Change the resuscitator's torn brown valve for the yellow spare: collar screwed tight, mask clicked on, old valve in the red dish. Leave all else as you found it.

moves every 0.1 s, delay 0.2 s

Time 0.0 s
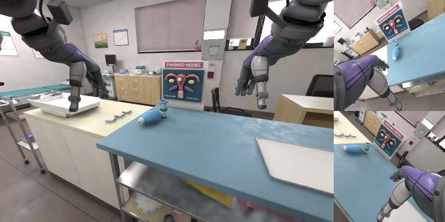C521 R550520329500600500512500599096t515488623i521606624m504606625r487607622e598508262 L448523331500600500488500401096t515512623i521394624m504394625r487393622e392516272 E508521

hold
B503501496
B511504485
B521508469
B533512453
B541515442
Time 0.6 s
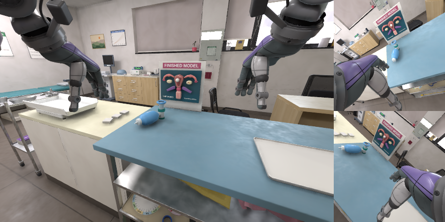C521 R550519329500600501512499599096t515488623i521606624m504606625r487607622e598508263 L448522331500600501488501401096t515512623i521394624m504394625r487393622e392516271 E508521

B547517434
B552518427
B554518424
B552517426
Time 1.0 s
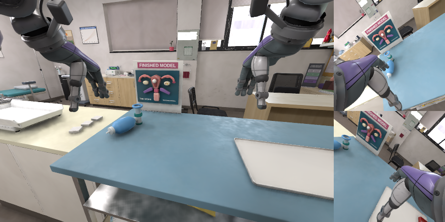C521 R550519329500600500512500599096t515488623i521606624m504606625r487607622e597508263 L448523331500600500487500401096t515512623i521394624m504394625r487393622e391516267 E508521

B547515434
B541514442
B532512454
B522508467
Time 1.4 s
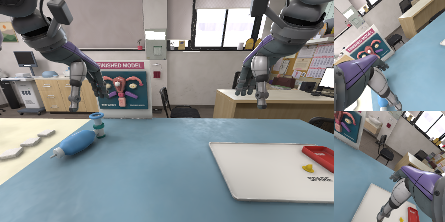C521 R550520329500600500512500599096t515488623i521606624m504606625r487607622e597508262 L448523331500600500487500401096t515512623i521394624m504394625r487393622e392516268 E508521

B510504484
hold
hold
hold
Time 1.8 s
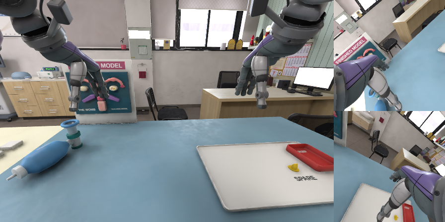C521 R550520329500600500512500599096t515488623i521606624m504606625r487607622e598507262 L448523331500600500487500401096t515512623i521394624m504394625r487393622e392516272 E508521

hold
hold
hold
L496501499501504501500t500499500i500501500m500501500r500501500
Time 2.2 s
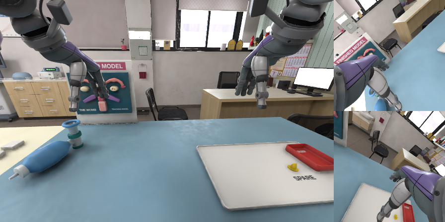C521 R550520329500600500512500599096t515488623i521606624m504606625r487607622e598508262 L448523331500600500487500401096t515512623i521394624m504394625r487393622e392516272 E508521

L490503499502508502500t500495501i500503501m500502500r500504500
L481505498504515504500t500474505i500514504m500508501
L474507497507521505500t500498501i500502501m500503500
L468510497509527506500
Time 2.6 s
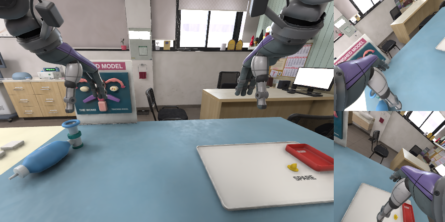C521 R550520329500600500512500599096t515488623i521606624m504606625r487607622e598508262 L445523331498600502480502402096t515509624i521396625m504395625r488396622e391517271 E508521

L464511496510530505500
L461511496511531504500
L461511496512531503500
L460511496512532502500
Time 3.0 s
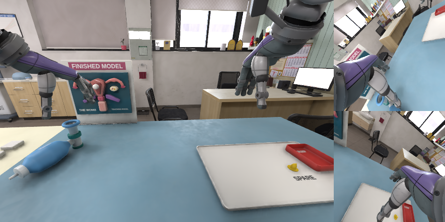C521 R550520329500600500512500599096t515488623i521606624m504606625r487607622e598508262 L432527330494598517444511418094t515507625i521398626m504398625r488397622e382525260 E508521

L460511496512532501500
L460511497512532499500
L460512497512531498500
L459512497512531497500
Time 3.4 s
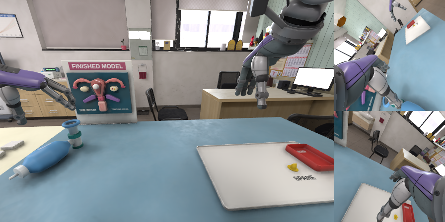C521 R550520329500600500512500599096t515488623i521606624m504606625r487607622e598508262 L416531328503594534414520453095t515508624i521398625m504398625r488397622e376532247 E508521

L460512498512531495500
L464515500510529494500
L471518502508525495500
L483524505505519497500e508499523
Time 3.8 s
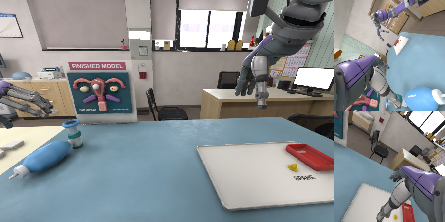C521 R550520329500600500512500599096t515488623i521606624m504606625r487607622e598508262 L400536327527586544405531498095t515508624i521398625m504398625r488397622e375534245 E508521

L495529507503512498500
L503531509501506500500
L507531509
L508523507
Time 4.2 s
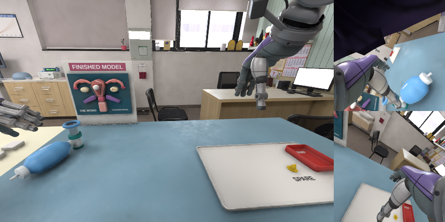C521 R550520329500600500512500599096t515488623i521606624m504606625r487607622e598508262 L395547329541581542409535522095t515508624i521398625m504398625r488397622e378535254 E508521

L505515504
L502507502
L501502501
hold
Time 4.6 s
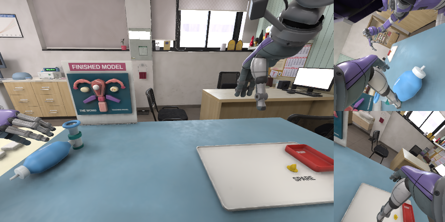C521 R550520329500600500512500599096t515488623i521606624m504606625r487607622e598508262 L397556332541581541409534523095t515508624i521398625m504398625r488397622e378537255 E508521

hold
L501503501t500498500i500501500m500503500r500503500
L501507502t500496500i500503500m500505500r500505500
L503513504i500504500m500505500r500505500
L504517505500501500500i500504500m500505500r500505500
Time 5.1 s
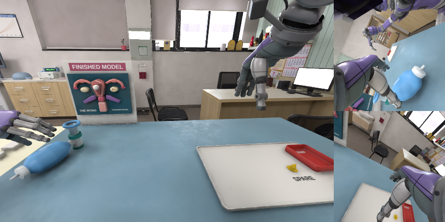C521 R550520329500600500512500599096t515488623i521606624m504606625r487607622e598508262 L397556332541581541409534523095t515508624i521398626m504398625r488398622e378537255 E508521

L506520507i500504500m500505500r500505500
L506521508t500499500i500504500m500505500r500505500
L507519508t500505499i500504500m500505500r500505500
L507515507i500504500m500505500r500505500
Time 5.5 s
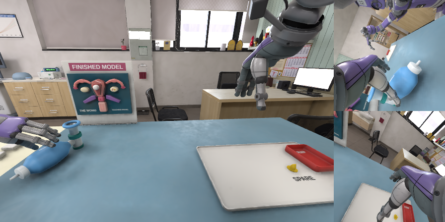C521 R550520329500600500512500599096t515488623i521606624m504606625r487607622e598508262 L399562334541581541409534524084t515504625i521404626m504405625r488404622e379539256 E508521

L506510505i500504500m500505500r500505500
L503506503t500501500i500504500m500505500r500505500
Li500504500m500505500r500505500
Li500504500m500505500r500505500
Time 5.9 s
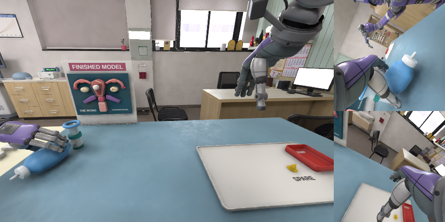C521 R550520329500600500512500599096t515488623i521606624m504606625r487607622e598508262 L401569337541582541409534524083t515509624i521409626m504411625r488410621e380541258 E508521

L500500500i500504500m500505500r500505500
Li500504500m500505500r500505500
Li500504500m500505500r500505500
Li500504500m500505500r500505500
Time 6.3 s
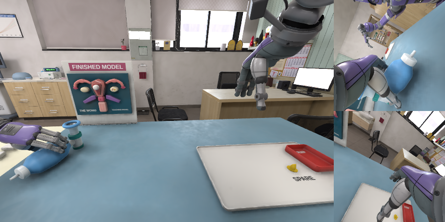C521 R550520329500600500512500599096t515488623i521606624m504606625r487607622e598508262 L402570338541581541409534524077t515508624i521414626m504417625r488417621e380541258 E508521

L500500500i500504500m500499500r500505500
Li500505500m500498500r500505500
Li500505500r500505500
Li500505500r500505500
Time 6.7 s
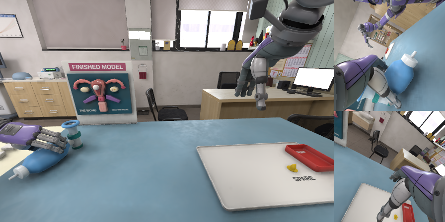C521 R550520329500600500512500599096t515488623i521606624m504606625r487607622e598508262 L402570338541581541409534524074t515508624i521419626m504420625r488423622e380541258 E508521

Lt500491502m500503500r500499500
Lt500472503i500512497m500508498r500498500 E499503
Lt501455500i500520495m500513497 E491519
Lt502454497i499524493m500512497 E480542
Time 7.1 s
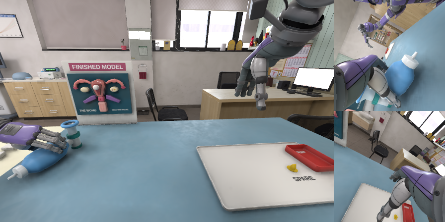C521 R550520329500600500512500599096t515488623i521606624m504606625r487607622e598508262 L402570338541581541409534524068t515505625i521423626m504420625r488427622e380541258 E508521

Lt503459495i499530492m500513497r500501500 E472559
Li499531491m500514496r500502500 E473555
hold
hold
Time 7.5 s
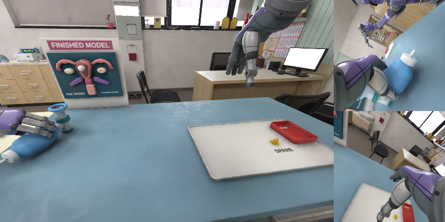C531 R542517334500600500505500600096t515488623i521606624m504606625r487607622e595504271 L393566330538581544407534516056t515493626i521421625m504423625r488426622e378537249 E504530

Lm501513497
hold
hold
hold
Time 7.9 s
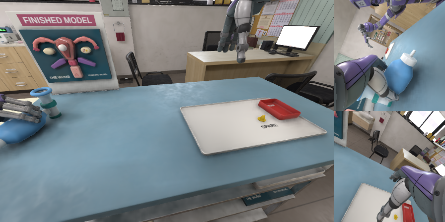C536 R537515336500600500500500600096t515488623i521606624m504606625r487607622e593502276 L389564326536581546407534512057t515495626i521422625m504423625r488427622e377535244 E501535

hold
Lt503453492i499535489m500516496
Lt504447489i499537488m500517495
Ri501500500r500494501
Ri502500500m501500500r500467498
Rm502500500r502438474 Li503537488
Ri502500500m502500500r502443453
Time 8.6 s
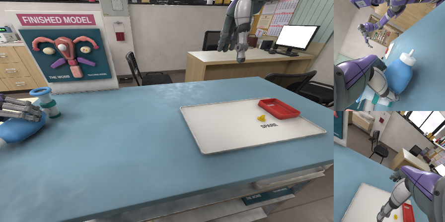C536 R537515336500600500500500600096t515488623i521606624m504606625r487606622e593502276 L389564326536581546407534512057t515495626i517422625m503424625r488427622e377535244 E501535

Rr504468449
Rr502492471
hold
Rr500500495
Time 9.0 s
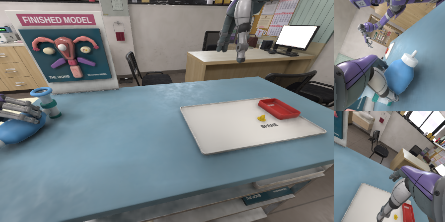C536 R537515336500600500500500600096t515488623i524605624m506606625r490541580e593502276 L389564326536581546407534512057t514495626i524422625m505424625r488427622e377535244 E501535

R499500500t500505501i500493501m500495500 L501498500
R497501499500502500500 L502496500
R494503497500504500500m500495500 L506492498500501500500
R490504495500507500500t500503501i500499500m500499500 L513487495500503500500
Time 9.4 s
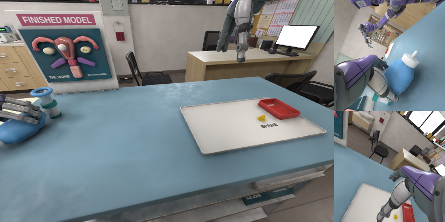C536 R537515336500600500500500600096t515489623i524604625m506606625r490540567e593502276 L389564326536581546407534512057t514495626i525423625m505424625r488427622e377535244 E501535

R487505493500509500500t500510502i500496501m500496500r500500499 L524485492500504500500t507448489
R485506492500510500500t500502500i499500500m500498500r499500500 L537486489500506500500
R483507492500511500500t500506501i500497500m500497500r500500499 L546490487500508499500
R483507492500512500500t500513501i500493501m500493500r500500497 L552495485500509499500
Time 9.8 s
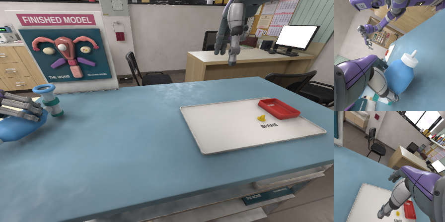C536 R533516334500600500509500600089t515495625i524598626m506601625r490540566e591501277 L395559324537582544407534515057t514495626i525423625m505424625r488427622e376534242 E501535

R483507492500512500500t500498499i500502500m500499500r501500500 L552499485500509500500
R483507492500511500500r500500501 L554500484500510500500
R483507492500511500500 L554500484500510499500
R482507492500512500500 L555500484500510499500
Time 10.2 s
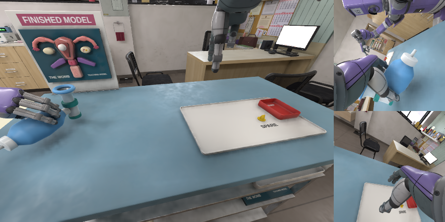C536 R526519331500600500526500597073t515505626i524593626m506595625r490540564e585499280 L415557319542582540410534526057t516495626i525422625m504424625r488427622e375534238 E501535

R483507492500512500500t500498500 L554499485500509499500t506448489i495537487e502499509
R483507492500511500500 L554500485500509500500
R483507492500511500500e480493505 L555499485500510500500
R483507492499511500500e480487501 L554500485500510499500t507447488i489538486m501513496
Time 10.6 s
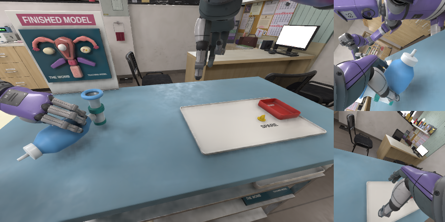C536 R519522327500600501541500591087t515496624i523599626m506598625r490540566e577497283 L438557312547582534414534538056t516495626i527423625m504425625r488427622e376534239 E501535

R482507492499512500500e479486500 L553500485500509499500
R483507491500511500500 L549503486500508500500
R483507492500511500500 L544506488500508500500t501449489i502537488
R484507493500511500500e478493501 L535510491500506499500t495450489i505536489
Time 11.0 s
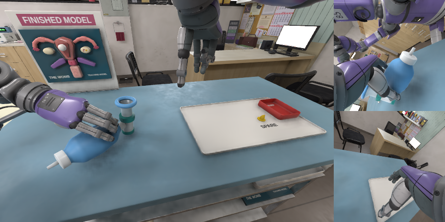C536 R511525324500600500556500583088t515495624i523599626m506598625r490540566e569493284 L461557306551582527420534549054t522494626i518422625m503426624r488427622e378535248 E501535

R484508493500511500500e479490498 L525512494501504499500
R484508492500510500500e480491498 L515514496t493449489i498538487m501511497
R485509492500509500500e480494500 L508514498500502500500
R486510493500509500500e481496500 L503512499
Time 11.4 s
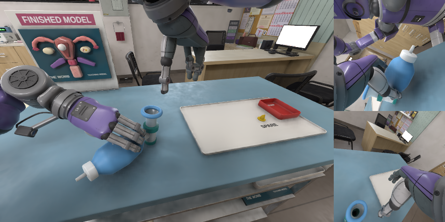C536 R505528320500600500569500573088t515495624i523599626m506598625r490540566e560490284 L476561302554581523425534556054t523494626i523422626m504426624r488427622e382538257 E501535

R486509494500510500500e480496499 L501512499
R485510494500510500500e479497499 L501513500t502445487i492532490m499514496
R486509494500509500500e480498499 L501514500
R488509495500508500500e483499499
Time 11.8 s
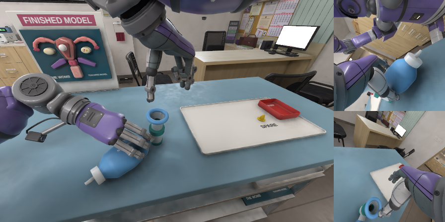C536 R499532317500600500578500562088t515495624i523599626m506598625r490540566e552488284 L478563302554581523425534557055t516494626i528423626m505425624r488427622e383539258 E501535

R490507496499507500500e485499499
R493505498499505500500
R496503500500503500500
hold
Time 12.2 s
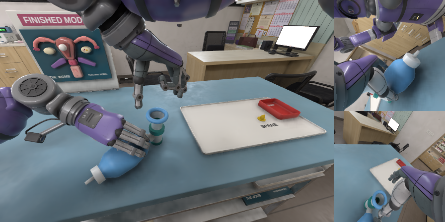C536 R493536315500600500585500552088t515495624i523599626m506598625r490540566e544487284 L478564301555581523425534557055t514493626i522422626m503424623r488427622e383539257 E501535

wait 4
R501501502
hold
hold
hold
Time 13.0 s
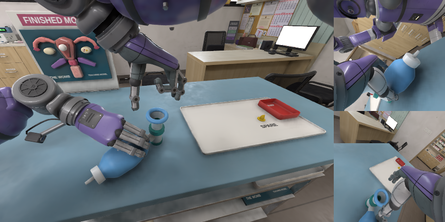C536 R492536314500600500587499550088t515495624i523599626m506598625r490540566e542487284 L478564302555581523425534557055t514493626i522422626m503424623r488427622e383539258 E501535

R501504502t500505500i500496500m500495500
R500509502
R499516502t500505500m500495500
R498521502t500505500i500497500m500495500
R498524502500500501500t500505500i500497500m500495500
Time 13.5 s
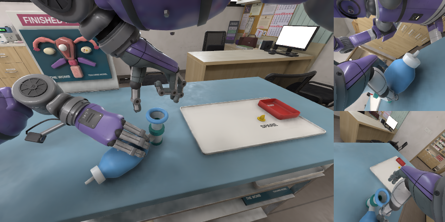C536 R492539315500600500587500550080t515499624i523595626m506594625r490540566e542488285 L478564302555581523425534557055t514493626i522422626m503424623r488427622e383539258 E501535

R498524502t500505500i500497500m500495500
R500519502t500505500i501497500m500495500
R500514502t500505500i501497500m500495500
R501508501t500504500i500497500m500495500
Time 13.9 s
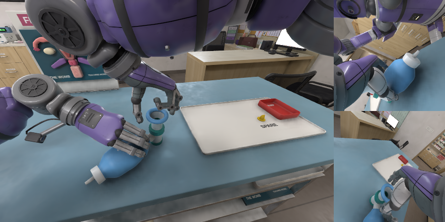C536 R491548315500600500586500550070t515505624i523592626m506588625r490540566e542492287 L478564301555581523425534557055t514493626i522422626m503424623r488427622e383539258 E501535

R501504501t500504500i500497500m500495500
Rt500504500i500497500m500495500
Rt500504500i500497500m501495500
R500501501t500504500i500497500m501495500
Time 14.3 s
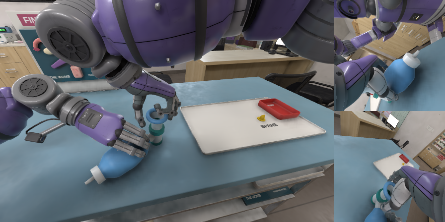C536 R491551315500600500586500550060t515510624i524588626m506582625r490540566e542494288 L478564302555581523425534557055t514493626i522422626m503424623r488427622e383539258 E501535

Rt500504500i500496500m500495500
Rt500504500m500495500
Rt500504500i500496500m500495500
Rt500504500i500496500m500495500
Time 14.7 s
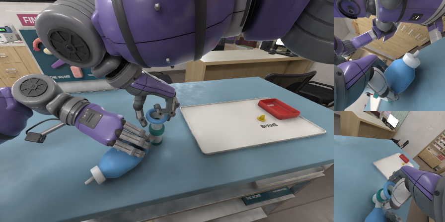C536 R491551315500600500586500550050t515514624i524584626m506576625r490540566e542494288 L478564302555581523425534557055t514493626i522422626m503424623r488427622e383539258 E501535

Rt500504500i500496500m500495500
Rt500504500i500495500m500498500
Rt500504500i500495500m500500499
Rt500499500i500494500
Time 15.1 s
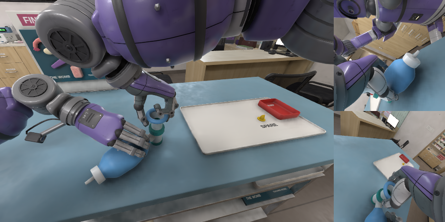C536 R491551315500600500586500550042t515519624i524579626m506571626r490540566e542494288 L478564301555581523425534557055t514493626i522422626m503424623r488427622e383539257 E501535

Ri500494500
Ri500494500
R501500502t500507499i500496499m500497499
R501499502t502524494i499489497m499490497r500500498
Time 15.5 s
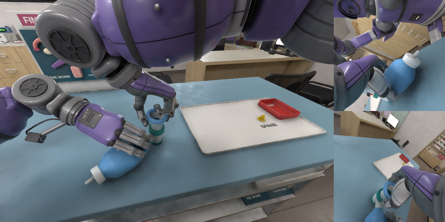C536 R491551315500600500587500550039t515518625i524573626m506572625r490540566e542494288 L478564301555581523425534557055t514493626i522422626m503424623r488427622e383539257 E501535

R500497501t503538487i498482494m499483494r500500497
R500494501t504540484i497481494m499481492
R501491502t504538486i497481495m500480492r500500497
R501491501t504531488i497481495m500480492r500500497
R501494502
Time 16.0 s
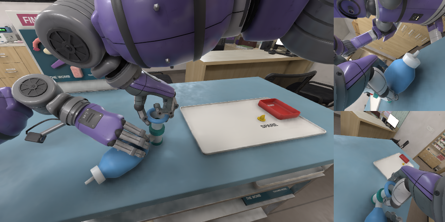C536 R491550315500600500586500550025t515529622i524568624m506569624r490540563e542494288 L478564301555581523426534557055t514493626i522422626m503424623r488427622e383539257 E501535

R501496502r500500497
R501498502
R500499502
Rt503531488r500501498
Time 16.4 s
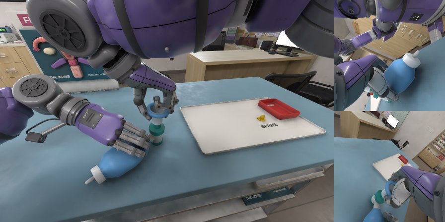C536 R491547315500600500586500550025t515529622i523569624m506569625r490540560e542492287 L478564302555580523426535557055t514493626i522422626m503424623r488427622e383540258 E501535

hold
hold
R501498501m499480491r500501498
R503496502500501500500
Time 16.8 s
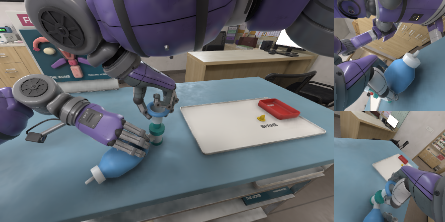C536 R491547315500600500587500550025t515529622i523569624m506569625r490541558e542492287 L478564302555580523426535557055t514493626i522422626m503424623r488427622e383540258 E501535

R511494503499504500500
R520493504499507500500
R532495505499512499500e520496498
R542499507499517498500e524496497
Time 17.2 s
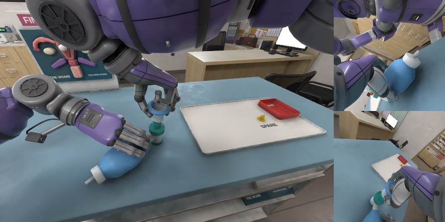C536 R493545315500600500588500548025t515529622i523569624m504568624r490542556e543492287 L478564302555581523426535557055t514493626i522422626m503424623r488427622e383540258 E501535

R549505509497520497500e526496496
R551509510496521497500t502530489r500501500e525498496
R552512511495522497500e524500497
R552514511495521497500e521502498
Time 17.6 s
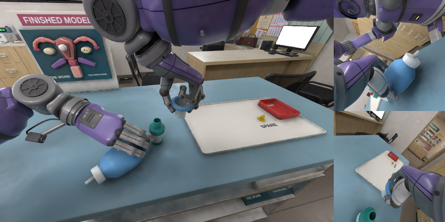C536 R509544318502600498596499528025t515529622i523569624m504568624r490542556e553490286 L478564302555581523426534557055t514493626i522422626m503424623r488427622e383540258 E501535

R549516510495519497500e520505499
R545519509495518497500e518509501
R533524507496514498500e513512504
R522528505497509499500t502530489m501479490
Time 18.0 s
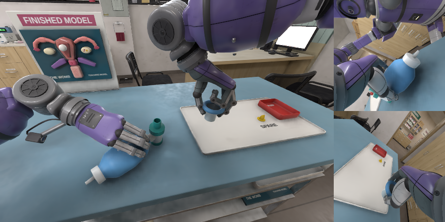C536 R530550322504599490600496498025t515529622i523569624m504568624r490543556e562491285 L478564302555581523426534557055t514493626i522422626m503424623r488427622e383540258 E501535

R512529503
R504527502
R500521501
R500516501500500500500
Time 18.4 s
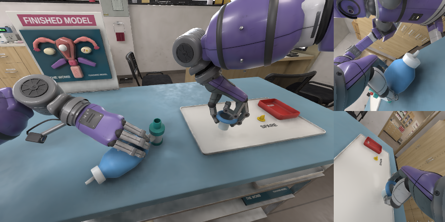C536 R540561323504599485599494484025t515529622i523569624m505568624r490543556e567497287 L478564302555581523426534557055t514493626i522422626m503424623r488427622e383540258 E501535

R500510501
R500506501
hold
hold
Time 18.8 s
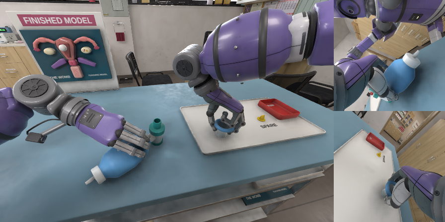C536 R540567323504599485598494484025t515529622i523568624m505568625r490543556e567500289 L478564302555581523426534557055t514493626i522422626m503424623r488427622e383540258 E501535

R501501501500499500500t501523493i499485497m500484493
Rt500508498i500495499m500494498
R501501502500499500500t500499500i499500500m500501500
Ri499501500m500501500
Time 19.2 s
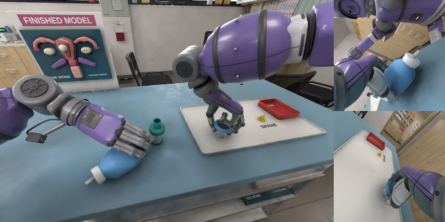C536 R540568323504599485599494485025t515528622i524569624m505569625r490543556e567500289 L478564302555581523426534557055t514493626i522422626m503424623r488427622e383540258 E501535

R500501501t500499500i499502500m500502500
Rt500499500i500502500m500502500
Rt500495501i500505500m500507500r500499502
Rt501485502i500514501m500513500r500499505
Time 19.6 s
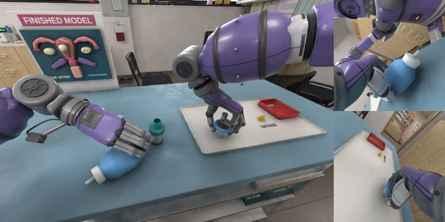C536 R540568323504599485599494485031t514525622i523571625m505571625r490543556e567500289 L478564302555581523426534557055t514493626i522422626m503424623r488427622e383540258 E501535

Rt501480502i500518501m501517500r500497507
Ri500513500r500498507
R501497501i500505500r500499505
R501492501r500500503
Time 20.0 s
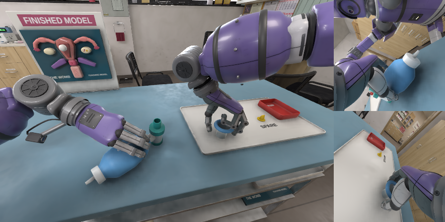C536 R540568323504599485599494485061t515510624i523587626m506586625r490541561e567500289 L478564302555581523426534557055t514493626i522422626m503424623r488427622e383540258 E501535

R500485501500501500500r500500502
R499480501500503500500
R496476501501508500500e494488495
R493476500502515500500e489486495
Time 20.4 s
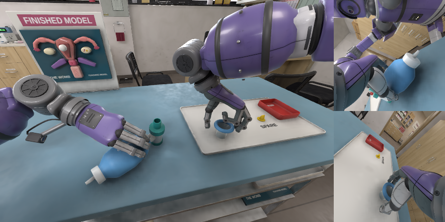C536 R540563323504599486599494484070t515504624i523589626m506589625r490540566e567499288 L478564302555581523426534557055t514493626i522422626m503424623r488427622e383540258 E501535

R487479498504525500500e483486496
R482484497505533500500e479488498
R479486496506538499500e479490498
R477488496506540499500e482494500
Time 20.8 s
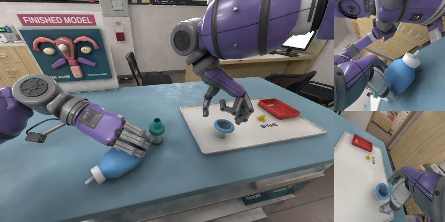C536 R536553322500599490591495458070t515504624i523589626m506590625r490540566e563493286 L478564301555581523426534557055t514493626i522422626m503424623r488427622e383539258 E501535

R472490495505541498500
R466492496504542498500e487507506
R459496496502542498500e491517511
R455498496501542499500e494519511
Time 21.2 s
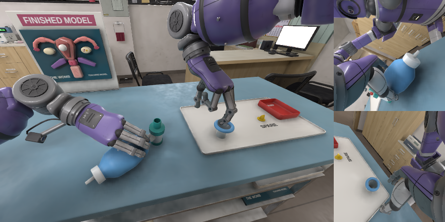C536 R525548320499600498553499415070t515504624i523589626m506590625r490540566e555490286 L478564302555581523426534557055t514493626i522422626m503424623r488427622e383540258 E501535

R453500496500542500500e496516509
R451500495500542501500e498511506
R454501496499539501500e501509504
R459501496499534501500e502505502
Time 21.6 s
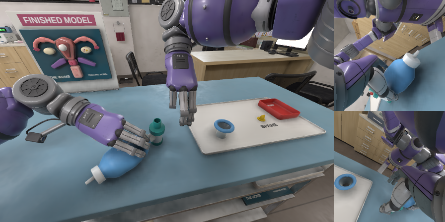C536 R506547318501600500496500400070t515504624i523589626m506590625r490540566e551497290 L478564302555581523426534557055t514493626i522422626m503424623r488427622e383540258 E501535

R471501498500525501500e504504502
R480500499501517501500e506505502
R491500501500508501500
hold
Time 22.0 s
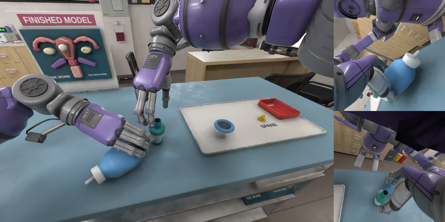C536 R491547316501600500454500411070t515504624i523589626m506590625r490540566e551499291 L478564301555581523426534557055t514493626i522422626m503424623r488427622e383539258 E501535

hold
R501501501
R501502501t500503500i500498500m500497500
R502505501t500505500i500496500m500495500
R503509500t500505500i500496500
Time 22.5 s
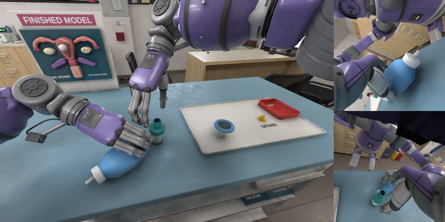C536 R489547316500600499450499413070t515504624i523589626m506590625r490540566e552500292 L478564301555581523426534557055t514493626i522422626m503424623r488427622e383539258 E501535

R504515500t500505500i500496500m500495500
R505520500501500500500t500505500i500495500m500495500
R504522500m500495500
R503520500t500504500i500495500m500495500
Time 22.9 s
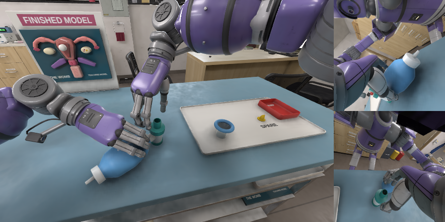C536 R490550315500600500451500413061t515509624i523585626m506584625r490540566e554501292 L478564302555581523426534557055t514493626i522422626m503424623r488427622e383540258 E501535

R501514501t500504500i500495500m500495500
R501509501t500504500i500495500m500495500
R500505501t500504500i500495500m500495500
Rt500504500i500495500m500496500
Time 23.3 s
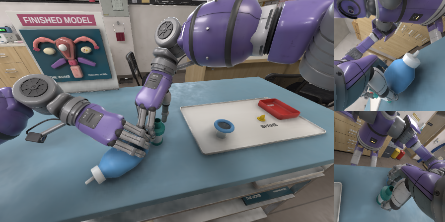C536 R491558315500600500450500413050t515514624i523579626m506578625r490540566e556504293 L478564301555581523426534557055t514493626i522422626m503424623r488427622e383539258 E501535

Rt500504500i500495500m500496500
Rt500504500i500495500m500495500
Rt500504500i500494500m500501500
Rt500507499i500496499m500497499
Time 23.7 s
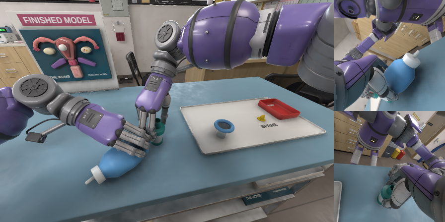C536 R491559315500600500450500413039t515519624i523573626m506573625r490540566e556505293 L478564302555581523426534557055t514493626i522422626m503424623r488427622e383540258 E501535

Rt502524494i499488497m500489496r500500498
R501500502500499500500t503532490i498484495m499484494r500500497
R501500501500491500500m499485495
R501500501500483500500t502531490i498482495m500484495r500500497
R500500501499479500500t502533489i498481495m500483495r500500497
R501500501499478500500t500537487i498479494m500482494
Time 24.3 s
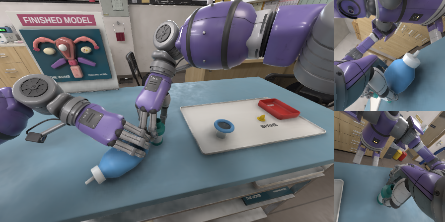C536 R491559315500600501458500409034t517522624i523571625m505571625r490540563e555505293 L478564301555581523426534557055t514493626i522422626m503424623r488427622e383540258 E501535

R501500501500478500500t500541483i497477492m500480492r500500497
R501501501500476500500t500543482i497476492m501480491
R501501501500463499500r500501497
R501500501500450499500t500542482i498475492e463499496
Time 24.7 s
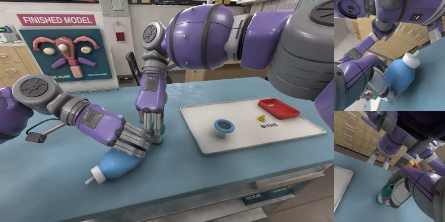C536 R491559315499600500487500401034t519522624i523571626m505571625r490540560e547507294 L478564301555581523426534557055t514493626i522422626m503424623r488426622e383539258 E501535

R500500501500444500500e462485490
R501500500499443500500i497476492m499478491r500501498e469475485
R501500500499441499500
R501501500499442499500
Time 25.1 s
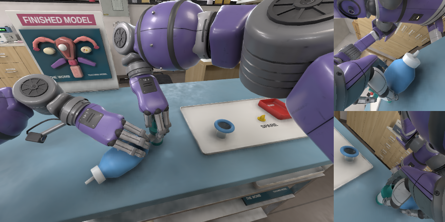C536 R491559315499600501554501416034t514522624i525570626m507572625r490541557e534506293 L478564301555580522426535557055t514493626i522422626m503424623r488427622e383540258 E501535

R501501499499441499500e509495500
R501501499499441499500e521503505
R501501500500442500500
R501501500500441500500
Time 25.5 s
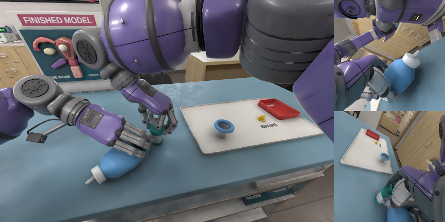C536 R491559315500600500599500483034t514522624i523570626m506572626r490542556e531500289 L478564301555580522426535557055t514493626i522422626m503424623r488427622e383540258 E501535

R501501500500442500500
R501501500499443499500
R501501500499442500500
R502501500499442500500
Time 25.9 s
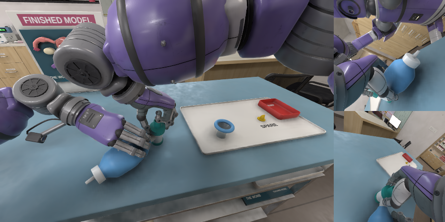C536 R491559315500600501579500562034t514521624i523570625m506571626r490542556e542498290 L478564301555581523426534557055t513493626i522422626m503424623r488427622e383540258 E501535

R502501500499441501500
R502501500499442501500
R502501500498442501500
R502501500498442501500
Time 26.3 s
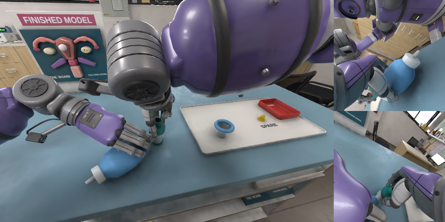C536 R491558315501600501507499600034t516521625i523569625m506570625r490542556e561498289 L478564301555580523426535557055t513493626i522422626m503424623r488427622e383540258 E501535

R502501500498444501500e542524490
R502501500498448500500
R502500500498463501500
R502500501498482501500
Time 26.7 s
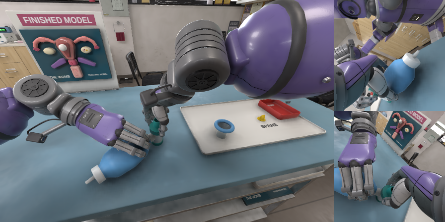C536 R491559315500600502434499575034t517521625i523570625m506570624r490542556e581508287 L478564302555580522426535557055t514493626i522422626m503424623r488427622e383540258 E501535

hold
hold
R502500501499500500500t501541484i498480494m500483493r500501500
R502500501499499499500t500520495i499491498m500492497
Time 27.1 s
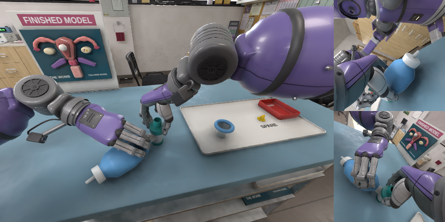C536 R491559315499600501417499556034t516521625i523569625m505570624r490542556e585512286 L478564302555580522426535557055t514493626i522422626m503424623r488427622e383540258 E501535

R502500501498500499500t500499500i499500500m500500501r500499500
R501499501498503499500i499501500m500501500r500499500
R501498501499507500500t500498500i500501500m500501500
R501499501499513500500i500502500m500502500
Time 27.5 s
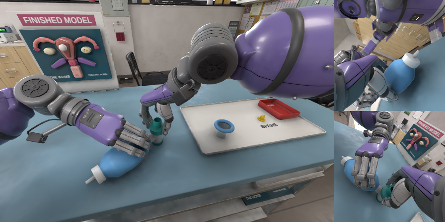C536 R491558315500600501417499556037t517519625i523571625m506571625r490542556e585512286 L478564302555580522426535557055t514493626i522422626m503424623r488427622e383540258 E501535

R501500501499528500500t500497499i500503500m500503500e490492503
R500500500499543500500t499494499i500508500m500508500r500499504
R499500500500552500500t499496499i500508500m500506500r500499506
R499500501500556500500t499500500i500504500m501502500r500500507
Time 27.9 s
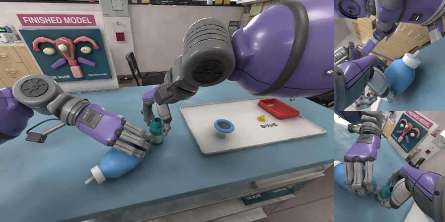C536 R491558315500600500437500577042t517516624i523574625m506574625r490542556e583510286 L478564301555581523426535557055t513493626i522422626m503424623r488427622e383539258 E501535

R500501502500557500500i500498500r500499506
R500500501500559500500r500499504
R500501501500557500500t499502500r500499503e446487505
R500501501500558499500
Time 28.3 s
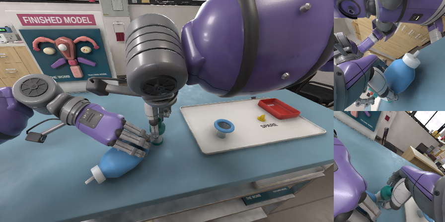C536 R491558315499600500511500599048t516515624i524579625m506577625r490540564e567502290 L478564301555581523426535557055t513493626i522422626m503424623r488427622e383540258 E501535

R500501501499557499500e452497501
R500501500499558500500e456497498
R500501501500558500500
R500501501500557500500e466501497
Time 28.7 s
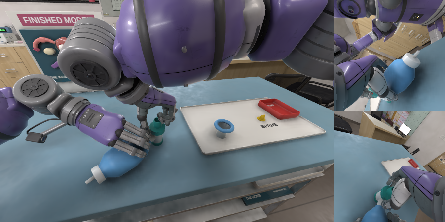C536 R491558315500600500581500559046t515516624i524577625m507577625r490540566e546499291 L478564301555581523426535557055t513493626i522422626m503424623r488427622e383539258 E501535

R500502501500558500500e471499495
R500500501500557500500e476497494
R501500501500557500500e485502497
R500500502500557500500
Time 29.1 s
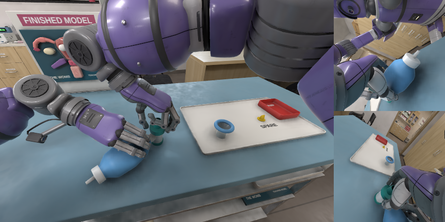C536 R491558315500600500598500480046t515516624i524577625m507577625r490540566e532499290 L478564302555581523426535557055t513493626i522422626m503424623r488427622e383540258 E501535

R500501502500557500500
R500501501500556501500e525522515
R501501501500557501500e538521515
R503501502499558501500
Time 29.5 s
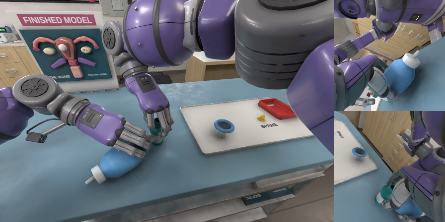C536 R491558315500600501553501415046t515516624i524577625m507577625r490540566e529502290 L478564301555581523426535557055t513493626i522422626m503424623r488427622e383540258 E501535

R501501501499558500500
R500500500499556500500
R500500500499539501500
R501500501500517501500m499502501
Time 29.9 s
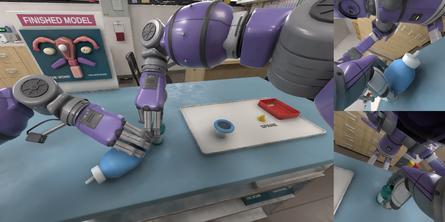C536 R491558315500600500473501404045t515516624i524577625m507576625r490540566e546507294 L478564301555580522426535557055t513493626i522422626m503424623r488429621e383540258 E501535

hold
R500501501500500500500
hold
Rt500501500i500498500m500498500
R501502501500501500500t500505500i500495500m500494499
R502503501
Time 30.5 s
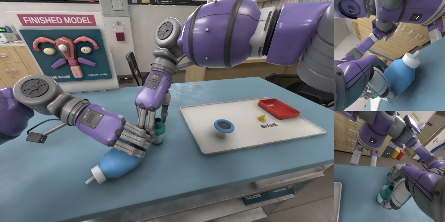C536 R491558315500600500450500413046t515516624i524577625m506578626r490540566e556505293 L478564301555581523426535557055t513493626i522422626m503424623r488427622e383540258 E501535

R502503501i500495500m500495500
R502502502500499500500t500501500i500499500m500499500
Rt501510499i500494499m500495499r500501499
R501502502500499500500t502520496i499490498m500491497r500500497
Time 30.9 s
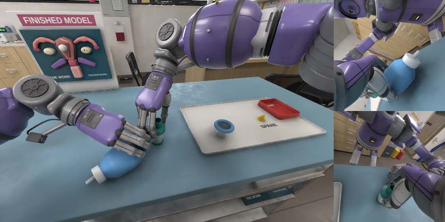C536 R491558315500600500449500414039t515519624i524573626m506573625r490540566e557505293 L478564302555581523426535557055t513493626i522422626m503424623r488427622e383540258 E501535

R501501501500493500500t503525494i499487497m500488496
R501501501500485500500m500488496r500500497
R500501501500470500500t503524493i498485496m500486495r500500497
R501501501500455500500m500486496
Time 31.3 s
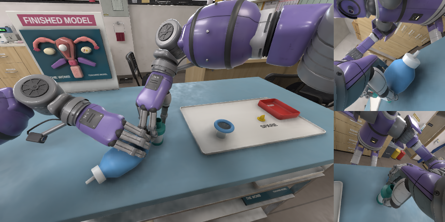C536 R492558315500600500453500412036t515522624i524573625m506573625r490540564e556505293 L478564302555581523426535557055t513493626i522422626m503424623r488427622e383540258 E501535

R501501501500445499500r500500497
R501501501500443499500i498485497r500501497e455496496
R500501501500442499500e457479487
R501501501500444499500e469474484
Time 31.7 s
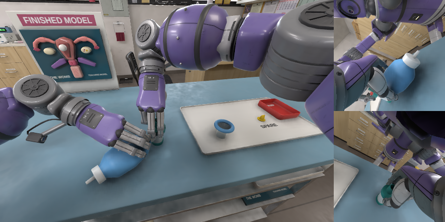C536 R492558315499600501508501400035t514522624i524572625m506573625r490540560e542508294 L478564301555581523426534557055t513492626i522421626m503423623r488427622e383540258 E501535

R501501501499443499500r500501498
R502501501499444499500e499491496
R502501501499443499500e511495500
R501501501499443500500t504526493i499487497r500501499e520500504
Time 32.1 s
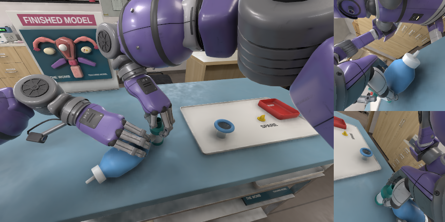C536 R492558315500600501578501438035t514521624i524571625m506572625r490541558e529500289 L478564302555580522426535557055t513493626i522421626m503424623r488427622e383540258 E501535

R501501502499443500500e525503506
R501501502500443500500e528492500
R501501502500443500500
R501501501500443500500
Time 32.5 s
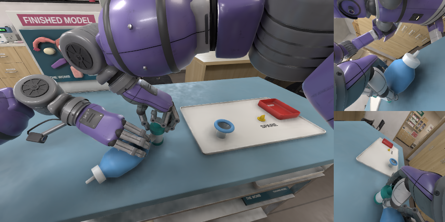C536 R492558315500600500599500514035t515521624i524570625m506571625r490543556e536499290 L478564302555580522426535557055t513493626i522421626m503424623r488427622e383540258 E501535

R501501502499444500500
R501501502499443500500
R501501501499443501500e555514498
R500501501499443501500
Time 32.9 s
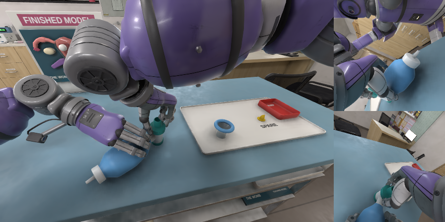C536 R492558315501600501557499582035t516520624i524570625m506570625r490543556e551496289 L478564302555580522426535557055t513493626i522421626m503424623r488427622e383540258 E501535

R501501501498443501500
R501501500498443501500t500528492i498489497m500491497
R501501500498445501500
R501501500498447500500
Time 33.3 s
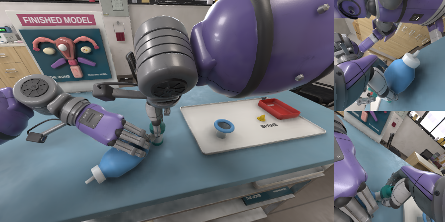C536 R492558315501600501479499598035t517520624i524570625m506570625r490543556e572502288 L478564301555580522426535557055t513493626i522421626m503424623r488427622e383540258 E501535

R501501501498461501500
R501501501498482501500e507506498
R501501501
R501501501498500500500
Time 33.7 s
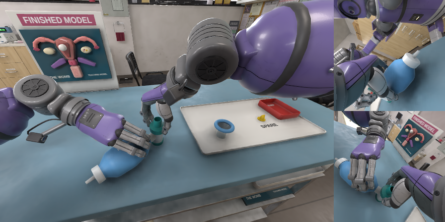C536 R492558315500600502420499560035t517521624i524571625m506571625r490543556e585512286 L478564301555580522426535557055t513493626i522422626m503424623r488427622e383540258 E501535

hold
Rt499525493
Rt499512498i499494499m500495499
R501501501499499499500t501500500i500501500m500500501
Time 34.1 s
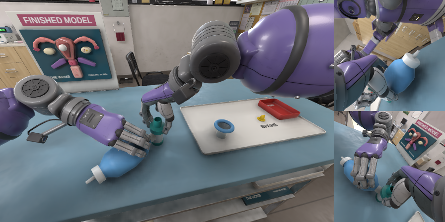C536 R492558315499600501418499557035t516521624i524571625m506571625r490543556e586512285 L478564302555580522426535557055t513493626i522422626m503424623r488427622e383540258 E501535

Rt501499500m500501500
R501500501499501499500t500499500i500502500m500502500
R500499501499505500500t500498500i500502500m500502500
R500499501499509500500t500497500i500503500m500503500
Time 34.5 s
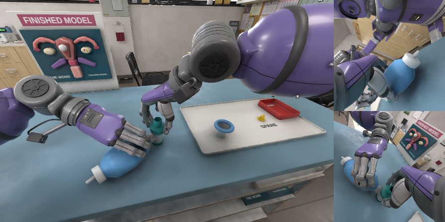C536 R492558315500600501417499556038t517519625i524573625m506572625r490543556e586512286 L478564302555580522426535557055t513493626i522421626m503424623r488427622e383540258 E501535

R500500501499521500500t499496500i500504500m500504500r500499504e492496503
R500500501499538500500t499498500i500502500r500499505e484494507
R499500501500551500500t499500500i499501500r500499506
R499500501501556500500r500499505
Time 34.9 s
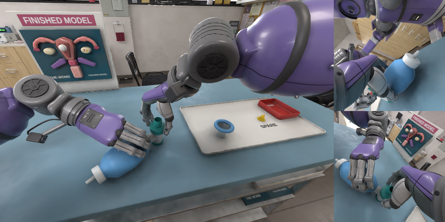C536 R492557315500600500427500568044t517516625i524576625m506575625r490543557e584511286 L478564302555580522426535557055t513493626i522421626m503424623r488427622e383540258 E501535

R500500501500557500500t499501500r500499505
R500500502500558500500e446479508
R500500501500560499500r500499502e442480505
R500500501500559499500
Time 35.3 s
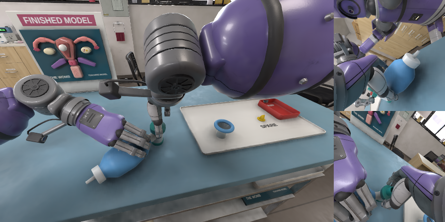C536 R492557315499600500493500600046t516516625i523577625m506577625r490541564e570505290 L478564302555581522426535557055t513493626i522421626m503424623r488427622e383540258 E501535

R500501501500558499500e450494501
R500502501499558499500e453495498
R500500501499558499500
R500500501500559500500e465501497
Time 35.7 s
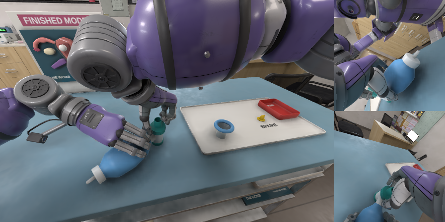C536 R492557315499600500571500571046t515516625i523577625m506577625r490540566e548499291 L478564302555581522426535557055t513492626i522421626m503424623r488427622e383540258 E501535

R501502501500559500500e470497494
R500500501500558500500e475496493
R500500501500557500500e483502497
R500500501500559500500
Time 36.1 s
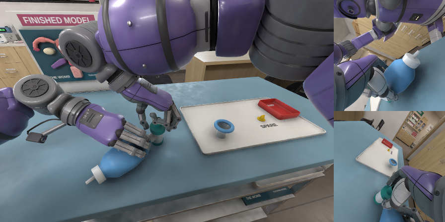C536 R492557315500600500600500493046t515516625i523577625m506577625r490540566e533498289 L478564301555581522426535557055t513492626i522421626m503423623r488427622e383540258 E501535

R500501501500558500500
R500501501500559500500e524523514
R501501502500558501500e539524515
R502501502499558501500
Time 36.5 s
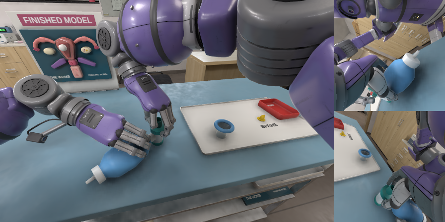C536 R492557315500600501562500422046t515516625i523577625m506577625r490540566e530501290 L478564301555580522426535557055t513492626i522421626m503423623r488427622e383540258 E501535

R501501501499559500500e552504502
R500500500500558500500
R500500500500548501500
R501500501499526501500
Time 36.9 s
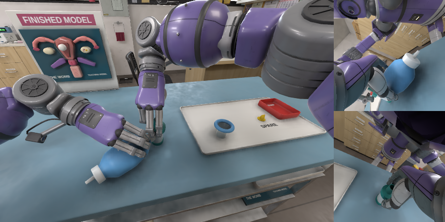C536 R492557315501600501484501401046t515516625i523577625m506577625r490540566e547507294 L478564301555580522426535557055t513492626i522421626m503423623r488428621e383540258 E501535

hold
hold
hold
R501502501500501500500t500506499i500496500m500495500
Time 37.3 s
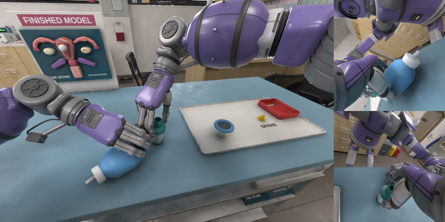C536 R492557315500600500443500418046t515516625i523577625m506577625r490540566e559505293 L478564301555580523426535557055t513492626i522421626m503423623r488427622e383540258 E501535

R501503501
Rt500505500i500496500
R501502501500499500500t500499500i500501500m501500500
Rt501508499i500496500m500496499r500500499
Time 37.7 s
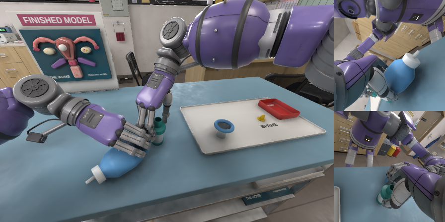C536 R492558315500600500442500419039t515520624i523575625m506574625r490540566e560506293 L478564301555580522426535557055t513492626i522421626m503423623r488427622e383540258 E501535

R500501502500498500500t501518496i499492499m500491498r500500497
R500501502500492500500t502525493i499488497m500487496
R500501501500482500500i499488497r500500497
R500501501500466500500t501524493i499487497m500486496r500500497
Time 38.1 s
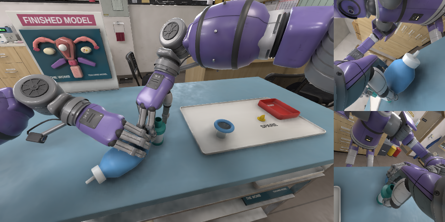C536 R492558315500600500443500418037t515522624i524574625m506574625r490540565e559506293 L478564301555580523426535557055t513492626i522421626m503423623r488427622e383540258 E501535

R500501501500451500500
R500501501500443500500r500500497e451504501
R500501501500440499500r500501497e451492494
R500500500500441499500e456475485
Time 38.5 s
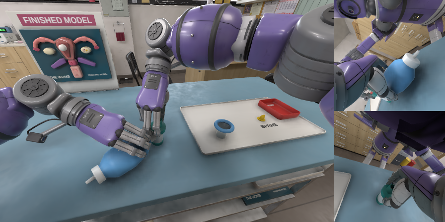C536 R492558315499600500484500401035t515523624i524573625m506573625r490540561e548509295 L478564301555581522426535557055t513492626i522421626m503423623r488427622e383540258 E501535

R501500500500442499500e466471483
R502500501500441499500r500501498
R502501501499441499500e500490495
R502501501499441499500e513497501
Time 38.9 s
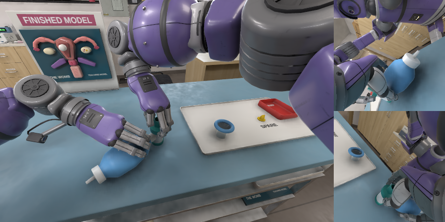C536 R492558315499600501564501423035t514523624i524573625m506573626r490541558e530501290 L478564301555580522426535557055t513492626i522421626m503423623r488427622e383540258 E501535

R502501501499441499500t504525494r500501499e523504506
R501501501500441500500
R501500502500440500500 L502511501
R501501502500442500500
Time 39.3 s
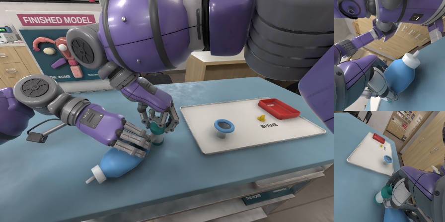C536 R492557315500600500600500496035t514522624i524571625m506572626r490542556e534499290 L478564302555580522426535557055t513492626i522421626m503423624r488427622e383540258 E501535

R501501502500441500500t504526492i498490498
R501501502500441501500
R501501501500440501500
R501501501499441501500
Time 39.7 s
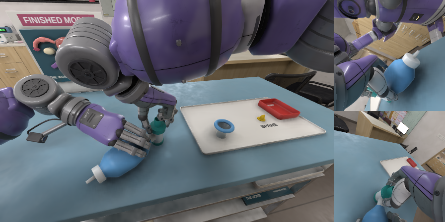C536 R492557315501600500569500572035t515521624i524571625m506571625r490543556e547496290 L478564302555580522426535557055t513492626i522421626m503423623r488427622e383540258 E501535

R501501501499440501500
R501501501499442501500
R501501501500444501500e547523490
R501500501500464502500t500526493m500489496
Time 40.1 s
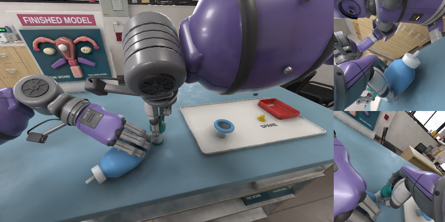C536 R492557315501600500492500600035t517521624i523571625m506571625r490543556e569501289 L478564302555580522426535557055t513492626i522421626m503423623r488427622e383540258 E501535

R500499501500485502500
R500497502
R500495502499500501500
hold
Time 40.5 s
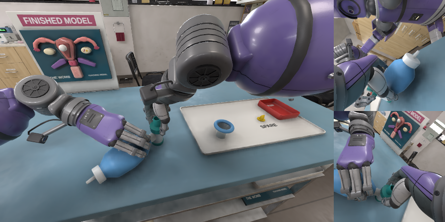C536 R492557315501600501442499582035t517521624i523572625m506571625r490543556e581507286 L478564302555580522426535557055t513492626i522421626m503423623r488427622e383540258 E501535

R501498501t499526493i499489498
hold
hold
R500497501
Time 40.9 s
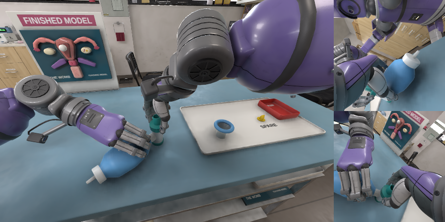C536 R492556315500600500442500582035t517521624i524572625m506572625r490543556e582507286 L478564302555580522426535557055t513492626i522421626m503423623r488427622e383540258 E501535

R501493502
R505487505500501500500
R511484509500503500500
R521486516500505500500
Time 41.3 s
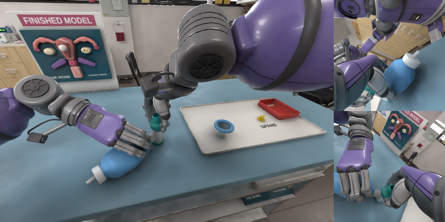C536 R492554315500600500442500582035t514522624i524572625m506572625r490543556e582506286 L478564302555581522426535557055t513492626i522421626m503423623r488427622e383540258 E501535

R531491523499507500500
R541498529499509500500e522504487
R546503533500511500500
R548507535500512500500
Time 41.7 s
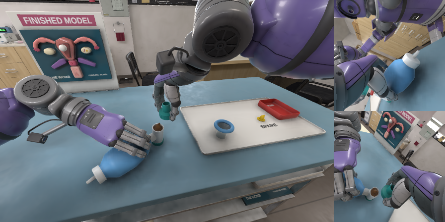C536 R500549321500600500448500585035t514522624i524572625m506573625r490543556e587505283 L478564302555580523426535557055t513492626i522421626m503423623r488427622e383540258 E501535

R547510534500511500500t503525493
R545512532500510500500
R542514530500510499500
R533520524500508499500
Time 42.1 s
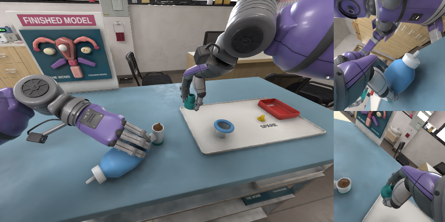C536 R519551335499600500462500593035t514522624i524572625m506573625r490543556e595509278 L478564302555580522426535557055t513492626i522421626m503423623r488427622e383540258 E501535

R522526517501505500500
R512530510501503500500e505509498
R505530505e502510501
R500524501e502510501
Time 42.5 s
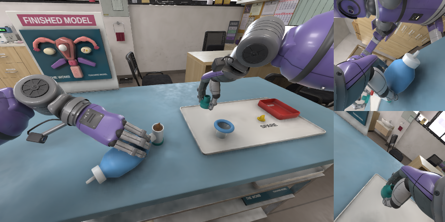C536 R533558345500600500473500596035t514522624i524572625m506573625r490543556e600515276 L478564301555580522426535557055t513492626i522421626m503423623r488427622e383540258 E501535

R500519500t504525493e501508501
R500512501e500504501
R500507502e500503501
R500503501
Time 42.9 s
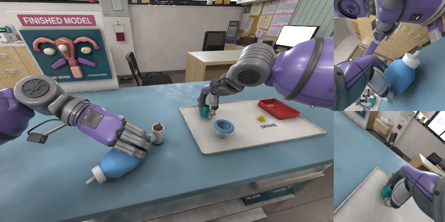C536 R534569346500600501474500596035t514522624i524572625m506572625r490543556e601519276 L478564302555580522426535557055t513492626i522421626m503423623r488427622e383540258 E501535

hold
hold
hold
hold
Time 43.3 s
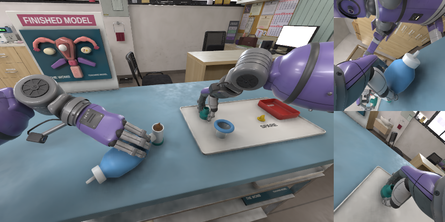C536 R534570346500600501474499596035t516522624i524572625m506572625r490543556e601519276 L478564302555580522426535557055t513492626i522421626m503423623r488427622e383540258 E501535

hold
R500502501
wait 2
R500502501499499500500t501513497i499494499m500493498
R500502501499498500500t501500500i500499500m500499500
R500501501t500499500i500501500m500501500
R500500501500500500500t500499500i500502500m500502500
R500495501500502500500t500499500i500503500m500503500
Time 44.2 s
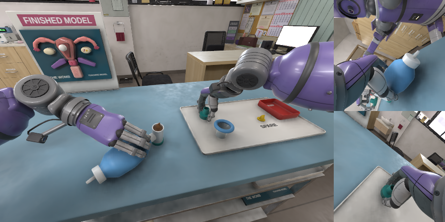C536 R534570346500600500472500596036t516521624i524572625m506572625r490543556e601519276 L478564302555580523426535557055t513492626i522421626m503423623r488427622e383540258 E501535

R500488501500504500500t500498500i500503500m500503500
R500478501500507500500t499492500i500508500m500508500r500499504
R500471502500509500500t499490500i500509500m500509500r500499505
R500471502500509500500r500499505
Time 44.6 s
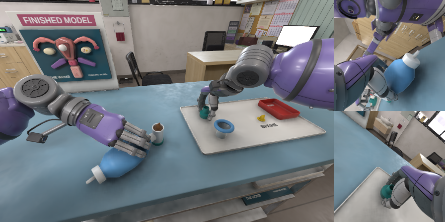C536 R534568346500600500475500597041t516519624i524575625m506575625r490543556e600518276 L478564301555580522426535557055t513492626i522421626m503423623r488427622e383540258 E501535

R499473501500508500500t500496500r500499506e494483500
R500481501500506500500r500499505
R500488502500504500500r500499504
R500495502
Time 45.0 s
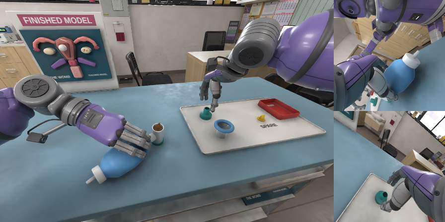C536 R534556346500600500487500599059t515509624i524584625m506584625r490541562e598512277 L478564301555580522426535557055t513492626i522421626m503423623r488427622e383540258 E501535

R500498501500501500500
hold
hold
hold
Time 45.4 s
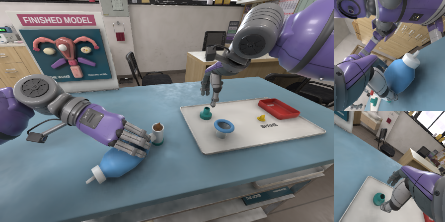C536 R534552346500600500491500600060t515509624i524584625m506584625r490540566e597510277 L478564301555580522426535557055t513492626i522421626m503423623r488427622e383540258 E501535

Rt500498500i499504500m500495498
Rt500491501i496511501m499481490
Rt500484500i494517500m499463469
Rt500482498i493517498m500466460
Rt500487498i494510497m501480461
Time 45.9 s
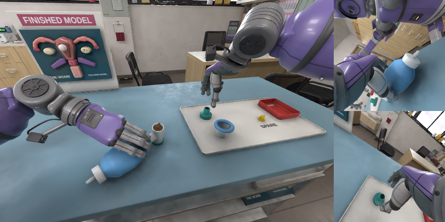C536 R534552346500600500491499600063t515504625i522592626m506572620r490540566e597510277 L478564301555580522426535557055t513492626i522421626m503423623r488427622e383540258 E501535

hold
hold
Ri500503499m500499497
R500501501t500502501i500498501
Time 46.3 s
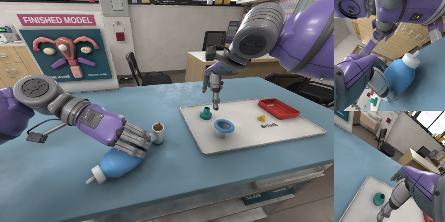C536 R534552346500600500491500600070t515488623i515602625m506544576r490540566e597510277 L478564301555580522426535557055t513492626i522421626m503423623r488427622e383540258 E501535

R497500499500501500500t500508501i500492500m500500499
R494499497500502500500t500511501i500488500
R488497493500505500500t500514501
R483495490499507500500i500491500
R478493486499508500500i500488500
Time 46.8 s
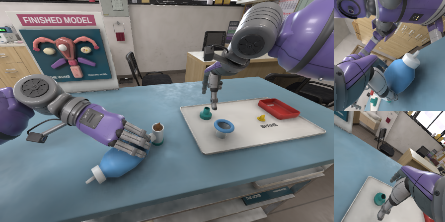C536 R532552345500600501492499600060t515493624i515593626m506544574r490540566e597510277 L478564301555580522426535557055t513492626i522421626m503423623r488427622e383540258 E501535

R476493485500509500500t500502498i500487500
R475493483500510500500t500507499i500489500
R475493484500510500500t500510500i500488500
R476494484499510500500t500511500i500490500
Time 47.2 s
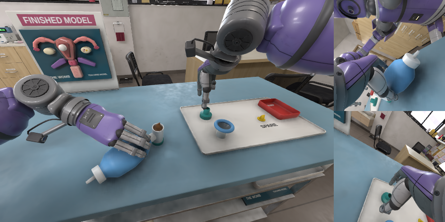C536 R524549339500600500504500600042t515504625i515580625m506544574r490540566e591506280 L478564301555581522426535557055t513492626i522421626m503423623r488427622e383540258 E501535

R475495484499510500500t500511500i500495500e476495512
R477498484500509500500t500510500i500497500e476498512
R479501484500509500500t500510500i500498500
R479501483500509500500t500501499i500495499
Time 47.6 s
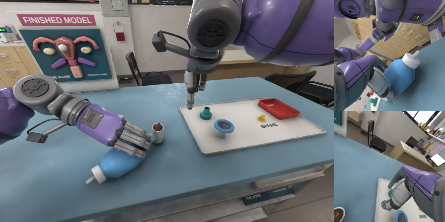C536 R514546332500600500518500598025t515516625i515569625m506544574r490540566e582502284 L478564302555580522426535557055t513492626i522421626m503423623r488427622e383540258 E501535

R479502483499509500500t500509498i501487497m500500498r500500498
R479503483499509500500t500503500i499500500m500499500r500500501
R480503484500509500500t501508499i501495499m500500499r500500499
R482502485500508500500t500498501i499507501m500500501r500500501e475488501
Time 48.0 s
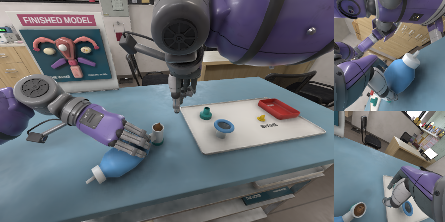C536 R505546324500600500531500595015t515523624i516563625m506544574r490540565e572500287 L478564302555581522426535557055t513492626i522421626m503423623r488427622e383540258 E501535

R485502488499507500500t500499501e477489500
R489501492499505500500r500500501
R493502495500503500500
R497501498500502500500
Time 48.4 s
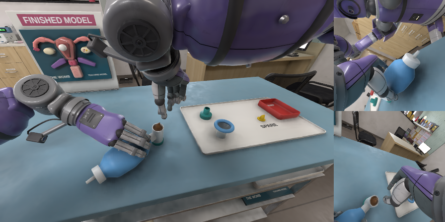C536 R498547318500600500542500591012t515527624i515565625m506544574r490540565e562496288 L478564302555580522426535557055t513492626i522421626m503423624r488427622e383540258 E501535

hold
hold
hold
hold
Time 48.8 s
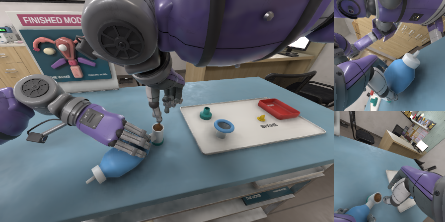C536 R496547316500600500545500589013t515527625i515567625m506544574r490540566e559495288 L478564301555580522426535557055t513492626i522421626m503423623r488427622e383540258 E501535

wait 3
R499501501500505500500
R498502501500512500500
R497503501500522500500
R496505500500531500500
R494506500499537500500e465498501
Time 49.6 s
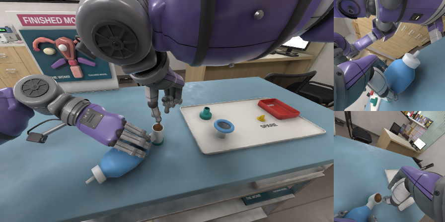C536 R495548316500600500552500585013t515527625i515567625m506544574r490540566e557495288 L478564302555581522426535557055t513492626i522421626m503423624r488427622e383540258 E501535

R493507499499539500500e463494497
R495508500500534500500e470497497
R496510500500526500500e479505501
R498512501500515500500e489511505
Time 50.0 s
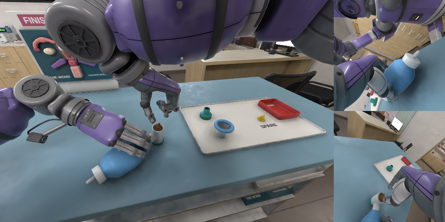C536 R493550315500600500586501551013t515527625i515567625m506544574r490540566e544494289 L478564301555581522426535557055t513492626i522421626m503423623r488427622e383540258 E501535

R499513501500507500500e496512506
R500511501
R500507501
hold
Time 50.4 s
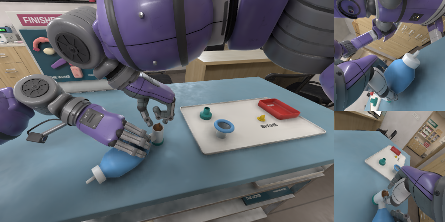C536 R492554315500600500596500526013t515527625i515567625m506544574r490540566e538497290 L478564301555580522426535557055t513492626i522421626m503423624r488427622e383540258 E501535

R500502501
hold
hold
Rt500505500i500499501
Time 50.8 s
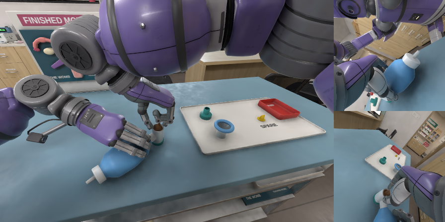C536 R492556315500600500596500526013t515527625i515567625m506544574r490540566e538498290 L478564302555580522426535557055t513492626i522421626m503423624r488427622e383540258 E501535

Rt500507500i500497501
Ri500496500
Rt500501500i501494500
R501501501t500499499i501493499
Ri500495500
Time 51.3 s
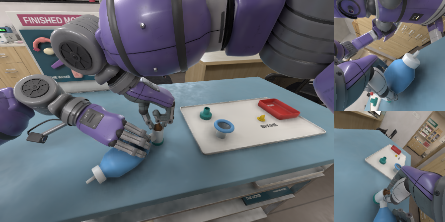C536 R492556315500600500596500526007t515531625i515564626m506543574r490540566e538498290 L478564302555580522426535557055t513492626i522421626m503423624r488427622e383540258 E501535

Rt500507498i500495498
Rt501517496i502486495m500500498r500500498
Rt502525491i504478490m500500497r500500497
Rt503527490i505475489
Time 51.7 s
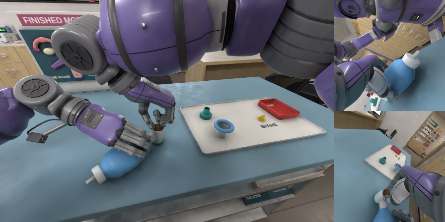C536 R492556315500600500596500526005t515532624i515561626m506544574r490540566e538498290 L478564301555580522426535557055t513492626i522421626m503423623r488427622e383540258 E501535

Rm500500497r500500497
Rm500500497r500500497
Rm500500497
R500499501m500500497r500500497
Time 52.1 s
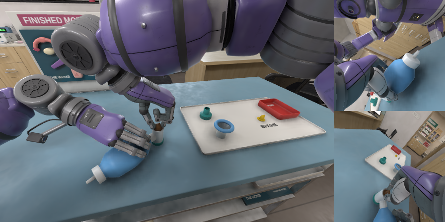C536 R492556315499600500596500526005t515533624i515561626m506544571r490540562e538498290 L478564302555580522426535557055t513492626i522421626m503423624r488427622e383540258 E501535

R500497501
R500494501m500500497r500501497
R500491501t502520492i503483493m500500497
R500487502t503522491i504481491r500501498
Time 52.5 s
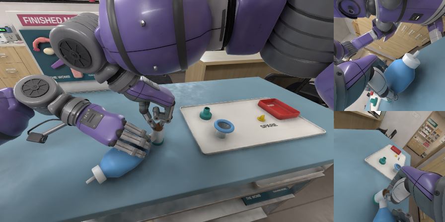C536 R492555315500600500596500526000t515535624i516557624m507544567r490540559e538498290 L478564301555580522426535557055t513492626i522421626m503423624r488427622e383540258 E501535

R500487502t503520492i503483492m500500497r500501498e498489494
R500489501t503511496i501490496m500501498e497489494
R499492501t502508498i499493498m500501498r500501499e497492495
R500496501t501495503i498508504m500499511r500498510
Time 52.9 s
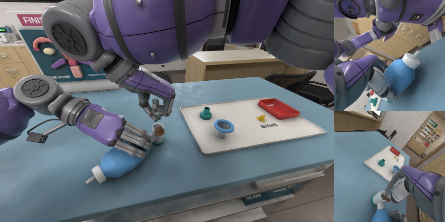C536 R492550315500600500596500526000t514543621i518551622m507544564r490542556e538495289 L478564301555580522426535557055t513492626i522421626m503423624r488427622e383540258 E501535

Rt501498503i499504503
Rt501500502i499501502
Rt500503500i500496500
Rt501504500i501495500
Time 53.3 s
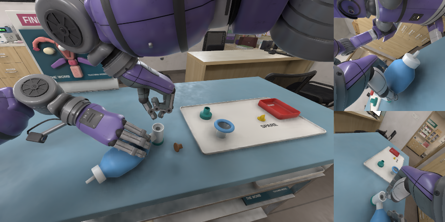C536 R492548315500600500596500526000t514539624i516557626m507543573r490540565e538493287 L478564301555580522426535557055t513492626i522421626m503423624r488427622e383540258 E501535

Rt501508498i501493498
Rt502518494i503483493m500500497r500500497
Rt503527488i505474487 L500500501500500500500
Rm500500497r500500497
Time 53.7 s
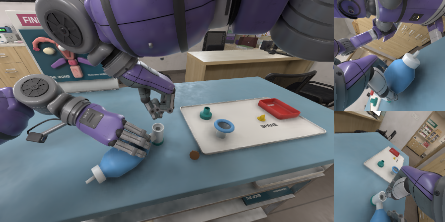C536 R492548315500600500596500526000t515542625i516553626m507543574r490540566e538493287 L478564301555580522426535557055t513492626i522421626m503423624r488427622e383540258 E501535

Rt504525488i505476488m500500497r500500497
Rt504524488i505477488m500500497r500500497
Rt504523488m500500497
Rt503517491i504483492m500500497r500500497
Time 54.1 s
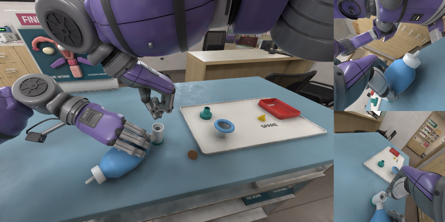C536 R492548315500600500596500526000t513544624i517552625m507543570r490540562e538493287 L478563301555580523426535557055t514492626i523421626m503424624r488427622e383540257 E501535

Rt503508495i503492496m500500497
Rt501500499i501500500m500500497r500501497
Rt501500499m500500497 L500502500
Rm500501499r500502500 L500503500
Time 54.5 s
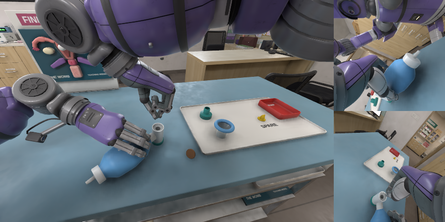C536 R492548315500600500596500526000t514543623i517553625m507543566r490540559e538493287 L479563301555580523426535557055t514492626i523421626m503424624r488427622e383540257 E501535

Rm500501501r500501502 L500504500
Rm500500503 L500506500499500501500
Rt501511495i502489495r500500502 L500508500t504447487i497534489
Rt503520490i504480490m500500501r499500500 L500510500499501502500
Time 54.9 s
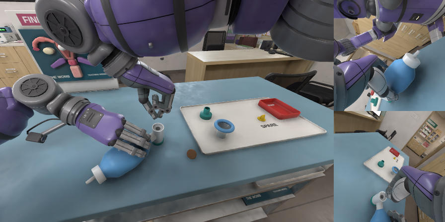C536 R492548315500600500596500526000t514541623i517554626m507544565r490542559e538493287 L479563301555580523426535557055t514492626i523421626m503423624r488427622e383540257 E501535

Rt502518491i503482491m500500497r500501497 L501512501
Rt502508497i502492497r500501497 L501513501
Rt502490502i501506503m500500508r500498507 L501513501
Rt502492501i501504502 L501513501499500502500
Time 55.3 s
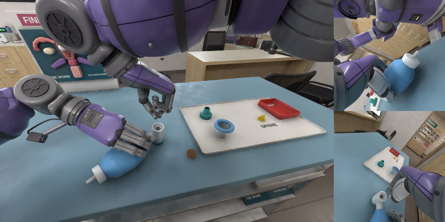C536 R492548315500600500596500526000t512544621i517552624m507544566r490542558e538493287 L478564301555581522426535558055t512492626i520421625m502423624r488427622e383540258 E501535

Rt501493501r500498508
Rt500496501i500499500
Rt501497501
R500500501t501494501i499506500
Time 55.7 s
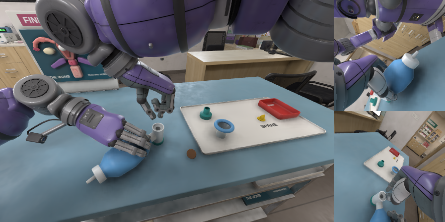C536 R492548315500600500596500526000t514536623i518555626m507544574r490540566e538493287 L478564301555581522426535557055t511492626i520421625m502422624r488427622e383540258 E501535

R501499498t501490500i498513499
R501498495t500491500
R502498494t500495500
R502498495i499504499
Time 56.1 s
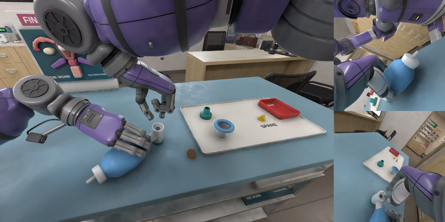C536 R492548314500600500596500526009t515529623i517561627m507544574r490540566e538493287 L478564301555581522426535557055t511491626i520421625m502422624r488427622e383540258 E501535

R501499497t500500501
Ri499500500
hold
Rt500501500
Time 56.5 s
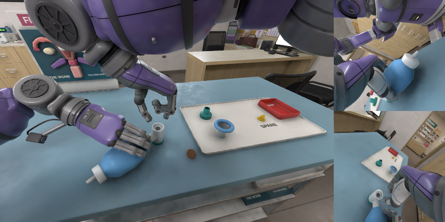C536 R492547312500600500596500526015t515525624i515568626m507544574r490540566e539492287 L478564301555581522426535557055t511491626i520421625m502422624r488427622e383540258 E501535

R501501501500501500500t500497500i500504500
R505502499500506499500t500495500i500506500e501497498
R511504495500512499500i500505500e503495497
R519506490500521500500e510495498
R526507486500529500500e517498500
R531510483499534500500e523500501
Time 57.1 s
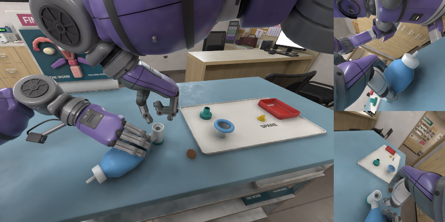C536 R494547311500600501598499518022t515522624i515573626m507544574r490540566e539491286 L478564301555581522426535557055t511491626i520420625m502422624r488427622e383540258 E501535

R533513482499536500500e529502501
R529516484499532500500i500499500e527503501
R522518488499525500500e521504501
R513517494499514499500
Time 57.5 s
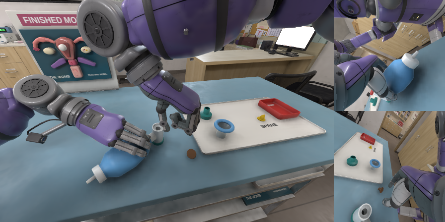C536 R506551304500600501596500473023t515521624i515573626m507544574r490540566e548490286 L478564301555581522426535557055t511491626i520420625m502422624r488427622e383540258 E501535

R507514498499507499500
R501508500
R500503501
hold
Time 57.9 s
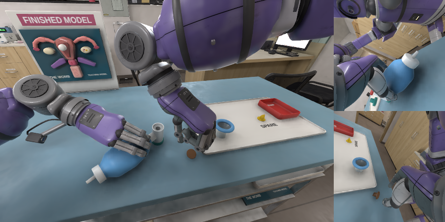C536 R513558300501600500587499451022t515521624i515573626m507544574r490540566e554492287 L478564301555581522426535557055t511491626i520420625m502422624r488427622e383540258 E501535

hold
hold
R501501502500500501500t501501500i500498500
R502503504497500502500i500497499
R504506507493500504500t501508499i501491498m500500499r500500499
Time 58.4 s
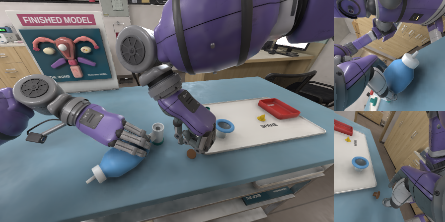C536 R513558300501600500587499450022t515521624i515572626m507544574r490540566e554492287 L478564301555581522426535557055t511491626i520420625m502422624r488427622e383540258 E501535

R506511511487500508500t500502500i500498500m499500500r500501500
R508515514483500511500t500505499i500496499
R509519515482500511500t500513497i501488497m500500497r500500498
R507520512485500509500t499500500i500501500m500499500r500499500
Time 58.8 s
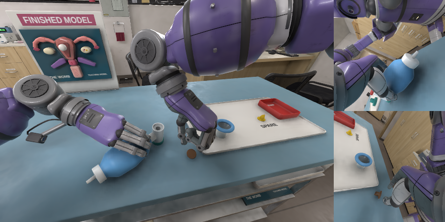C536 R514561302493599487587500450015t515525624i516567625m506544574r490540566e557496289 L478564301555581523426535557055t511491626i520420625m502422624r488427622e383540258 E501535

R503518507490500506500m500500501e502515505
R500514502495500504500t500492502i499509502m500500502e499505502
R499509499e498498500
R499507500e498496499
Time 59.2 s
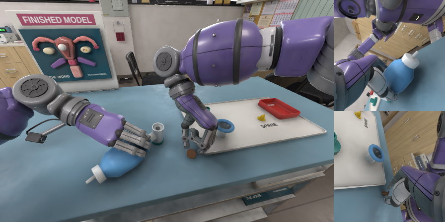C536 R516568305482593468587500450013t515527624i516567625m506543574r490540565e560506293 L478564301555581522426535557055t511491626i520420625m502422623r488427622e383540258 E501535

Re496497500
Rr500501500
hold
hold
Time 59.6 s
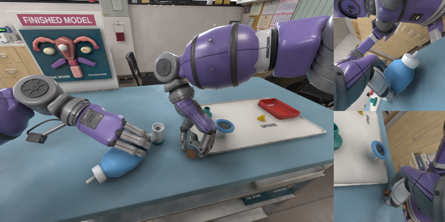C536 R515570305481593468587501450017t515524624i515569625m506544574r490540566e559506293 L478564301555581522426535557055t511491626i520420625m502422623r488427622e383540258 E501535

Rt500506500i500496500
hold
Ri500496500
Rt500505500i500496500
Rt500504500i500496500
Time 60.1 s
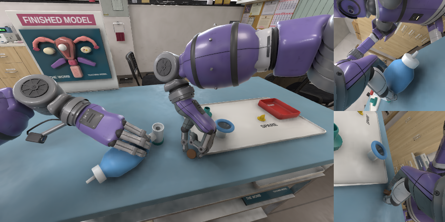C536 R515570305481593468587501450011t515529624i516566625m506544574r490541566e559506293 L478564301555581522426535557055t511491626i520420625m502422623r488427622e383540258 E501535

Rt500504500i500496500
Rt500505500i500495500
Ri500495500
Rt500505500i501495500
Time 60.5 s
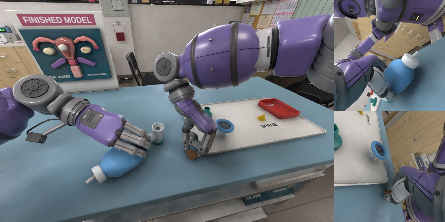C536 R515570305481593468587501450004t515534625i516561625m506544574r490541566e559506293 L478564301555581522426535557055t511491626i520420625m502422623r488427622e383540258 E501535

Rt500503499i501497499
Rt500508497i501493497m500500498r500500499
Rt501512495i502488495m500500497r500500497
Rt501513495
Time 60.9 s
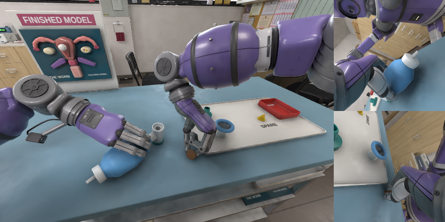C536 R515570305481593468587501450001t515535625i516559626m506544574r490541566e559505293 L478564301555581522426535557055t511491626i520420625m502422623r488427622e383540258 E501535

R500500501t501511496m500500497r500500497
R500497501t501506499i501494499m500500497r500500497
R500492501t501504499i500496499m500500497
R501486501501499499500t500502499i500498499m500500497r500501498
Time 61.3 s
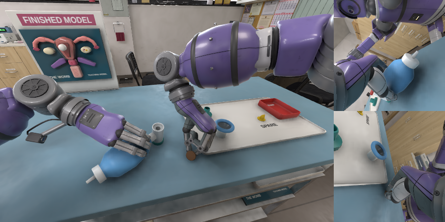C536 R515570305481593468587501450000t515542622i517553623m506544571r490541562e559505293 L478564301555581522426535557055t511491626i520420625m502422623r488427622e383540258 E501535

R501481501503498498500t499497501i499503501m500500505r500500505
R502478502505496496500t500500502i500501502
R502478502508494495500t500500502r500499505
R503479503511493494500t500503501i500497501
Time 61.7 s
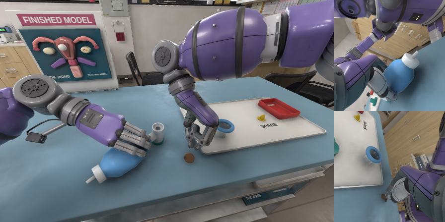C536 R516563305483594471588501452000t515540623i516555624m506544571r490541563e559502292 L478564301555581522426535557055t511491626i520420625m502422623r488427622e383540258 E501535

R504479503514492493500t500502499i500497499
R503484502511493494500t501507497i501492497m500500499r500500499
Rt501513495i502487495m500500497r500500497
Rt501508498i501493498
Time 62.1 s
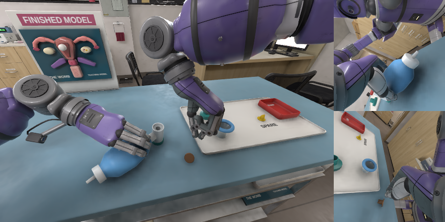C536 R518554306494599486592500461000t515541625i516554626m506544574r490540566e558494288 L478564301555581522426535557055t511491626i520420625m502422623r488427622e383540258 E501535

R500501502500500500500t501505499i501496499m500500497r500500497
Rt501505499m500500497r500500497
Rt501504499m500500497r500501498 L500500501500500500500
Rr500501498
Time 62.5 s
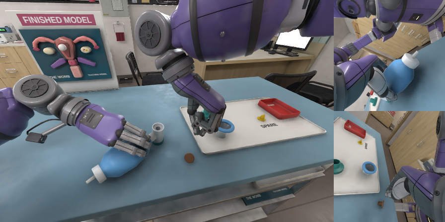C536 R518553306496599488593500463000t515542624i517553626m506544571r490540562e558492287 L478564301555581522426535557055t511491626i520420625m502422623r488427622e383540258 E501535

hold
Rt500504498
hold
L500502501
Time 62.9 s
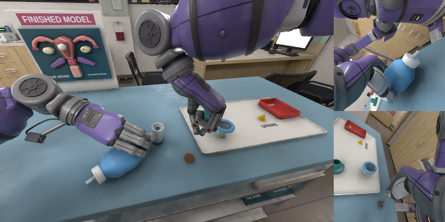C536 R518553306496599488593500463000t515542624i517553626m506544568r490541560e558492286 L478563301555580522426535557055t513492626i521421625m502423624r488427622e383540257 E501535

Ri500496499
L500503501
L500505501
L501507501499500501500
Rt501504499 L501509501
Ri501497499 L501511501499501502500
L501512501
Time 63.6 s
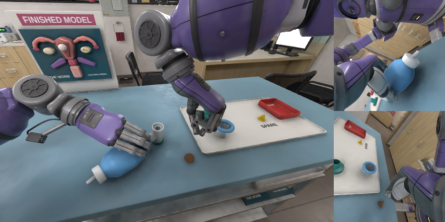C536 R518553306496599488593500463000t515542624i516553626m506544568r490541560e558492287 L478564301555580522426535557055t512492626i521421625m502423624r488427622e383540258 E501535

L501513501
hold
Rt500503499
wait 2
R500502500499500500500t500502499i500498499r500500501
R499504500498499501500t500493500i499506500m500500502r500500502
R497506499496498502500t500482500i499518500m500500505r500499505
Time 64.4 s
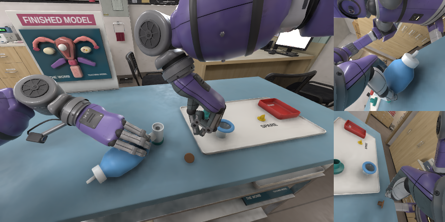C536 R518553306496599488593500463000t515542624i517553626m506544568r490541560e558492287 L478564302555581522426535557055t512491626i520420625m502422624r488427622e383540258 E501535

R495508497495497502500t500477500i498522500m500500506r500499505
R494511496494497502500m500500502
R494512496493497502500i499509500m500500502
R495510497494497502500t500497500
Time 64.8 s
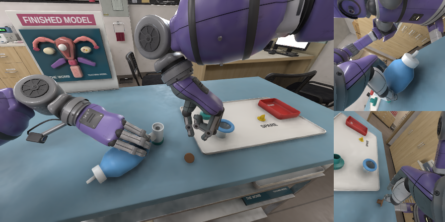C536 R517555305494598484594500465013t515528624i516567626m506544573r490540564e558494288 L478564302555581522426535557055t512491626i520420625m502422624r488427622e383540258 E501535

R495508498495497502500i500501500
R497505499497498502500i500499500
R499504500t500501500
R500503500
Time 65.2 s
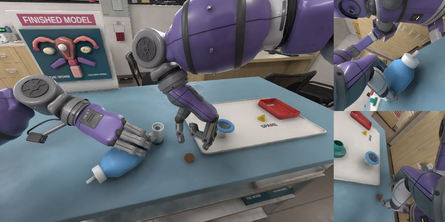C536 R514559303493597475595500470027t515518624i515576626m506544574r490540566e556497290 L478564302555581522426535557055t512491626i520420625m502422624r488427622e383540258 E501535

R500504500
R500506500
R499510499
R499514498
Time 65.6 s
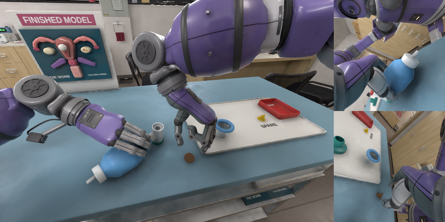C536 R514561302492596474595500470026t515519624i515575626m506544574r490540566e556498290 L478564302555581522426535557055t512491626i520420625m502422624r488427622e383540258 E501535

R499516497
R499515497
R499513498
R499509499
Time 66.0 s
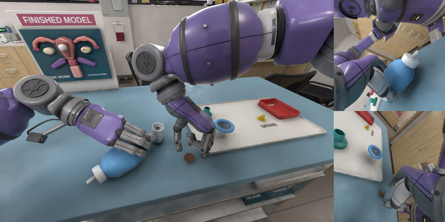C536 R513566301492596474595500470026t515519624i515575626m507544574r490540566e556501291 L478564302555581522426535557055t512491626i520420625m502422624r488427622e383540258 E501535

R500506500
R500503500
hold
hold
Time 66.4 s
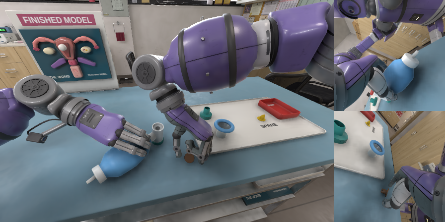C536 R513570300492596474595500470026t515519624i515575626m506544574r490540566e556502292 L478564302555581522426535557055t512491626i520420625m502422624r488427622e383540258 E501535

hold
R500501502t500504500i500493499
hold
R500501502t500504500
Rt500503500i500496500
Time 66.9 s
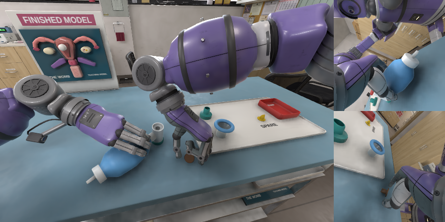C536 R513570300492596474595500470024t515519624i515574626m507544574r490540566e556503292 L478564302555581522426535557055t512491626i520420625m502422624r488427622e383540258 E501535

Rt500503500i500496500
Rt500503500
Rt500504500i500496500
Rt500504500i500496500
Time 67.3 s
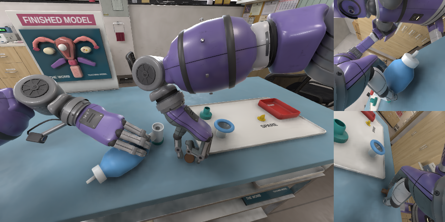C536 R513570300492596474595500470016t515524624i515567625m507544574r490540566e556503292 L478564302555581522426535557055t512491626i520420625m502422624r488427622e383540258 E501535

Rt500504500
Rt500502499i500498499
Rt501506498i501494498m500500498r500500499
Rt501510497i502490497m500500497r500500497
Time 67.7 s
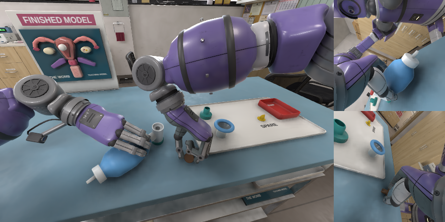C536 R513570300492596474595500470013t515526624i515564626m507544574r490540566e556503292 L478564302555581522426535557055t512491626i520420625m502422624r488427622e383540258 E501535

Rt501511498
R500498501i501493498m500500497r500500497
R501494501t500504499m500500497r500500497e500493497
R502487502501499500500t499496502i499504503m500500503r500500503
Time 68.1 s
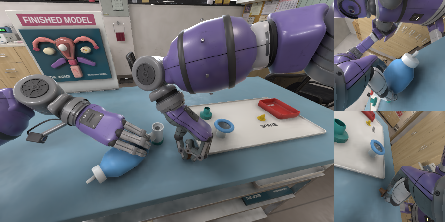C536 R513570300492596474595500470000t516536622i517555623m507544572r490540563e556503292 L478564302555581522426535557055t512491626i520420625m502422624r488427622e383540258 E501535

R504482503503498499500t499497502
R507477505506496498500i499503503
R507483505505496498500t500502501i500497501
Rt500504501i501495500
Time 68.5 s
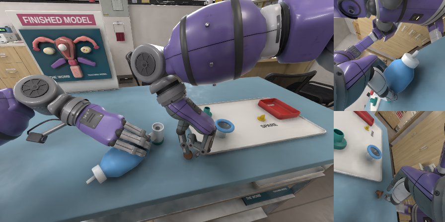C536 R514564300493597477596500472002t515534624i516559625m507544574r490540565e556499291 L478564302555581522426535557055t512491626i520420625m502422624r488427622e383540258 E501535

Ri501493499
Rt500505500 L500501501500500500500
Rt500506500
R500500501t500503499i500499500
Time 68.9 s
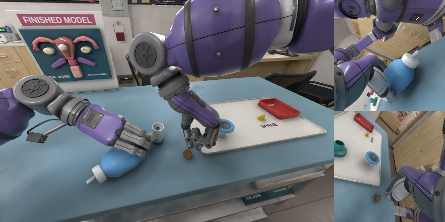C536 R515560301495598480597500475000t515537625i517553625m507544574r490540566e558496289 L478564301555581522426535557055t512491626i520420625m502422624r488427622e383540258 E501535

Rt501506498i501495499m500500499 L500502501
Rt501510496i502490496m500500497r500500497
Ri502489496
Rt500504499i500496499m500500497r500500497
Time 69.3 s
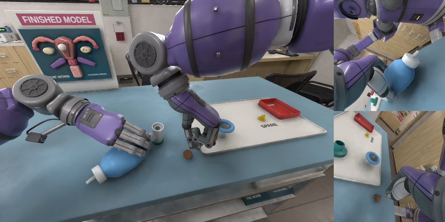C536 R515560301495598480597500475000t515540624i517552626m507544574r490540566e557496289 L478564301555580522426535557055t513492626i521421625m502423624r488427622e383540257 E501535

Ri500496499m500500497r500500497 L500503501
Rt500503499m500500497 L500505501
Rr500501498 L501507501499500501500
L501509500499500502500
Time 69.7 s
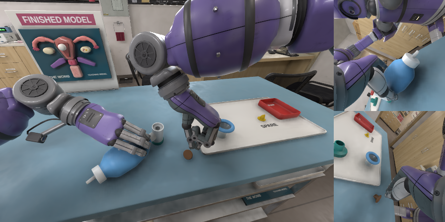C536 R515560301495598480597500475000t515540624i517552626m507544570r490540562e557496289 L478564301555580522426535557055t513492626i521421625m502423624r488427622e383540257 E501535

L501511500
L501512501
L501513501499501502500
hold
Ri501496499
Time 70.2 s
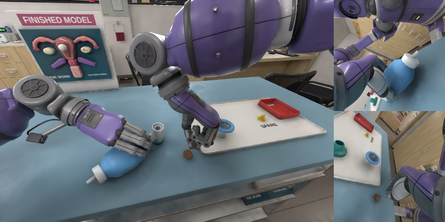C536 R515560301495598480597500475000t515540624i517551626m507544568r490541560e557496289 L478564302555580522426535557055t512491626i520420625m502422624r488427622e383541258 E501535

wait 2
R501501502498502501500t500503499i500497499
R501501504496504501500t500498499i499504500m500500502r500500502
R502502507493507502500t500489500i498513501m500500505r500499505
R502502510490510502500t500485500i498520501m500500506r500499505
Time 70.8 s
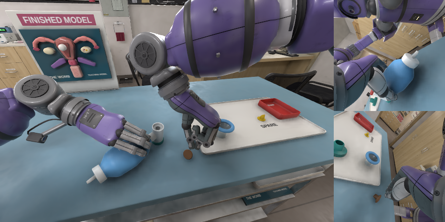C536 R515560301494598479597500474000t515540624i517551626m507544568r490541560e558496289 L478564302555581522426535557055t511491626i520420625m502422624r488427622e383541258 E501535

R503503511487513503500i499516499r500499504e498510505
R503503512486514505500t500493500r500500502e495504503
R504504512486515506500e494500501
R504504511486515506500e492499500
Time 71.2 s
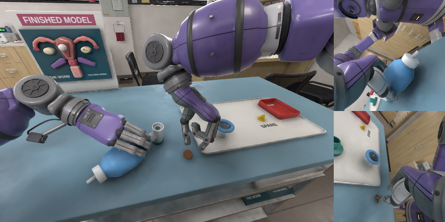C536 R516561304488594467592498461013t515527624i515567626m507544574r490540565e558500291 L478564302555581522426535557055t511491626i520420625m502422624r488427622e383541258 E501535

R503505510488513506500e490500501
R502506508490511506500e492502502
R501508504493508505500t500501500
R499510500495506503500
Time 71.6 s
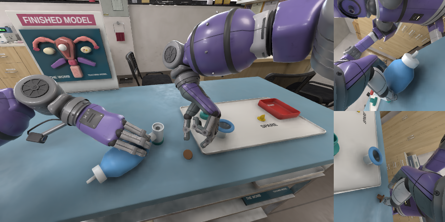C536 R517562307472584454582496444017t515524624i515569625m507544574r490540566e554500292 L478564302555581522426535557055t511491626i520420625m502422624r488427622e383541258 E501535

R497512497
R496513496e505511504
R495512495e506510503
R496510496e505508502
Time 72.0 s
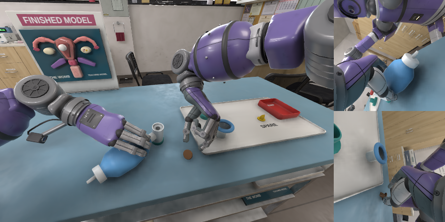C536 R516566307464579450577495437016t515525624i515569625m507544574r490540566e554503293 L478564302555581522426535557055t511491626i520420625m502422624r488427622e383541258 E501535

R497508497e504507502
R497507497e504506501
R498505498e504507502
R499503499e505506501
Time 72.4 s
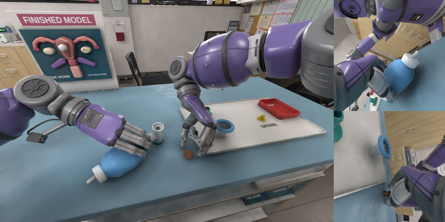C536 R514570305464579450577495437016t515525624i515569625m507544574r490540566e556507294 L478564302555581522426535557055t511491626i520420625m502422624r488427622e383541258 E501535

hold
R500502501
Rt501500500
hold
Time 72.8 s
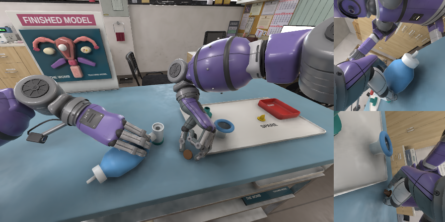C536 R514571304464579450577495437016t514525624i515569625m507544574r490540566e558509294 L478564302555581522426535557055t511491626i520420625m502422624r488427622e383541258 E501535

Rt502502500i500499500
R500502502500500501500t501504500i499497500
R499503502501500502500
Rt501504500i500497500
Rt502504500i501496500
Rt502504500
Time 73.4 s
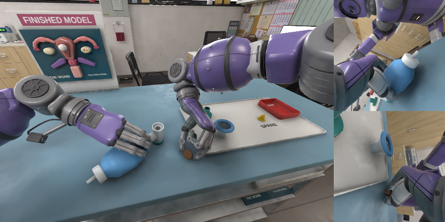C536 R513571305463579451577497437013t513528624i515567625m507544574r490540566e558509294 L478564302555581522426535557055t511491626i520420625m502422624r488427622e383541258 E501535

Rt502504500i500496500
Rt502504500i501494500
Rt502504500
Rt502504500i501494500
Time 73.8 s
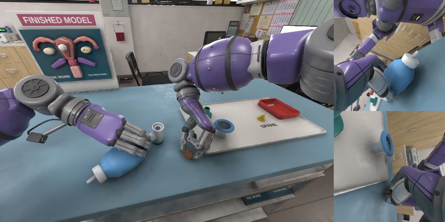C536 R513571305462579451577498437008t513531624i515565626m507544574r490540566e558509294 L478564302555581522426535557055t511491626i520420625m502422624r488427622e383541258 E501535

Rt501504500i501493499
Rt501504500i501492499
Rt501504500i501492499
Rt501502499i501494498
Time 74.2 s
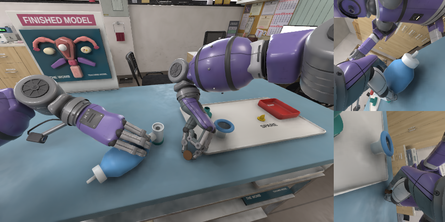C536 R513571305463579451577497437003t514535624i515562626m507544574r490540566e558509294 L478564302555581522426535557055t511491626i520420625m502422624r488427622e383541258 E501535

Rt502507498i502491497m500500497r500500498
Rt502508497i502490496r500500497
R500500501m500500497
R500498501t501507498i501492498m500500497r500500497
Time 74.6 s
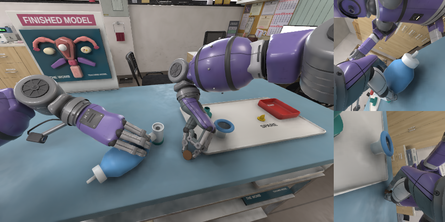C536 R513571305463579451577497437001t514535624i516560626m507544574r490540566e558509294 L478564302555581522426535557055t511491626i520420625m502422624r488427622e383541258 E501535

R500494501m500500497r500500497
R500492501t500505499i500495499m500500497
R500494501m500500497r500501498
Rt501505499
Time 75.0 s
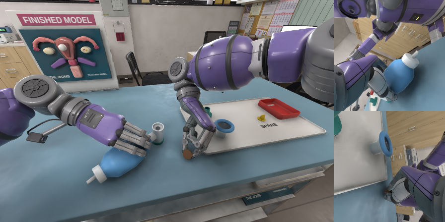C536 R513570304463579451577497437001t515535624i516559626m507544570r490540562e559509294 L478564302555581522426535557055t511491626i520420625m502422624r488427622e383541258 E501535

Rm500500499
hold
hold
R501498502501499499500
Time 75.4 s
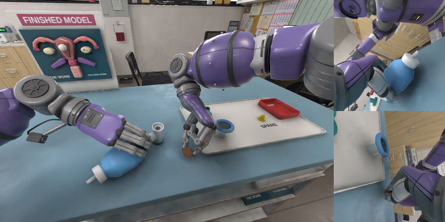C536 R513568304463579451577497437002t515535625i516559626m507544567r490541560e559508294 L478564302555581522426535557055t511491626i520420625m502422624r488427622e383541258 E501535

R503494503504497498500
R505488504508494497500
R508482505511492497500
R510478506513491496500
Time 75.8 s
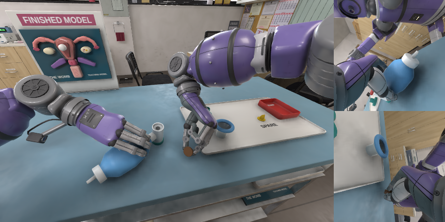C536 R514567305465581452578498438002t515535625i516559626m507544567r490541560e559506293 L478564302555581522426535557055t511491626i520420625m502422624r488427622e383541258 E501535

R512476507515489496500e504471485
R516477509515487496500e506472484
R522481512514486496500e509479486
R529487517511485496500e513486488
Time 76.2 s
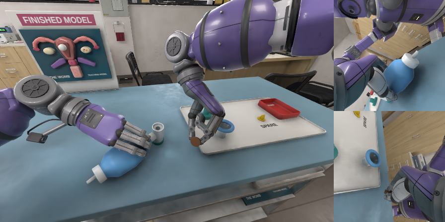C536 R518558307474590465586505449002t515535625i516559626m507544567r490541560e560496289 L478564302555581522426535557055t511491626i520420625m502422624r488427622e383541258 E501535

R535492520510484495500
R540495523509482495500
R542496524509481495500
R543497524510481495500
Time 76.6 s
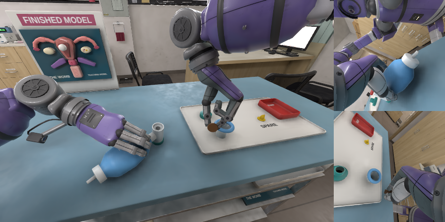C536 R530552314485596477595507470002t515535625i516559626m507544567r490541560e565490284 L478564302555581522426535557055t511491626i520420625m502422624r488427622e383541258 E501535

R543497524510481496500
R543497524510481497500t500506498m500500501e534506486
R544498524509481498500t500507498i501494498e539515487
R544500524508482499500m500500499e540520487
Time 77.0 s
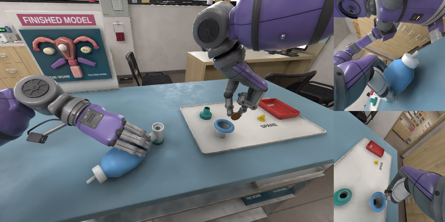C536 R548551324496599488600504497002t515535625i516559626m507544567r490541560e576489279 L478564302555581522426535557055t511491626i520420625m502422624r488427622e383541258 E501535

R544502524506483499500r500500499e537524488
R544505525504484499500t501506498e533523487
R543507525502485500500e528524489
R544507526501485500500e524523490
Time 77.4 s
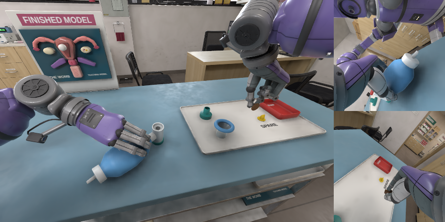C536 R566550334500600498597501524001t514535624i516559626m507544567r490541560e592496274 L478564302555581522426535557055t511491626i520420625m502422624r488427622e383541258 E501535

R545508526501485500500e521524491
R545508525500485500500e517521492
R542508525500486500500e514519492
R538508523501487500500e511518495
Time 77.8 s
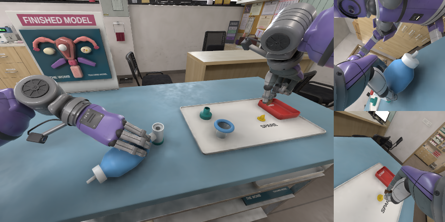C536 R584552345500600500590500544001t514535624i516559626m507544567r490541559e602506270 L478564302555581522426535557055t511491626i520420625m502422624r488427622e383541258 E501535

R534508520501489500500
R526506515500492500500
R516503511500494500500
R507502506i501495499
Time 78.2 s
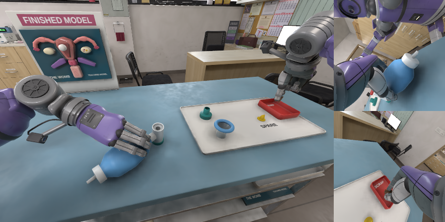C536 R600555354500600500580500560001t514535624i516559626m507544567r490541559e607513268 L478564302555581522426535557055t511491626i520420625m502422624r488427622e383541258 E501535

Rt501505499i501496499
R500501501501500500500m499500501r500500501
hold
hold
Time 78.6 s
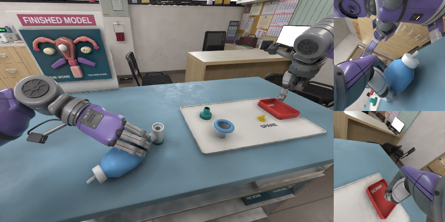C536 R604556356500600500576500565001t514535624i516559626m507544567r490541559e607514268 L478564302555581522426535557055t511491626i520420625m502422624r488427622e383541258 E501535

hold
hold
R500502502
hold
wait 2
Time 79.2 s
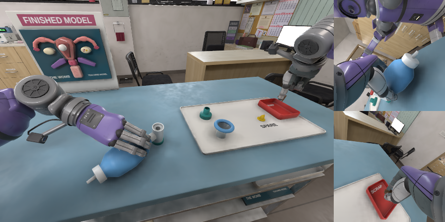C536 R604556356500600501576499565001t515535624i516559626m506544567r490541560e607514268 L478564302555581522426535557055t511491626i520420625m502422624r488427622e383541258 E501535

R501505501
R502509501
R504515502499500500500
R505519502
R504520502
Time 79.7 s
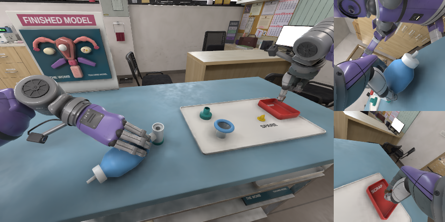C536 R605557356500600501576499565001t515535624i516559626m506544567r490541560e607515267 L478564302555581522426535557055t511491626i520420625m502422624r488427622e383541258 E501535

R503518501
R501512501
R500507501
R500504502
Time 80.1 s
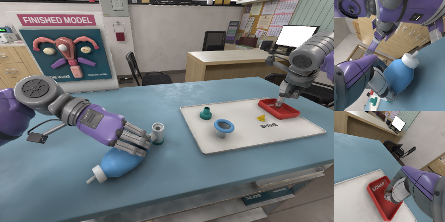C536 R606565357500600500576500565001t515535624i516559626m506544567r490541560e608518268 L478564302555581522426535557055t511491626i520420625m502422624r488427622e383541258 E501535

hold
hold
R500501501
Rt501504499i500496499
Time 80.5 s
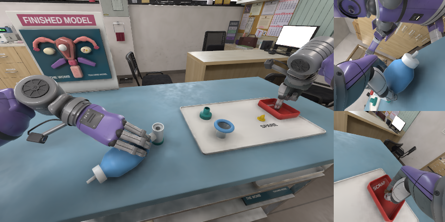C536 R606566357500600500576500565001t515535624i516559626m506544567r490541560e608518268 L478564302555581522426535557055t511491626i520420625m502422624r488427622e383541258 E501535

Rt500501500i500499500
Rt500499500i500501500
Rt500499500i500501500
Rt500498500i500502500
Rt500497500i500503500
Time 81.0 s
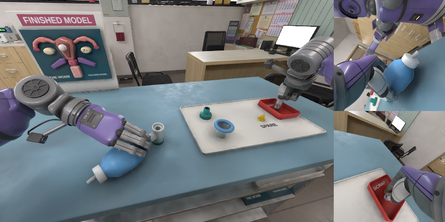C536 R606566357500600500576500565003t515534625i516560626m506544568r490541560e608518268 L478564302555581522426535557055t511491626i520420625m502422624r488427622e383541258 E501535

Rt500494500i499506500m500500501r500500501
Rt500490500i499510499m500500502r500499503
Rt500488500i499512499r500499504
Rm500500502r500499504
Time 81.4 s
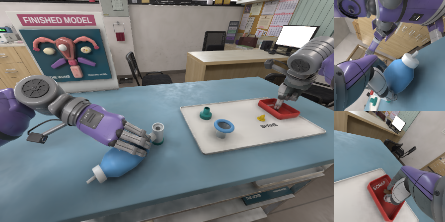C536 R606566357500600500576500565009t515530625i516564626m506544568r490541560e608518268 L478564302555581522426535557055t511491626i520420625m502422624r488427622e383541258 E501535

Rm500500502r500500503
Ri500501500m500500502
Rm500500502r500500501
Rm500500502
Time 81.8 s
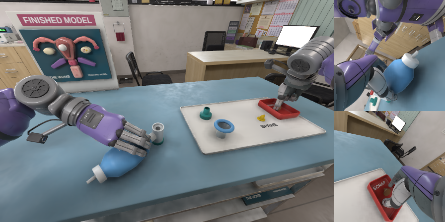C536 R606566357500600500576500565025t514520625i515575625m506544571r490540565e608518268 L478564302555581522426535557055t511491626i520420625m502422624r488427622e383541258 E501535

Rm500500502
hold
Rm500500502
R500500501
R500497501
R500492501
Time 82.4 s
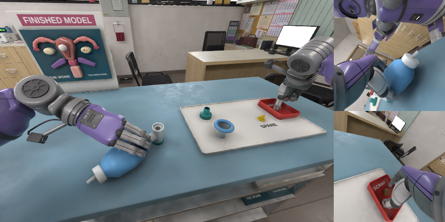C536 R606566357500600500576500565025t514519625i515575625m506544574r490540566e608518268 L478564302555581522426535557055t511491626i520420625m502422624r488427622e383541258 E501535

R500487501
R497483499500495500500
R494482497500489500500
R489485494500481500500
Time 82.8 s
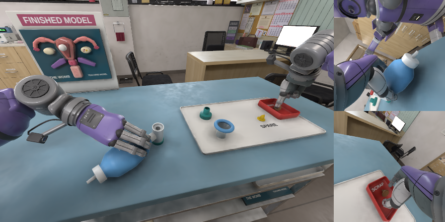C536 R606562356500600500576500565025t514519625i515575625m506544574r490540566e608517267 L478564302555581522426535557055t511491626i520420625m502422624r488427622e383541258 E501535

R484491491499473500500
R480497488499466500500
R477500487500462501500
R476502486500460501500e513506477
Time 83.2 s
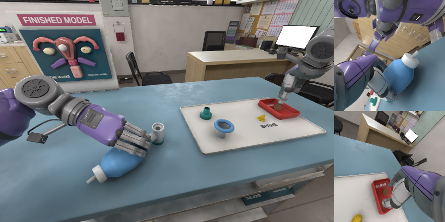C536 R601556353501600500552500585025t514519625i515575625m506544574r490540566e612516262 L478564302555581522426535557055t511491626i520420625m502422624r488427622e383541258 E501535

R477502486500460501500
R480504487500465501500
R483505490500472501500
R488506494499479500500
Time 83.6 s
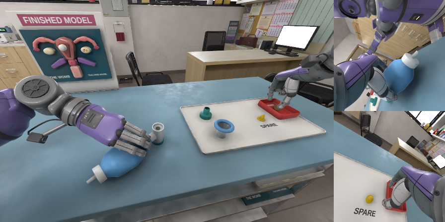C536 R591556347500600500499500600025t514519625i515575625m506544574r490540566e617519254 L478564302555581522426535557055t511491626i520420625m502422624r488427622e383541258 E501535

R493505497499487500500
R497504499
hold
hold
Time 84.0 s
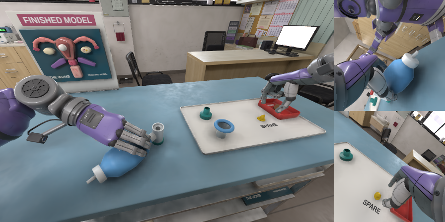C536 R587558344500600500473500596025t514519625i515575625m506544574r490540566e618521252 L478564302555581522426535557055t511491626i520420625m502422624r488427622e383541258 E501535

hold
R499505502t501506500i500495500
R497509501500501500500
R495514501500502500500
R495517500500503500500t500505500i500495500
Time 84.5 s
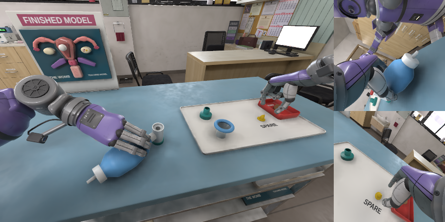C536 R587559344500600500473500596022t515522625i515573625m506544574r490540566e619522252 L478564302555581522426535557055t511491626i520420625m502422624r488427622e383541258 E501535

R496519501t500505500i500495500
R497518501
R499514501t500505500i500495500
R500509501t500505500i500495500
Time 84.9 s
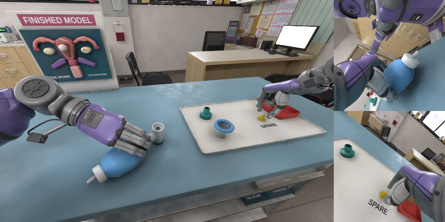C536 R585566343500600500476500597012t515528625i515567625m506544574r490540566e619523251 L478564302555581522426535557055t511491626i520420625m502422624r488427622e383541258 E501535

Ri500495500
R500502501t500505500i500495500
Rt499505500i500495500
Rt500505500i501495500
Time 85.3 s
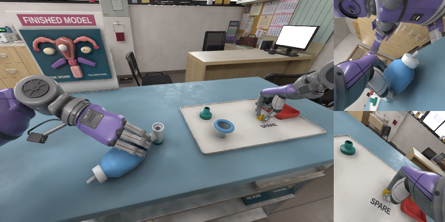C536 R584569343500600500476500597005t515533625i516562626m506544574r490540566e619524251 L478564302555581522426535557055t511491626i520420625m502422624r488427622e383541258 E501535

Rt500504499i501496499
Rt501508497i501491497m500500497r500500498
Rt501513495i502487495r500500497
Rm500500497
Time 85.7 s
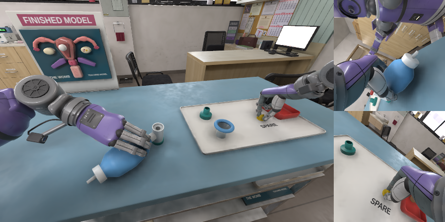C536 R584569343500600500476500597002t515535625i516560626m506544574r490540566e619524251 L478564302555581522426535557055t511491626i520420625m502422624r488427622e383541258 E501535

Rt501515495i502486495m500500497r500500497
Rm500500497r500500497
Rm500500497
R500498501m500500497r500500497
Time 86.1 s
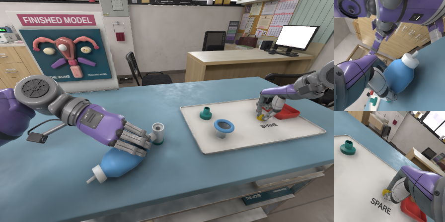C536 R584569343500600500476500597001t515536624i516559625m506544571r490540562e619525251 L478564302555581522426535557055t511491626i520420625m502422624r488427622e383541258 E501535

R500494501500501500500
R499487501m500500497r500501497
R496481500499502500500
R489474498499504500500t502514495m500500497e497487502
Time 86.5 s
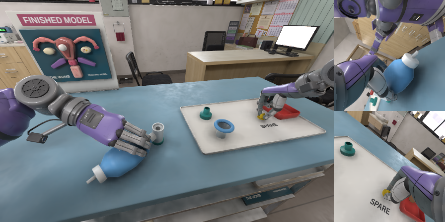C536 R584567343500600500477500597001t515536624i516559625m506545567r490540559e619524251 L478564302555581522426535557055t511491626i520420625m502422624r488427622e383541258 E501535

R481471496500506500500m500500497r500501499
R471470493500509500500
R463473491499512500500e493491512
R457481489499515500500r500501499
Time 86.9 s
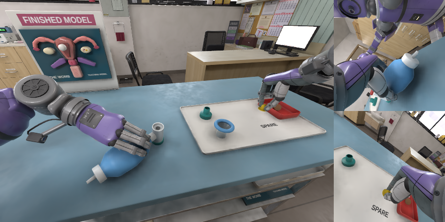C536 R579556341500600500483500599001t515536624i516559625m506545564r490542557e618520252 L478564302555581522426535557055t511491626i520420625m502422624r488427622e383541258 E501535

R452489488500517500500e486492523
R449496487500517500500
R447500487499518500500
R446500487499518500500
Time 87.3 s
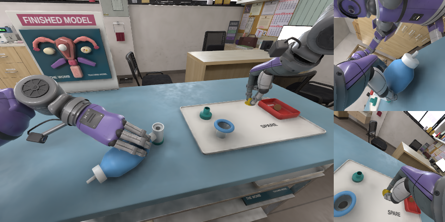C536 R560548336500600500505500600001t515536624i516559625m506545563r490543556e614516259 L478564302555581522426535557055t511491626i520420625m502422624r488427622e383541258 E501535

R446500487500519500500
R448501487500518501500
R448501487500518501500e453480532
R446501486499518500500e445475529
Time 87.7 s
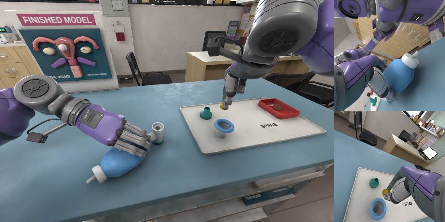C536 R538548329500600500531500595001t515536624i516559625m506545563r490543556e601509272 L478564302555581522426535557055t511491626i520420625m502422624r488427622e383541258 E501535

R446500486499519500500e440477526
R449501488500518500500e441485522
R450502488500517500500e442490518
R454505489500515500500e446494513
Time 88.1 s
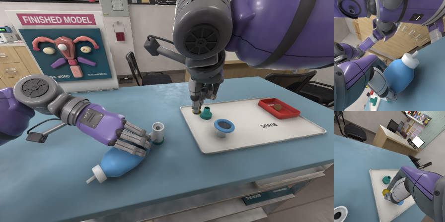C536 R516548323500600500554500584001t515536624i516559625m506545563r490543556e580500284 L478564302555581522426535557055t511491626i520420625m502422624r488427622e383541258 E501535

R461506490500513501500e453498509
R468508492499511501500e461495503
R474508494499509501500e467492499
R482506497500506500500e476494498
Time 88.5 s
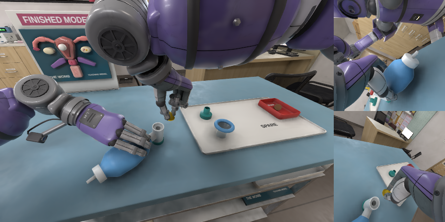C536 R499550317500600500571500571001t515536624i516559625m506545563r490543556e557497290 L478564302555581522426535557055t511491626i520420625m502422624r488427622e383541258 E501535

R489504498500504500500
R495503500
hold
hold
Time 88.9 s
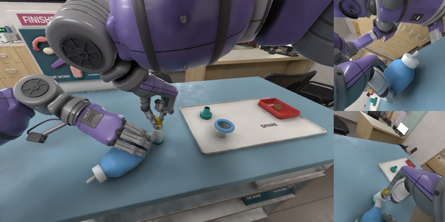C536 R492552315500600500577500564001t515536624i516559625m506545563r490543556e546495289 L478564302555581522426535557055t511491626i520420625m502422624r488427622e383541258 E501535

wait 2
R501503501
R501505501
R501506501
R501506501
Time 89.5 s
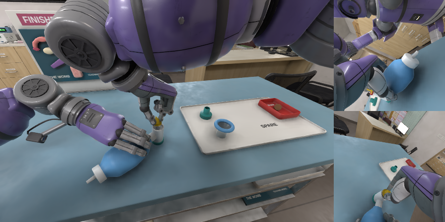C536 R492552315500600500576500565001t515536624i516559625m506545563r490543556e546496289 L478564302555581522426535557055t511491626i520420625m502422624r488427622e383541258 E501535

R501506501
R500505501
R500504501
hold
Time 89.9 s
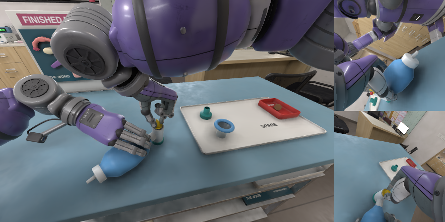C536 R492554315500600500576500565001t515536624i516559625m506545563r490543556e546497290 L478564302555581522426535557055t511491626i520420625m502422624r488427622e383541258 E501535

R500503502
hold
hold
R500503502t502510497i502490497
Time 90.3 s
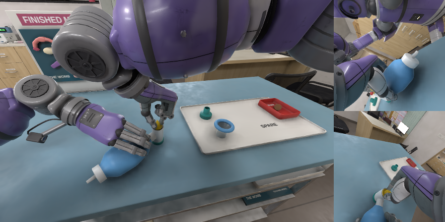C536 R492555315500600500576500564001t515536624i516559625m506545563r490543556e546497290 L478564302555581522426535557055t511491626i520420625m502422624r488427622e383541258 E501535

R500504502t501503499i501497499
R500505502t500499500i500501500
R500505502500500500500t500499500
R500506503t500498500i499503500
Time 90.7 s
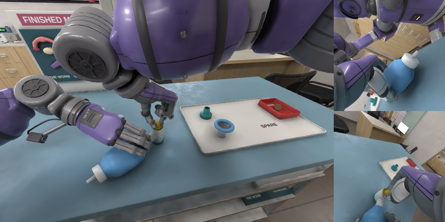C536 R492555315500600500576500564001t515535624i516559625m506545563r490543556e546497290 L478564302555580522426535557055t511491626i520420625m502422623r488427622e383541258 E501535

hold
R500505502t501499500i499504501
R500502502t501499500i499505501
R500499502i499506501
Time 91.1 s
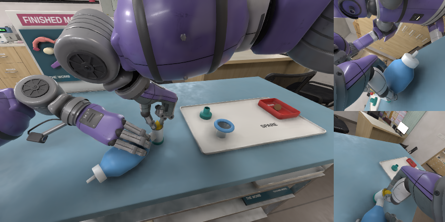C536 R492555316500600500577500564004t514533624i516558624m506545563r490543556e546497290 L478564302555580522426536557055t512492626i520421625m501422623r488427622e383541258 E501535

R500496502t501499500i499506501
R500494502i499505501
R500495501i500499500m500499504r500499504
R500498501r500499505
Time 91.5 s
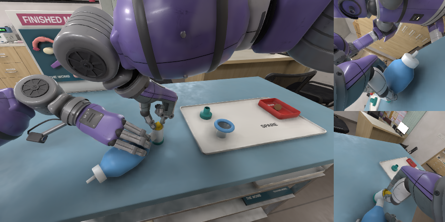C536 R492555315500600500576500564007t515532624i515563625m506545563r490543556e546497290 L478564301555581522426535557055t511491626i520420625m502422623r488427622e383541258 E501535

Rm500498506r500499506
Rm500500507r500499506
Rr500499505
Rt500502500i501497500m500501505r500499504
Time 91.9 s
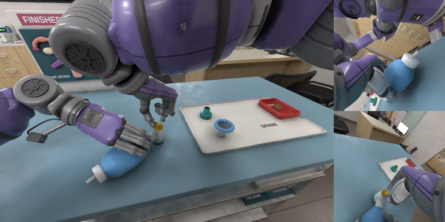C536 R492553315500600500576500564006t515532624i515563626m506543567r490542560e546496290 L478564302555581522426535557055t511491626i520420625m502422623r488427622e383541258 E501535

Rt500504500i501495500
hold
Rt500504500i500496500
Rt500503499i500496499
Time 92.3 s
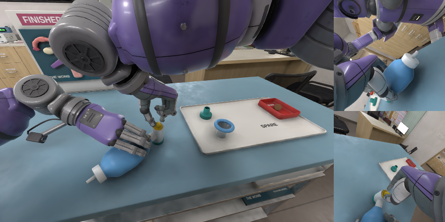C536 R492553315500600500576500564004t515533624i516561626m507543574r490540566e546496290 L478564302555581522426535557055t511491626i520420625m502422623r488427622e383541258 E501535

Rt501512496i502487495m500500498r500500498
Rt500502499i501497499m499500500r499500500
Rt500504499i501495499m500500499r500500499
R500502501i500497499m500500498r500500499
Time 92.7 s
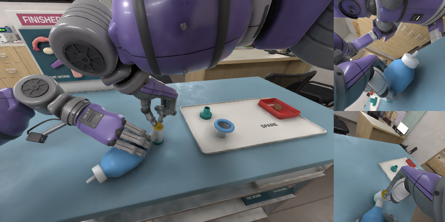C536 R492553315500600500576500564000t516538623i516555625m507543574r490540566e546496290 L478564302555581522426535557055t511491626i520420625m502422623r488427622e383541258 E501535

R500503501r500500498
R500504501t500504499m500500497r500500498
R500506501
R500509501
R500512501r500501499
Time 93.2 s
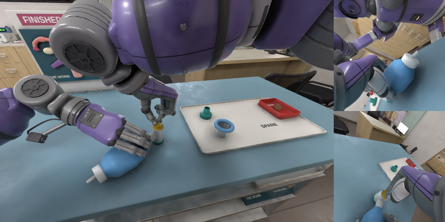C536 R492553316500600500576500564000t516539623i517553624m506544571r490540564e546496290 L478564302555581522426535557055t511491626i520420625m502422623r488427622e383541258 E501535

R501514501
R501513501
R502511500
Rt499505499i501495499
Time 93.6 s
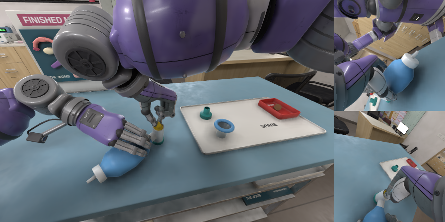C536 R492555316499600501577500564000t517539623i517553624m506544570r490541562e546497290 L478564301555581522426535557055t510491626i520420625m501422624r488427622e383541258 E501535

Rt499506498i501494498m500500499r500500499
Rt499508498i501493498
R501511499t499509497i501492497m500500498
Rt499507498i501494498m500500499
R502509499t500502499i501498499m500500501
R502507499t500499500i500501500m500500501
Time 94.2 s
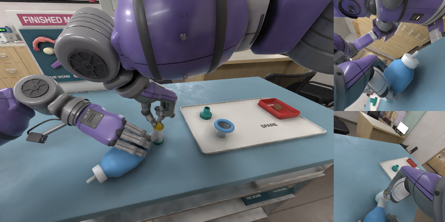C536 R492555316499600501577500564000t517539623i517553624m506544569r490541561e546497290 L478564302555581522426535557055t511491626i520420625m501422624r488427622e383541258 E501535

R502504499t500498500
R501499500t499497500i499502500
R502493499t499496500i499503500
R502486498t499494500i499506500m500500501r500500501
R503483497t498494501i499508501m500500502r500499503
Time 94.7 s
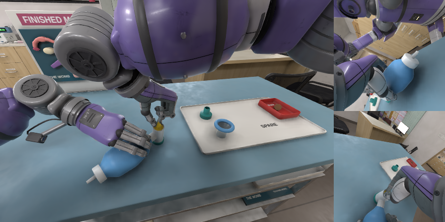C536 R492555316499600500576500564000t518537623i517554624m506544570r490541561e546497290 L478564301555581522426535557055t510491626i520420625m502422624r488427622e383541258 E501535

R503484497m500500502r500499504
R504488497m500500502
R503492497m500500502r500500502
R502497499m500500502
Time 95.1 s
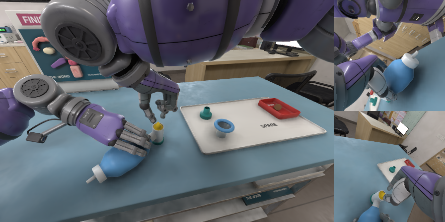C536 R493548314500600500577500564007t516531624i516562625m506544571r490540564e547494289 L478564301555581522426535557055t511491626i520420625m501422624r488427622e383541258 E501535

Rt499500500
hold
Rm500500501
hold
R498504503500501500500
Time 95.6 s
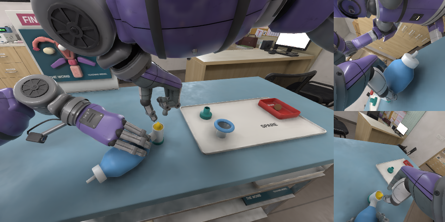C536 R494546313500600500576500564008t515530624i516563625m506544574r490540566e548493288 L478564301555581522426535557055t511491626i520420625m501422624r488427622e383541258 E501535

R497507505
R496511506500501500500
R497514506500501500500
R497515505500501500500
R499514503500501500500
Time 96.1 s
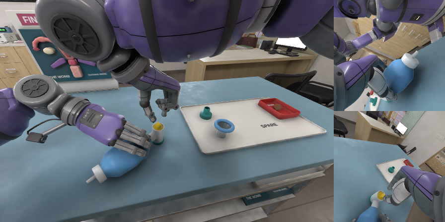C536 R493548314500600500577500564008t515530624i516563625m507544574r490540566e547494289 L478564301555581522426535557055t511491626i520420625m501422624r488427622e383541258 E501535

R500512502
R500510501
R500508501e498500500
R500507501
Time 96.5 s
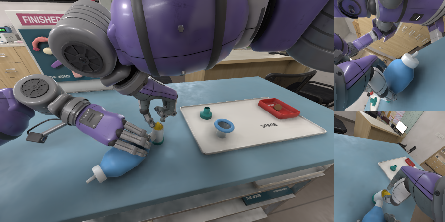C536 R492554315500600500578500563008t515530624i516563625m507544574r490540566e546497290 L478564301555581522426535557055t511491626i520420625m501422624r488427622e383541258 E501535

R500505502
hold
R500503501i499501501
R500501501i499502501
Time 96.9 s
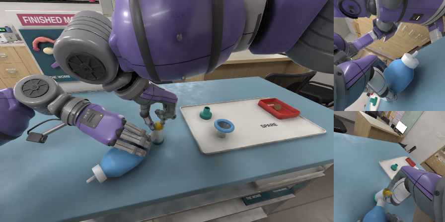C536 R492556316500600501578500562008t515530624i516563625m507544574r490540566e545497290 L478564302555581522426535557055t511491626i520420625m501422624r488427622e383541258 E501535

R500498501
R500495501t501499500
R500494501
R500495502
Ri500499500
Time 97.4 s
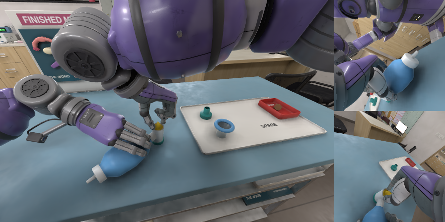C536 R492555315500600500578500563009t515530624i515564626m507544574r490540566e545496290 L478564301555581522426535557055t511491626i520420625m501422624r488427622e383541258 E501535

Rt499501500
hold
hold
Rt500502500i500496500
Rt500505500i501494500
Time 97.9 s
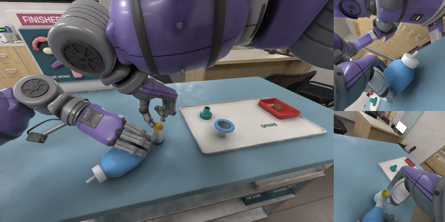C536 R492553316500600500578500563009t515530624i515564626m507544574r490540566e545496290 L478564301555581522426535557055t511491626i520420625m501422624r488427622e383541258 E501535

Ri501493500
Rt500504500
Rt500501500i500497499
Rt501508498i501491497m500500499r500500499
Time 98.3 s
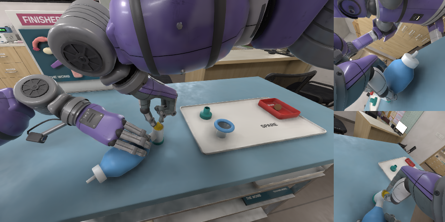C536 R492553316500600500578500563001t515534624i516558626m507544574r490540566e545496290 L478564301555581522426535557055t511491626i520420625m501422624r488427622e383541258 E501535

Rt500501500i500500499m499500500r500500501
Rt501504499i501496499m500500499r501500500
Rt500504499i501495498m500500498r500500498
R500502501m500500497r500500497
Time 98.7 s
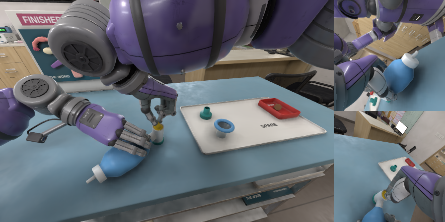C536 R492553316500600500578500563000t515538624i516555625m506544574r490540566e545496290 L478564301555581522426535557055t511491626i520420625m501422624r488427622e383541258 E501535

Rm500500497r500500497
R500504501m500500497r500501498
R500506501r500501498
R500509501
R500511500m500500499
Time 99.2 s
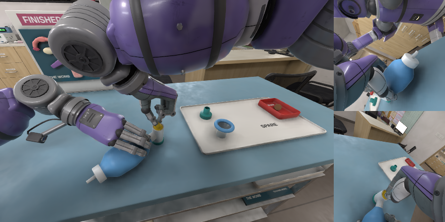C536 R492553316500600500578500563000t515539623i517553624m506544571r490541563e545496290 L478564301555581522426535557055t511491626i520420625m501422624r488427622e383541258 E501535

R500514500
R501515500
R501514500
hold
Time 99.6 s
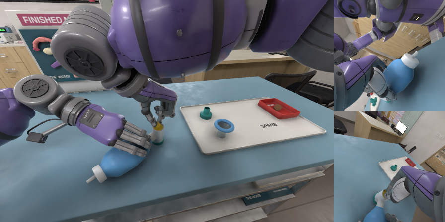C536 R492555316500600501578500562000t516538624i517554624m506544569r490541561e545497290 L478564302555581522426535557055t511491626i520420625m501422624r488427622e383541258 E501535

Ri500495499
Rm500500501
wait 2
R502512499
R502510499t500501500i500498500
R502506499t500499500i500501500
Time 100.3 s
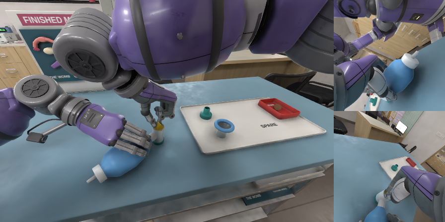C536 R491555316499600501578500563000t515538623i516554625m506544570r490541561e546497290 L478564302555581522426535557055t510491626i520420625m501422624r488427622e383541258 E501535

R502501499t500498500
R502495499t500498500i500502500
R502488498t499497500i499503500
R503483497t500494500i499507500r500500501
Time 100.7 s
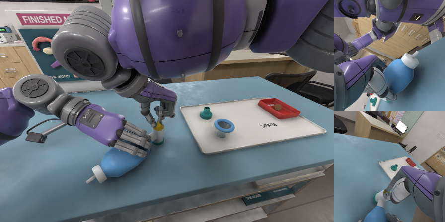C536 R492554316499600500578500563000t516537624i517555625m506544570r490541561e545497290 L478564301555581522425535557055t510491626i520420625m502421624r488427622e383541258 E501535

R503483497t500495500i499507500m500500502r500499503
R503487497
R503491497m500500502r500499503
R502495499t500499501i500502500m500500502
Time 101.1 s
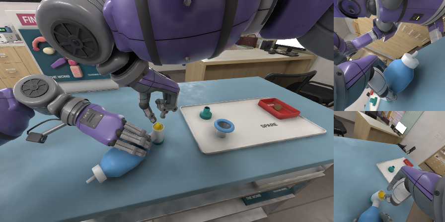C536 R493548314500600500578500563006t515531624i516561625m506544571r490541563e547494289 L478564301555581522426535557055t511491626i520420625m502422624r488427622e383541258 E501535

hold
Rr500500501
Rm500499501
R500502502
R499504503
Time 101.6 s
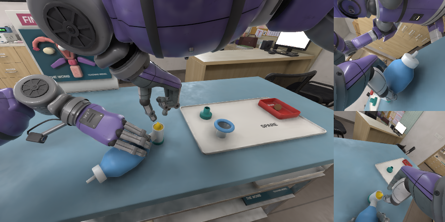C536 R493546313500600500578500563009t515530625i516564625m506544573r490540566e547492288 L478564301555581522426535557055t511491626i520420625m502422624r488427622e383541258 E501535

R498508505500501500500
R497512506
R497514506
R498515505499501500500
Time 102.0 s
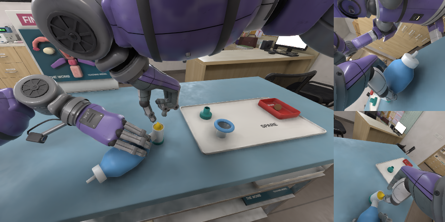C536 R493548314500600500579500562008t515530625i516564625m506543574r490540566e547493288 L478564301555581522426535557055t511491626i520420625m502422624r488427622e383541258 E501535

R499514504
R500512502500500500500
R500510501
R500508501
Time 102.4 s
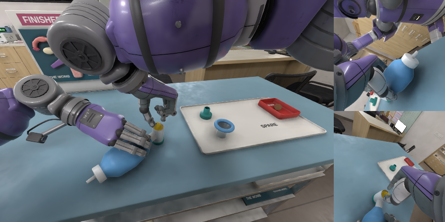C536 R492553315500600500579500561008t515530625i516564625m506543574r490540566e545496290 L478564301555581522426535557055t511491626i520420625m502422624r488427622e383541258 E501535

R500507501
R500506501
Rt500499500i499500501
R501504501
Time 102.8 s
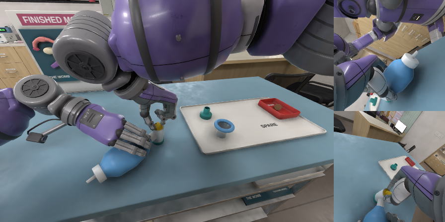C536 R492556315500600500579500561008t515530624i516564625m506543574r490540566e545498291 L478564302555581522426535557055t511491626i520420625m502422624r488427622e383541258 E501535

R501501501
R500499501i499501500
R500496501
R500494501
R500495501
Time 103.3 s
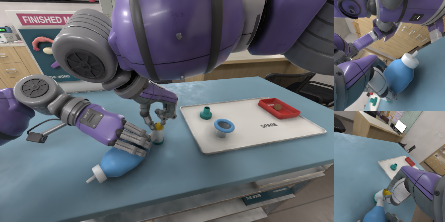C536 R492555315500600500579500561008t515530624i515563626m506543574r490540566e545498290 L478564301555581522426535557055t511491626i520420625m502422624r488427622e383541258 E501535

R500498502
hold
hold
hold
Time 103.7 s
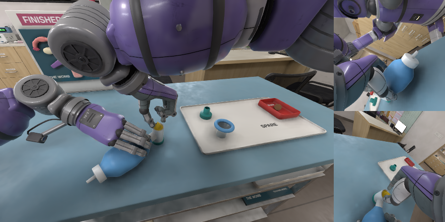C536 R492553315500600500579500561009t515530624i515563625m506543574r490540566e545497290 L478564301555581522426535557055t511491626i520420625m502422624r488427622e383541258 E501535

Rt500505500i501495500
hold
Rt500505500i501495500
Rt500503500
Rt500507498i501493498m500500499r500500499
Rt500502500i500498500m500501500r500500501
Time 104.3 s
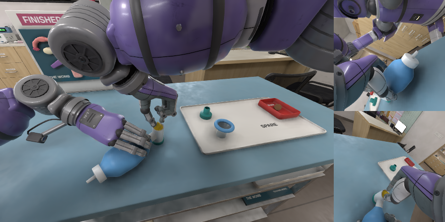C536 R492553315500600500579500561002t515534624i516559626m506543574r490540566e545497290 L478564301555581522426535557055t511491626i520420625m502422624r488427622e383541258 E501535

Rt500506498i500494498r500500499
Ri500496499m500500498r500500498
Rt501506498i501495498m500500497
Rr500501498
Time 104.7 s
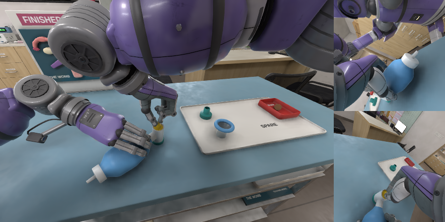C536 R492553315500600500579500561000t515538624i516554625m506544574r490540566e545497290 L478564301555581522426535557055t511491626i520420625m502422624r488427622e383541258 E501535

R500502501m500500498r500501498
hold
R500504501t500504499
R500506501
R500509501
R501512501
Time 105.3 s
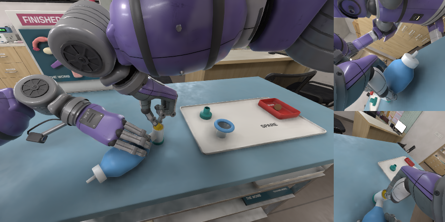C536 R492554315500600500579500561000t516539623i517553624m506544570r490541562e545497290 L478564302555581522426535557055t511491626i520420625m502422624r488427622e383541258 E501535

R501515501e499504502
R501516501e498504502
R501517500
R501517500
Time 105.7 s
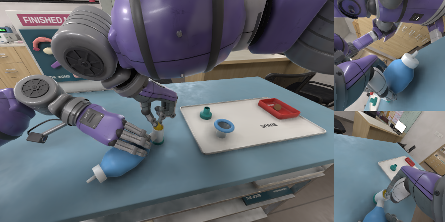C536 R492555316500600501579500561000t516538623i517554624m506544570r490541562e545497290 L478564302555581522426535557055t511491626i520420625m502422624r488427622e383541258 E501535

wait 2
R502515500t500503499i500497499
R502513500t500499500i500499500
R502509500i500501500
R502503500t500498500i500502500
R502496499t500497501i500503500
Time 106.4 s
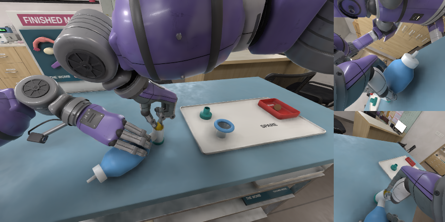C536 R492555316499600501579500561000t515537623i517555624m506544570r490541562e545497291 L478564302555581522426535557055t510491626i520420625m502422624r488427622e383541258 E501535

R502489499t499497500i499503500
R502483498t499497500i499503500
R503482497t499497500i499504500m500500502r500499502
R503485496t500497501i499504501r500499503
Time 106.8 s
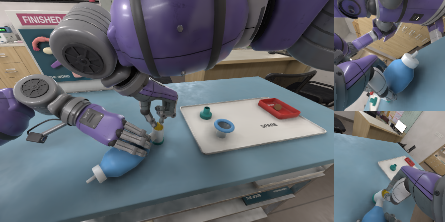C536 R492553315500600500579500561001t516534624i517558624m507544570r490541562e546496290 L478564301555581522426535557055t511491626i520420625m502422624r488427622e383541258 E501535

R503490496m500500502
R502495499t500498501i499502501m500500502r500500502
R501499501t500499500
Ri500501500
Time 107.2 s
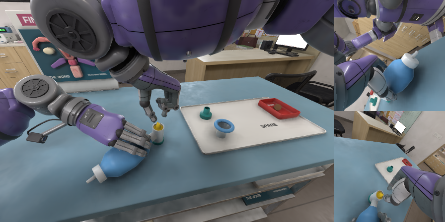C536 R493547313500600500579500561007t515531624i515562625m507544572r490540565e547493288 L478564302555581522426535557055t511491626i520420625m502422624r488427622e383541258 E501535

hold
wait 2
L500512502498500501500
L500513502497500499500
L499513503496501497500
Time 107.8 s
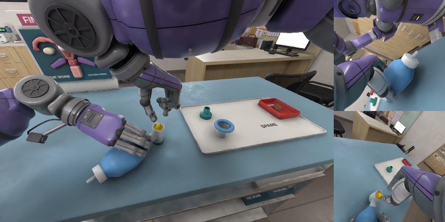C536 R494546313500600500579500561009t515530624i515564625m507544574r490540566e547493288 L478564301555581522426535557055t511491626i520420625m502422624r488427622e383541258 E501535

L499513503496501497500
L499512503496501498500
L500512502497500499500
L500512501498501499500
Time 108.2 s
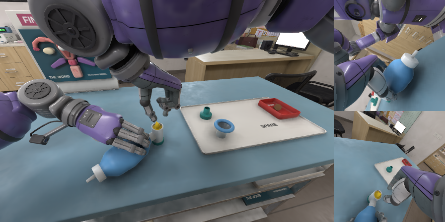C536 R494546313500600500579500561009t515530624i515564625m507544574r490540566e547493288 L478564302560578518428542555055t511491626i520420625m501421624r488427622e383542257 E501535

hold
hold
hold
Rt500495501i500506501m499500504
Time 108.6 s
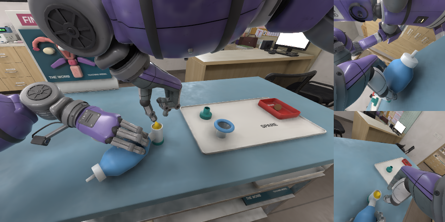C536 R494546313500600500579500561009t515530624i515564625m507544574r490540566e547493288 L477564302562577517429545554055t511490626i520420625m501421624r488427622e383543257 E501535

Rt499483503i500520503m499501521
Rt500469501i502532501m498522542
Rt500464498i505534498m498555546
Rt501473496i506524496m500554530
Ri507512497m502543510
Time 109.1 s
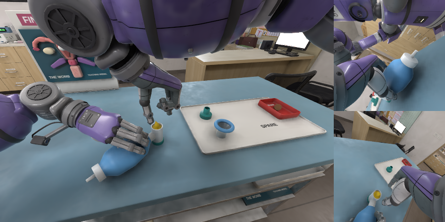C536 R494546313500600500579500561034t514515627i516582628m505545595r490540566e547493288 L477564302562577517429545554055t511490626i520420625m501421624r488427622e383543257 E501535

Rt500493498i504504499m502519500
Rt499494498 Lr500508498
Rt499494498
Rt498493498
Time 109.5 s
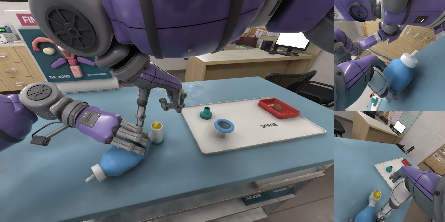C536 R494546313500600500579500561096t516492624i523604625m506603626r490540566e547493288 L477564302562577517429545554055t511490626i520420625m501421624r488427622e383543257 E501535

R500500501t498503500i500497501m500497500 L501511501499500502500r500503500
R504500504500496500500t499510501i500491501m500492500
R510500508500492500500t499512500i500488501m500488500
R519501515500485500500t499510500i500488500m500488500 Lr500501500
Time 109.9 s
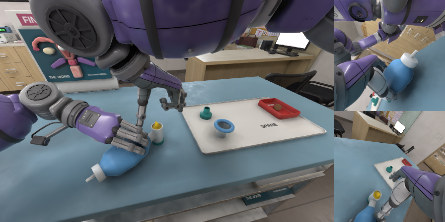C536 R494546313500600500579500562096t516492624i523604625m506605625r490540566e547493288 L478564302562577517429545554055t511491626i520420625m502421624r488429621e383543257 E501535

R527501522500479500500i500492500m500490500
R534501527499474500500i500496500m500495500
R538501530499471500500t500501498i500498500m500497500
R538501530500470500500t500501500i500495500m500495500e556513486
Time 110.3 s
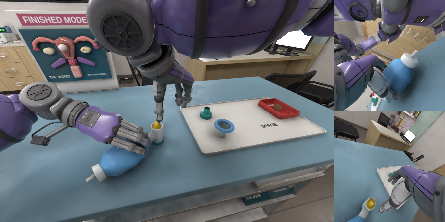C536 R502546320500600500562500579071t515505626i523590626m506591625r490540566e558494288 L478564302562577517429545554055t511491626i520420625m502421624r488428622e383543257 E501535

R538501530501471500500t500501500i500499500m500499500
R538503530500471500500t500508500i500497500m500496500e550526485
R536506528500472500500t500500499i500502500m500502500e543532487
R533511526500474500500t500499500
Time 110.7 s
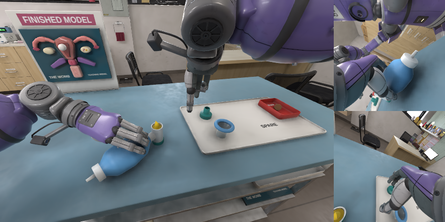C536 R518546332500600500524500597067t515505625i523587626m506587625r490540566e581499283 L478564302562577517429545554055t511491626i520420625m502421624r488428622e383543257 E501535

R529516523500477500500
R524520519500481500500
R520520517500484500500
R514516512500489500500
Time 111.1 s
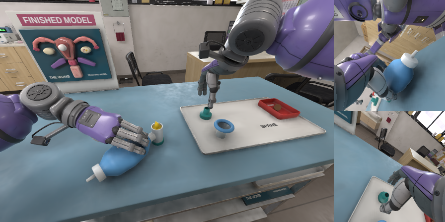C536 R531551343500600500488500599068t515505625i523588626m506589625r490540566e596511278 L478565302562577517429545554055t511490626i520420625m502421624r488428622e383543257 E501535

R509510508500493500500
R504505504
hold
hold
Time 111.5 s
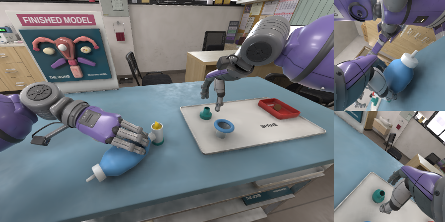C536 R536557347500600500474500597068t515505625i523588626m506589625r490540566e600517276 L478565302562577517429545554055t511491626i520420625m502421624r488428622e383543257 E501535

R500501501
R500502501t500502500i500499500m500497500
R499505501t500504500i500496500m500495500
R497509501
R495515500t500504500i500496500m500495500
R495520500t500503500i500496500m500495500
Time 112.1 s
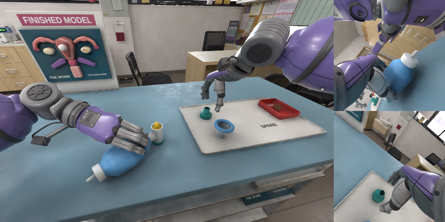C536 R536558347500600500474500597065t515507625i523587626m506586625r490540566e601518276 L478565302562577517429545554055t511491626i520420625m502421624r488428622e383543257 E501535

R496522500t500503500i500496500m500495500
R497520500t500504500i500496500m500495500
R498515500t500504500i500495500m500495500
R499511501t500504500i500495500m500495500
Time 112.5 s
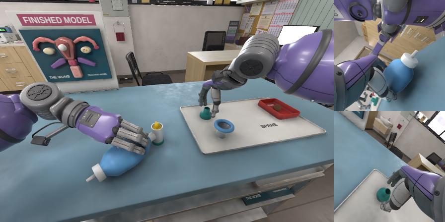C536 R534565346500600500474500597055t515511625i523582626m506580625r490540566e600520277 L478565302562577517429545554055t511490626i520420625m502421624r488428622e383543257 E501535

Rt500504500i500495500m500495500
R500503501t500504500i500494500m500495500
Rt500504500i500494500m500495500
Rt500505500i500494500m500495500
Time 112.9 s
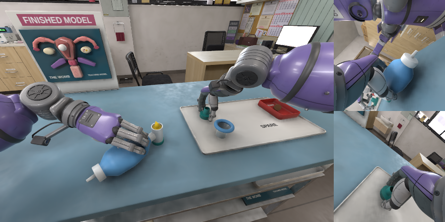C536 R534569346500600500474500597045t515515625i523576626m506574625r490540566e600522277 L478565302562577517429545554055t511490626i520420625m502421624r488428622e383543257 E501535

Rt500500499i500494500m500499500
Rt500502499i500498499m500499499
Rt501511498i500495498m500495498r500500499
Rt501521496i499492498m500491497r500500497
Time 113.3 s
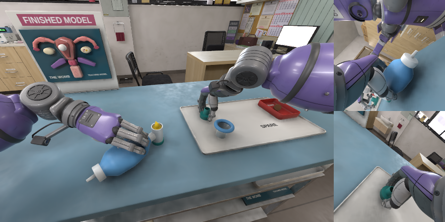C536 R534569346500600500474500597038t515517625i523570626m506570626r490540566e600522277 L478565302562577517429545554055t511490626i520420625m502421624r488428622e383543257 E501535

Rt502522496i499491498m500491497
Ri499490498m500491497r500500497
R500500501t502521496m500490497r500500497
R500497501
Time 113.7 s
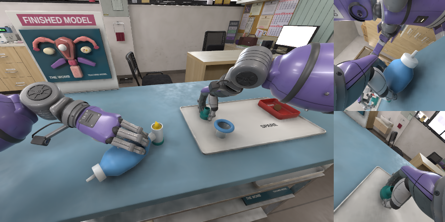C536 R534569346500600500474500597036t515519624i524570625m506570625r490540563e600522277 L478565302562577517429545554055t511491626i520420625m502421624r488428622e383543257 E501535

R500493501t502522495i498489497r500500497
R500486501500499500500m500489496r500501497
R498479500i498488497
R493473497500497500500t502523494r500501498e497485499
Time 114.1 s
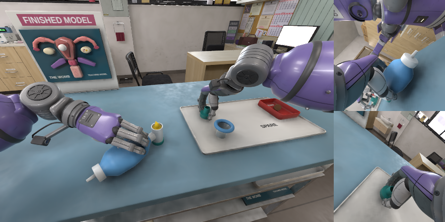C536 R534568346500600500474500597035t515519624i524570625m506570625r490540560e600522277 L478565302562577517429545554055t511491626i520420625m502421624r488428622e383543257 E501535

R487469493500494500500r500501498
R479468487500490500500
R471471481500487500500
R465478477500484500500
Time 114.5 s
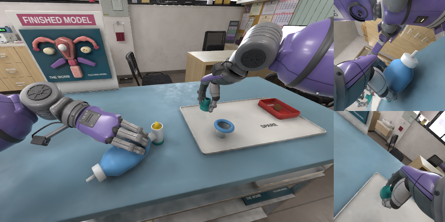C536 R531557345500600500470500595035t515519624i524570625m506569625r490542557e599517277 L478565302562577517429545554055t511490626i520420625m502421624r488428622e383543257 E501535

R460485475500481500500
R458494474499481500500
R457499473499481500500e485494510
R461503475499482501500
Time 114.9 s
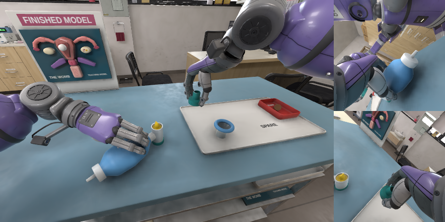C536 R518547335500600501449500586035t515519624i524570625m506569625r490542556e596512279 L478565302562577517429545554055t511491626i520420625m502421624r488428622e383543257 E501535

R466505478500484501500
R471508481500486500500
R475510484500488500500
R481510489499491501500
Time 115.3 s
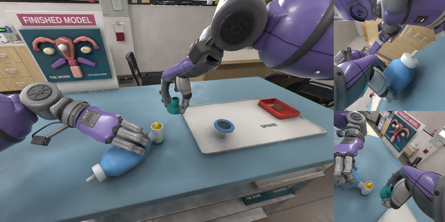C536 R502548324500600500429500571035t515519624i524570625m506569625r490542556e589511283 L478565302562577517429545554055t511491626i520420625m502421624r488428622e383543257 E501535

R485509491499493500500
R489507494500495500500
R492505496500497500500
R497503499
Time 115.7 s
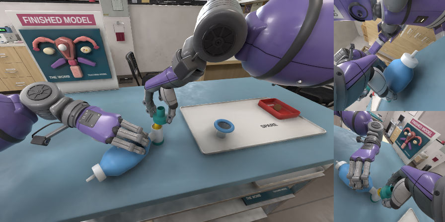C536 R493551318500600500420500560035t515519624i524570625m506569625r490542556e585513286 L478565302562577517429545554055t511491626i520420625m502421624r488428622e383543257 E501535

hold
hold
hold
R500501502
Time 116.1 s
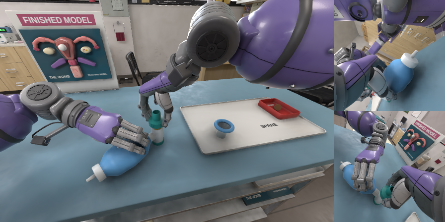C536 R491552316500600500418500557035t515519624i524570625m506569625r490542556e584513287 L478565302562577517429545554055t511490626i520420625m502421624r488428622e383543257 E501535

R500502503
R500504503
R500506502
R500508502
R500509502
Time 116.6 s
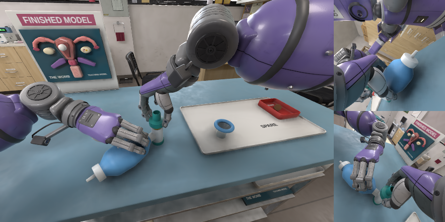C536 R491553317500600500418500558035t515519624i524570625m506569625r490542556e584514287 L478565302562577517429545554055t511490626i520420625m502421624r488428622e383543257 E501535

R500508502
R500507501
R500507501
R500507501499501500500
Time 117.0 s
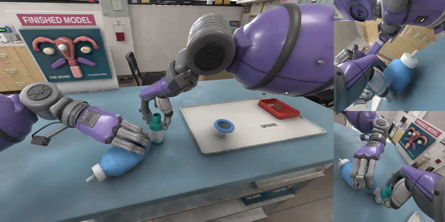C536 R491556317500600500418500558035t515519624i524570625m506569625r490542556e584515287 L478565302562577517429545554055t511491626i520420625m502421624r488428622e383543257 E501535

R500503502500509501500e498493499
R500502502500520500500e494492501
R501503502500537499500e485493506
R501503502499552499500
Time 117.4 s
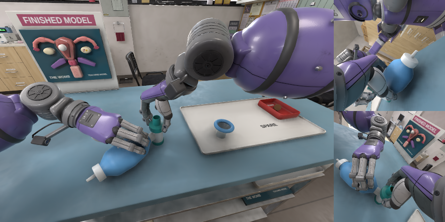C536 R491557317500600500423500564035t516519624i524569625m506569625r490542556e584515287 L477565302562577517429545554055t511491626i520420625m502421624r488428622e383543257 E501535

R500502502500560500500
R500503502501561500500
R500503502500561499500e445479509
R501502502500560499500
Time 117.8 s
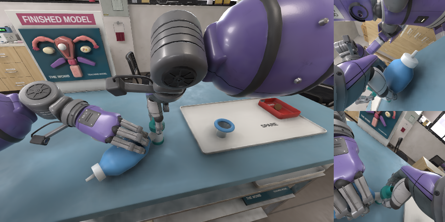C536 R491557317499600499485501599035t515519624i524569625m506569625r490542556e574509290 L478564302562577517429545554055t511491626i520420625m502421624r488428622e383543257 E501535

R501503502500560499500e445481500
R500503501500561499500e447483496
R500502501500561499500e451485493
R500502501500561499500
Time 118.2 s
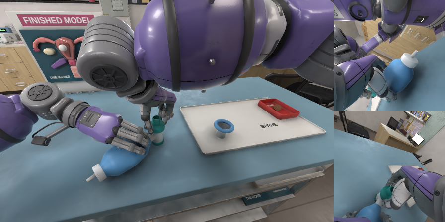C536 R491558317499600499565501576035t514518624i524568625m506569624r490542556e552502293 L477565303562577517429545554055t511491626i520420625m502421624r488428622e383543257 E501535

R500502501500560499500t505524495r500501499e464503497
R500503501500561499500e468501495
R499502501500560500500e473497493
R499502502500561500500e480502496
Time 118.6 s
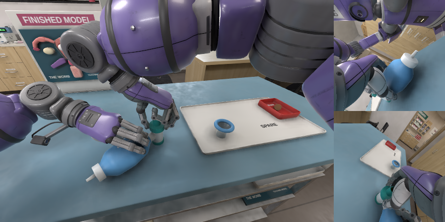C536 R492557317500600500600500501035t513519624i524568625m506569625r490543556e535500290 L478564302562577517429545554055t511491626i520420625m502421624r488428622e383543257 E501535

R499502502500561500500
R499502502500561500500e510517510
R499503502500559500500e528525516
R500503503500560500500e540522515
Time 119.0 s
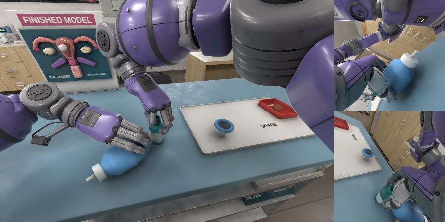C536 R491558316500600500565500424035t514520624i524570625m506570625r490543555e528500289 L478564302562577517429545554055t511491626i520420625m501421624r488428622e383543257 E501535

R500503503499562500500
R500502503499562500500
R500502503500560501500t505522495i498487497m500487496
R500503503500561501500
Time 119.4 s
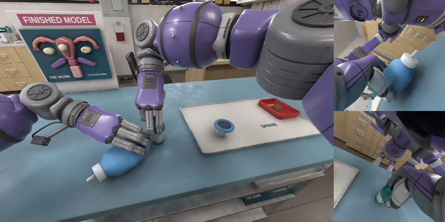C536 R491558316500600500486500401035t515520624i524570625m506570625r490543555e542507294 L478564302562577517429545554055t511491626i520420625m502421624r488428622e383543257 E501535

R501502503500561501500
R501502502499557500500t502522495
R501502502499538501500e530488485
hold
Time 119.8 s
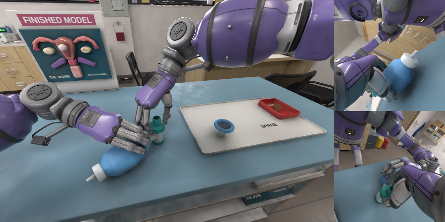C536 R491558317500600500416501445035t518520624i524571626m506570625r490543555e564502290 L478564302562577517429545554055t511490626i520420625m501421624r488428622e383543257 E501535

R500502501500503501500t500522495
hold
R501502501
Rt500517497i499490498m500492498
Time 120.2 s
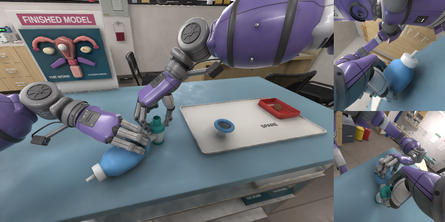C536 R491558316500600500406500465035t517520624i523570625m506569625r490543555e571498287 L478564302562577517429545554055t511490626i520420625m502421624r488428622e383543257 E501535

R501502502500501500500t500506499i500497499m500497499
R501502502500502500500t500499500i500501500m500501500e503504501
Rt500499500i500501500e505506501
R501501501t500498500i499501500m500501500
R501500501500499500500t500497500i499502500m500502500
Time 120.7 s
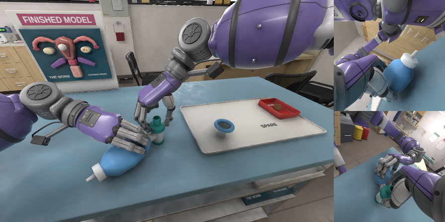C536 R491558317499600500406500467038t517519624i524572626m506571625r490543555e572499287 L478564302562577517429545554055t511490626i520420625m501421624r488428622e383543257 E501535

R501500501500497499500t500494500i499506500m500506500r500499502
R500500502500494500500t499496500i500507500m500508500r500499505
R500500501499487500500t498499500m500507500r500497507
R500500501500469500500i501502500m500503500r500498507
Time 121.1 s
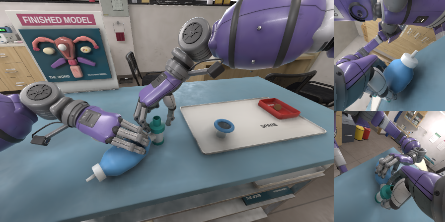C536 R491558317500600500407500464046t517514624i523576626m506575625r490543556e572500287 L478564302562577517429545554055t511490626i520420625m502421624r488428622e383543257 E501535

R500500501500451500500m500499500r500499505
R499501501500441500500i500499500r500500504
R499501501500439499500m500499500
R499501501500439499500e438507506
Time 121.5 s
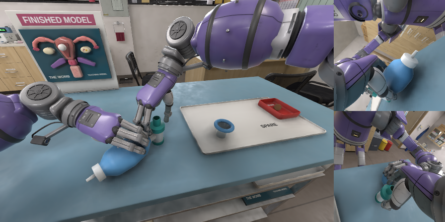C536 R491557317499600500436500423050t515514624i524580626m506579625r490540564e564505292 L478564302562577517429545554055t511490626i520420625m502421624r488428622e383543257 E501535

R499501501500438499500
R499501500500441499500e448485490 Lr500503499
R500500500500445499500e455470482
R500499501501444499500e465468480
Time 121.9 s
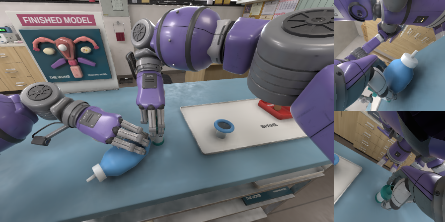C536 R491558317499600500517500401049t515515624i524579626m506579625r490540566e540510295 L478565302562577517429545554055t511490626i520420625m501421624r488428622e383543257 E501535

R500500501500441500500
R501501502500439500500e501490496
R500500501500439500500e516498503
R500501501500440500500e525503507
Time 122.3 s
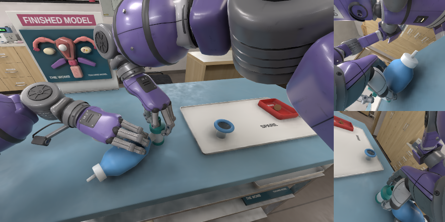C536 R491558317500600500584500445049t515515624i524579626m506579625r490540566e527500288 L478565302562577517429545554055t511490626i520420625m501421624r488428621e383543257 E501535

R499501501500439500500e531507509
R500500502500440500500e535505507
R500500502500440500500
R500501501500440500500
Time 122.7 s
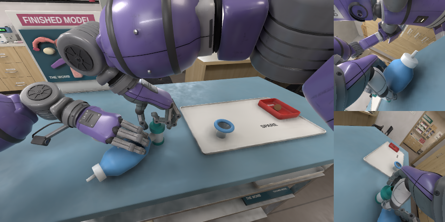C536 R491558317500600499596500529049t515515624i524579626m506579625r490540566e536500291 L478565302562577517429545554055t511490626i520420625m502421624r488428621e383543257 E501535

R500501501500440500500 Lr500504499
R500500501500439501500
R500501501500440501500e557510493
R500501501500439500500
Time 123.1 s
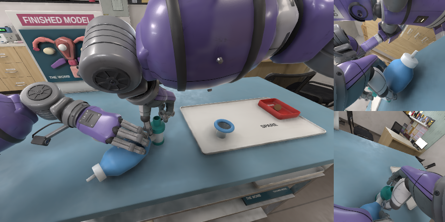C536 R491558317500600500540500592049t515515624i524579626m506579625r490540566e553500291 L478565302562577517429545554055t511490626i520420625m502421624r487429621e383543257 E501535

R501501501499439500500
R501501501499442500500
R501501501499446501500e532523492
R500501502500456501500
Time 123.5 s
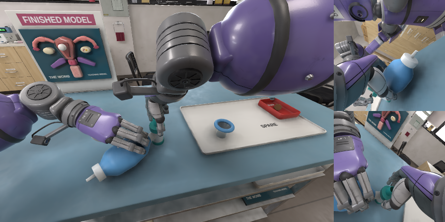C536 R491557317501600500456500590049t515515624i524579626m506579625r490540566e575506288 L478564302562577517429545554055t511490626i520420625m502421624r487429621e383543257 E501535

R500501503500476501500
R499501502499491501500
hold
hold
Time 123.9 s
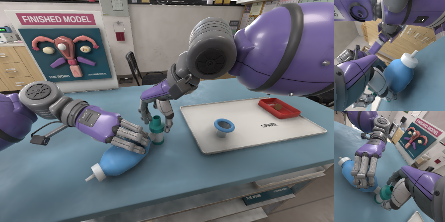C536 R491557317500600501418499557049t515515624i524579626m506579625r490540566e584513286 L478564302562577517429545554055t511490626i520420625m502421624r487429621e383543257 E501535

hold
R501503501t500504500i500495500m500496500
R501504500500499500500t500505500m500495500
Ri500494500m500495500
R499502501500501500500t500504500i500494500m500495500
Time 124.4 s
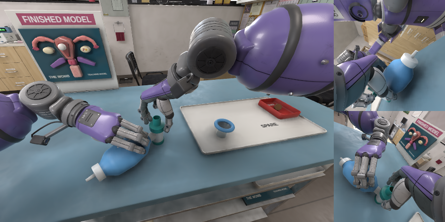C536 R491557317499600500418499557048t515515624i524578626m506578625r490540566e585514286 L478564302562577517429545554055t511490626i520420625m502421624r487429621e383543257 E501535

Rt500504500i500494500m500495500
Rt500499500i500499500m500495500
Rt500502500i500498500m500499500
R500501501499501499500t501511498i499493498m500496498r500500499
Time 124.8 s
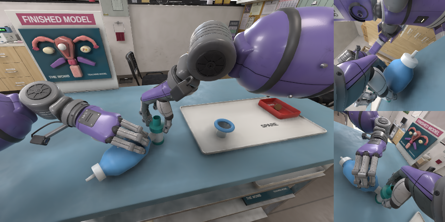C536 R491558316499600500418499557038t515519625i524572626m506572625r490540566e585514286 L478564302562577517429545554055t511490626i520420625m502421624r487429621e383543257 E501535

R501501501499508500500t502522495i499488497m500492497r500500497
R501501501500518500500t502527493i498485496m500488496
R501501501500534500500r500500497e487494505
R500501501500548499500t502526493i498485496m499487496r500500497
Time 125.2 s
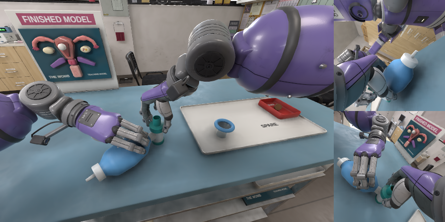C536 R491558316499600500422500563036t515520624i524571626m506571625r490540564e584513287 L478564302562577517429545554055t511490626i520420625m502421624r487429621e383543257 E501535

R499501501500557500500
R499501501500559500500r500500497
R499501501500560500500e445478509
R500501501500562499500t503527493m500489496r500501497
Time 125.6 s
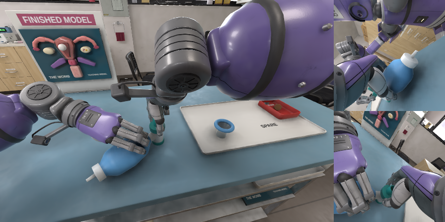C536 R491558317500600500479500598035t514520624i524570625m506570625r490540561e575509290 L478564302562577517429545554055t511490626i520420625m501421624r487429621e383543257 E501535

R500501501500560499500e445489504
R499501501499561500500e447486498
R499501501499560500500r500501498e451486494
R499500501500562500500
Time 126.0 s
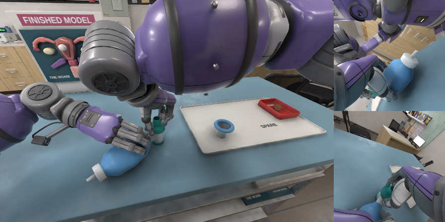C536 R491559317500600500561500579035t514520624i524570625m506570625r490541558e553502292 L478565302562577517429545554055t511490626i520420625m501421624r487429621e383543257 E501535

R499501501500561500500e465505498
R499501502499560500500e468501495
R499501502499560500500e472498493
R499501502500561500500t505527492m500488496r500501500e481500494
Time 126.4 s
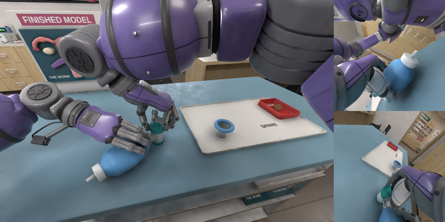C536 R491559316500600500600500505035t514520624i524570625m506570625r490542556e535500291 L478564302562577517429545554055t511490626i520420625m502421624r487429621e383543257 E501535

R499500502500560501500
R499500502500561501500
R499501502500560501500e527523514
R500501503500560501500e542526516
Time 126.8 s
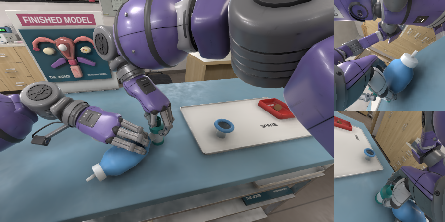C536 R491559316501600500568500427035t514521624i524571625m506571625r490543556e527501289 L478564302562577517429545554055t511490626i520420625m501421624r487429621e383543257 E501535

R501501503500561502500
R500501503500561501500e555504503
R500500503500563501500
R500501503500563502500 Lr500501500
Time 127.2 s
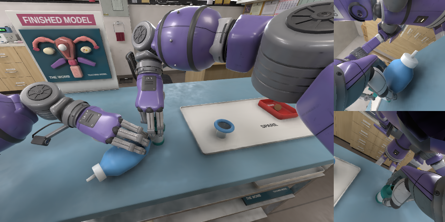C536 R491559316501600501491501400035t515521624i524571625m506571625r490543556e541509295 L478565302562577517429545554055t511490626i520420625m501421624r487429621e383543257 E501535

R500501502500561502500t505525493i497484496
R501500502500559502500
R500500502500539502500
R500500502500518502500
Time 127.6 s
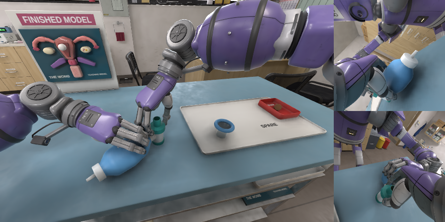C536 R491559316501600500418501443035t516521624i524571625m506571625r490543556e565505292 L478564302562577517429545554055t511490626i520420625m502421624r487428621e383543257 E501535

R500500502500504501500
hold
Rt501521495i499487497m500490497
R500500502500501500500t500508499i500495499m500496499
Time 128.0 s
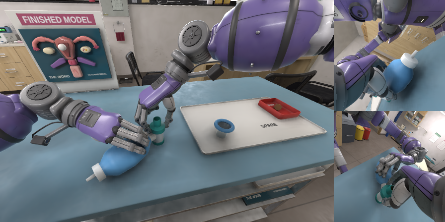C536 R491559316500600500406500465035t517521624i523571626m506570625r490543556e573501287 L478564302562577517429545554055t510490626i520420625m502421624r487428621e383543257 E501535

R500500502500502500500t500499500i500501500m500501500
R500499501500501500500t500499500m500501500
R501499501500499500500t500499500i499502500m500502500
R501499501500494500500t500498500i499502500m500502500
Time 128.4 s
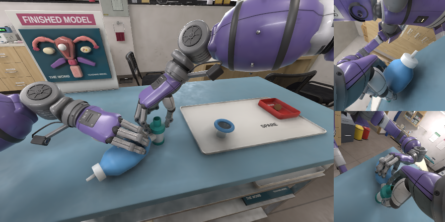C536 R491559317500600500406500467038t517519624i524573626m506572625r490543556e573501287 L478564302562577517429545554055t510490626i520420625m502421624r487428621e383543257 E501535

R501499502500488500500t500496500i500504500m500504500r500500501
R500500502500471500500t499497500i500504500m500505500r500498505e478510512
R499500501500452500500i501502500r500497506
R499501501500441500500m501501500r500498507
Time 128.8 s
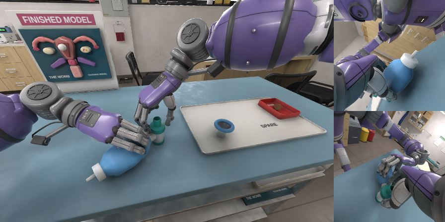C536 R492558317500600500411500455044t517517624i523576626m506575625r490543557e571502288 L478564302562577517429545554055t510490626i520420625m502421624r487428621e383543257 E501535

R499501501500440500500t499500500r500499505
R500501501500438499500r500500504
R499501501500438499500e442506502
R499501500500440499500e447487492 Lr500503499
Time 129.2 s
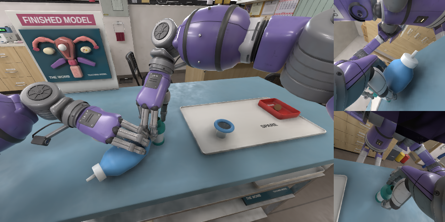C536 R491558317499600501471500404047t516516624i524578626m506577625r490540564e553509295 L478565302562577517429545554055t510490626i520420625m502421624r488428621e383543257 E501535

R499501500500444499500t500501500e454471483
R500500501501442499500e463469481
R501500501500441499500
R501501501500440499500e500489495 Lr500504499
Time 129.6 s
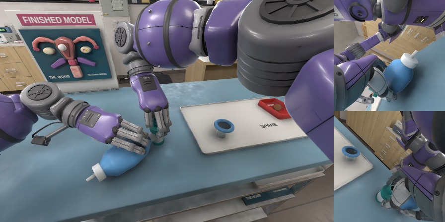C536 R491558317499600500553500415046t515516624i524578626m507577625r490540566e532505292 L478565302562577517429545554055t510490626i520419625m502421624r487429621e383543257 E501535

R500500501500439500500e513497503
R500501501500439500500e525503507
R500501501500440500500e531508509
R499500502500439500500
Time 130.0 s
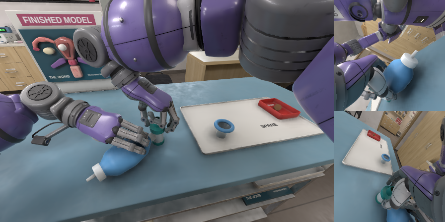C536 R491558317500600500599500485046t515516625i524578626m507577625r490540566e530499289 L478565302562577517429545554055t510490626i520420625m502421624r487429621e383543257 E501535

R499500502500440501500
R500500501500439500500
R500500501500440500500
R500501501500439500500
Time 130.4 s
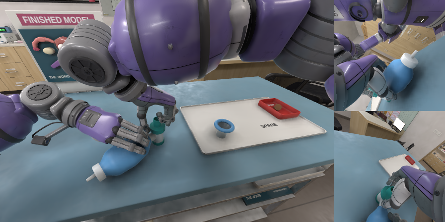C536 R491558317499600500575501566046t515516625i524578626m507577625r490540566e544500291 L478564302562577517429545554055t510490626i520420625m502421624r487429621e383543257 E501535

R500501501500440500500
R501501501500440500500
R501501501499439501500
R501502501499442501500
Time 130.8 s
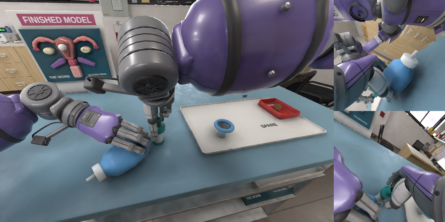C536 R491558317500600500497500600046t515516625i524578626m507577625r490540566e564501290 L478564302562577517429545554055t510490626i520420625m502421624r487429621e383543257 E501535

R500501501499446501500e531522492
R500501502500457501500
R500500503500475501500
hold
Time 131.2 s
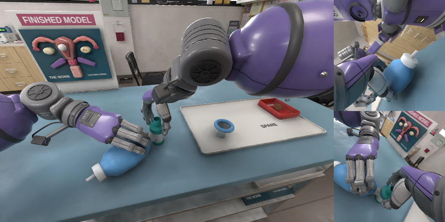C536 R491558316500600501426500567046t515516625i524578626m507577625r490540566e583511287 L478565302562577517429545554055t510490626i520420625m502421624r487429621e383543257 E501535

R499501501
hold
hold
R500503500499499500500t500502500i500497500m500498500
R500504500t500505500i500494500m500495500
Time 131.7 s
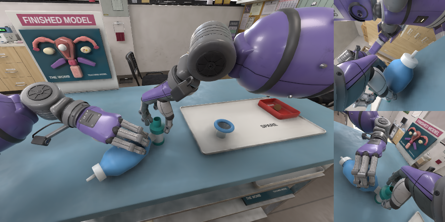C536 R491558317500600501418499557046t515516625i524578626m507577625r490540566e585514286 L478565302562577517429545554055t510490626i520420625m502421624r487429621e383543257 E501535

Rm500495500
R500501501500501500500t499505500i500494500m500495500
Rt499499500i500498500m500498500
R499501501500502500500t501516497i499491498m499492498r500500499
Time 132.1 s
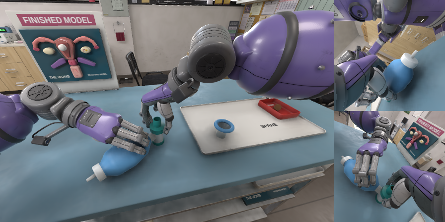C536 R491559316500600500417500556039t515519625i524573626m507573626r490540566e585514287 L478565302562577517429545554055t510490626i520420625m502421624r487429621e383543257 E501535

R499501501500508500500t503533490i498483495m499485494r500500497
R500501501500518500500t505545481i497477492m499479491
R500501501500535499500r500500497e485493506
R500501501499549499500t506545481i497477492m499479491r500500497
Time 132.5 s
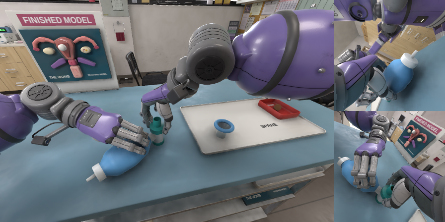C536 R491559316500600500422500563035t515520624i524571625m506571625r490540564e585514287 L478565302562577517429545554055t510490626i520420625m502421624r487429621e383543257 E501535

R499501501500557500500t506543482
R500501501500559500500r500500497
R500501502500559500500t506544481i496477493r500501497e446479509
R500501502500557499500
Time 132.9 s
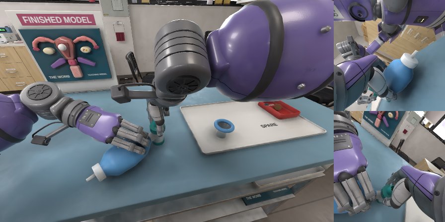C536 R491559316500600500480500598034t514522624i525570625m505571625r490540561e575509290 L478564302562577517429545554055t510490626i520420625m502421624r487429621e383543257 E501535

R500500501500546499500r500501497
R500500501500533499500
R500501501500526499500e476493499
R500501501500525499500m501479492r500501499
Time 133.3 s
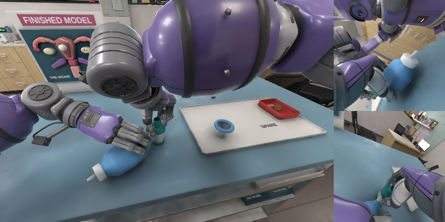C536 R491559316499600500550500587034t514522624i524571625m505571625r490542557e555503293 L478565302562577517429545554055t510490626i520419625m502421624r487429621e383543257 E501535

R500500501500525500500e480492497
R500501501499524500500e480489495
R500501501499524500500
R500500501500522500500t512544481r500501500
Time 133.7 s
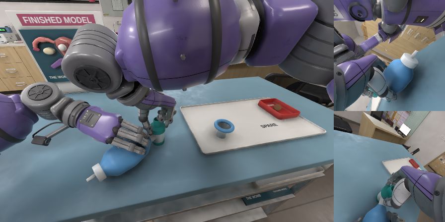C536 R491559316500600500577500564034t511522624i525570625m506572625r490543556e546501292 L478565302562577517429545554055t510490626i520420625m502421624r487429621e383543257 E501535

R500501501500515500500
Rt514543481m499477490
hold
hold
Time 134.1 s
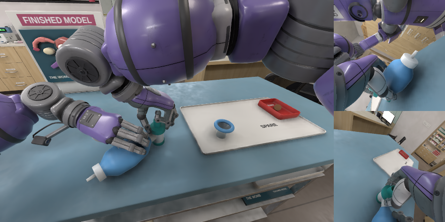C536 R491559317500600500591500542034t510522624i525570625m507572625r490543556e540500291 L478565302562577517429545554055t510490626i520420625m502421624r487429621e383543257 E501535

R500500501500506500500
R500500501500512500500t514544480i496477492
hold
R500501501499505500500t517544480
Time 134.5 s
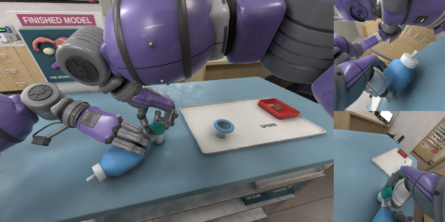C536 R491559316500600500592500538033t510522624i525569625m508572625r490543556e539500291 L478565302562577516429545554055t510490626i520420625m502421624r487429621e383543257 E501535

hold
hold
R500500501500502501500t515534488i496483495m498481493
R500500501500503501500t505512498i498494499m499493498
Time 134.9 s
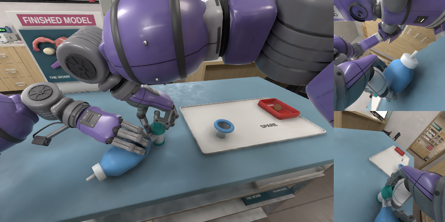C536 R491559317500600500594500533033t509522624i526569625m508572625r490543556e538501291 L478565302562577516429545554055t510490626i520420625m502421624r487429621e383543257 E501535

Rt500499500i500501500m500501500
Rt499499500
R500497500t500499500i500502500m500501500
R500493500t501499500i500502500m500502500e499492496
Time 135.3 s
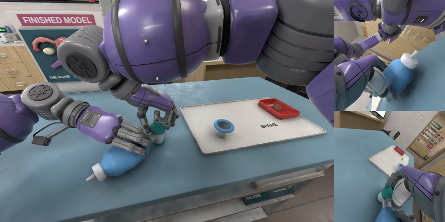C536 R491559317500600500595500531037t509520624i526570626m508574626r490543556e538501291 L478565302562577516430545554055t510490626i520420625m502421624r487429621e383543257 E501535

R501486501500500500500t502495500i500505500m500505500r500499501e499484492
R504480501500498500500t504490500i499511500m499511500r500498505e501479490
R512479501500496500500t504487500i498515500m499514500r500499505e512481491
R522481502500494500500t504486500i498517500m499516500r500499505e524485493
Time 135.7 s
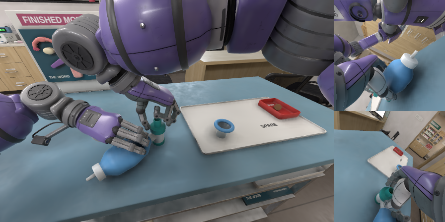C536 R492555316500600500595500531043t510517624i526574626m508578626r490543556e538497290 L478564302562577516429545554055t510490626i520420625m502421624r487429621e383543257 E501535

R536487504500492500500t503489500m499512499r500499505
R545494504500491500500m499505499r500499504
R552501505500490500500m499500499r500499504
R553506505499489499500m500498500
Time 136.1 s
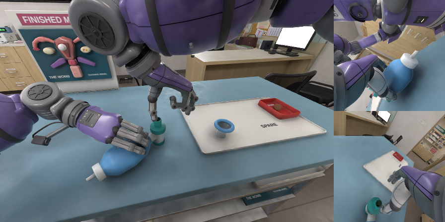C536 R503548317499600500592500540076t514502624i524592626m507595625r490541563e548491287 L478564302562577516430545554055t510490626i520419625m502421624r487429621e383543257 E501535

R554508505499488499500
R553509504500489500500
R549508504500490500500
R543508504500491500500
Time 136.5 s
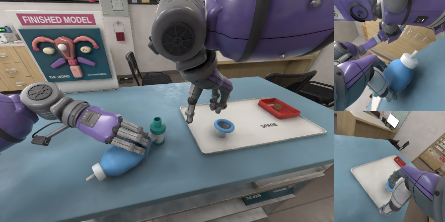C536 R525550319500600500584500555078t515500624i524593626m506594625r490540566e572492283 L478564302562577516429545554055t510490626i520420625m502421624r487429621e383543257 E501535

R531505503500493499500
R520504502500496499500
R509502502
hold
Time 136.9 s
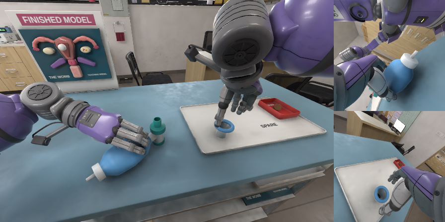C536 R541552320500600500577500564078t515500624i524593626m507593625r490540566e590497276 L478564302562577516429545554055t510490626i520420625m502421624r487429621e383543257 E501535

hold
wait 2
R498503502t500504500i500498500m500497500
R497507504t500506500i500496500m500495500
R496512505t500506500m500495500
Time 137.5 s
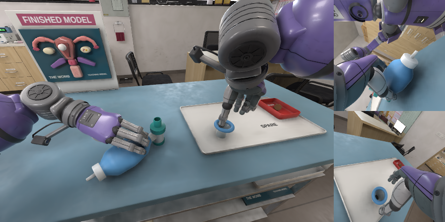C536 R542552320500600500577500564078t515500624i524593626m507593625r490540566e592498275 L478564302562577516429545554055t510490626i520420625m502421624r487429621e383543257 E501535

R496515505t500506500i500496500m500495500
R496516504t500506500i500496500m500495500
R498515503t500505500i500496500m500495500
R499510502t500505500i500496500m500495500
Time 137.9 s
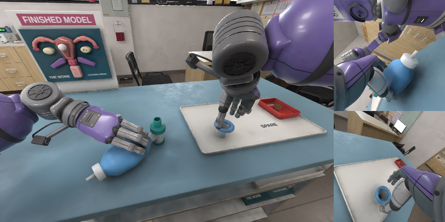C536 R541557322500600500577500564067t515506624i524589626m506588625r490540566e591500277 L478564302562577516429545554055t510490626i520420625m502421624r487429621e383543257 E501535

R499507501t500504500i500496500m500495500
Rt500504500i500495500m500495500
Rt500504500i500496500m500495500
Rt500499500i500495500m499500500
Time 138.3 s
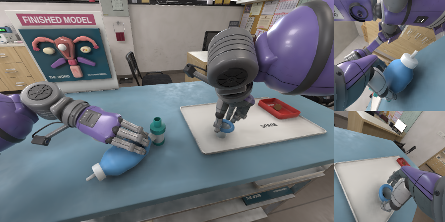C536 R540561322500600500577500564056t515512624i524584626m506582625r490540566e590502279 L478564302562577516429545554055t510490626i520420625m502421624r487429621e383543257 E501535

Ri500495500m500501500
Ri500495500
Rt500510499m500495499r500500499
Rt502528495i499490498m500487497r500500497
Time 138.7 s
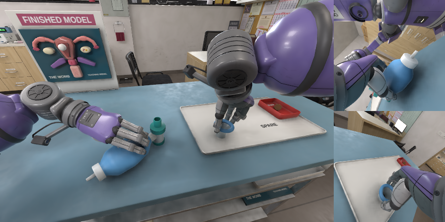C536 R540561322500600500577500564053t515512624i524579626m506580625r490540566e590502279 L478564302562577516429545554055t510490626i520420625m502421624r487429621e383543257 E501535

Rt504543488i498482496m499480494
Rt504545485i497478494m499479493r500500497
Rt504545485i497475494m500477493r500500497
Rt504544484m500477493
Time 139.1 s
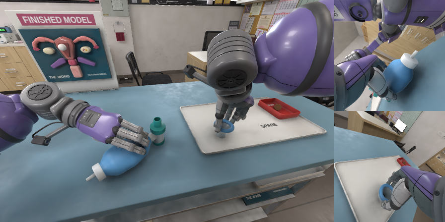C536 R540561322500600500577500564048t515516624i524578626m506578625r490540564e590502279 L478564302562577516429545554055t510490626i520420625m502421624r487429621e383543257 E501535

Rr500500497
R500501501r500500497
R500498501
R500494501r500501497
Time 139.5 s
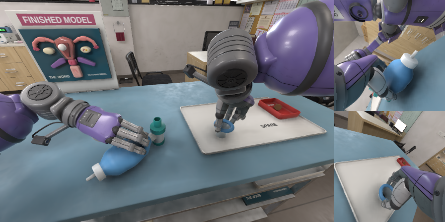C536 R540561322500600500577500564046t515516624i524578625m506577625r490540561e590502279 L478564302562577516429545554055t510490626i520420625m502421624r487429621e383543257 E501535

R500486501
R499480501
R496473501499499500500r500501499
R491469501e492483496
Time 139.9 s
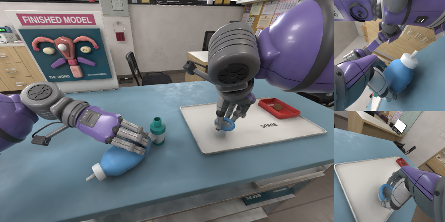C536 R540558322500600500577500564046t515516624i524578625m505577625r490541557e590501278 L478564302562577516429545554055t510490626i520420625m502421624r487429621e383543257 E501535

R482468499500498500500e485480498
R473467498500497500500
R464472497500496500500
R457478497500496500500
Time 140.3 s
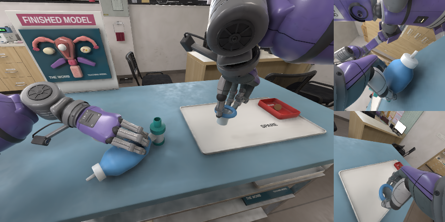C536 R536546322500600500576500565046t515516624i524578625m505577625r490542556e587494276 L478564302562577516429545554055t510490626i520420625m502421624r487429621e383543257 E501535

R453488497500495500500
R450494496500495500500
R452500496500495500500e460492509
R455503496500495500500
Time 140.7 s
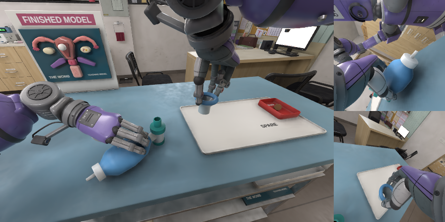C536 R520536320500600500571500570046t515516624i524578625m505577625r490542556e573488280 L478564302562577516429545554055t510490626i520420625m502421624r487429621e383543257 E501535

R463504498500496501500
R469505498500497501500
R475506499500497500500
R479505499
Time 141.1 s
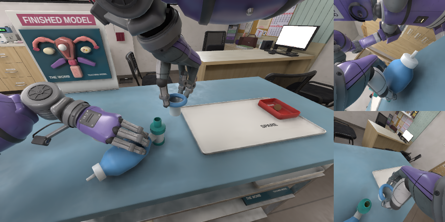C536 R501537317500600500567500575046t515516624i524578625m505577625r490542556e558486283 L478565302562577516429545554055t510490626i520419625m502421624r487429621e383543257 E501535

R486504500500498501500
R491503500
hold
R498501501
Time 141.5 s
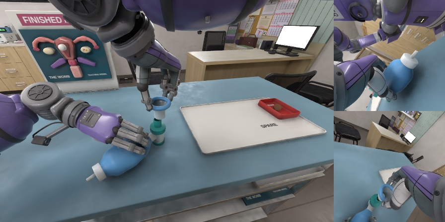C536 R493538316500600500564500577046t515516624i524578625m505577625r490542556e550487284 L478565302562577516429545554055t510490626i520419625m502421624r487429621e383543257 E501535

hold
hold
R500502501499500499500
R500504501
R500505501499502500500
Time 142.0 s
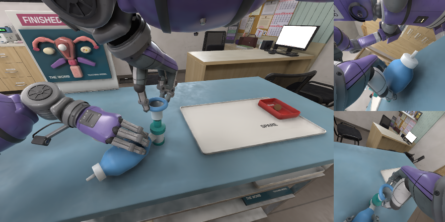C536 R491539316499600500564500577046t515516624i524578625m505577625r490542556e549487284 L478565302562577516429545554055t510490626i520420625m502421624r487429621e383543257 E501535

R500504501499505500500
R500504501499509500500
R499504501500512500500
R500504501500515500500
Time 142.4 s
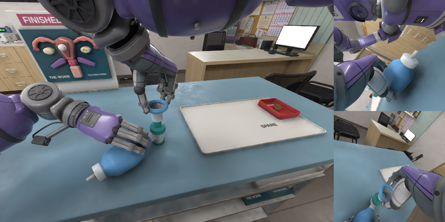C536 R491540316500600499567501574046t515516624i524578625m505577625r490542556e548488285 L478565302562577516429545554055t510490626i520420625m502421624r487429621e383543257 E501535

R500503501500516500500
R500503502500516500500
R499503501500514500500
R500502501500509499500
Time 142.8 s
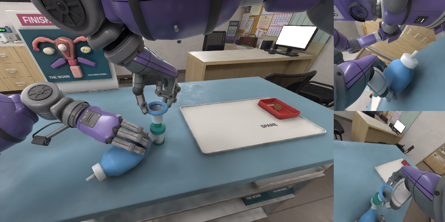C536 R491542316500600499581501558046t515516624i524578625m505577625r490542556e544489285 L478565302562577516429545554055t510490626i520420625m502421624r487429621e383543257 E501535

hold
hold
hold
R500503501
R500505501e500499499
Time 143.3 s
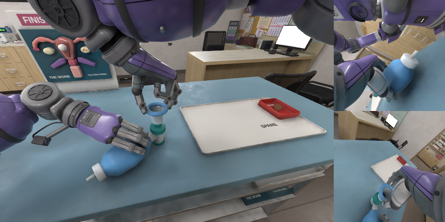C536 R491542316500600499587500549046t515516624i524578625m505577625r490542556e541490286 L478565302562577516429545554055t510490626i520420625m502421624r487429621e383543257 E501535

R500507502
R499509501
R499512501
R500512501
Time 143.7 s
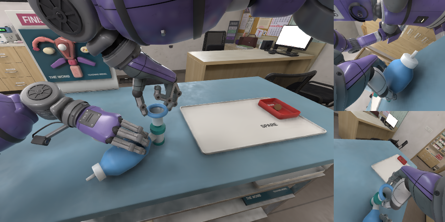C536 R491544316500600499587500549046t515516624i524578625m505577625r490542556e541489285 L478564302562577516429545554055t510490626i520420625m502421624r487429621e383543257 E501535

R500511501
R500514501
R500515502499500500500
R500515502
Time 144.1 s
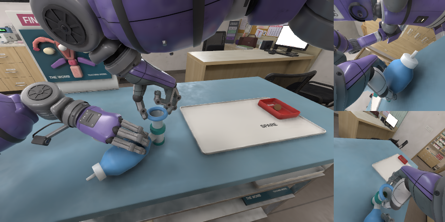C536 R491546316500600500587500549047t515516624i524578625m505577625r490542556e541491287 L478564302562577517429545554055t510490626i520420625m502421624r487429621e383543258 E501535

hold
R500513501
R499510501
R499507501
R500503501
R500499501
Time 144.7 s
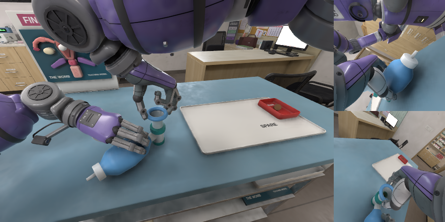C536 R491546316500600500587500549047t515515624i524577625m505577624r490542556e541491287 L478564302562577517429545554055t510490626i520420625m502421624r487429621e383543258 E501535

R500497501
R499496501
hold
hold
R500497501
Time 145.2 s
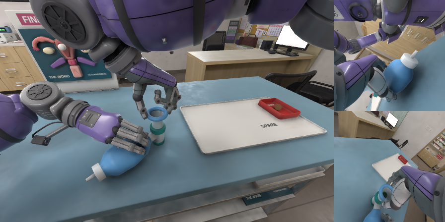C536 R491546316500600499587501549046t515516624i524577625m505577625r490542556e541491286 L478564302562577516429545554055t510490626i520419625m502421624r487429621e383543257 E501535

hold
Rt503535490i498482496m500483495r500501500
R500498501t501512498i499494499m500494498
R500500501t500499500i500501500m500501500r500499500
Rt500499500i500502500m500501500r500499500
Rt500499500i500502500m500502500
Rt500499500i500502500m500502500
R500500501t500494500i500505500m500506500r500500501
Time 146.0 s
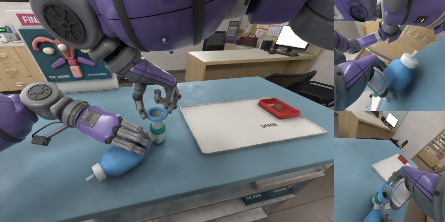C536 R491546316500600499587501549050t515513624i524579625m505579625r490542556e541491286 L478564302562577517429545554055t510490626i520420625m502421624r487429621e383543257 E501535

R500497501t500490500i500510500m501510500r500499505
R500493501t500488500i500513500m501513500
R502486501500499500500t501492500i500509500m501508500r500499506
R506481502500497500500t501497500i500503500m500503500r500499505
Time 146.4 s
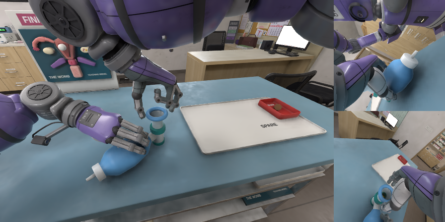C536 R491544316500600499587501549065t514507624i524587626m506587625r490541559e541490286 L478564302562577516429545554055t510490626i520420625m502421624r487429621e383543257 E501535

R515480505501492500500r500499504
R525482508501486500500r500500503
R536486510500480500500e548493492
R544489512500476500500e559497489
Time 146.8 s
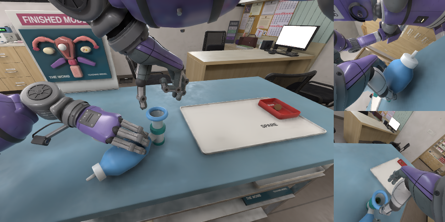C536 R496537317500600500583500556075t515502624i524592626m506592626r490540565e545487284 L478564302562577517429545554055t510490626i520420625m502421624r487429621e383543257 E501535

R545492511500476500500e559503487
R539494510500479500500
R529495508500484500500
R518497506500490499500
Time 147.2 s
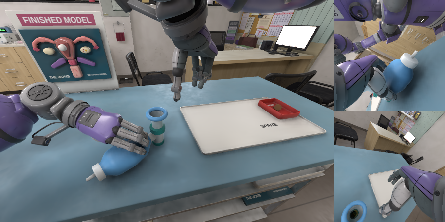C536 R513532322500600500560500580075t515502624i524592626m506592626r490540566e567486280 L478564302562577517429545554055t510490626i520419625m502421624r487429621e383543257 E501535

R509499503
R503500502500499500500
hold
hold
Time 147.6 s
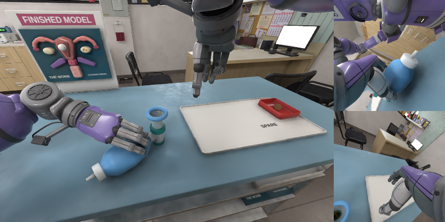C536 R520531323500600500550499587075t515502624i524592626m506592626r490540566e579489277 L478564302562577517429545554055t510490626i520420625m502421624r487429621e383543257 E501535

L500509500
L500505500
L497499501500500503500
L492492502501499503500
L481486505501497502500r501501500e493488490
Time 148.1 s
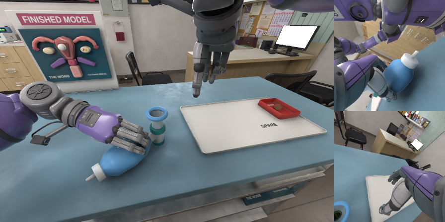C536 R520531323500600500550500587075t515502624i524592626m506592626r490540566e579489277 L478564302561577516429545554055t511491626i520420625m502421624r487429621e383543257 E501535

L470483508501495501500r500497501
L460486511500493501500
L452491513500492500500
L449496514500491500500t502448487m502516496r500502499
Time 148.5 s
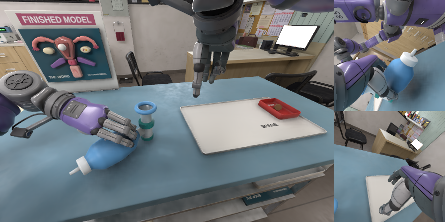C536 R520531323500600500550500587075t515502624i524592626m506592626r490540566e579489277 L469559304558579520425543551055t514491626i521420625m503422624r487429621e381540254 E501535

L448499514500491500500r501504499
L447500515500491501500
L449500514500491500500r500501500
L448500514500491500500r500498501
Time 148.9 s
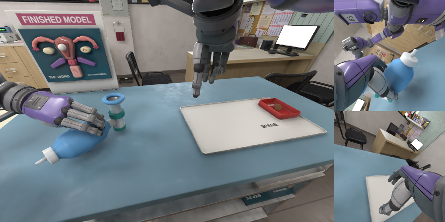C536 R520531323500600500550500587075t515502624i524592626m506592626r490540566e579489277 L447558310556579527419543541055t513491626i521420625m503422624r488430621e377537244 E501535

L448500514500491501500
L448499515500491501500e499496498
L448499515500491500500t502448487r500499500e500497500
L448500515501491500500e501499503
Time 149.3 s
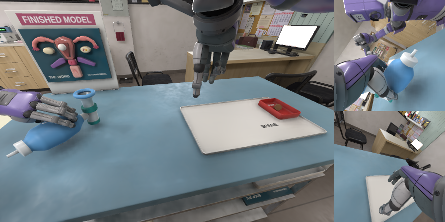C536 R520531323500600500550500587075t515502624i524592626m506592626r490540566e579489277 L425558316551579534415542530055t513491626i521420625m503422624r488429622e375536239 E501535

L448501515500491501500e502499509
L452502514500492501500t502448487m502517496r500502499
L457505513500493501500
L465510511500494501500
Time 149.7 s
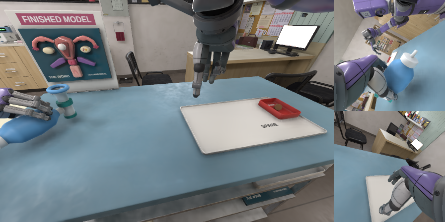C536 R520531323500600500550500587075t515502624i524592626m506592626r490540566e579488277 L403557322547579540412543519055t512491626i521420625m503422624r488428622e376535240 E501535

L474513508500495500500r500503500
L484513505500497500500
L491511503500498501500
L497507502r500497500
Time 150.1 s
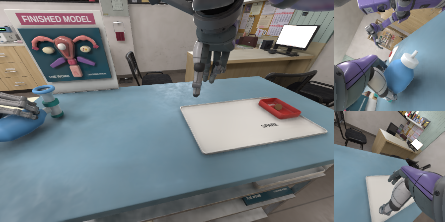C536 R520530323500600500550500587075t515502624i524592626m506592626r490540566e579489277 L389561325544578544411543513055t511491626i521420625m503422625r488430621e378536246 E501535

L499505501
hold
Lt505449487m501518495r500507499
hold
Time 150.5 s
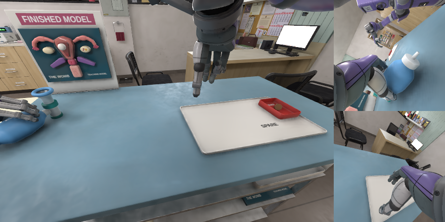C536 R520530323500600500550500587075t515502624i524592626m506592626r490540566e579489277 L388564326543578545410542512055t510491626i521420625m503421625r488427621e378537248 E501535

hold
L501503501500498500500t502473497i500518497m501509498r500501499
Lt500499500i501500500m501500500r500498500
L500503501499498501500t500501500i500499500m500499500r500497500
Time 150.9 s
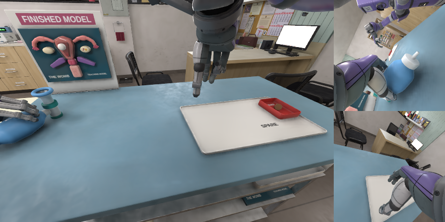C536 R520531323500600500550500587075t515502624i524592626m506592626r490540566e579489277 L388564326543578545410542512055t510491626i521420625m502422624r487430621e378537248 E501535

Lt500501501i499498500m500499501r500497500
Lt500501501i499498500m500498501r500497500
Lt501501501i500498500m500498501r500497500
Lt503511499i500487500m501487500r500487500
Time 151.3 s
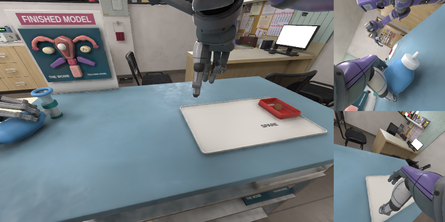C536 R520531323500600500550500587075t515502624i524592626m506592626r490540566e579489277 L388564326542579546410542510061t509494626i521418625m502419625r487427621e378537246 E501535

L501501500t506516497i500480500m502474499r501478501
L499497498t508518496i500484500m502476499r500473500
L496492496t504510498i500491499m501488500
L493486492t501503499m500499500r500490499
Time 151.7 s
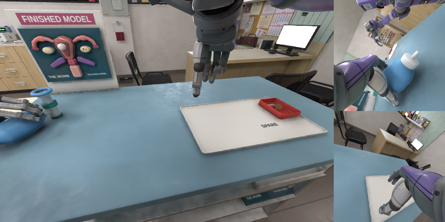C536 R520531323500600500550500587075t515502624i524592626m506592626r490540566e579489277 L388564326542579545410542510091t513507624i521400626m504400625r487410622e378537246 E501535

L490482490500501500500m500503501
L488477488
L488474486
L489468483500501500500t500499501
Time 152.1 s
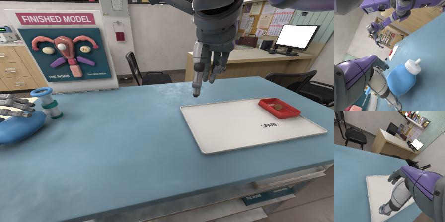C536 R520531323500600500550500587075t515502624i524592626m506592626r490540566e579489277 L384558323542579545410542510096t515512623i521397625m504395625r487396621e377536245 E501535

L491463482t500498501
L494461483
L496462484
L498470487
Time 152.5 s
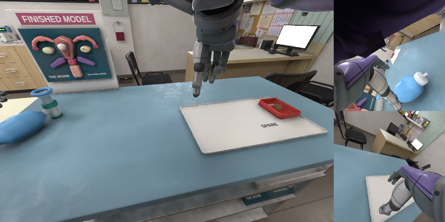C536 R520531323500600500550500587075t515502624i524592626m506592626r490540566e579489277 L380544316542579545410542511096t515511623i521397625m504396626r488396621e376532243 E501535

L499481492
L499491497
L500497499
hold
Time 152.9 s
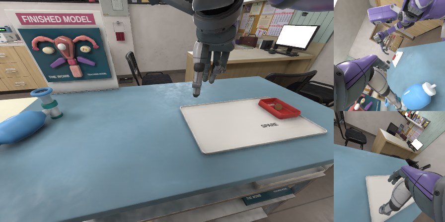C536 R520531323500600500550500587075t515502624i524592626m506592626r490540566e579489277 L379533311542579545410542511096t515510624i521397625m504396626r488396621e376529241 E501535

hold
hold
hold
hold
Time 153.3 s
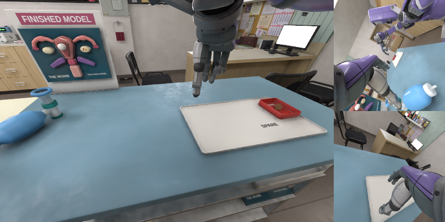C536 R520531323500600500550500587075t515502624i524592626m506592626r490540566e579489277 L380533311542579545410542511096t515510624i521397625m504396626r488396621e376529241 E501535

hold
hold
hold
hold
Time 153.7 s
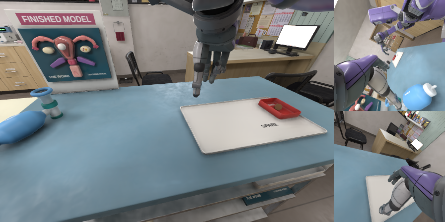C536 R520531323500600500550500587075t515502624i524592626m506592626r490540566e579489277 L379533311542579545410542511096t515510624i521397625m504396626r488396621e376529241 E501535

hold
hold
hold
hold
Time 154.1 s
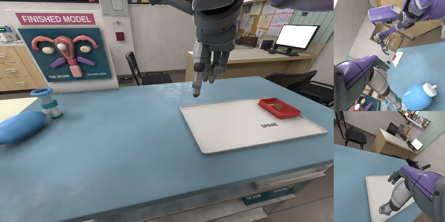C536 R520531323500600500550500587075t515502624i524592626m506592626r490540566e579489277 L379533311542579545410542511096t515510624i521397625m504396626r488396621e376529241 E501535

done
